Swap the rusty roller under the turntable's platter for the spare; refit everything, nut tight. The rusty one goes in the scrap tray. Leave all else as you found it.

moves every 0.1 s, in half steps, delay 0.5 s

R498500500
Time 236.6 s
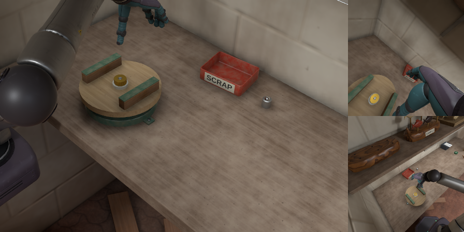C542 R481665513500600500564500577096t515488623i521606624m504606625r487607622l472604602e443628406

hold
Ri501500500r500489501l500498501
Ri502500500m501500500r500458494l502476507
Ri502500500m502500500r502437467l506446496
Rm502500500r503449447l507439468
Rr502476456l505461455
Rr501496479l501489465
Rl500501484
Rr500500498l500501494
R498500500500504500500r500501496l501500497
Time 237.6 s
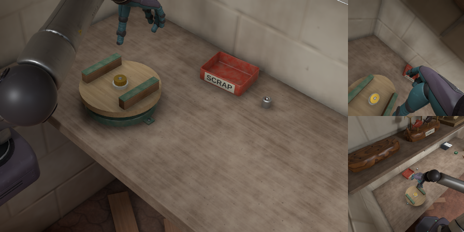C542 R481665513500600500564500577096t515488623i523605624m505606625r488550603l476563606e443627406

R496502500500510500500t500501500i501499500m500499500
R492506500500524500500t500512501i500485501m500488500
R486512501500540500500i500485501
R482518501500558500500t500514501i500487500m500488500
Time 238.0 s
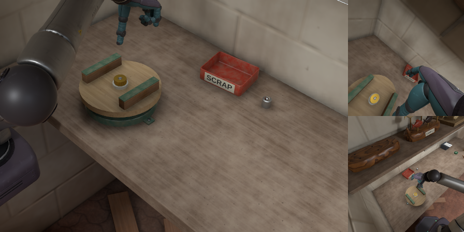C542 R481665513500600500564500577096t515488623i523606624m506606625r490539570l478539563e443627406

R476524503500572498500t500509500i500489500m500488500
R474526503500584498500t500508500i500488500m500488500e409410576
R474530505500588498500t500508500i500494500m500488500e408412596
R474532503500592500500t500510500i500495500m500495500
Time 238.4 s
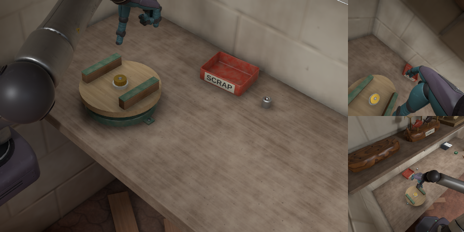C542 R481666513500600500567500574096t515490623i524601625m506603625r490540566l479539560e441626406

R474534503500592500500t500504500i500497500m500495500
R476530503500582500500t500503500
R482522501500564498500t500499500i500499500m500499500
R486516501500550498500t501510499i500495499m500496499r500500498l500500498
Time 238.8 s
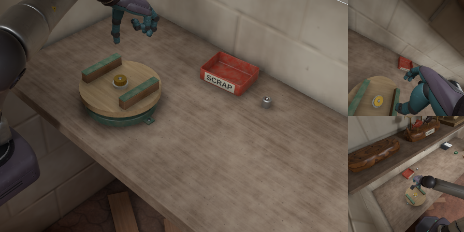C542 R478669513500600500589500546064t515506624i523583625m506586625r490540566l479539560e429613413

R490514500500540500500t500501500i500499500m500499500r500500499l500500499
R488512500502536500500t501510499i500495500m500494499r500500499l500500499e463488563
R488512500502540500500t500498500i500502500m500501500r500500501l500500501e517498533
R486516499502546500500i500502500e567508515
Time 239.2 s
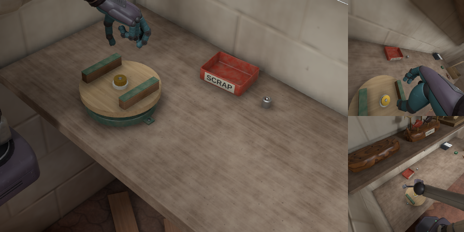C542 R474674514500600499600500498050t515513625i523578625m506579625r490540566l479539560e415601432

R488520500500548500500
R490520500498540500500
R492514500498526500500
R494506500498514500500
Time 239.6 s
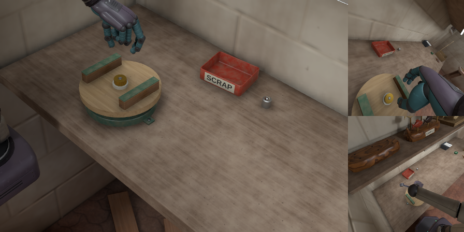C542 R472677514500600499596500473043t515518624i523575625m506576625r490540565l479539559e404597446

hold
hold
hold
R500500498
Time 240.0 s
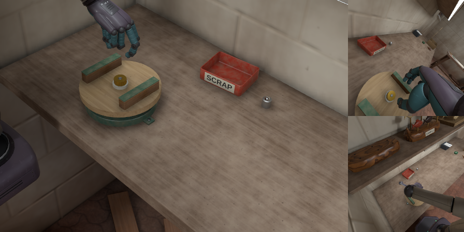C542 R470680515500600500587500450045t515517624i523577625m506577625r490540566l479539560e414598448

hold
hold
R500498496
hold
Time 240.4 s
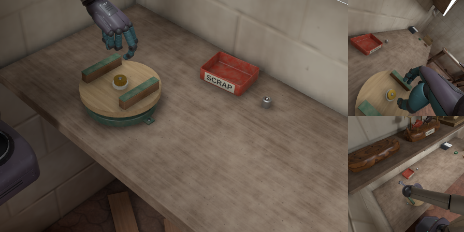C542 R469681515500600500583500445046t515517624i523577625m506577625r490540566l479539560e417599449

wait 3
R500510498e498512498
R500526498e498528498
R498546498e500546498
R498558498e502556500
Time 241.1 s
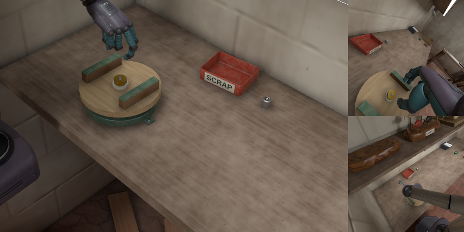C542 R469681515500600500584500445046t515517624i523577625m506577625r490540566l479539560e417599449

R498562498e502558500
R500556498e498558500
R500538498e496544498
hold
hold
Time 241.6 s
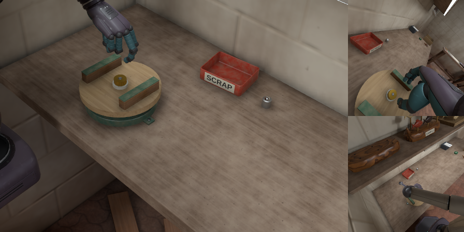C542 R469684515500600500584500445046t515517624i523577625m506577625r490540566l479539560e417602449

hold
hold
R500510498
R500522498502500500500
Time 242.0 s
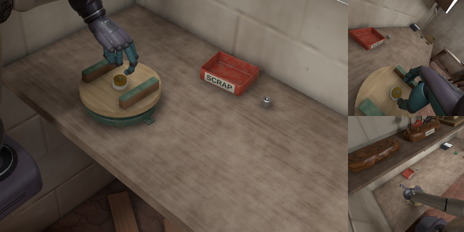C542 R469693514500600499584500445046t515517624i523577625m506577625r490540566l479539560e417612449

R500536498
R500544500
R500540500
R500530500
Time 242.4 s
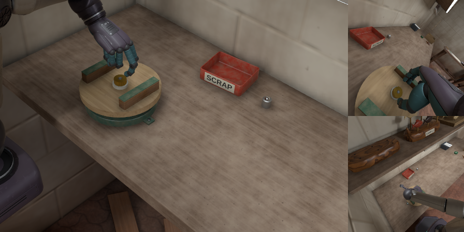C542 R469694514500600500584500445046t515517624i523577625m506577625r490540566l479539560e417613449

R500518498
R498508498500502500500
hold
hold
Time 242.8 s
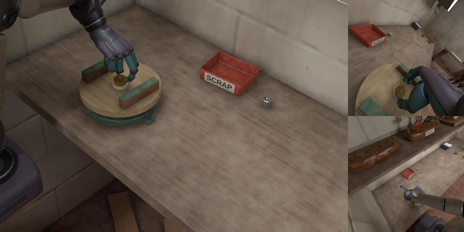C542 R469699515500600500584500445046t515517624i523577625m506577625r490540566l479539560e419613449

hold
hold
hold
R500502498t500504500i500499500m500499500
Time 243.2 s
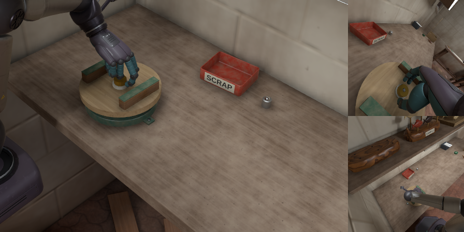C542 R469703515500600500583500445046t515517624i523577625m506577625r490540566l479539560e422614450

R500504498t501516498i500493499m500493499r500501498l500500498
R500506498500498500500t500506500i500497500m500498500r500501500l500500499
R500506500t501515497i499492499m500492498r500500498l500501498
R500504498t502523493i499489498m500489497r500500497l501500497
Rt503532488i499484496m500485495l501501497
R502502496r500500497
R502502496500498500500t504533487i498484495m500485495r500500497l500501498
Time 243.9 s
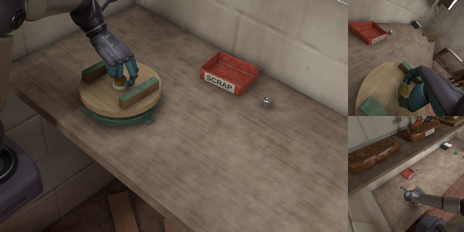C542 R469703515500600500583500444034t516524624i523573625m506574624r490540565l479539559e423614450

R502502496500484500500l500500498e489498488
R502500496500466500500r500500497l500500498
R502502496500450500500l500501498
R502502498500440500500r500501497l500501498e402476488
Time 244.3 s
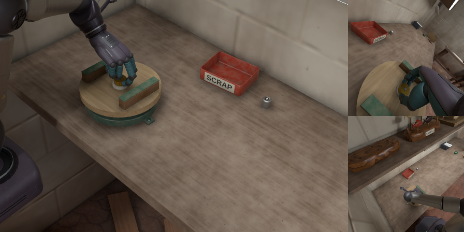C542 R469704515500600500584500445026t515528623i524568624m506569623r490540562l479540556e423614451

R502502498500436500500e353474516
R500504498500432500500e308480556
R500504498500424500500t501534486r499501499l500501499e309494568
R502502500500418498500
R502500500502416498500
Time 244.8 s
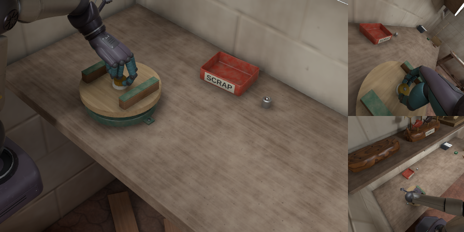C542 R469704515499600500592501461025t517527624i523568624m506568624r490540558l479541553e415613447

R502500498504416498500t501533486r500501499
R502500498504418498500e495500472
R504502498502420498500
R504502498502422498500e529496469
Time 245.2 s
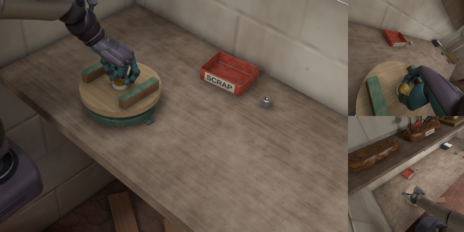C542 R469704515498600499600502492025t518528623i523568624m506568624r490541557l478541552e394610453

R504502500500428498500t502525491i499488497m500489496
R504502500502448498500t500509498i500496499m500496499
R504502502502470498500t500499500i500501500m500501500
Rt499497500i499503500m500504500
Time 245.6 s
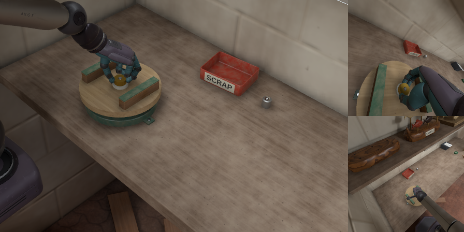C542 R469704515498600500593502536025t516528623i523568624m506568624r490542556l478542551e383611454

Rt499496499i500505500m500506500
R502500500t499482500i500518501m500518501r500500503l501498503
Rt499473499i500522501m500520501r500499504l500499503
Rt500479500i500516500r500498507l500499504
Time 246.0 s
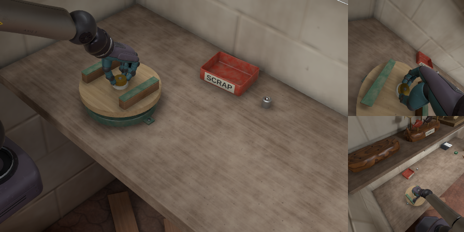C542 R469703514499600500571501570027t516527624i524568624m506568624r490543556l478542551e387610450

Rt500492500r500499504l500499502
Ri500501500r500500504l501497504
Rr500500502l501498503
R500500498r500500502
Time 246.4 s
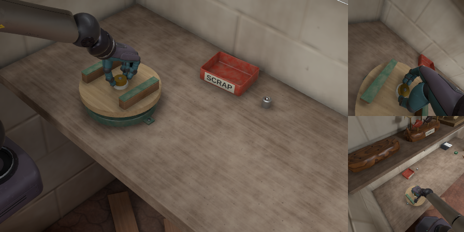C542 R469704515500600500569500573041t515520624i524575625m506576624r490542556l478542551e388610450

Rt500501500r500500502l500500502
hold
Rr500499501l500501501
R500502498
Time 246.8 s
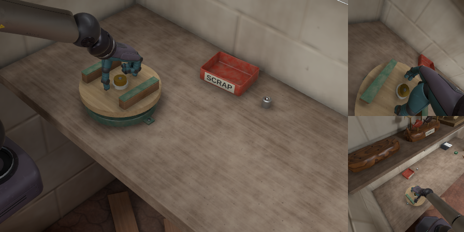C542 R469704515500600500569500573076t515501624i524592625m506591625r490541563l479539557e388610450

hold
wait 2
R500500500
R502500502
hold
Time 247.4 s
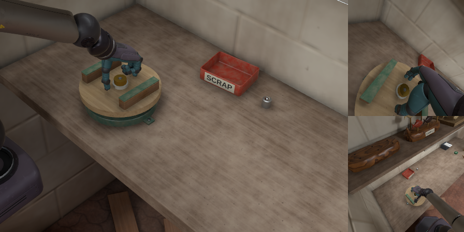C542 R469704515500600500569500573075t515502624i524591625m506592625r490540566l478539559e388610450

hold
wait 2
R538500498
R572500499
R587500522
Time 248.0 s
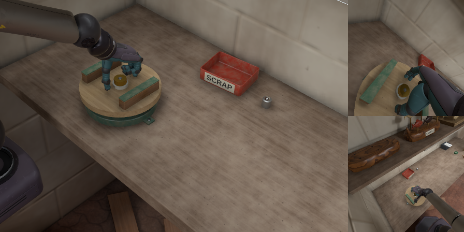C542 R470704515500600500569500573075t515502624i524591625m506592625r490540566l478539559e388610450

R574500547
R535500564
R499500566
R468498553500500498500
R449498534t505499501
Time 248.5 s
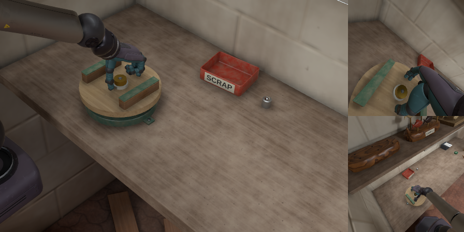C542 R474704515500600500569500573075t515502624i524591625m506592625r490540566l478539559e392610451

R442500504t507496501
R445502476t508493500
R464502454t505489500
R488502441t501486499
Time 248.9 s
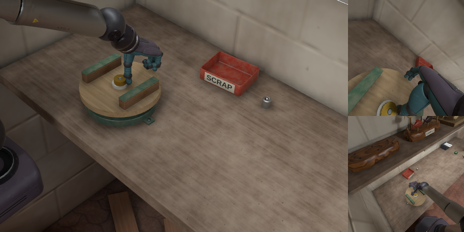C542 R482704523499600500568500573074t511503624i524591625m506592625r490540566l478539559e403610455

R520502447t496486499
R542502462t493490498
R552500490t491496499
R549500516t490503500
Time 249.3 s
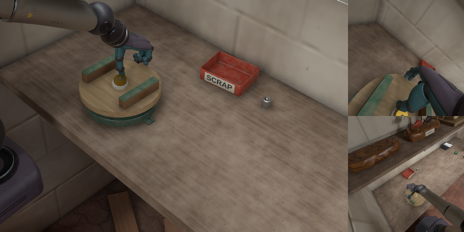C542 R475704527500600500568500573065t518511625i524591625m506592625r490540566l478539559e399610454

R532498539t492507500
R508498552t497510501
R478498547t502509501
R455500532t507508501
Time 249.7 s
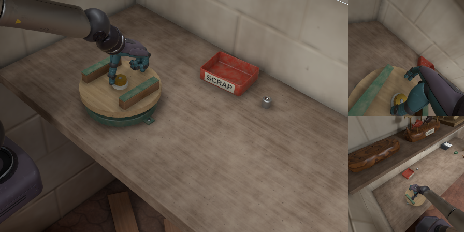C542 R476704519500600500569500573085t521492623i524591625m506592625r490540566l478539559e397610453

R444500506t512505502
R443502480t516499502
R462504456t514492501
R486506441t509485500
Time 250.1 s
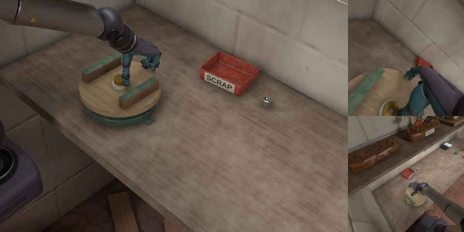C542 R482704523500600500568500573080t506496623i524591625m506592625r490540566l478539559e403610455

R520504447t501484499
R542502462t495486499
R553502488t490491499
R551498514t489499500
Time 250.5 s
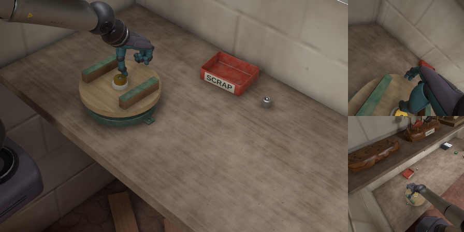C542 R476703527500600500568500573061t513516624i524591625m506592625r490540566l478539559e399610454

R534498539t488506501
R514498555t491512502
R480500551t500513502
R455500534t506510501
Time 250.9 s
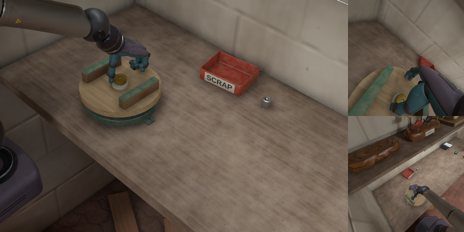C542 R476704519500600500569500573083t528494623i524591625m506592625r490540566l478539559e397610453

R444500506t511507501
R443502480t516501501
R462504456t514493501
R486506443t509486501
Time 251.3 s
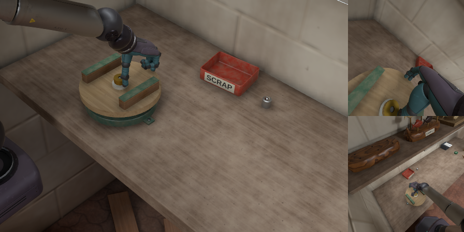C542 R482704524500600500568500573080t505496623i524591625m506592625r490540566l478539559e403610456

R518504447t501484500
R542502462t495486499
R553500488t490490499
R551498514t488499500
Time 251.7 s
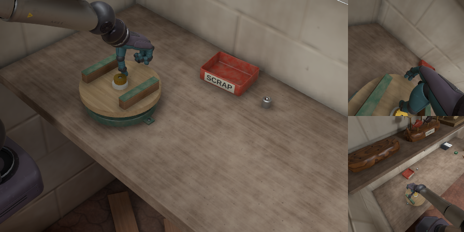C542 R474703526500600500568500573060t516516624i524591625m506592625r490540566l478539559e397610453

R536496538t487506501
R518496553t489513502
R484498553t499515502
R456500536t506511502
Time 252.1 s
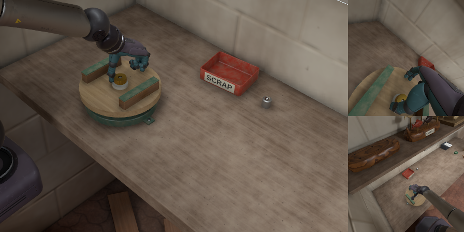C542 R475704520500600500569500573079t529497623i524591625m506592625r490540566l478539559e396610453

R444500506t510508502
R445502480t515501502
R462504456t514493501
R486506443t510487500
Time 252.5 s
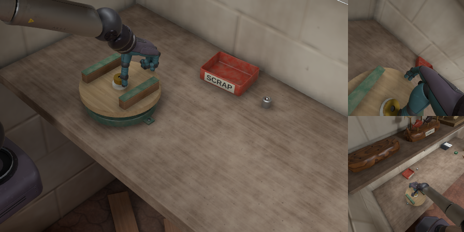C542 R482704524500600500568500573080t506497623i524591625m506592625r490540566l478539559e403610456

R516504445t502483499
R542502460t495485499
R553500488t493489499
R553498514t491497500
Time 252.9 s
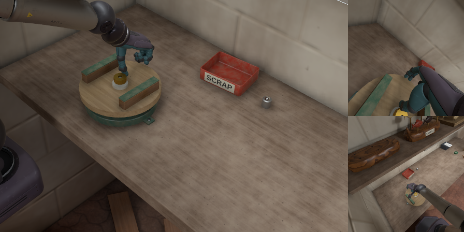C542 R475703526500600500568500573059t515517625i524591625m506592625r490540566l478539559e397610454

R536498540t490505501
R514498555t489512501
R478502551t498512501
R453500534t504509501
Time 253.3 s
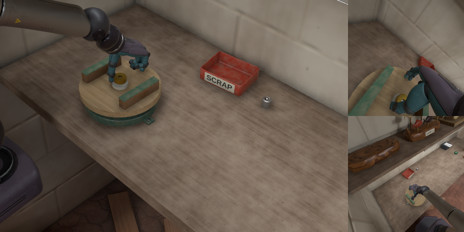C542 R475704520500600500569500573079t529498623i524591625m506592625r490540566l478539559e396610453

R444500504t508503501
R445500474t509497500
R458502444t506492500
R473502425t500489500
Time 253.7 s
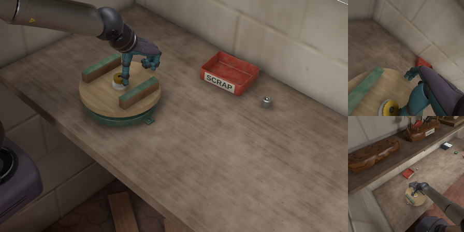C542 R482704523500600500568500573081t508496623i524591625m506592625r490540566l478539559e402610456

R487500437t496491500
Rt495495500
R497500484t497499500
Rt499502500
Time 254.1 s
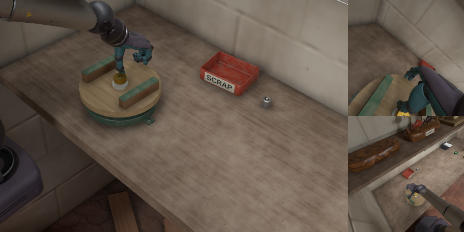C542 R475703527500600500568500573065t517512624i524591625m506592625r490540566l478539559e399610455

hold
Rt500502500
R498498498t500512500i500488500m500488500
R498496496t500513500
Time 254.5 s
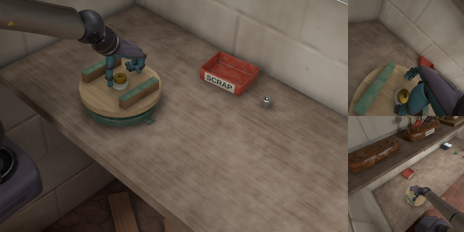C542 R472704518500600500569500573077t516499624i524591625m506592625r490540566l478539559e392610450

R494494492t500512500i500489500m500488500
R491492488t500510500m500495500
R489490486t500498500i500495500m500495500
R491492488t500498500i500499500m500500501
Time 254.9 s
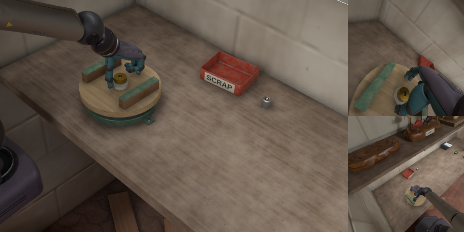C542 R471704517500600500569500573075t515502624i524591625m506591625r490540566l478539559e391610450

R492494490t500503500i500496500m500497500
Rt500513499i500494499m500495499r500500497l500500498
Rt500505500i500498500m500497500r500500501l500500501
Rt500503500i500498500m500498500r500500501l500500501
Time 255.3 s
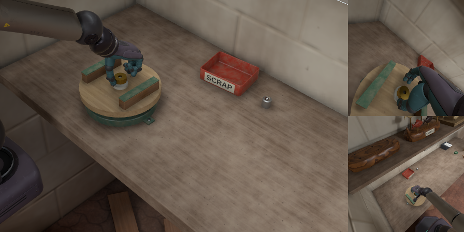C542 R470703516500600500569500573047t515516624i524578626m506578625r490540566l478539559e390610449

Rt500506499i500495499m500495499r500501499l501500499
Rt500504500i500495500m500495500r500501500l501500500
Rt500503500i500496500r500500501
Rt500498501i500502501m500497501
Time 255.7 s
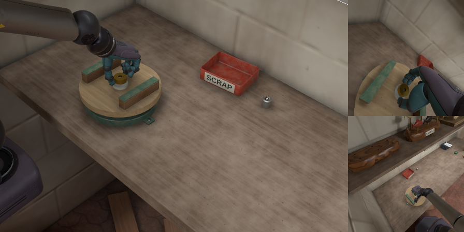C542 R469702515500600500569500573036t515522624i524572625m506573625r490540564l478539558e388610448

Rm500496500
Rt500498500m500495500
Rt500507499i500496499m500498499r500500499
Rt501512498i500493499m500497499r500500497l500500497
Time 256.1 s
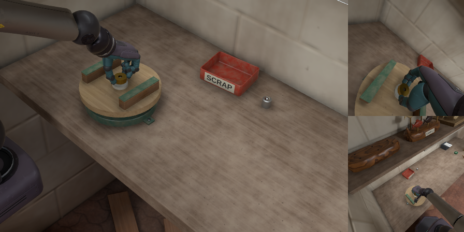C542 R469702515500600500569500573030t515524624i524569625m506569625r490540565l479539559e388610448

Rt500509498i500495499m500498498
R500494498t500509498i499496499m500495498r500500497
R500488500t500510498i499495499m500494498r500500497l501501498
R500474500t501511498i499494499r500500497l501501498
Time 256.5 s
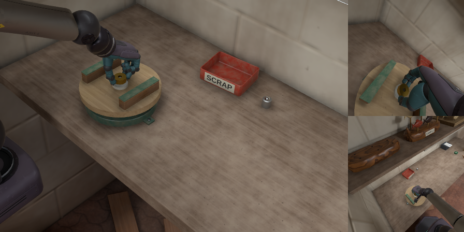C542 R469702515500600500569500573031t515522625i524570626m506566626r490540566l479539559e388610448

R500462498r500500497l501501498
R500458498r500500497l500500498
R500462498t501512497m500494498l500500498
R500474498t501514496i499493498m500493497r500501497l500500498
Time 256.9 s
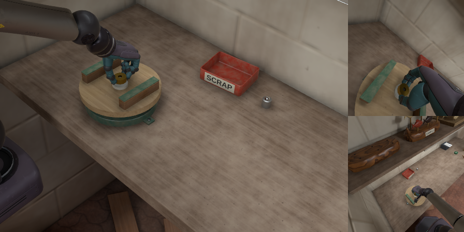C542 R469702515500600500569500573027t515525624i524568625m506567625r490540563l479539557e388610448

Rt501516496m499492497l500501498
Rt501516496i499492498
Rr499501499
Rl500501499
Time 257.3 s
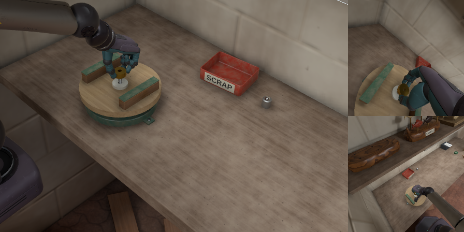C542 R469697515500600500569500573027t515525624i524567625m506566625r490540559l479540554e386611447

hold
R504500502r500502499
R510500510
R523502525500498500500
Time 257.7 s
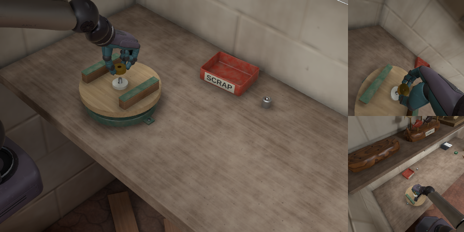C542 R469694515500600500569500573026t515525624i524567625m506566625r490541557l479541552e384611446

R540504542500496500500
R560506561500494500500
R577512577500494500500
R588518590500494500500
R594526596500492500500
R594536596500492500500
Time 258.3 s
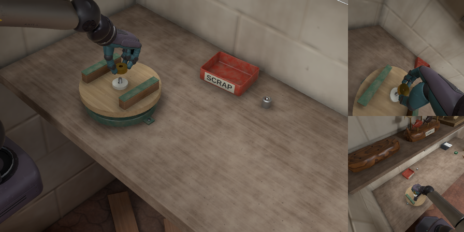C542 R471694516500600500568500573026t515525624i524567625m506566625r490543556l478542551e386610447

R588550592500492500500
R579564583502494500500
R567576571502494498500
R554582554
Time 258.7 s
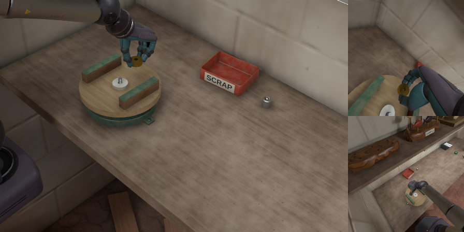C542 R481696527500600500566500575026t515525624i524567625m506566625r490543556l478542551e400610455

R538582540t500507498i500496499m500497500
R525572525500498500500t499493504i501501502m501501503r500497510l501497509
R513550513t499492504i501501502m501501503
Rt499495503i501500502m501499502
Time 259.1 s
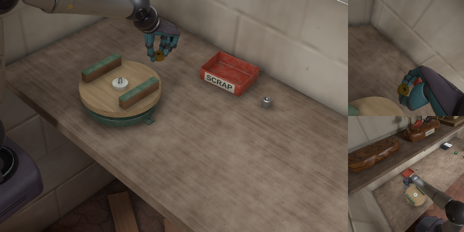C542 R497705544499600499563501578015t516533623i523563624m505562623r490543556l478542551e423616470

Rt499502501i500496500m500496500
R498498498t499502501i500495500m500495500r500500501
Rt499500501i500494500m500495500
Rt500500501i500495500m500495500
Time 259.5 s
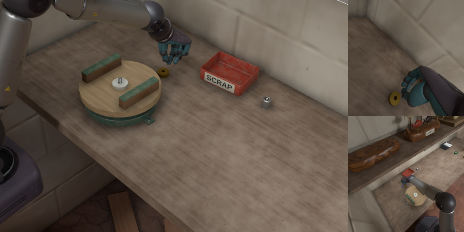C542 R503716550500600499561501579003t516541621i523559624m506558623r490542558l479541552e431621475

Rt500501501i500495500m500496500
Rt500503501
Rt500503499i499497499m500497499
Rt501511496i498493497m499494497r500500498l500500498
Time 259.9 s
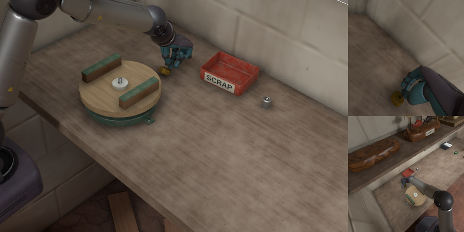C542 R504719551499600499561501579000t515542623i524557625m506556625r490540566l479539560e433622477

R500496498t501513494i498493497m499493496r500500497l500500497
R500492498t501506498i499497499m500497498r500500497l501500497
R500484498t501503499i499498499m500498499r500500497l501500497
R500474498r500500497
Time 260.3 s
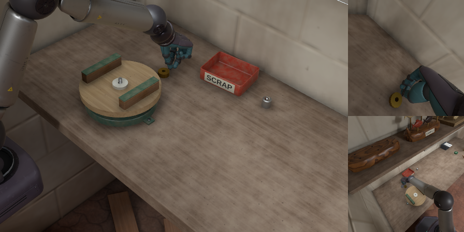C542 R504718551499600499561501579000t515541625i524552626m506551626r490540566l479539560e433622476

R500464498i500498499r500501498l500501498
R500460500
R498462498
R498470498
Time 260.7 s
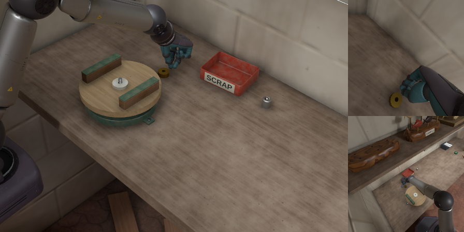C542 R504718551499600499561501579000t515543624i524550625m506550625r490540563l479539557e432622476

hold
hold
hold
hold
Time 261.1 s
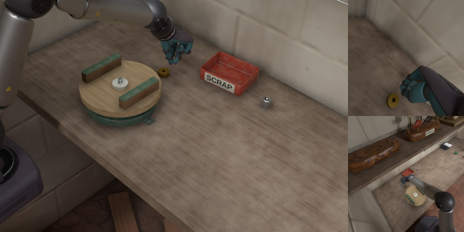C542 R504713551500600499561501579000t515542624i524550625m506550625r490541561l479540555e431621475

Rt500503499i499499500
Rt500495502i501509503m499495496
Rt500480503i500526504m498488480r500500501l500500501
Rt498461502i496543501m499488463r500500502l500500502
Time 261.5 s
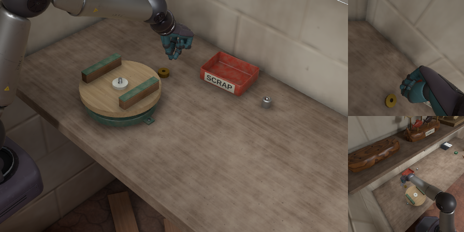C542 R504710551500600499561501579000t515542624i524550625m506550625r490541561l479540554e429620475

Rt498460499i492544496m501496460l500499503
Rt501466496i494528495m501505471r500500502l500498503
Rt501480496i494514496m501505487r500500502l500499503
Rm500503495r500500502
Rr500500502
Rr500500502
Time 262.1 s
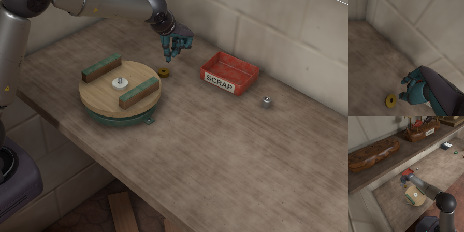C542 R504710551499600499561501579019t515523627i524575629m504538604r490541562l479540555e429620475

R498496498
R490492492
R481484481t500507501i500493502
R464472462500498500500t500511501i500489502
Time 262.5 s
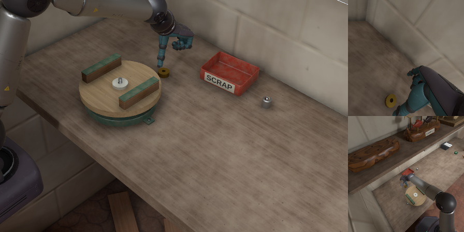C542 R504710551499600499561501579070t515489623i516605624m506543575r490541564l479539559e429620475

R448462444t500513501i500485500
R429452425500496500500t500511496i500488495
R414450410502494500500t500511491i500489489
R404452400502494500500t501512485i500491486
R400458396500494500500t501509496i500497501m500500499r500500499
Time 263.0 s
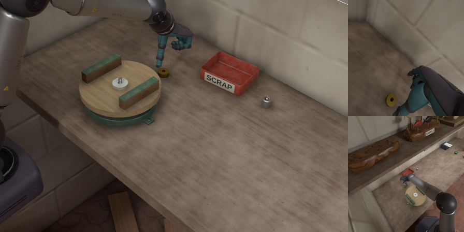C542 R503709550499600499561501579069t515490624i515604624m506543575r490540566l479539559e428619474

R400466398500494500500t500500498i500498494r499500500
R406476404t499500497i500499498
R419488417500496500500t500504494i501495496m500500499r500500499l500501499
R437496433t500502495i500500497m500500501r501500500l501500500
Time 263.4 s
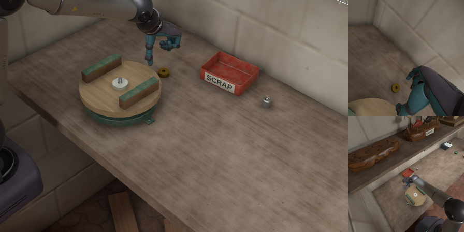C542 R493702540500600500560500580043t515507621i515585620m506543575r490540566l479539559e417614465

R458504456t500501501i500498498m501500500
R475506475500498502500t500496502i500502498m500500501r500500501l500500501
R491506488t500499501i500500499
Rt500505498i500496499m500500498r499500498l500501499
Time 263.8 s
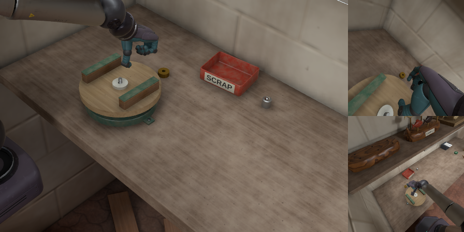C542 R478696524500600500557499582034t515513614i515579612m506543574r490540566l479539559e398610453

Rt500500499i500500499m500501500r499500500l501500500
Rt500499499
Rt501498498i500503500m500500501r500500501l500500501
hold
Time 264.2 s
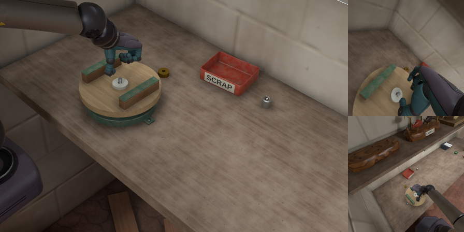C542 R469696516501600501556499583031t515515611i516578610m506543574r491540566l479539559e387610449

Rt500500499
hold
hold
R500508496
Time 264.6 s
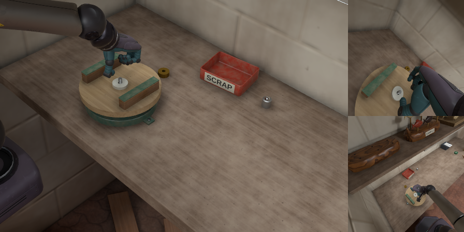C542 R469697515500600501556500583031t515515610i516578609m506544574r490540566l479539560e387610449

R500520494498500500500
R500542494
R500558496
R500564496
R500560496
R500544498
R500528498
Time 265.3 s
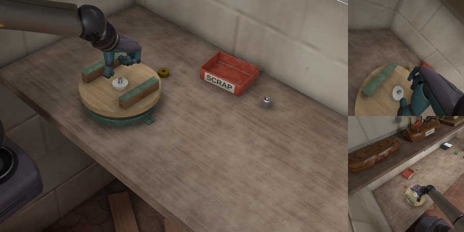C542 R469698515500600500556500583032t515515609i516579609m506544574r490540566l479539560e387610449

R500514500
hold
hold
Rt501504498i501495499
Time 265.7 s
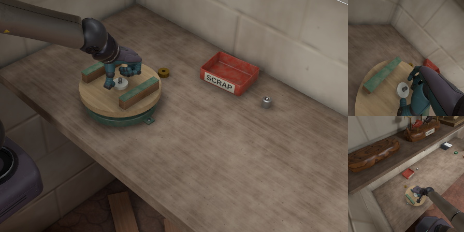C542 R469707514500600500556501583032t515515609i516579609m506544574r490540566l479539560e392610451

hold
Rt501504498
R498502498500498500500t500505500i500495500
Rt500504500i500495500
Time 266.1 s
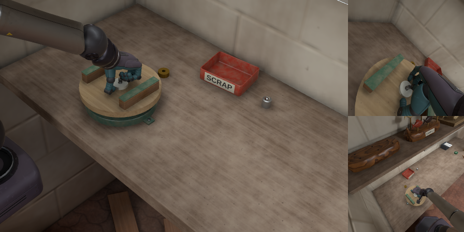C542 R469710514500600500556500583032t515515608i516579609m506544574r490540566l479539560e394610452

Rt500501500i499500500
Ri500498499l500500499
Rt501503499i501496499m500500497r500500497l500500497
Rt500505499i501494499l501500497
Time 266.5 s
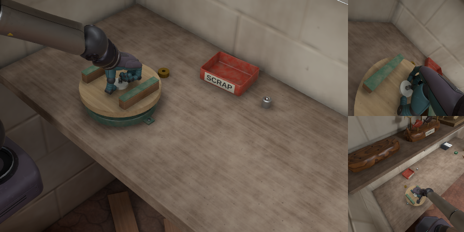C542 R470710514500600500556500583025t516519606i517574607m506543574r490540566l479539560e394610452

R498498498t500505499i501495499m500500497r500500497
R498492498t500507499i501493499m500500497r500500497l501501498
R498482498m500500497l501501498
R500468498t501505499i501494499m500500497r500500497l500500498
R500456498t501503499i500496499m500500497r500500497l500500498
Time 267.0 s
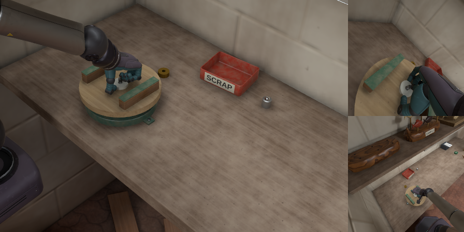C542 R469711514500600500555500583024t516520606i517573607m506544573r490540565l478539559e394610452

R500448498i500497499m500500497l500500498
R500452498r500501499l500501499
R500462498r500502500
Rm500500501
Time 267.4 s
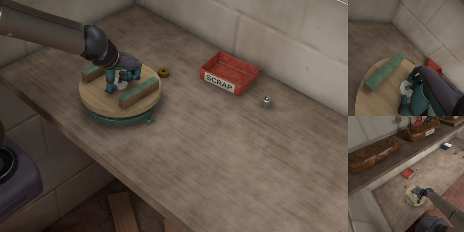C542 R469710514500600500555500583022t516521607i517572608m506544569r490540561l479540556e393610452

R500488500
hold
hold
hold
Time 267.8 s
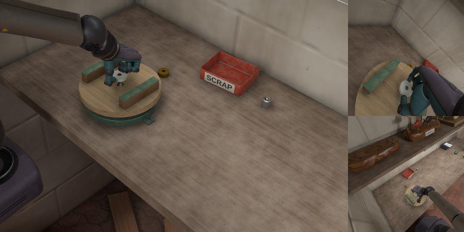C542 R469703514500600500555500583023t517521607i516573608m506544566r490540559l478540553e390610450

R496494502500496500500
R492486510500492500500
R481480525500478500500
R468476541500464500500
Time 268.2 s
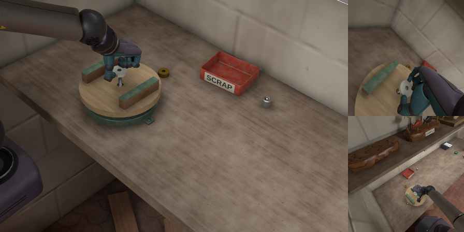C542 R469700514500600500555500583023t517521606i516573608m506544566r490542559l478541553e388610449

R453478562500446500500
R441482578500430500500
R432490591502420502500
R428498597502414502500
R428514597502416502500i501495498
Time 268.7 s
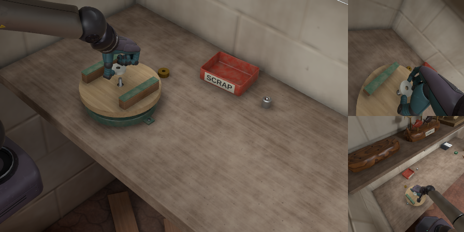C542 R468698516500600500550500587023t517521606i516573608m506544567r490542559l478541553e388610449

R428532593502418502500t500504499i501494498m500501499r500500499l500500499
R432556587502424502500t500505499m500501498r500500498
R439578580502428500500t500504499i501495499r500501498l500500498
R447596570502438500500t500505499m500500498r500501498l500501499
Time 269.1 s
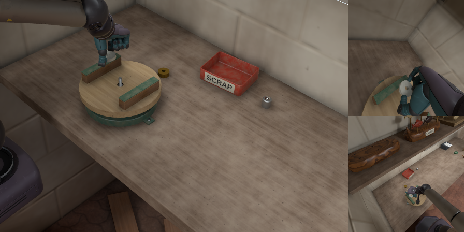C542 R460695527501600499520501598023t517521606i516573608m506544567r490542559l478541553e392610451

R454604558502446500500i501494498l500501499
R464602545500460500500t500506499i501493498m500500498
R473590531500470500500t500506498
R483570517
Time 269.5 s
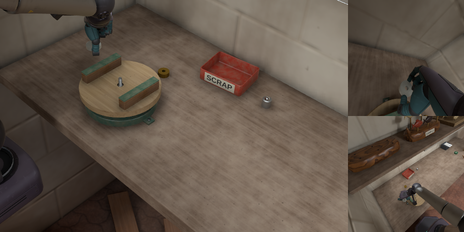C542 R448699542500600500475500597023t517521606i517572607m506545566r490542558l478541553e404611458

R492550508t500504499i500495499
R496532502502496500500t500503499i500497499m500500501
Rm500500503r500499501l501499501
R498508498r500499502l501499502
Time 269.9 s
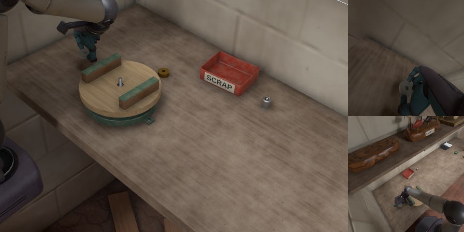C542 R440717553500600500444500583023t516521607i517572607m506545563r490543556l478542551e421616472

Rm500499503
hold
hold
Rt500501500i500498500
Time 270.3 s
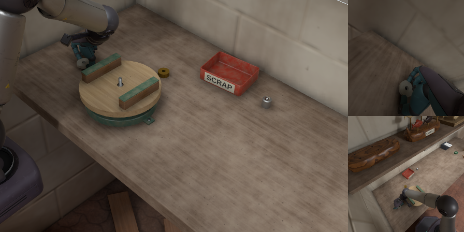C542 R438725555500600500440500580023t516521607i517573608m506545563r490543556l478542551e425619475

Rt500500501i500499500m500501499
Rt500498500i500502500
R500500498t499496500i499504500
Rt498494502i499506502m500499502r500499502l500499501
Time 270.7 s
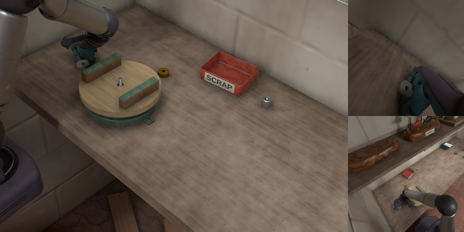C542 R438726555500600500439500580023t516521607i517573607m506544567r490542558l478541553e426619475

Rt499494502i499507502m500499505r500500502l501498503
Rt500495502i499506502m500500506r500500502
Rt501496502i499505502m500500505r500500502l501499503
Rt501496501i499504502m500500504r500500502l500500502
R500502496r500500502l500500502
R500502496t501497501r500500502l500500502
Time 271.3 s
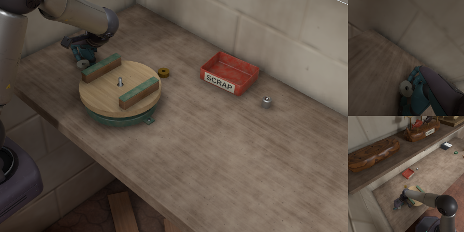C542 R438726555500600500439500580029t515517607i516576608m506544567r490541560l478540554e426619475

R500500498r500500502
R500496498t501499501l500500502
R500492498i500502501r500499501
R500480498r500499501
R500460498t500501500i500499500
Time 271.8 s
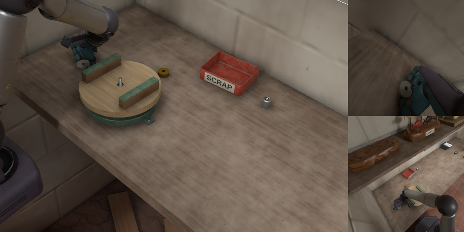C542 R438725555500600500439500580034t515513608i515580609m506544574r490541564l479539558e425619475

R500450498t499502499i500498499r500499501
R500450498i500497499
R500462498
hold
hold
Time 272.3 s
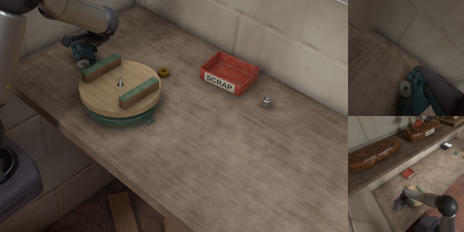C542 R438725555500600500439500580036t516512609i515582610m506544574r490541565l479539560e425618475

R498496498
hold
hold
hold
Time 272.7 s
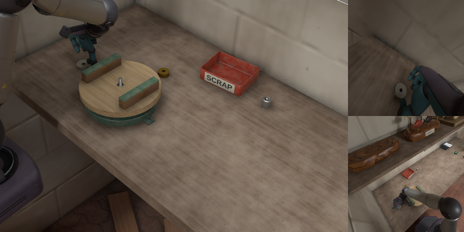C542 R439717555500600500439500580033t515514608i515580609m506544574r490540566l479539560e421616472

hold
Rt501499504i500503505m500500505
Rt502492511i502511513m499503522
Rt502483514i504520514m499525542
Rt497479511i505520509m500549543
Rt500483504i506510503m501557527
Rt499490500i505504500m501536508
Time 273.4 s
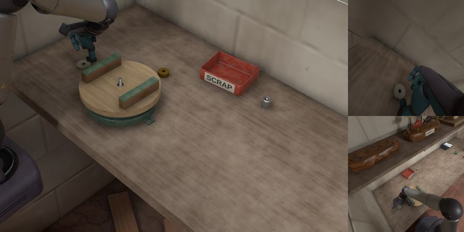C542 R438716555500600500439500580033t515514608i515579609m506544574r490540566l479539560e421616472

Ri503502500m501519501
hold
hold
R502490494498500500500
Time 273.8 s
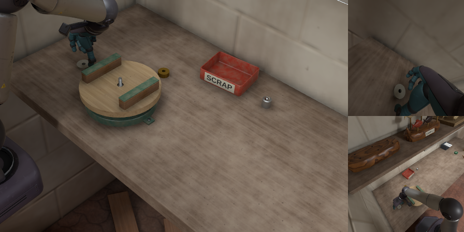C542 R438716555500600500439500580081t515494624i520603625m505577622r490540566l479539560e421616472

R504480490498500498500t500505501i500494500m500495499
R511462480494498496500t500511501i500488500m500488499
R517446471492496492500t500515501i500488500m500489500
R526428457489492488500t500513500i500489500m500487500
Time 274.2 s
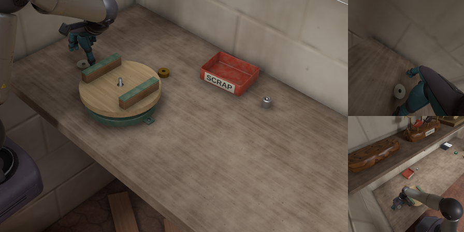C542 R438716555500600500439500580096t515488623i523605625m506606626r490540566l479539560e421616472

R532414445485490485500t500512500i500488500m500487500
R541410432481488481500t499513500i500488500m500488500
R545416422477488479500t500512500i500489500m500488500
R550432416475488479500t500503500i500499500m500499500
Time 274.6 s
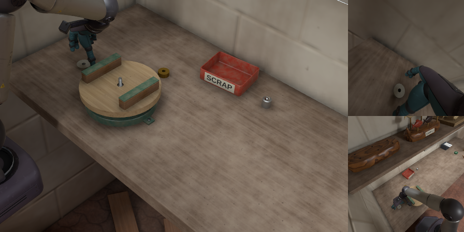C542 R439713553501600498439502579085t515496624i523594625m506598625r490540566l479539560e418615470

R547450418473488479500t500506500i500498500m500497500r500501498l500501498
R543470428477490481500t500503500i500498500m500496500r499500500l501500500
R535486439479490485500t500502500m500497500l501500500
R524498457486494489500t500501500m500497500r500500501l500500501
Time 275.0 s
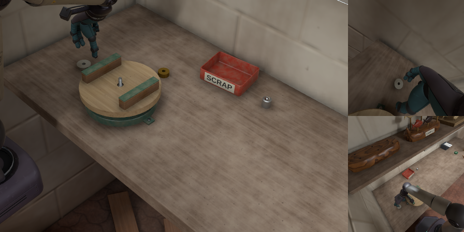C542 R445700545510599491435514575054t515512624i523580625m506583625r490540566l479539560e412612464

R513504475490496494500t500504500i500498500
R507504486t500499500i501500500m500500501
R502502494t500499500m500499500
hold
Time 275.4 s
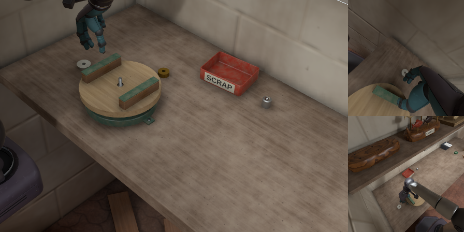C542 R453692532522595479433530568044t515518624i523576625m506577625r490540565l479539559e408611462

hold
hold
hold
hold
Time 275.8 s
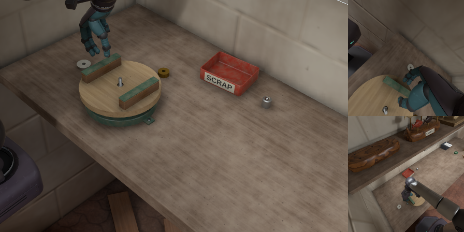C542 R455692528526593475433536565041t515520625i523575625m506576625r490540566l478539560e408611461

R498506498
R498516496500498500500
R498532496
R498546496502496500500t500501500i499499500
R498552496t500508499i499496499m500497499r500500499l500500499
R498548496t500505500i500495500m500495500r500500501l501500500
R498536496t500505500i500495500r500500501
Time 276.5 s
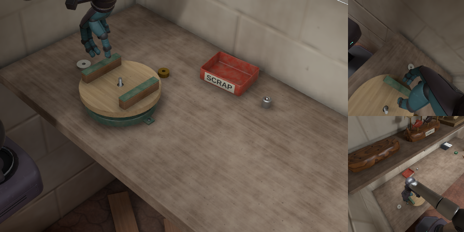C542 R456693528526593474433537565042t515518625i524575625m506575625r490540566l478539560e408611462

R500524498t500503500i500496500m500496500r500500501
R500512498t500504500i500495500m500495500
Rt500504500i500496500
Rt500504500i500496500m500496500
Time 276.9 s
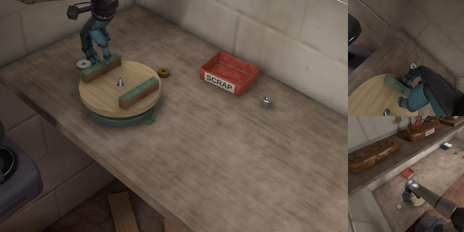C542 R455700528526593475432536564037t515522624i523573625m506574625r490540565l478539559e409612462

Rt500504500i500495500m500495500
Rt500499500i500501500
Rt500506498i500497499m500498499r500500499l500500499
Rt501518495i499492498m500494497r500500497l500500498
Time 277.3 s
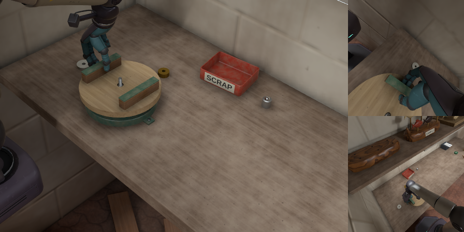C542 R455704528526593475432536564025t515527624i524567625m506567625r490540566l479539560e411612463

Rt503527490i498487496m499489495l500500497
Rt503527490i498487496m499488495r500500497
Rt503527490i498486495m499487494r500500497l501500497
Rr500500497
R500494498r500500497l501501498
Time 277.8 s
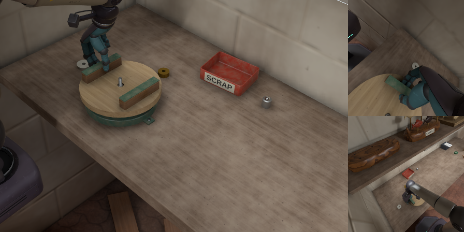C542 R455704528526593475432536564021t515529624i524565625m506565625r490540565l479539559e411612463

R500490498i498487496m500487495r500500497l500500498
R500484498498500498500
R498476498r500501497l500500498
R498468498
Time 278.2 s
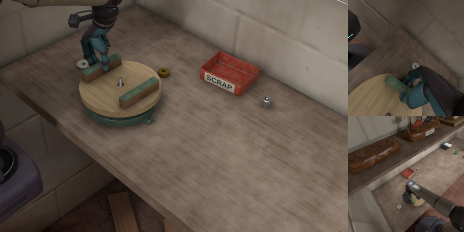C542 R455704528526593476432536564019t515530624i524564625m506564625r490540562l479539556e411612463

R498460498
R498450498r499501499l500501499
R498446498
R500446498
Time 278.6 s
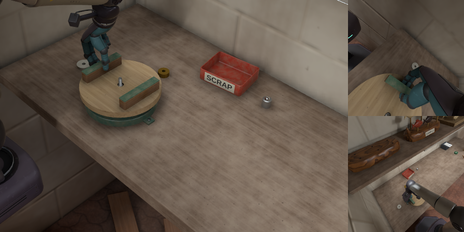C542 R455703528526593475432536564020t515530624i524564625m506565625r491540558l479540553e410612463

R500452498r500501499l500501499
R500460498
R500470498
R500478498
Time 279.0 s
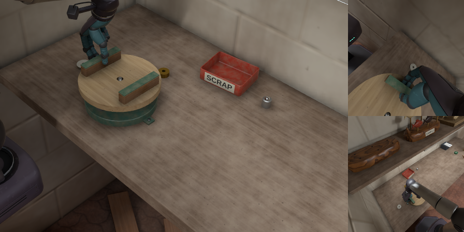C542 R455697528526593476432536564020t515530624i524564625m506565625r490541557l479540552e409612462

R498486498
hold
hold
R500496498498500496500
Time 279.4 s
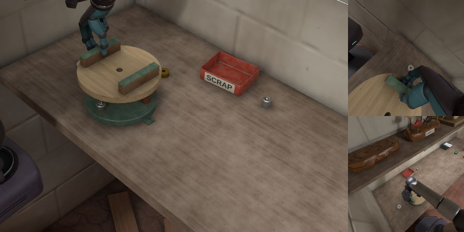C542 R455690528526593476432536564020t515530624i524564625m506565625r490542556l478542551e407611461

R500496498
hold
hold
R502496494
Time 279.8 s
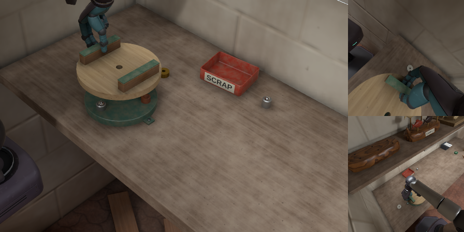C542 R455689528526593475432536564020t515530624i524564625m506565625r490542556l478542551e407611461

R508496488
R517498481
R527498471
R540500460496500498500
R550500450
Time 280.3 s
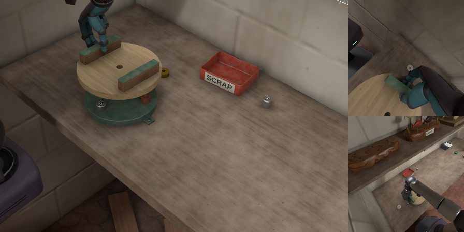C542 R455689528527593475432536564020t515530624i524564625m506565625r490542556l478542551e407611460

R561502440
R569506431
R575512423498500496500
R579518419
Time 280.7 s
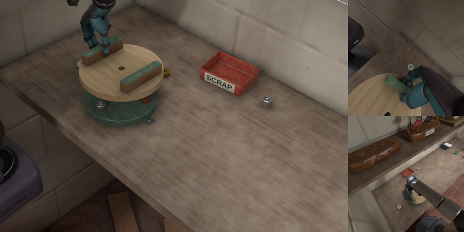C542 R458689525527593475432536564020t515530624i524564625m506565625r490542556l478542551e407611460

R579526419
R579532421496500496500
R579540421
R577542423
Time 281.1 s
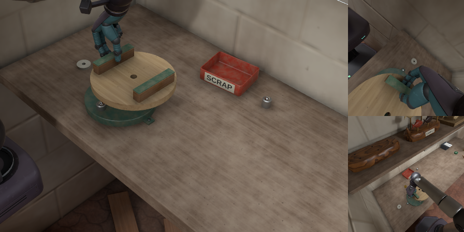C542 R468690516527593475432537563020t515530624i524564625m506565625r490542556l478542551e410612460

R573546425
R569548429
R563550437
R554548444
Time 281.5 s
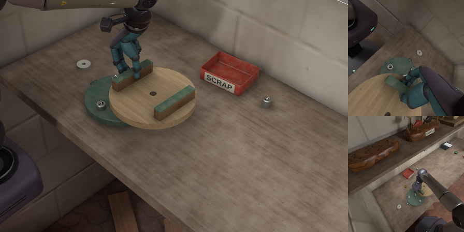C542 R480694505528593475432538563020t515530624i523564625m506565625r490542556l478542551e413612460

R544546456
R536540463496500496500
R525534473
R515528481
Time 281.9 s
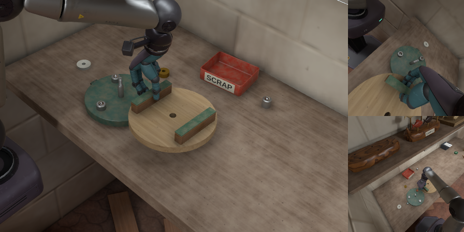C542 R492701493528592474433538563020t515530624i523564625m507565625r490542556l478542551e422615461

R506522488500500498500
R502516494
R500508498502500500500
R500506498504500502500t501520493i499490497m499489496r500501500
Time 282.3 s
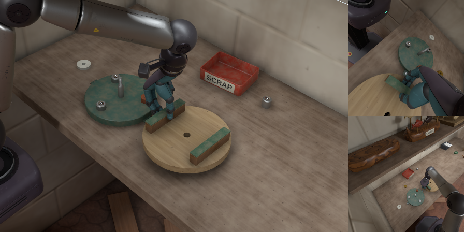C542 R500710485528592474433538563020t515530624i523564625m507565625r490542556l478542551e429617461

R500502500502500502500t500507498i500497499m500496499
Rt500499500i500501500m500501500r500499500
R498500500t500497500i500503500m500504500r500499500
Rt500495500i500505500m500506500
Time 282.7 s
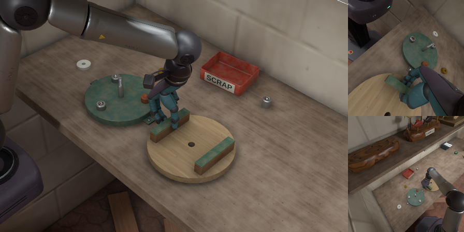C542 R502714483529592474433539563020t515530624i523564625m507565625r490542556l478542551e432619461

Rt500493500i500507500m500507500r500499504l500499504
Rt500495500i500504500m500503500l500499503
Rt500498500i500504500r500499507l501498506
Ri500503501l500499503
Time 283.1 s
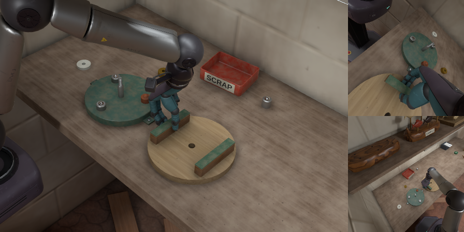C542 R503715483527593475432537564021t515529624i524565625m506565625r490543556l478542551e433619461

Rr500500504l500500503
R498500498i500504501l500500502
Rr500500502l501499502
Rl500500501
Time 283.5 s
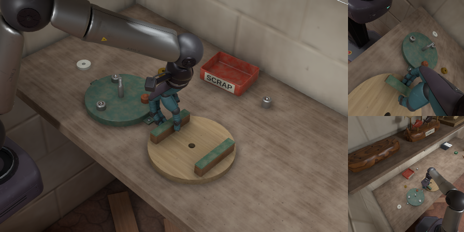C542 R503715483527593475432537564034t515522624i524570625m506572625r490541560l478541554e433619461

Ri501504501l500500501
Ri501504501l500500501
R498498498
R498494498i501505500
R498482498
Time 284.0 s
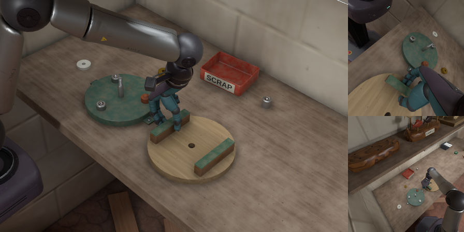C542 R503715483527593475432537564034t515522624i523570625m506571625r490540566l478539559e433619461

R498470498i501504500
R496456502502502500500i500499500
R494448510506506502500i499497500
R485448523512514504500t500499500i499498500m500502500
R476454539518526507500
R464468559524538511500m500501500
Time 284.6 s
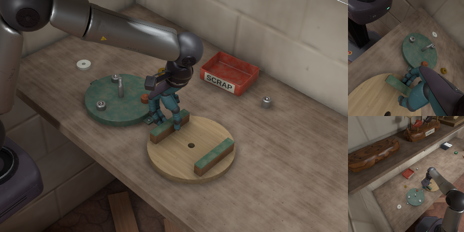C542 R502713483527593475432537564036t515522624i524575625m506571625r490540566l478539560e432619461

R453480576531550515500t500499500
R446494588535558517500
R444502590535560519500
R451510582529556519500
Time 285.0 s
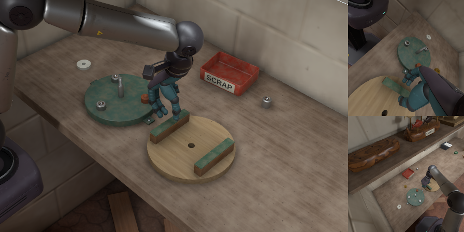C542 R501706485525594477435534568036t515522624i524573625m506572625r490540566l478539560e430618460

R459514566523546519500
R470514547515534515500
R481514527510520508500
R489510514506510504500
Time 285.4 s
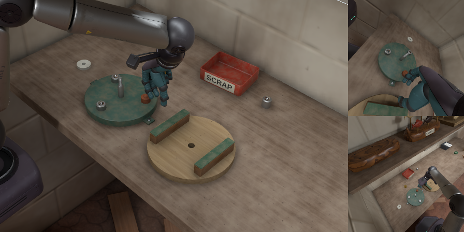C542 R494703498513598488453517587037t515521624i523573625m506573625r490540566l478539560e426616459

hold
hold
hold
hold
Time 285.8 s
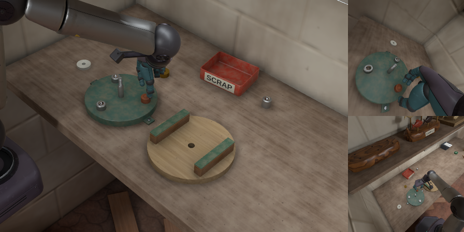C542 R487706509501600498477502597037t515521624i523573625m506573625r490540566l478539560e422614459

hold
hold
hold
R498510500
R498522502
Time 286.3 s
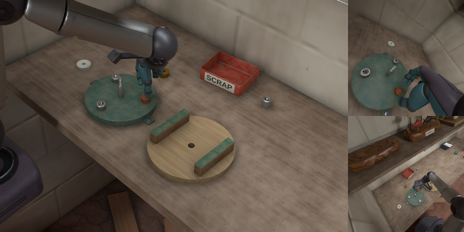C542 R486707510500600500478500598037t515521624i523573625m506573625r490540566l478539560e422614459

R498540504t500505500i500497500m500498500l501500499
R498548504i500495500m500496500l501500500
R500544502500500498500i500495500m500495500
R500532500t500504500i500495500m500495500
Rt500504500i500495500m500495500
Ri500495500m500495500
Rt500504500i500495500m500495500
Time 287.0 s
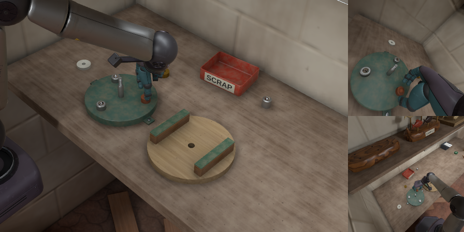C542 R486712510500600500478500598031t515524624i523570625m506571625r490540566l479539559e425615459

Rt500499500i500494500m500495500
Rt500504499i500497499m500499499
Rt501511497i499495498m500497498r500500498l500500498
R498498496t502519494i499494497m499495497r500500497
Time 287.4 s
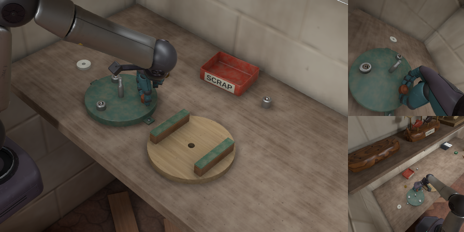C542 R486716511500600500478500598023t515528624i524565626m506565625r490540566l479539559e426616460

R498492496i499493497m499493497l500500497
R498480498i499491497r500500497
R498466498m500492497r500500497l501501497
R498454500
R498446498r500500497l500501498
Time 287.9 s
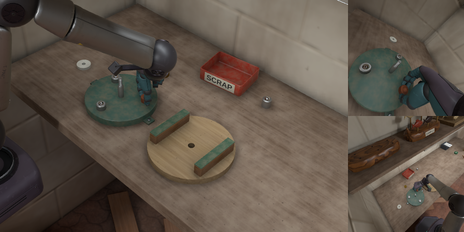C542 R486716511500600500478500598020t515528624i524563625m506563625r490540565l479539558e427616460

R500450498t501516496l500500498
R500460498r499501497l500500498
R498476500
hold
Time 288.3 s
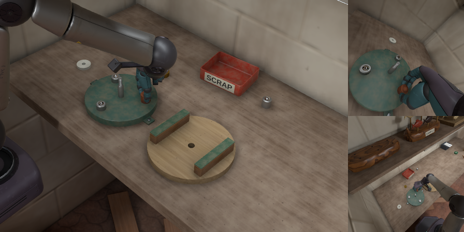C542 R486713510500600500478500598018t515530624i525563625m506563625r491540561l479540555e425616459

Rr500501499l500501499
hold
R500498498
Rr500501499l500501499
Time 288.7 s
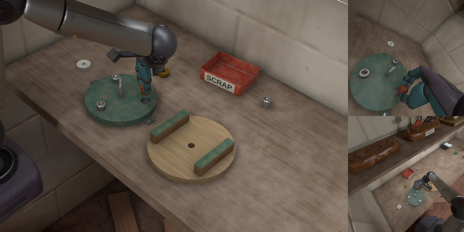C542 R486705510500600500478500598018t515530624i525563625m506563625r490541558l479540553e421614459

R502494498500502500500
R506488502500504500500
R518480509500514500500
R535472519502524500500
R559468532502542500500
R586468546502558500500
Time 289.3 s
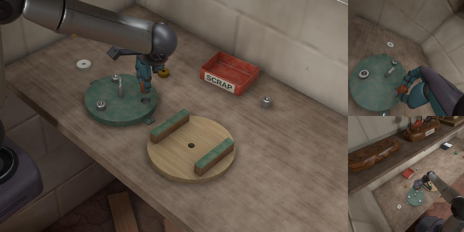C542 R486705511500600500478500598018t515530624i525563625m506563625r490542556l478542551e421614459

R606474556500572500500
R619482565500580500500
R627488569500586498500
R631496571502588498500
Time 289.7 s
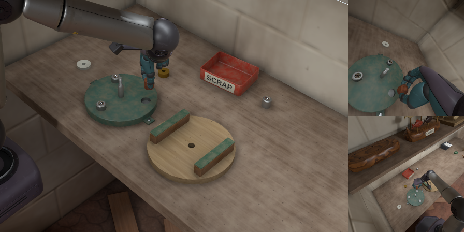C542 R491701513500600500489500599018t515530624i525563625m506563625r490542556l478542551e422614459

R631502571502590498500
R631508571500590498500
R627514569500588498500
R621520567500582496500
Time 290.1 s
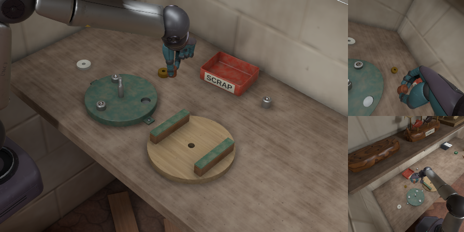C542 R506698521499600499524501597018t515530624i525563625m506563625r490542556l478542551e425616463

R606524560500572496500
R586526548500558496500t502516495i497490497r500501500
R561524535500542496500
R535520519500526498500
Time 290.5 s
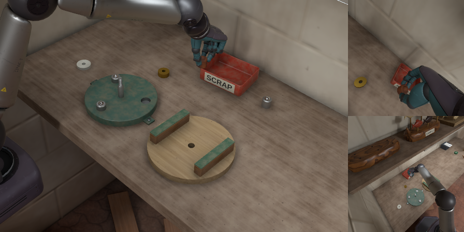C542 R527699533499600500567501574018t515530624i525563625m506563625r490542556l478542551e433622474

R516512509
R506506502
hold
hold
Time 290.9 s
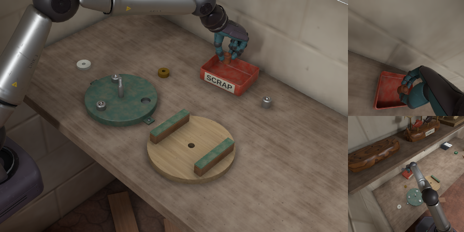C542 R544703542499600500590500544018t515530624i524563625m506563625r490543556l478542551e439633492

hold
hold
R498506498
R498518498
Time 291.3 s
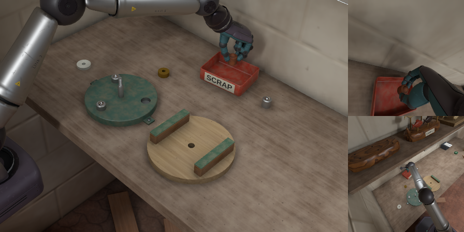C542 R547705544500600500593500536018t515530624i523563625m506563625r490543556l478542551e442638497

R498536498
R498552498498500500500
R498556498
R498552498
R498538498
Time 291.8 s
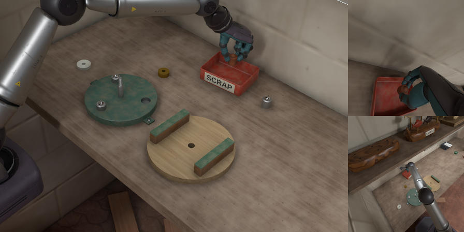C542 R547706544500600500593500536018t515530624i523563625m506562625r490543556l478542551e442639497

R498524498t501512496i499492498m500495498
R498510498t500504499i500497499m500498499
Rt500499500i500501500m500501500
Rt500497500i500504500m500503500
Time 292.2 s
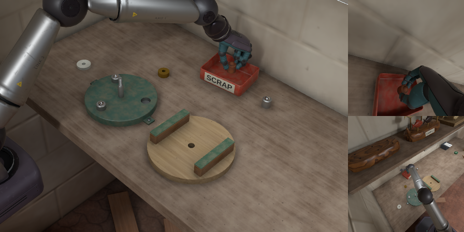C542 R547713544500600500593500536018t515530624i523563625m506562625r490543556l478542551e442640498

Rt500496500i499505500m500505500
hold
Ri500502500r500499502l500499501
Rr500497503l500498504
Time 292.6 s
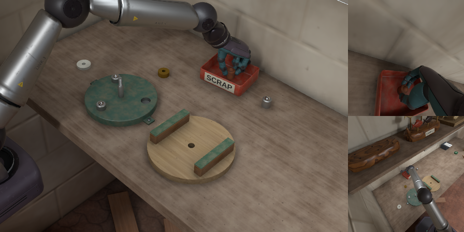C542 R547718544500600499593500536019t515529624i524564625m506563625r490543556l478542551e443641499

Rm500501500r500497505l501497504
Rr500499506l501499505
Rr500500505
Rl500500503
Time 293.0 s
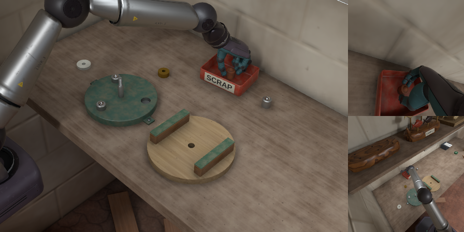C542 R547718544500600499593500536028t515525624i523569625m506568625r490543556l478542551e443641499

Rr500500502
Rr500500502l500500502
hold
hold
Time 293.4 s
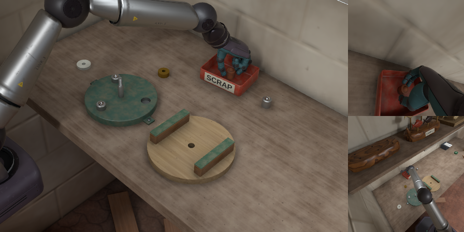C542 R547718544500600499593500536029t515525624i523569625m506569625r490540562l479539556e443641499

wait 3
R498492498
R498484498
R498470498
R500458498e492494502
R504446492500502500500
R511442484500504500500t500496500i500504500m500504500
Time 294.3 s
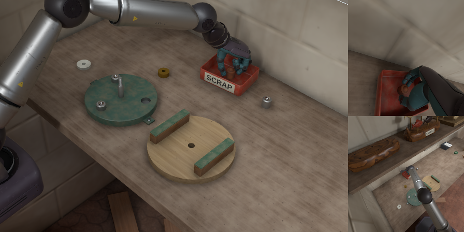C542 R547718544500600499593500536029t515525624i523569625m506569625r490540566l478540559e443641499

R521448465500506500500
R536460443500510500500
R553478418500514500500
R568494401500520500500
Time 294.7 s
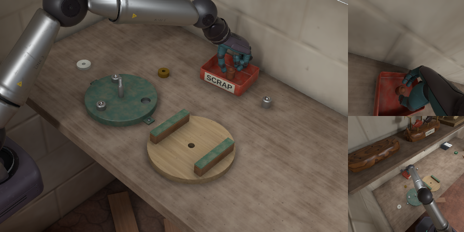C542 R547713544500600499593500536029t515525624i523569625m506569625r490540566l478540559e442640499

R575506389500522500500
R575514389500522500500
R566516403500518500500
R553516422502514498500
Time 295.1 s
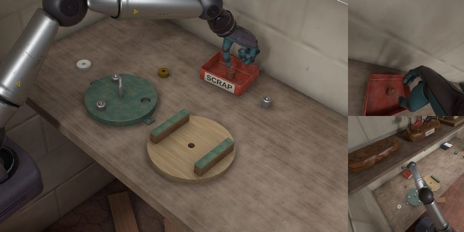C542 R551706539500600499594500533037t515521624i523573625m506573625r490540566l478540559e443639497

R534516447502510498500
R519514469
hold
hold
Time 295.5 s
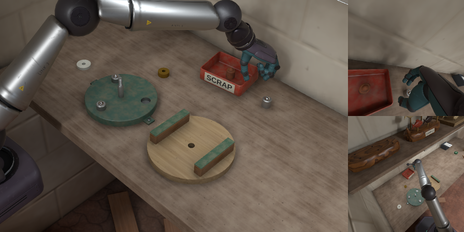C542 R564707520500600499598500521037t515521624i523573625m506573625r490540566l478540559e452644491

hold
R498498498
hold
hold
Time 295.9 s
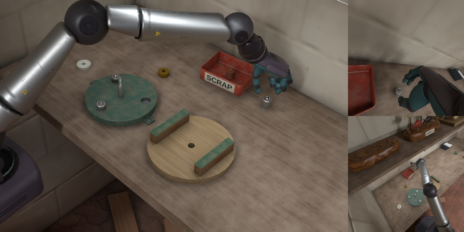C542 R569709514500600500599500516037t515521624i523573625m506573625r490540566l478540559e455646489

R500508500
R502520502t500501500
R502538504500500502500t501506500i500498500m500498500
R502548504t500505500i500495500m500496500
R500544502t500504500
R500532500t500504500i500495500m500496500
Ri500495500m500496500
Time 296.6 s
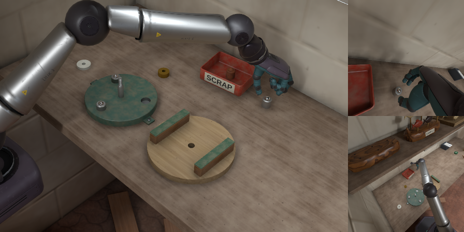C542 R569711513500600500599500516037t515521624i523573625m506573625r490540566l478540559e456646489

Rt500504500i500495500m500496500
Rt500504500i500495500m500496500
Rt500499500i501500500m500496500
Rm500496500
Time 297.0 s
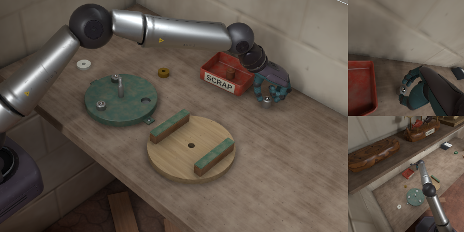C542 R569717514499600500599501516027t515526624i523568625m506569625r490540566l478540559e457649490

Rt500505499i500496499m500499500
R498496500t501513497i499493498m500498498r500500498l501500498
R498490500t501512497r500500497
R498478500t501512497m500496498l501500497
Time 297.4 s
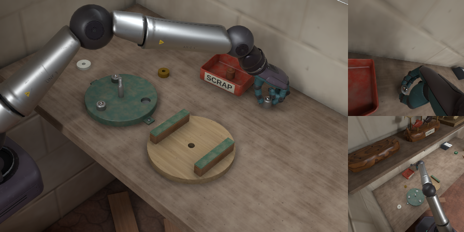C542 R569718514500600500599500516021t515528625i524564626m506565625r490540566l478540559e458649490

R498466500t501512497i499493499r500500497
R498464498i498493498r500500497l500500498
R498468498i498492498l500500498
R498478498t502514496m500494498r500500497l500500498
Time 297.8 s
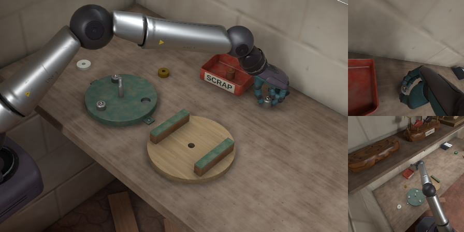C542 R569718514499600500599501516019t515530624i524563625m506564625r490540564l479540558e458649490

Rt502516495i499491497m500493498l500501498
Ri499490497r499501497l500501498
R498496500l500501498
Rm500493497r500501498l500501498
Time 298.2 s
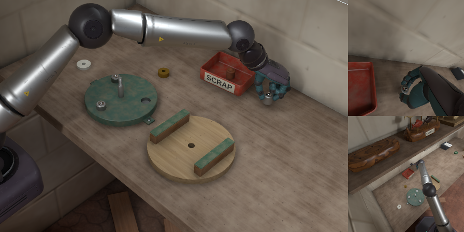C542 R569714514500600500599500516019t514530624i524563626m506564625r491540561l479540555e457648490

Rt503516495i498491497r500501498
R494494500500498500500
R486488497500494500500
R468478497500484500500r500502499
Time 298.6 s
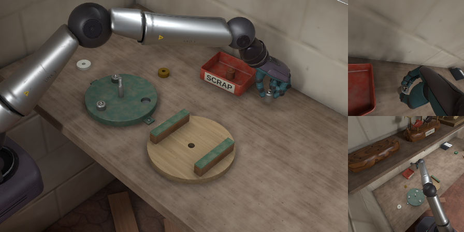C542 R569712514500600500599500516018t514530624i524563626m506564625r490541558l479541553e457648489

R446468496500472500500
R422460495500458500500
R396456496500442500500
R376458495500430500500e431410423
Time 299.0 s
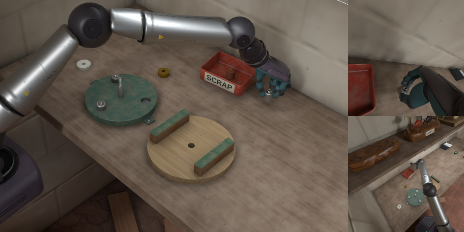C542 R569712514499600500599501517018t515530624i524563626m506564625r490542556l478541551e457648489

R362464496500422498500
R354472496500418500500
R350478496502416500500
R348480496502416500500
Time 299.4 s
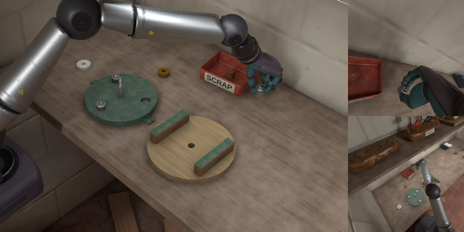C542 R561708513499600500595501532018t515530624i524563626m506564625r490543556l478541551e452640486

R348482494502416500500
R348484494500416502500
R350488494500416502500
R352492494500416502500
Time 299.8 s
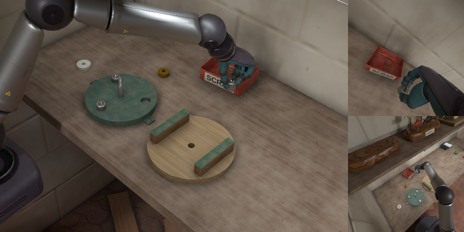C542 R540702513500600499574500567018t515530624i524563626m506564625r490543556l478541551e441626473

R358498492502420502500
R372506493500428502500
R394510494500440502500
R422512495500456502500
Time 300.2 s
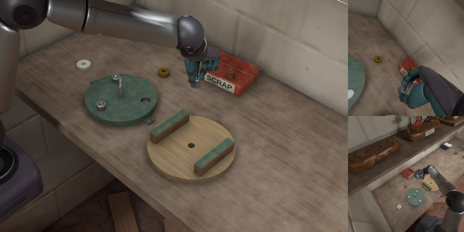C542 R516700512501600500536500593018t515530624i524563626m506564625r490543556l478541551e431618461

R450512496500472502500
R474510497
R488506498500494502500
hold
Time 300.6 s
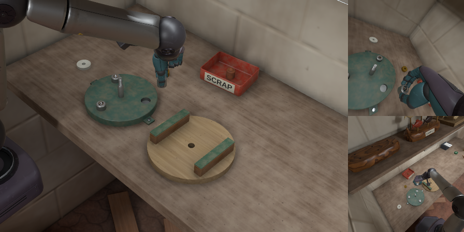C542 R493700511501600500491500600018t515530624i524563626m506564625r490543556l478541551e422614456

hold
hold
hold
hold
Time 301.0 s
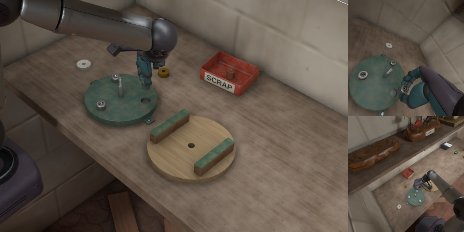C542 R487702510501600500479500598018t515530624i524563626m506564625r490543556l478541551e421614456

hold
R500502500
R500506500500500502500
R500518500498500504500
R500528500
R500540500498500504500
R500546498
R500542498
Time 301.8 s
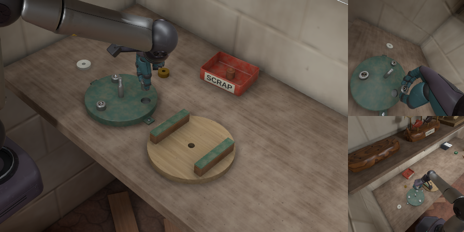C542 R486702510500600500478500598018t515530624i524563626m506564625r490543556l478541551e421614456

R498532498
R498520500
R498512500
hold
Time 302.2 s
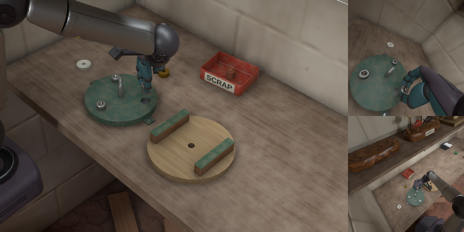C542 R486707511498600499478501598018t515530624i524563626m506564625r490543556l478541551e425615457

R498502500
R496500498
hold
R498500496
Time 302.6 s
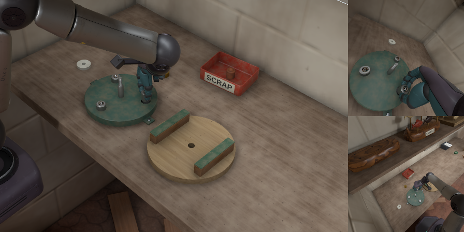C542 R486712510497600499478501598018t515530624i524563626m506564625r490543556l478541551e427616457

R500500496
R502500496
R502500498
R502500500
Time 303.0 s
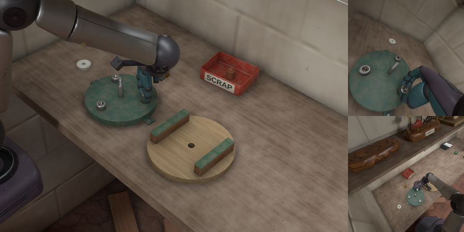C542 R486713511497600499478501598018t515530624i524563626m506563625r490543556l478541551e427616457

R500500502
R498500502t501516495i498490497
R496500502
R496500500
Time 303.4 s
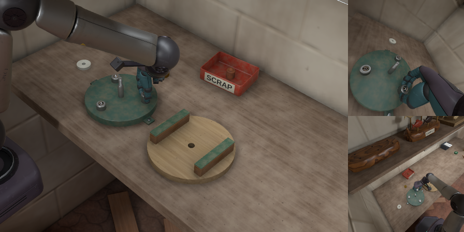C542 R486714510497600499478501598018t515530624i524563626m506564625r490543556l478541551e428616457

R496500498
R498500496
R500500494
R500500496
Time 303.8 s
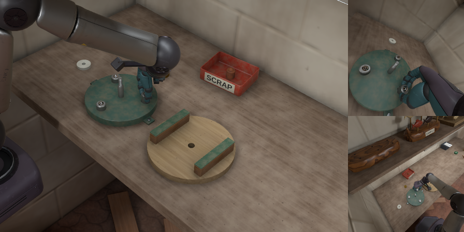C542 R487714511497600499478501598018t516530624i524563626m506563625r490543556l478541551e428616457

R500502498
R500504500
R500508500
R498510500
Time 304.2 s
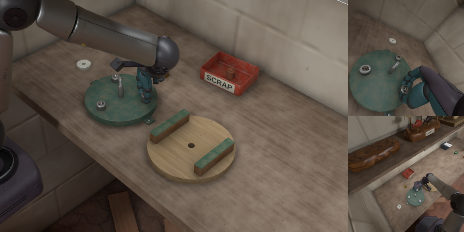C542 R486714510498600499478501598018t515530624i524563626m506564625r490543556l478541551e428616457

R498508500
hold
hold
Rt501512497i499493498m500495499
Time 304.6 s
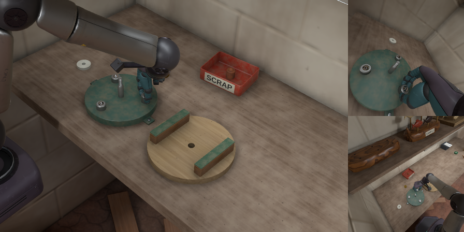C542 R486715510497600499478501598018t515530624i524563626m506564625r490543556l478541551e428617457

Rt500504499i500498499m500498499
Rt500499500i500501500m500501500
Rt500497500i500503500m500503500
Rt500496500i500505500m500505500
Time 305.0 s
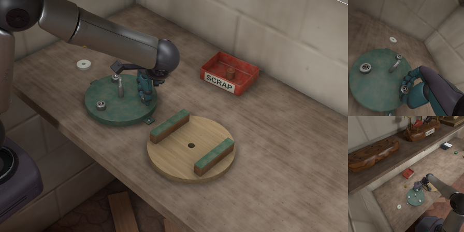C542 R486716510497600499478501598018t515530624i524563626m506563625r490543556l478541551e429617457

hold
hold
Rt500498500i500502500
Ri500502500
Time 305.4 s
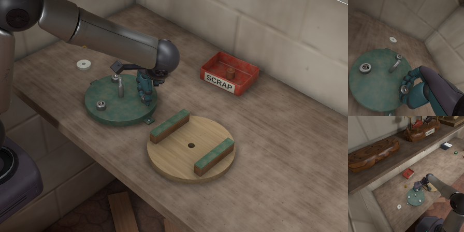C542 R486716510497600499478501598021t515528624i524564625m506564625r490543556l478541551e429617457

R500496498
R500488498t500495500i499507501m500505501r500499502l500499502
R500472498i499506500r500496503l500499504
R498460498t500497500i500503500m500503500r500499505l500499503
R498458498i500499500r500499503l501499505
R498464498r500500506
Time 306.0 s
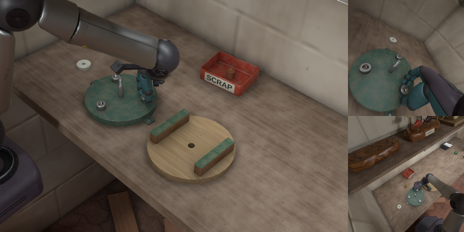C542 R486716511497600499478501598029t515525624i524569625m506569625r490543556l478541551e429617457

R498476498i500499500l501499504
Rr500500504l500500502
hold
Rl500500501
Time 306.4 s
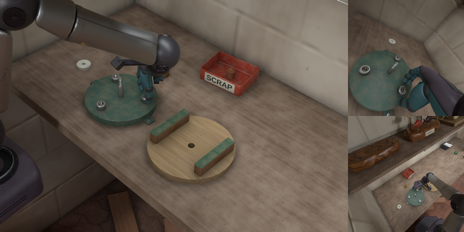C542 R487711510498600499478501598038t515520624i524574625m506573625r490541560l478540555e426616457

Rr500500501
R498498500
R500494498500498498500
R502488494498496498500
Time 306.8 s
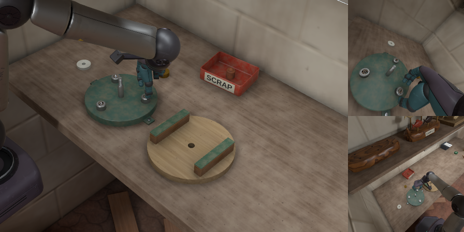C542 R486708510498600499478501598037t515520624i524573626m506573625r490541565l479539559e425615457

R509478482496488494500t500498500i500503500m500503500
R517470467492480490500
R528466445485466485500i500502500
R541466424477452481500
R550474408471444479500
R554484400467438479500
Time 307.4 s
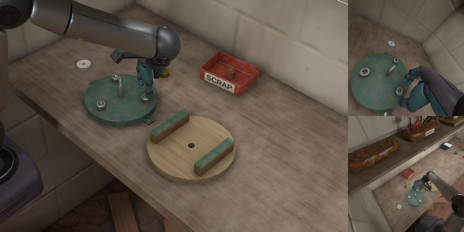C542 R487707510498600498477501597037t515520624i524573625m506573625r490541566l479539560e425615457

R550496406467442481500
R543506420469450485500
R530512441474464489500
R520512463484478493500
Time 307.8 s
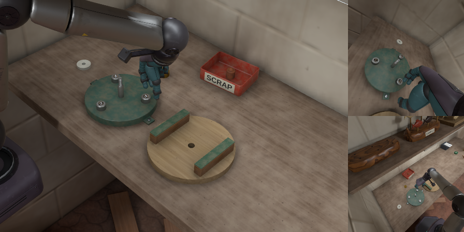C542 R493702499510599489456514589042t515519624i524575626m506576625r490541566l479539560e426616456

R509510478490488496500
hold
hold
hold
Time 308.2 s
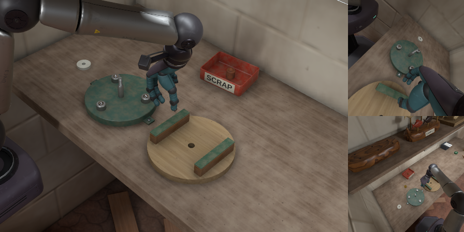C542 R501702486524594477435533569042t515519624i524575626m506576625r490541566l479539560e430617457

hold
hold
R498506498
R498516498
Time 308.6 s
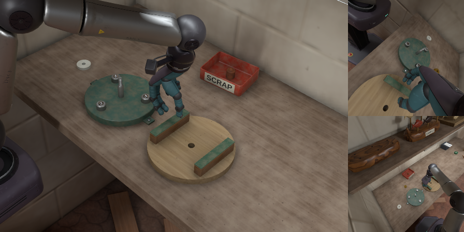C542 R503703483527593475432537564042t515519624i524575626m506576625r490541566l479539560e431618457

R496532498
R496546500t500503500i500497500m500497500
R496552500t501507499i500496499r500500499l500500499
R498548500t500505500i500495500m500496500r499500500l501500500
R498536498t500504500i500495500m500496500
R498524498m500496500r500500501
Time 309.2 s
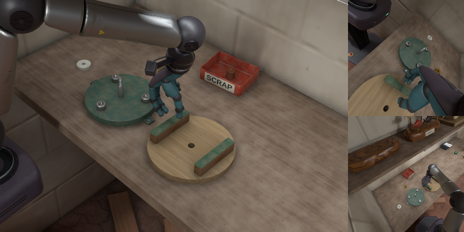C542 R503705483527593475432537564042t515519624i524575626m506576625r490541566l479539560e431618457

Rt500503500i500495500m500496500
Rt500503500i500495500m500496500
Rt500503500i500498500m500496500
Rt500503500i500501500m500496500
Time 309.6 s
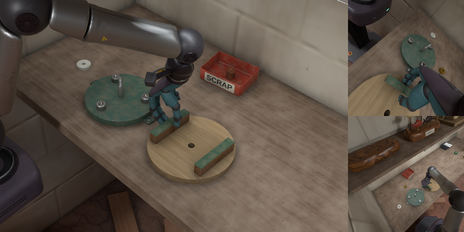C542 R503713483527593475432537564032t515524624i524570625m506571625r490541566l479539560e434619457

Rt500503500m500501500
Rt500504500m500501500
Rt500505499i499496499m500496499r500500499l500500499
Rt501514496i499490498m499490497r500500497l500500498
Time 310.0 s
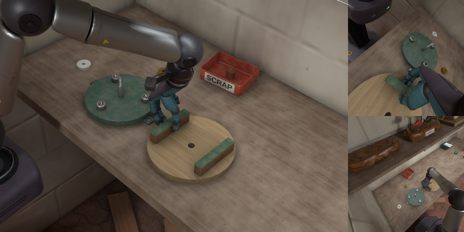C542 R502715483527593475432537564024t515527624i524566626m506567625r490541566l479539560e434619457

Rt502523491i498485496m499485494l500500497
Rt503525490i498486496m499485494r500500497
Rt503526490i498486496m500485494r500500497l501500497
R500494498500500500500
R498490498r500500497l501501498
R498484500r500500497l500500498
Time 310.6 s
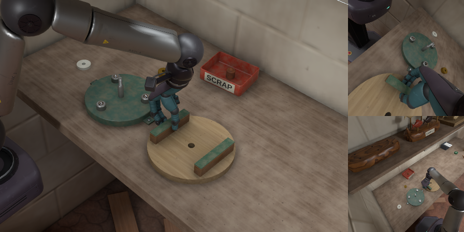C542 R502715483527593475432537564020t515531624i524565625m506565625r490541564l479539558e434619457

R498476500
R498470500r499501497l500500498
R498466500
R498466500
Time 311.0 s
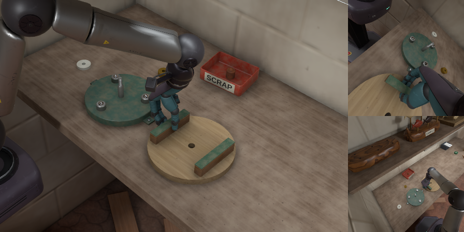C542 R503715483526593475432536564019t515531624i524565625m507565625r491540561l479540555e435620457

R498470500r500501499l500501499
R498476500
hold
R498490500496500496500r500501499l500501499
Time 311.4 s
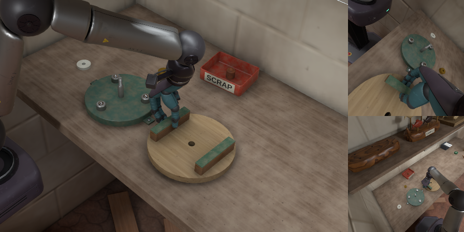C542 R503712483526593476432536564020t515530624i524565625m507565625r490541558l479540553e434619457

hold
hold
hold
R494492502
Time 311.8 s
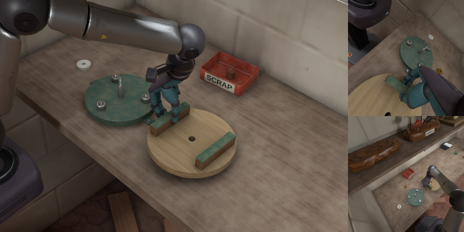C542 R503708483526594476432535564020t515530624i524565625m507565625r490542557l478541552e432618457

R490490508
R481484515
R473478523
R463472532
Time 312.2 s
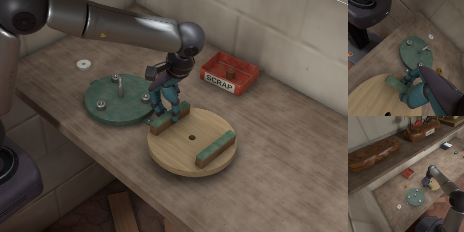C542 R503708483526593475432537564020t515530624i524565625m507565625r490542556l478542551e432618457

R452466542
R442458554498500496500
R433452563
R427448569
R423448573498502498500
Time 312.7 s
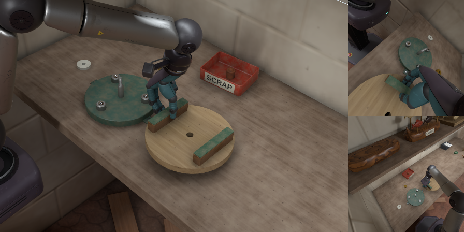C542 R501706485527593475432537564020t515530624i524565625m507565625r490542556l478542551e430617457

R419452575498502498500
R417458577
R417464577
R417470579498500496500
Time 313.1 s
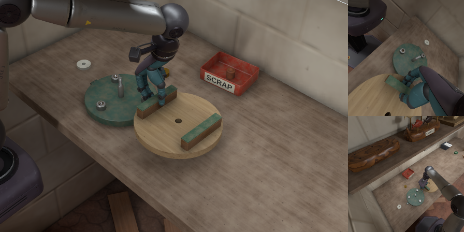C542 R493701493527593475433537564020t515530624i524565625m507565625r490542556l478542551e423615458

R417478577
R419484575
R427490567498502498500
R435494559
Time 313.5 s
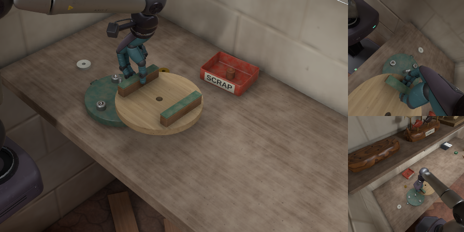C542 R479693506527593474433538564020t515530624i524565625m507565625r490542556l478542551e413612458

R448498548
R456498538498500498500
R469498527
R479498517
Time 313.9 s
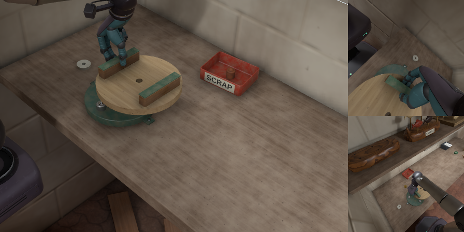C542 R466690518528592474434539564020t515530624i524565625m507565625r490542556l478542551e409611459

R488498507
R494498504
hold
hold
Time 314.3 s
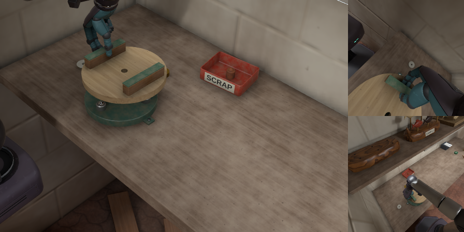C542 R458690525528592473434539564020t515530624i524565625m507565625r490542556l478542551e408611459

hold
hold
hold
R500498496
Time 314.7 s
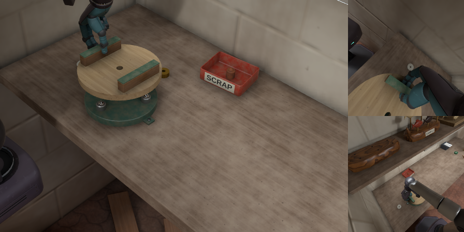C542 R455690528528592473434539564020t515530624i524565625m507565625r490542556l478542551e408611460

R500500496
R500504496
R500510496
R498518496
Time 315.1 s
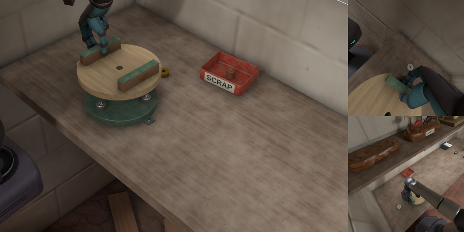C542 R455690528528592473434539564020t515530624i524565625m507565625r490542556l478542551e408611460

R498524496
R498526498
R498528498
R500528498
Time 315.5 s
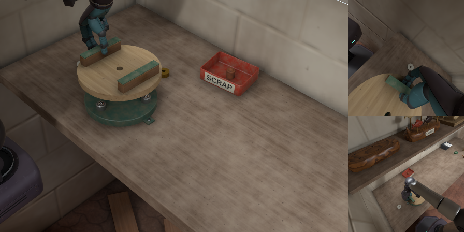C542 R456691528528592473434539564020t515530624i524565625m507565625r490542556l478542551e408611460

R500528498
R500526498
R498526498
R498524498
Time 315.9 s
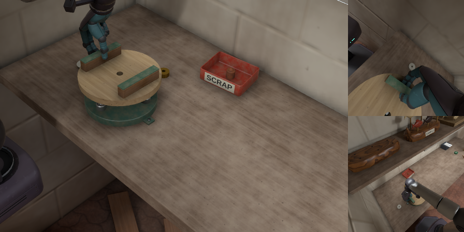C542 R455696528528592473434539564020t515530624i524565625m507565625r490542556l478542551e409611461

R500518498500500498500t502527489i499488496m498485494r500501500
R500512498502500500500
hold
R500500498
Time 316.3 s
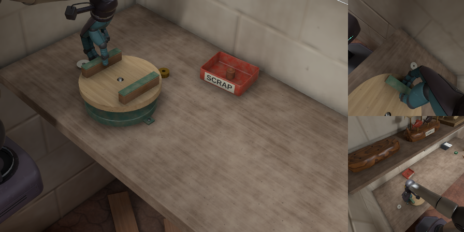C542 R456701528528592473434539564020t515530624i524565625m507565625r490542556l478542551e411612461

R500498498500498500500
hold
hold
hold
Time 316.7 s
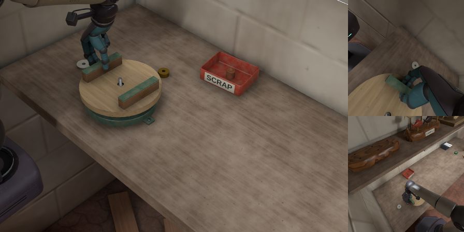C542 R456704528528593474434538565020t515530624i524565625m506565625r490543556l478542551e412612462

hold
R498498498500500500500t501514496i499494499m500493498
Rt501500500i500499500m500499500
Rt500498500i500502500m500502500
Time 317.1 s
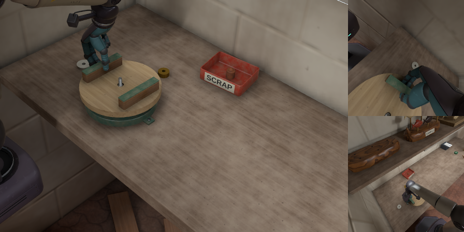C542 R456704528527593475433537564019t515531624i524565625m505565625r490543556l478542551e412612462

Rt500496500i500504500m500504500
R500500496t500494500i500507500m500507500r500499502l500499501
Rt500493500i500505500r500500504l501497503
Rt500496500m501502500r500499505l501498505
Ri500502500r500497505
R500496498r500497504l500500502
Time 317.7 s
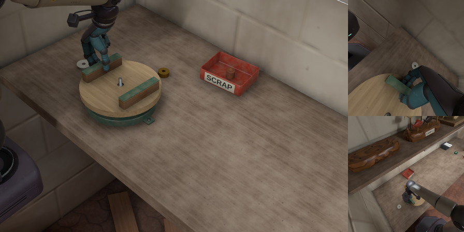C542 R456704528527593475433536565024t515528624i524566626m505566625r490543556l478542551e412612462

R500490498r500498503l500500502
R500474498
R498454498r500500502l500500502
R498444498l500500502
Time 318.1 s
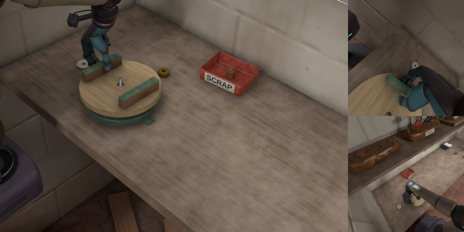C542 R456704528527593475433537564034t515522624i524570625m506572625r490542560l479539555e412612462

R498446498i500499500
R500460498r500501501l501500502
hold
hold
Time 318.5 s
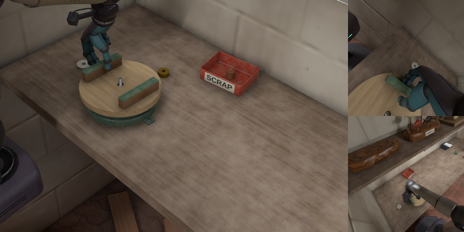C542 R456702528527593475433537564035t515522624i524572625m506571625r490539564l478539557e412612462

hold
hold
Ri500501500
Rt500497501i499505501m499496498
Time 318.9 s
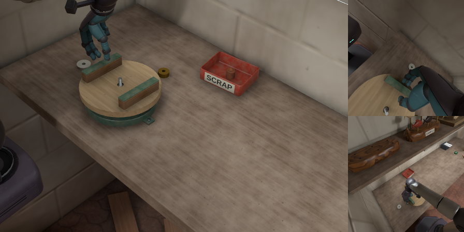C542 R456694528527593475433537564034t515522624i524571625m506571625r490540566l479539559e409611460

Rt500487502i497517502m499483487
Rt500475501i496526501m499474469
Rt500471498i495527498m500477460
Rt500479497i494518496m501490468
Rt500489497m501498480
hold
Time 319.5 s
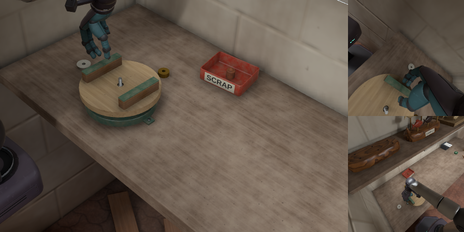C542 R456694528527593475433537564037t515520625i523574626m506569624r490540566l479539560e409611460

Rm500500495
R498498498
R494496506502502502500
R487494515506504504500t500511502i499494502
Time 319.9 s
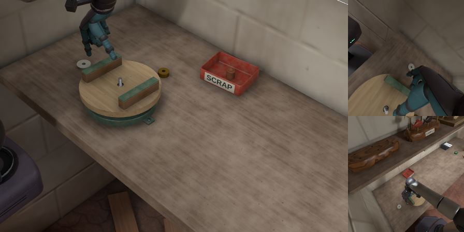C542 R456694528527593475433537564070t515489623i516605624m506543579r490540566l479539560e409611460

R476494537514506511500t500516501i499488502
R464500555519510515500t500515498i500488501
R453518574525512521500t500511493i500489497
R444540586527514523500t500511487i500490491
R442566588527516525500t501509488i501488486
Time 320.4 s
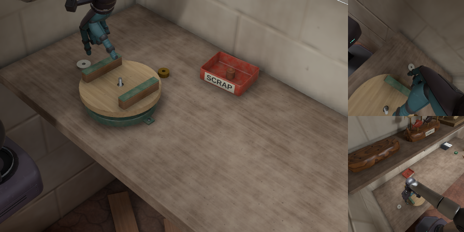C542 R455693528527593475433537565072t515488623i516606624m506543574r490540566l479539560e409611460

R447584582525514525500t501507499i501492497m500500499r500500499l500500499
R455590568523512521500t500500499i500499495m500500501r499500500
R466584553517510517500t498500496i500499494m500500501
R477564533512508510500t500499494i500499493
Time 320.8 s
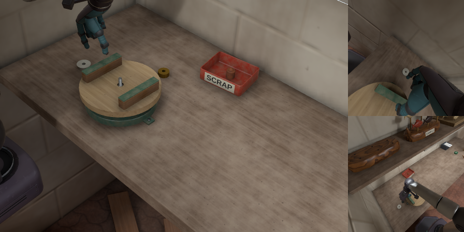C542 R450694536519596482434526570047t515506622i515591625m506543574r490540566l479539560e410612461

R485542517508504506500
R494522508
R498510502
Rl500500501
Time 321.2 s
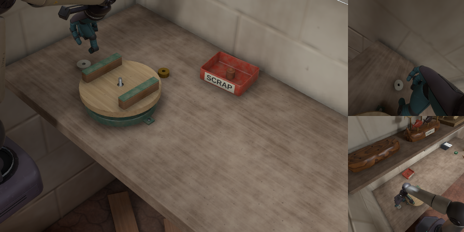C542 R440707551504600495438506578032t516515614i516580615m506543574r490540566l479539559e419615467

hold
hold
R500508498
R502518498
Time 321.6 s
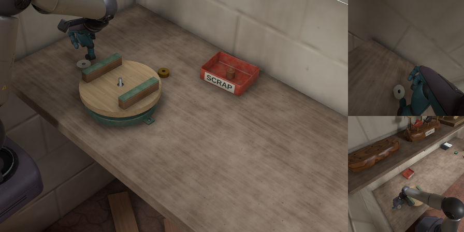C542 R438714554500600499439501580032t516514609i516579609m506543575r490540566l479539559e422616469

R502536498502500500500
R502548498
R502552498
R500548498
R500536498
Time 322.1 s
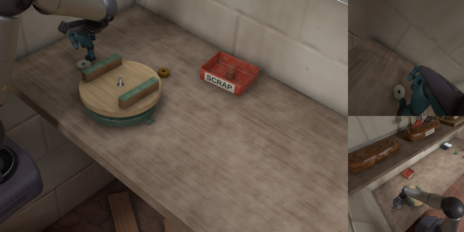C542 R438715555500600500440500580032t516514609i516579609m506543575r490540566l478539560e423616470

R500522498
R500510498
hold
Rt500504499i500495499
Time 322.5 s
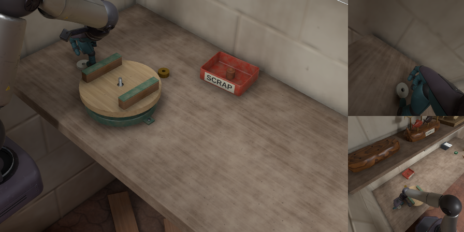C542 R438721555500600500439500580032t516514609i516579609m506543575r490540566l478539560e426618471

Rt500505499
hold
Rt501505499i501495500
Rt501505500i501495500
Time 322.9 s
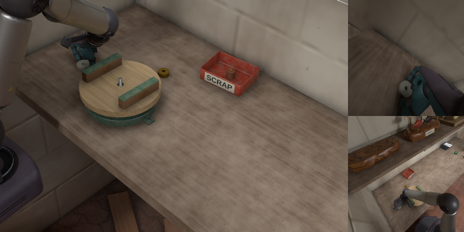C542 R438725555500600501440500580032t516514608i516579609m506543575r490540566l478539560e429619473

Ri501495500
Rt500500499i500499500m500500499l500500499
Rt500502499i500497499m500500497r500500498l501500498
Rt500505498i500495498r500500497l501500497
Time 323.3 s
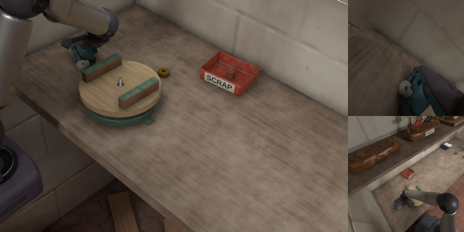C542 R438726555500600501440500580025t516519607i516575607m506543575r490540566l478539560e429619473

Rt500505499i501495499m500500497
Rt501506499i501493499m500500497r500500497l501500497
R500496496m500500497r500500497
R500490496m500500497l501500498
R500480496m500500497r500500497l500500498
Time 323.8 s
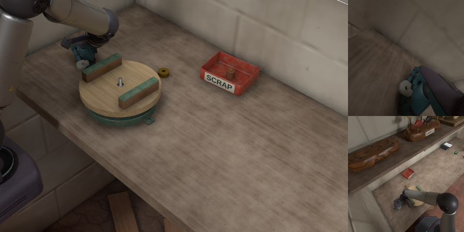C542 R438726555500600501440499580023t516521606i517573607m506543572r490540565l479539558e429619473

R500470498
R500466498m500500497r500501497l500500498
R500470498
R500478498m500500497r500501498l500501498
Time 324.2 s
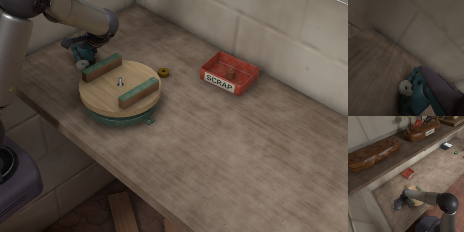C542 R438726555500600500440500580022t517521606i517572607m506544569r490540561l479539555e429619473

hold
hold
Rt500506498m500501499r500501499l500501499
hold
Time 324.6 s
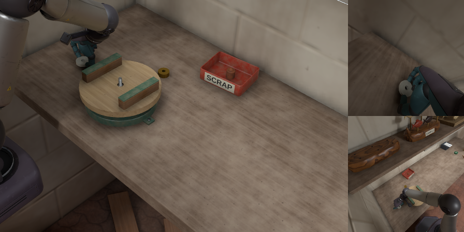C542 R438721555500600501440500580022t517521606i517572607m506544565r490540558l479539553e426618471

hold
R502490494500504500500r500502499l500501500
R506478490500508500500
R515454479500516500500
R523432467500526500500
R534410451500540500500
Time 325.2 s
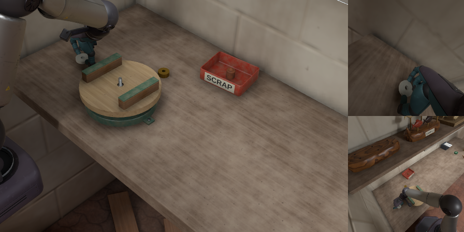C542 R438720555500600500440500580022t517521606i517572607m506544563r490542557l478541551e426618471

R543398440500550500500
R553402426500560500500
R559416418500568500500
R568442409500576500500
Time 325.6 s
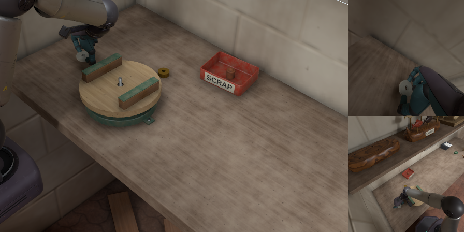C542 R440716553500600500444500583023t517521606i517572607m506545563r490543556l478542551e424616469

R574464403500582500500
R576482397500586500500
R576492397498586500500
R570496405498580500500
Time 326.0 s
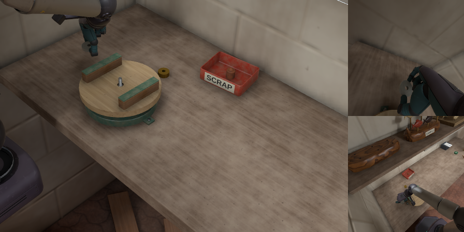C542 R447701544500600500468500595023t517521606i517572607m506545563r490543556l478542551e410611460

R561498418498570500500
R547498438500554500500
R532498455500536498500
R519498475500520498500
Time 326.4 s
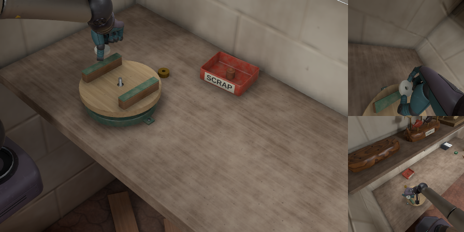C542 R459695529500600500513500599023t517521606i517572607m506545563r490543556l478542551e395610452

R509500486
hold
hold
hold
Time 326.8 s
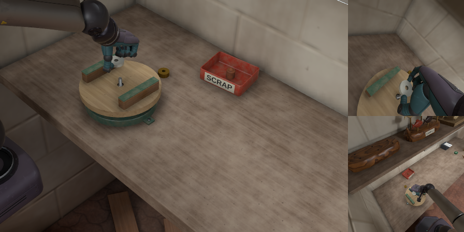C542 R468695517500600500548500588023t517521606i517572607m506545563r490543556l478542551e388610450

hold
hold
R500502498
R500506498
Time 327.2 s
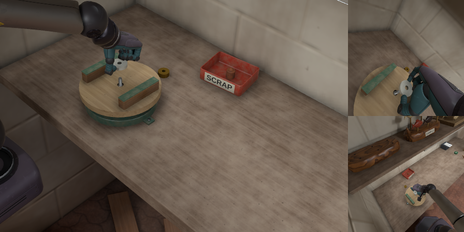C542 R470695515500600500553500585023t517521606i517572607m506545563r490543556l478542551e386610450

R500518498
R500530498
R500540498
R500544498
R500542498
R500536498
R500532498
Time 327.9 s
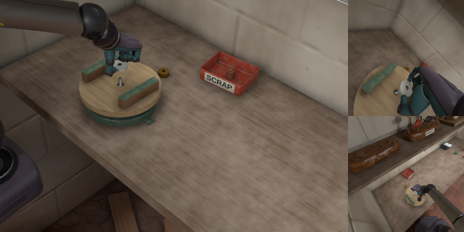C542 R470697514500600500553500585023t517521606i517572607m506545563r490543556l478542551e387610450

R498528498
R500528500
R500526498
R500522498
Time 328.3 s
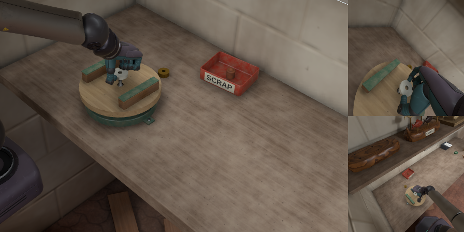C542 R470704514500600500553500585023t517521606i517572607m506545563r490543556l478542551e391610451

R500516498
hold
R500504500
Rt499506499
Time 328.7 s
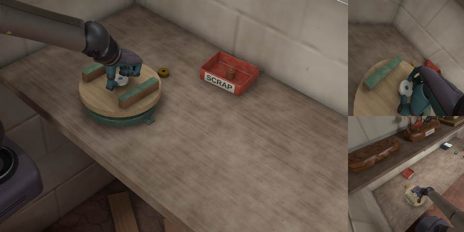C542 R470708514500600500553500585023t517521606i517572607m506545563r490543556l478542551e394610452

hold
hold
Rt500503499i500497499
Rt501500500i500499500
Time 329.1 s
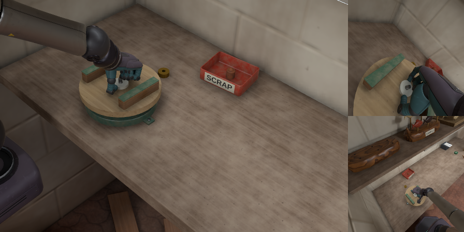C542 R470710514500600500553500585022t517521606i517572607m506545563r490543556l478542551e395610452

Rt501498500i500502500
Rt499496500i500504500
Rt498493502i499507502m500499503r500499502l500499501
Rt499493502i499507502m500500506r500496504l501498505
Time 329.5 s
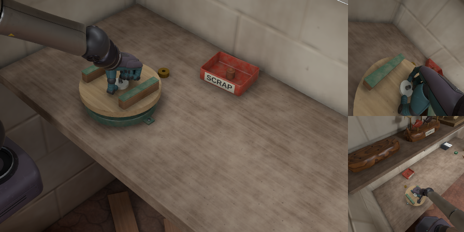C542 R470711514500600500553500585022t516521607i517572607m506545563r490543556l478542551e395610452

Rt500494502i499506502m500500506r500499505l501499503
Rt500495502i499505502m500500506r500499503l501499505
Rm500500505r500501504l501499504
Rt501497501m500500504
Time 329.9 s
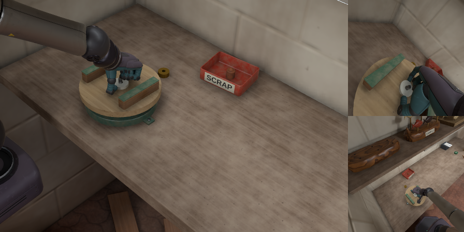C542 R470711514500600500553500585026t516518606i517575607m506544563r490543556l478542551e395610452

R498504498t501497501i499502501m500500503r500500503l500499502
R498502498l500500502
R498498498t501498501i499501501r500500502l500500501
R500496498r500500502
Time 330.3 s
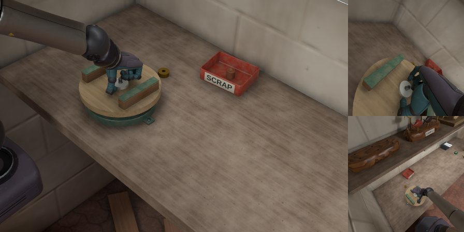C542 R470710514501600500553500585033t515514608i516580609m506544571r490541561l479540556e395610452

R500484498r500499501
R500470498
R500452498t500502499i500498499
R500438498
R500438498t500502499
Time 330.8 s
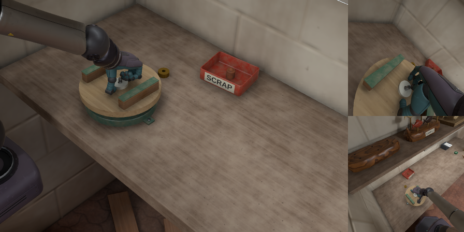C542 R470710514501600500553500585035t515513609i515581609m506544574r490541565l479539560e394610452

R500448498
R500464498
hold
hold
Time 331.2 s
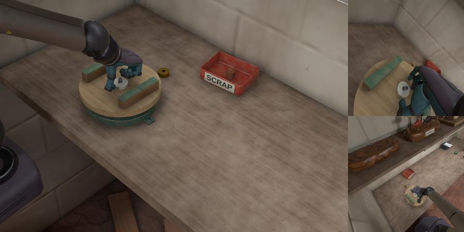C542 R470705514500600500553500585034t516513609i515581610m506544574r490540566l479539560e391610451

hold
hold
hold
Rt500499504i500503505m500500504
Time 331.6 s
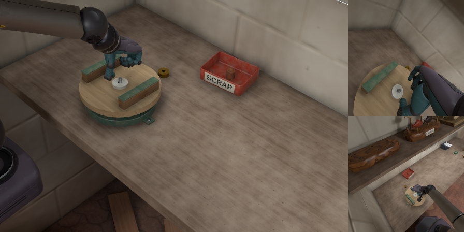C542 R470698514501600500553500585033t516514608i515580609m506544574r490540566l479539560e388610450

Rt501492511i502511513m499504522
Rt500483515i504520515m499525543
Rt501477511i505520509m500548544
Rt499482504i506510503m501557527
Rt499491500i505505500m501536508
Rt499497499m501519500
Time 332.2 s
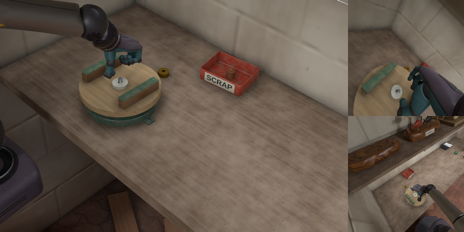C542 R470697514500600500553500585033t516514609i515581610m506544575r490540566l479539560e387610450

hold
hold
R504496502500498500500
R508492508500492500500t499510502i500494501m500494500
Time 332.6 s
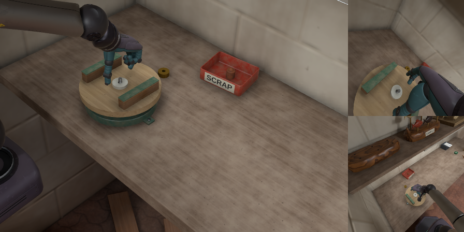C542 R470697514500600500553500585095t516489624i522604625m506595626r490540566l479539560e387610450

R521488523500482500500t499517502i500488501m500488500
R532488537500468502500t500516501i500490500m500488500
R552492556500452502500t500510500m500488500
R565498571500438502500t500509500i500493499m500488500
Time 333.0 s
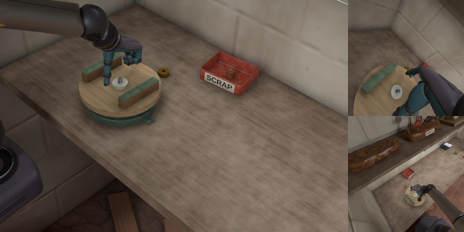C542 R470697514500600500553500585096t516488623i524604625m506606625r490540566l479539560e387610450

R577506583500428500500t500506500i500490500m500488500
R582516589500422500500t500505500i500489500m500489500
R582528591502420500500t500503500i500491500m500495500
R580540587502424500500t500503500i500496500m500496500
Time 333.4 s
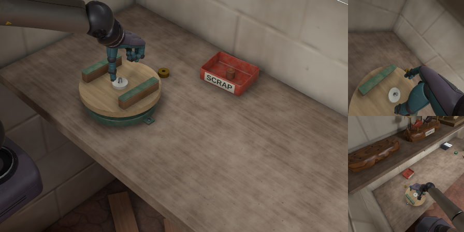C542 R472695517500600500546500589076t515503625i523592627m506595625r490540566l479539560e392610451

R569552575502434500500t500503500i500497500
R555560562502446500500t500503500
R538562544502462500500i500498500m500498500
R525558527502474500500t500506499i500496499m500497499r500500499l500500499
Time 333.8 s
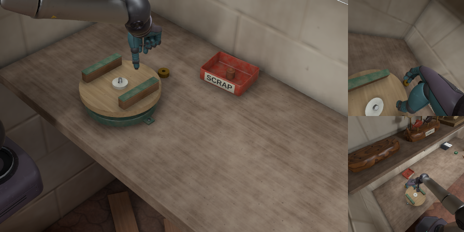C542 R485696531500600499506501600054t515511625i523581626m506580625r490540566l479539560e421614461

R513546515t500501500i501500500m500501500r500500501l501500500
R506532506i500501500
Rl500500501
hold
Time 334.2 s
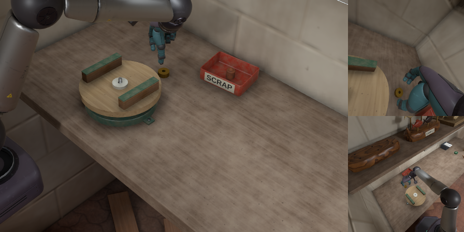C542 R496704544500600499470501595048t515515625i523578626m506577625r490540566l479539560e442626470

R498502498
R498500498
hold
hold
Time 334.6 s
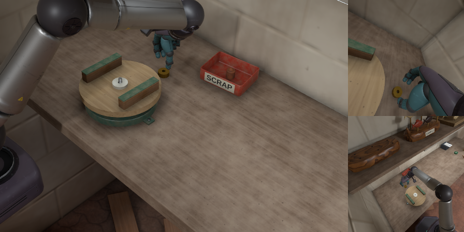C542 R498712547500600500462500593046t515517625i524577625m506577625r490540566l479539559e447630472

R498508498
R498520498500500498500t500502500m500499500
R496536498t500507499i500497500m500497500r500500499l500500499
R496546498500498498500t500506500i500495500m500495500
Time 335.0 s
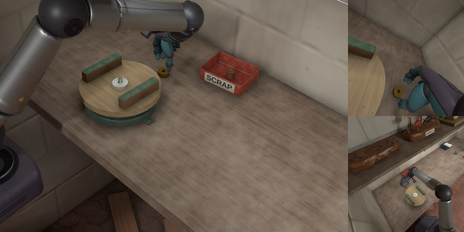C542 R498712547500600500462500593046t515516625i523577625m506578625r490540567l479539560e447630472

R498542498t500505500m500495500
R498532498t500504500i500495500m500495500l501500500
Rt500504500i500495500m500495500
Rt500504500i500495500m500495500
Rt500499500i500495500m500495500
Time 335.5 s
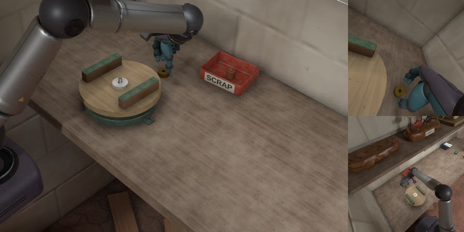C542 R498715547500600500462500593043t515518625i523577625m506577625r490540566l478539560e448630472

Rt500503499i500498499m500499499
Rt501510498i500496499m500497499r500500498l500500499
Rt502518495i499495498m500495497r500500497l500500497
R498496498t502518495i499493498m500493497
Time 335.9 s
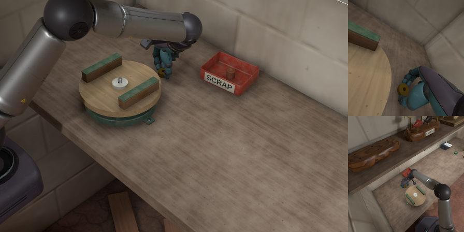C542 R498721546501600500462500592031t515524624i523570625m506570625r490540566l479539559e449632472

R498490498i499491498m500492497r500500497l501500497
R498478498t501516496r500500497
R500468498l501501498
R500464498r499500497l500500498
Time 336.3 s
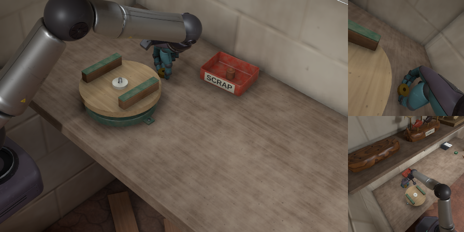C542 R498721546501600500462500592029t515524624i524568625m506568625r490540565l479539559e449632472

R500468500
Rr500501497l500500498
R498488500
hold
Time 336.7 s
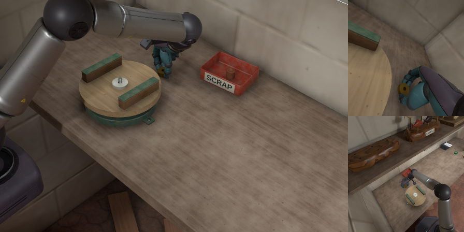C542 R498720546500600500462500592026t515527624i524568625m506568625r491540561l479539555e449632472

Rt502516496r499501499l500501499
hold
hold
R498488498r500501499l500501499
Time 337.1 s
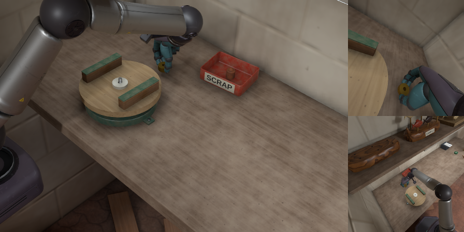C542 R498715546501600500462500592026t515527624i524568625m507568625r490540558l479540553e448630472

R498474496
R492450492
R485430483
R469418467
R454414450500498500500
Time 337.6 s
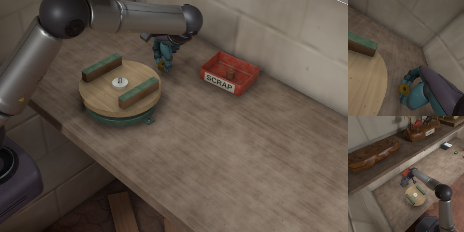C542 R498715546501600500462500592026t515526624i524568625m507568625r490541557l478541552e447630472

R435422427500496502500
R418436413500494502500
R408450398500494502500
R404460396
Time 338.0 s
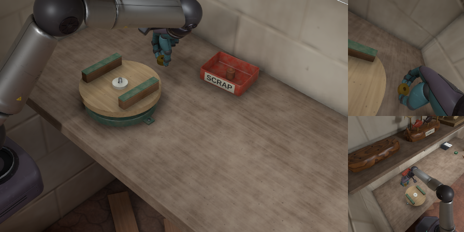C542 R497707545501600500462500592026t515526624i524568625m507568625r490542556l478542551e445628471

R410468402500496500500
R421474415500496502500
R441482435
R458488454500496502500t503517496r500501500
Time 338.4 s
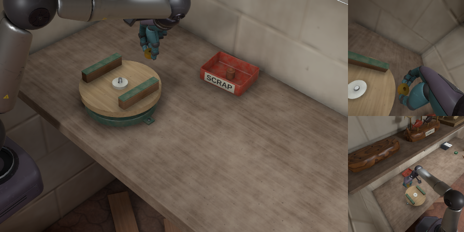C542 R487695534500600500460500592026t515526624i524568625m507568625r490542556l478542551e434620464

R477494473
hold
hold
hold
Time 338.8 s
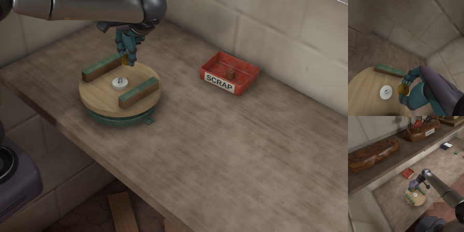C542 R472690518500600501457500591026t515526624i524568625m507568625r490542556l478542551e413612455

hold
hold
hold
R500500498
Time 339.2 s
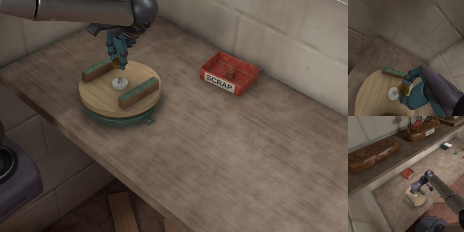C542 R469689515500600501456500590026t516527624i524568625m507568625r490543556l478542551e410611454

R500504498498500500500
R500514498
R500524498
R500534498
R500540498
R498542498
R498540498
R498534498
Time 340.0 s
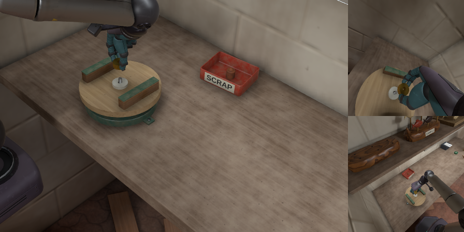C542 R470690515500600500456500590026t516527624i524568625m507568625r490543556l478542551e411611454

R498526498
R500518498500500500500
R500512498500504500500
R498506498500524500500
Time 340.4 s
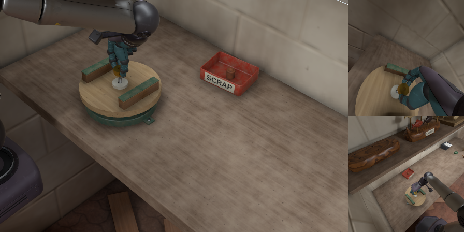C542 R470696515500600499456500590026t516527624i524568625m507568625r490543556l478542551e413612455

R498502498500548500500
R498500498498584500500
R498500498498610500500
R498500498498624500500t501516495i498490497m500493498
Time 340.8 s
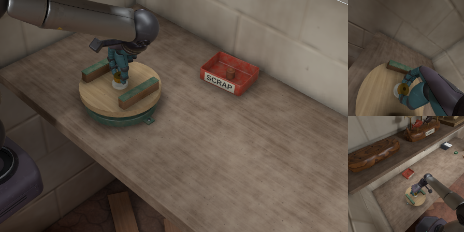C542 R470701514500600499456500590026t516527624i524568625m507568625r490543556l478542551e415612455

R498500498500626498500
R500500498500618498500
R500500498500606496500
R500498498502576498500
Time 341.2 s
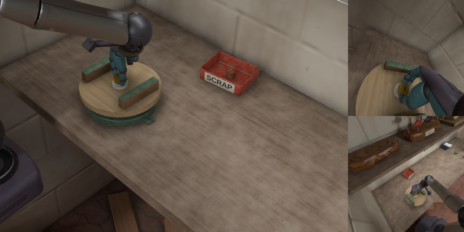C542 R470702514499600499476501597026t516527624i524568625m507568625r490543556l478542551e410611454

R500498500502544498500
hold
hold
hold
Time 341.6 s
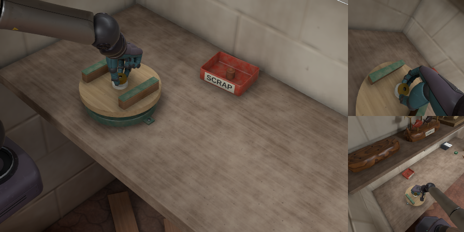C542 R469702514498600498542502591026t515527624i524568625m507568625r490543556l478542551e393610452

hold
Rt502511498i499494499m500496499
R500500500500500498500t501503500i500499500m500499500
Rt500499500i500502500m500502500
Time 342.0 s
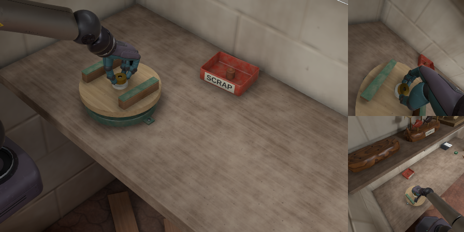C542 R469702514499600499569501572026t515526624i524567625m507568625r490543556l478542551e387610450

R500502500t500497500i500504500m500504500
Rt500494500i500507500m500507500r500500501l500500501
Rt501480499i500518500m500518500r500499502l500499504
Rt501478500i500520500m500520500r500498506l500499503
Rt500484500r500499504l501498505
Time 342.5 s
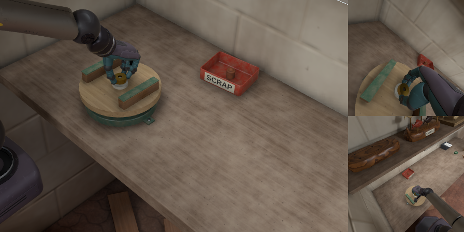C542 R469702514499600499569501572028t515525625i524568625m507568625r490543556l478542551e387610450

R502502500l500500503
R502502502t500499500r500500502l500500503
R504502502l500500502
R504500504r500500502
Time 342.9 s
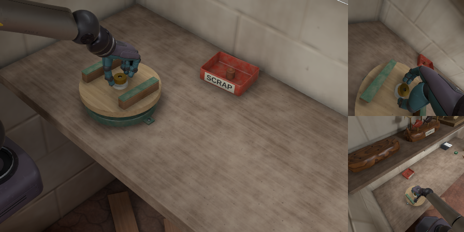C542 R469702515500600499569501572062t515508624i524585626m507585625r490541559l478541554e387610450

R504500502r500500502
Rr500500502l501500501
Rr500500502
hold
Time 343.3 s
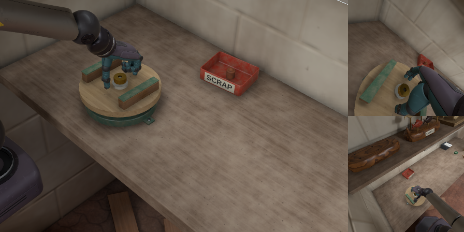C542 R469703515500600499569501572075t515502625i524591625m507592625r490541562l478540557e387610450

Rr500499501l500499501
hold
hold
R505500534
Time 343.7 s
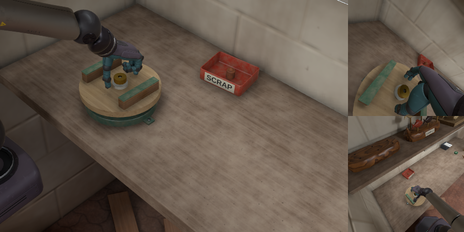C542 R470703515500600499569501572075t515502625i524591625m507592625r490540566l479539559e388610451

R511502565502502500500
R527502575
R541504562
R555500532
R558500506
R551500478t495505500
R536500455500498498500t490505500
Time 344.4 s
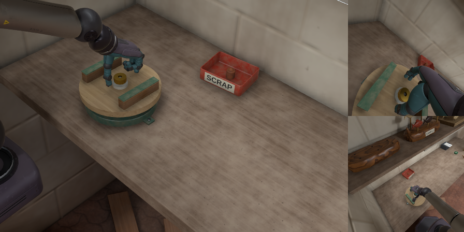C542 R470703519500600499570501572075t515502625i524591625m507592625r490540566l479539560e391610451

R510502444
R482504443t486496499
R458504462t490490499
R444504488t496487499
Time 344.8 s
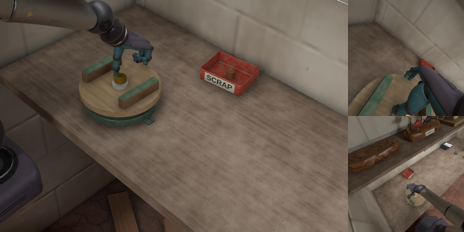C542 R477703527499600500570500571078t523499624i524591625m507592625r490540566l479539560e402610454

R451502516t501488499
R464502537t507491500
R490500548t511496501
R516498549t514501502
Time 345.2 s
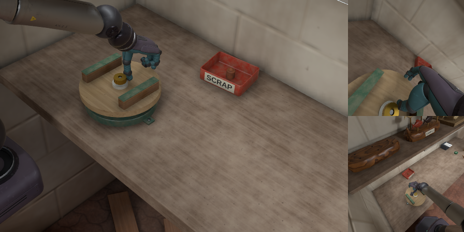C542 R481703521500600500570500571064t512513625i524591625m507592625r490540566l479539560e401610453

R541498534t513507502
R554500510t505511501
R549500480t498512501
R534500457t494510501
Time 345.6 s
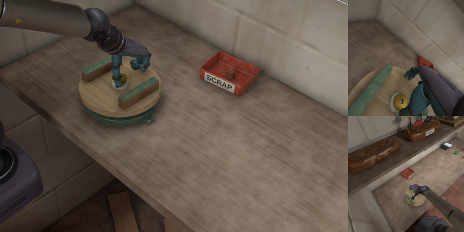C542 R474704521500600500570500572080t502496622i524591625m507592625r490540566l479539560e395610452

R508502444t492506501
R484504443t489499500
R460506460t487492499
R445508484t487483499
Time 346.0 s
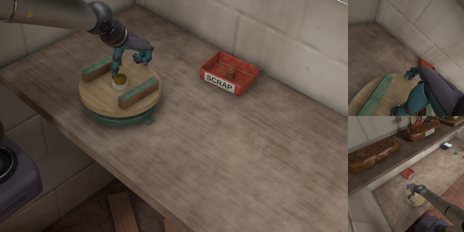C542 R477704527500600500570500572082t524495624i524591625m507592625r490540566l479539560e402610454

R445508512t493476499
R458506536t503477499
R488502550t509487500
R514500549t514496501
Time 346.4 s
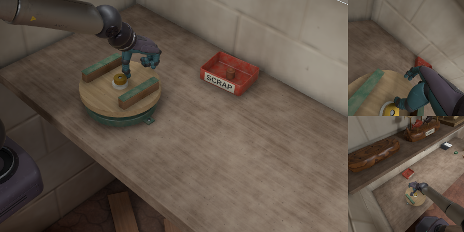C542 R481703522500600500570500571058t523518624i524591625m507592625r490540566l479539560e401610453

R539500534t514504502
R552500512t509511503e552504500
R549500482t500513502
R536498457t495512502
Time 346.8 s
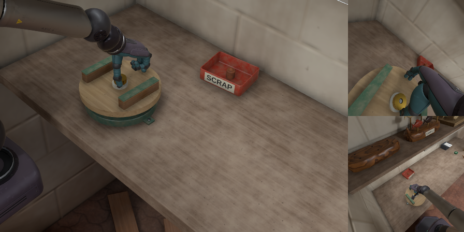C542 R474704521500600500570500572080t501497622i524591625m507592625r490540566l479539560e396610452

R510498444t489512501
R488500443t484507501
R464504458t478496500
R449506482t481485500
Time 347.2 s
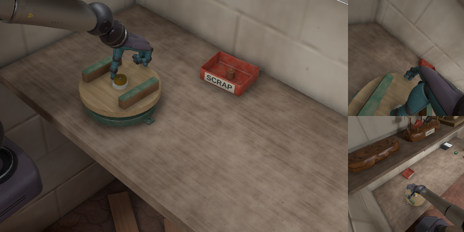C542 R477704527500600500570500572086t524491622i524591625m507592625r490540566l479539560e402610454

R448508510t486476500
R459506532t497472500
R484506547t505478499
R510502550t516489501
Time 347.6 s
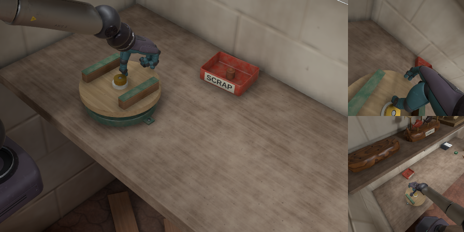C542 R481703522500600501571499571058t528518623i524591625m507592625r490540566l479539560e401610452

R533500533t521498503
R545498516t523508505
R544498494t525516506
R535498477t525524506
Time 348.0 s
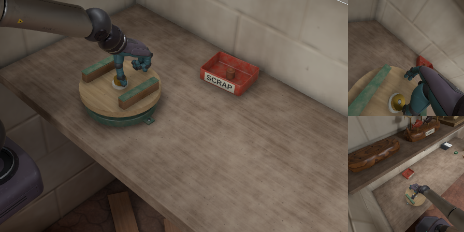C542 R475704521500600500570500572074t496502621i524591625m507592625r490540566l479539560e396610452

R507500468t526522505
R476504461t524511501
R443504464t518504500
R425504473t516498500
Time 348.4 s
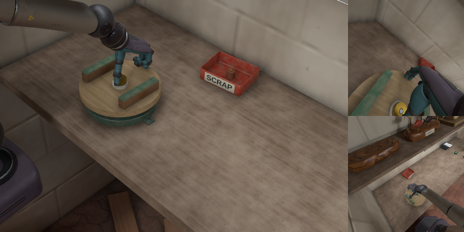C542 R477704524499600499569501572096t501479617i524591625m507592625r490540566l479539560e403610452

R433504485
Rt518499500
R482500497t503501500
Rt489499501
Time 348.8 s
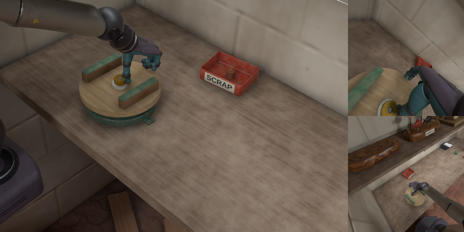C542 R481704520500600500569500572069t515508623i524591625m507592625r490540566l479539560e400610452

Rt486499501
Rt489499500
hold
Rt498500500
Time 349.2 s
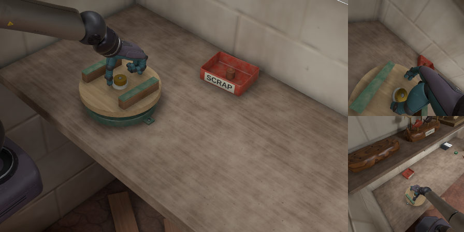C542 R472704517500600500569500572074t530503624i524591625m507592625r490540566l479539560e390610453

hold
hold
R499500526
R500500552
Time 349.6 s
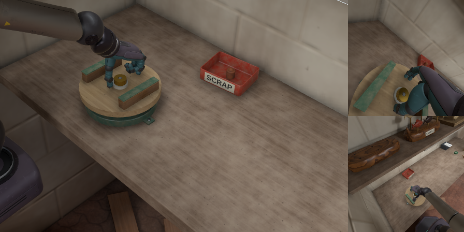C542 R471704517500600500570500572075t517502624i524591625m507592625r490540566l479539560e390610453

R517500565
R536500554
R553498528
R560498506t497506500
R553498478
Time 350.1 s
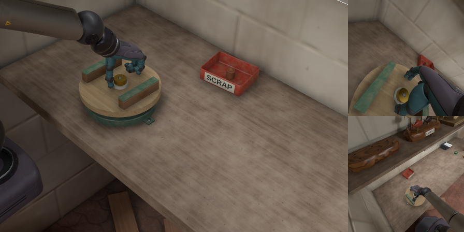C542 R471704520500600500570500572075t515502624i524591625m507592625r490540566l479539560e392610452

R538500456t489506500
R510502442
R480502443t487496500
R448502456t492491499
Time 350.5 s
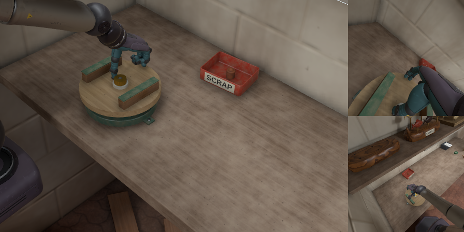C542 R477704527500600500570500571078t524499624i524591625m507592625r490540566l479539560e404610452

R431502469t496488499
R441502482t501489499
Rt504493500
Rt506499501
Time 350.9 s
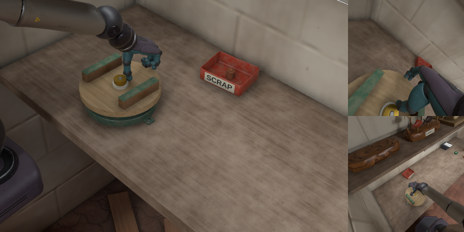C542 R482704522500600500570500571065t515512624i524591625m507592625r490540566l479539560e404610451

Rt505502501
Rt504503501
hold
R498498498t501512500i499487500m499488500
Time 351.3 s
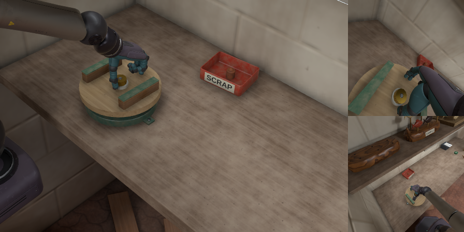C542 R473704517500600500570500572076t509500623i524591625m507592625r490540566l479539560e392610453

R496498496
R490498492t500510500i500488500m500488500e480502509
R487496487t500510500m500495500e471502513
R487496485i500495500m500495500
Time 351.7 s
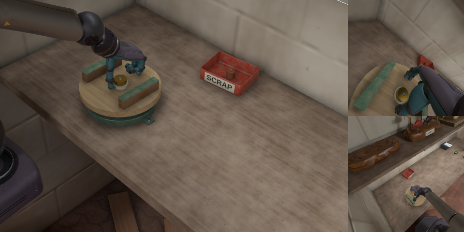C542 R472704517500600500570500572076t514501624i524591625m507592625r490540566l479539560e390610453

R491498488500500502500t500503500m500495500
Rt500503500
R498500494t500506499i500496500l500500499
Rt500504500i500495500m500496500l501500500
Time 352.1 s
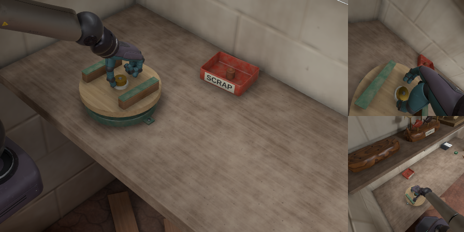C542 R471704516500600500570500572051t515512625i524578625m506579625r490540566l479539560e389610453

Rt500504500i500495500m500495500
Rt500503500i500495500
Rt500504500i500495500m500495500
Rt500499500i500498500m500495500
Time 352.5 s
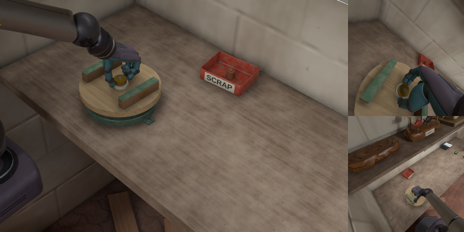C542 R469704515500600500570500572040t515519625i524574625m506574625r490540566l479539560e385610455

Rt500499500i500500499m500495500
Rt501508499i500495499m500498499
Rt502519496i499490498m500493497r500500498l500500498
Rt503529491i498485496m499488494r500500497l500500497
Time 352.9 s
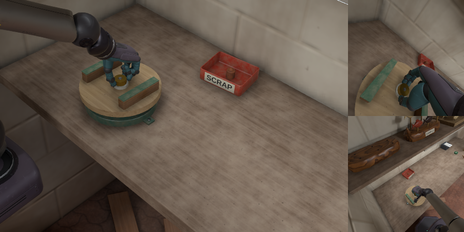C542 R469704514499600500570500572030t515523624i524568626m506569625r490540566l479539560e385610455

Rt503528490m499487494
Rt503529490i498484495m499486494r500500497l501500497
Rm500486495r500500497e504500492
Rl501501498
Rm500487495r500500497l500500498e509500484
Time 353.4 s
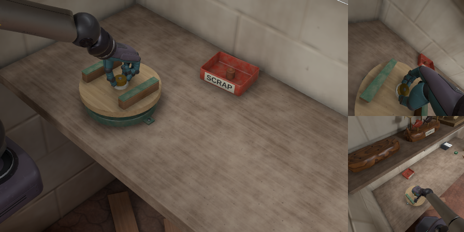C542 R469704514499600500570500572026t515525624i524567626m506566625r490540564l479539558e385610455

hold
Ri497484495r500501497l500500498e511498482
hold
Re511498484
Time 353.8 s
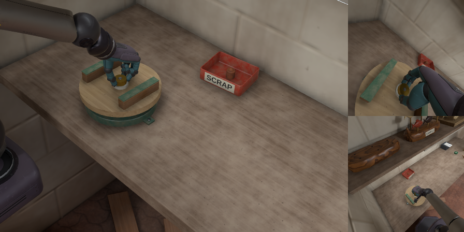C542 R469704514499600500570500572025t514526624i524566625m506566625r491540561l480539555e385610455

Rr499501499l500501499
hold
Re506500488
Rr500501499l500501499
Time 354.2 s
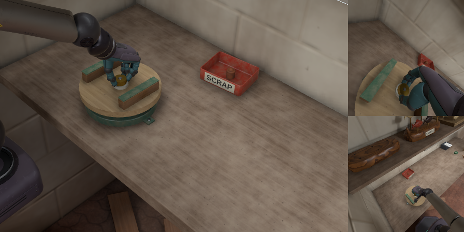C542 R469704514499600500570500572025t514526624i524566625m506566625r491540558l479539553e386610453

R500500498500502500500
R500500498500518500500e502500488
R500500498500534500500
R500500498500550500500
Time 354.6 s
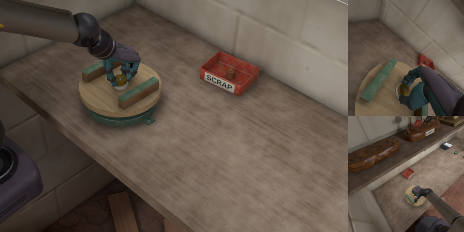C542 R469704514499600500570500572026t514526624i524566625m506566625r490541557l479540552e387610451

R500500498500560500500
R500500498500566500500
R500500498500574500500t507528490r500501499l500501500
R500500496500582500500
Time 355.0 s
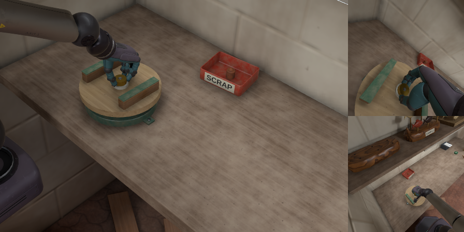C542 R469704515499600500575501567025t514526624i524566625m506566625r490542556l478541551e388610449

R500500496500588498500
R500500496500592498500
R500500496500592498500t510528491i497484495
R500500498500590500500
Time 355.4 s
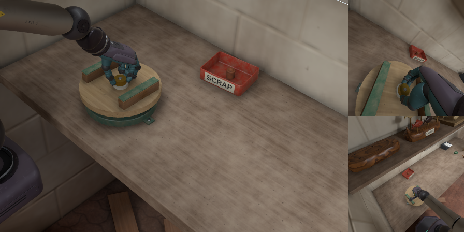C542 R469704515499600500592501539025t511526624i524566625m506567625r490542556l478541551e387610449

R500500498500584500500t513528491m499485495
R500500496498578500500
R498500494498572500500
R498500494500570502500t514528490m499485494
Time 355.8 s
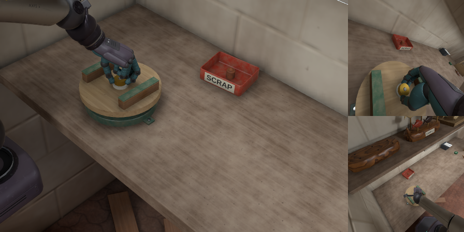C542 R469704515499600501600501498025t510527624i525566625m506567625r490543556l478542551e391610451

R498500494500566502500
R496500494500562502500t516529490
R496500494500550502500
hold
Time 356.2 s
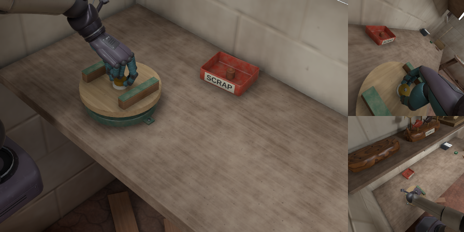C542 R469704515500600501590500456024t510526624i525564625m506567626r490543556l478542551e402610456

Rt518529490i496485495
hold
hold
R496500496500524502500t519530489
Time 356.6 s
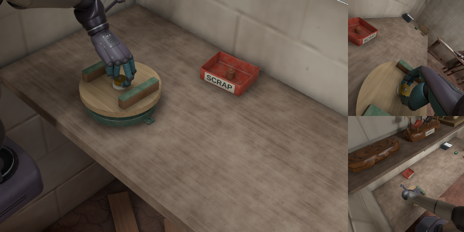C542 R469704515501600500570500429024t509526624i525564625m506567626r490543556l478542551e411612462

R496500496500542502500
R498500498500558500500e545518528
R502500502500562500500i496482493m500489496
R502500500502548500500
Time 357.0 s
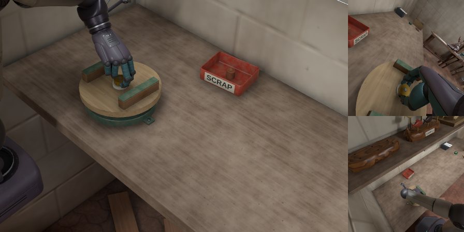C542 R469704515501600500564500423025t511526624i525564625m505567626r490543556l478542551e413612464

Rt508529489
Rt499525491m501487495
Rt491517494m501487494
Rt489517494
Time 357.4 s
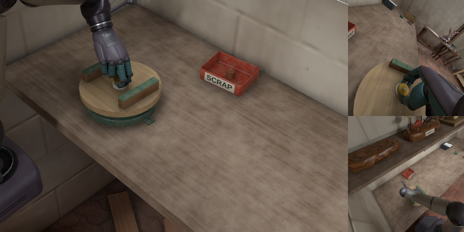C542 R469704514501600500547500412024t517526625i525565626m505564625r490543556l478542551e416614466

hold
Rt494509498i498493498m500493498
Rt501501500i500501500m500500501
Rt501499500i500503500m500502500
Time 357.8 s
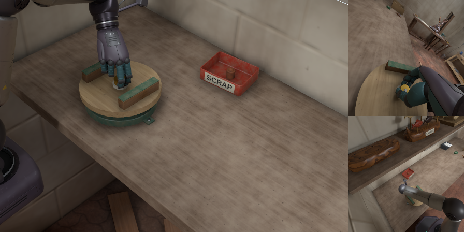C542 R470704514501600500532500405014t531534622i524562624m505565625r490543556l478542551e421615468

Rt500497500i500504500m500504500
Rt495488501i500510500m500510500r500499502l500499501
Rt490484501i499512500m501512500r500498506l501498505
R498500500t488483501i499510500m501507500r500499504l500499503
Rt488493501i500504500r500499503l501498505
Rt492500500i500499500r500499505l500499504
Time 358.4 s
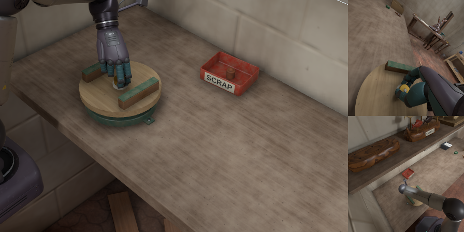C542 R470704514501600500531500405018t532532623i524565625m505566625r490543556l478542551e421615468

Rt496503500
Rr500500504l500500502
Rl501500501
Rl501500501
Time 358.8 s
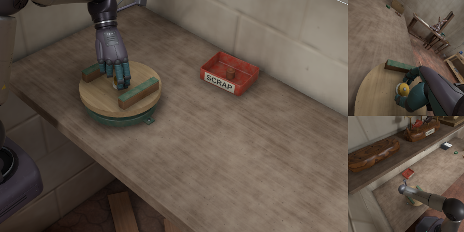C542 R469704515501600500532500405045t523517624i524577625m506577625r490541560l478540554e421615469

Rt499500500
hold
hold
R500492498t500499500i500501500
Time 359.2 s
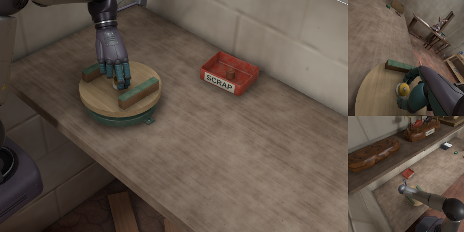C542 R469704515501600501532500405044t516517624i524576625m506577625r490540565l478539559e421615469

R500484498
R498470496
R494456494t500494500i500507500m500506500
R489438488t500488500i500513500m500513500
R481424483
R471412475i500506500m500507500
R463408468
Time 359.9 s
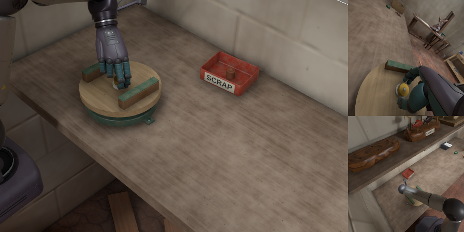C542 R469702515500600501532500405045t515517624i524577625m506577625r490540566l479539559e420615468

R461412466
R465422467
R473442475
R481460481
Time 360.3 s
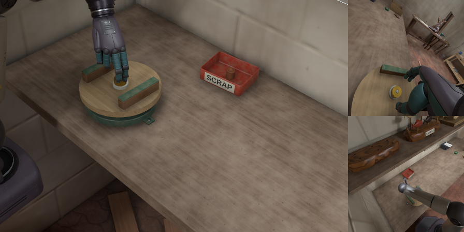C542 R467693513501600501532500405068t515506624i524589625m506589625r490540566l479539559e416614466

R488478490
R494488494
hold
hold
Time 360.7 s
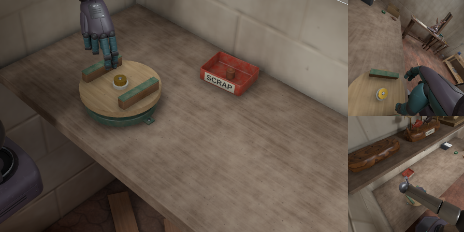C542 R462680508501600501532501405069t515505624i524589625m506589625r490540566l479539559e407611459

hold
hold
hold
hold
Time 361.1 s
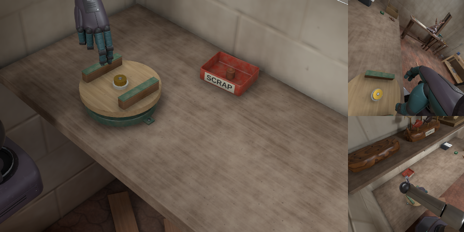C542 R460676507501600501532500405069t515505624i524589625m506589625r490540566l479539559e403611457

hold
hold
hold
hold
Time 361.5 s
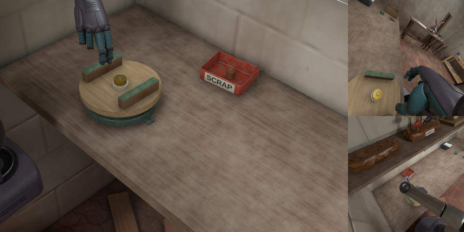C542 R460676507501600501532500405069t515505624i524589625m506589625r490540566l479539559e403611457

hold
hold
hold
hold
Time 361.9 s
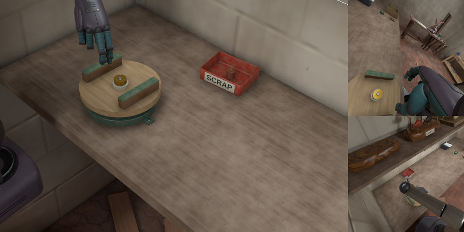C542 R460676507501600501532500405069t515505624i524589625m506589625r490540566l479539559e403611457

done
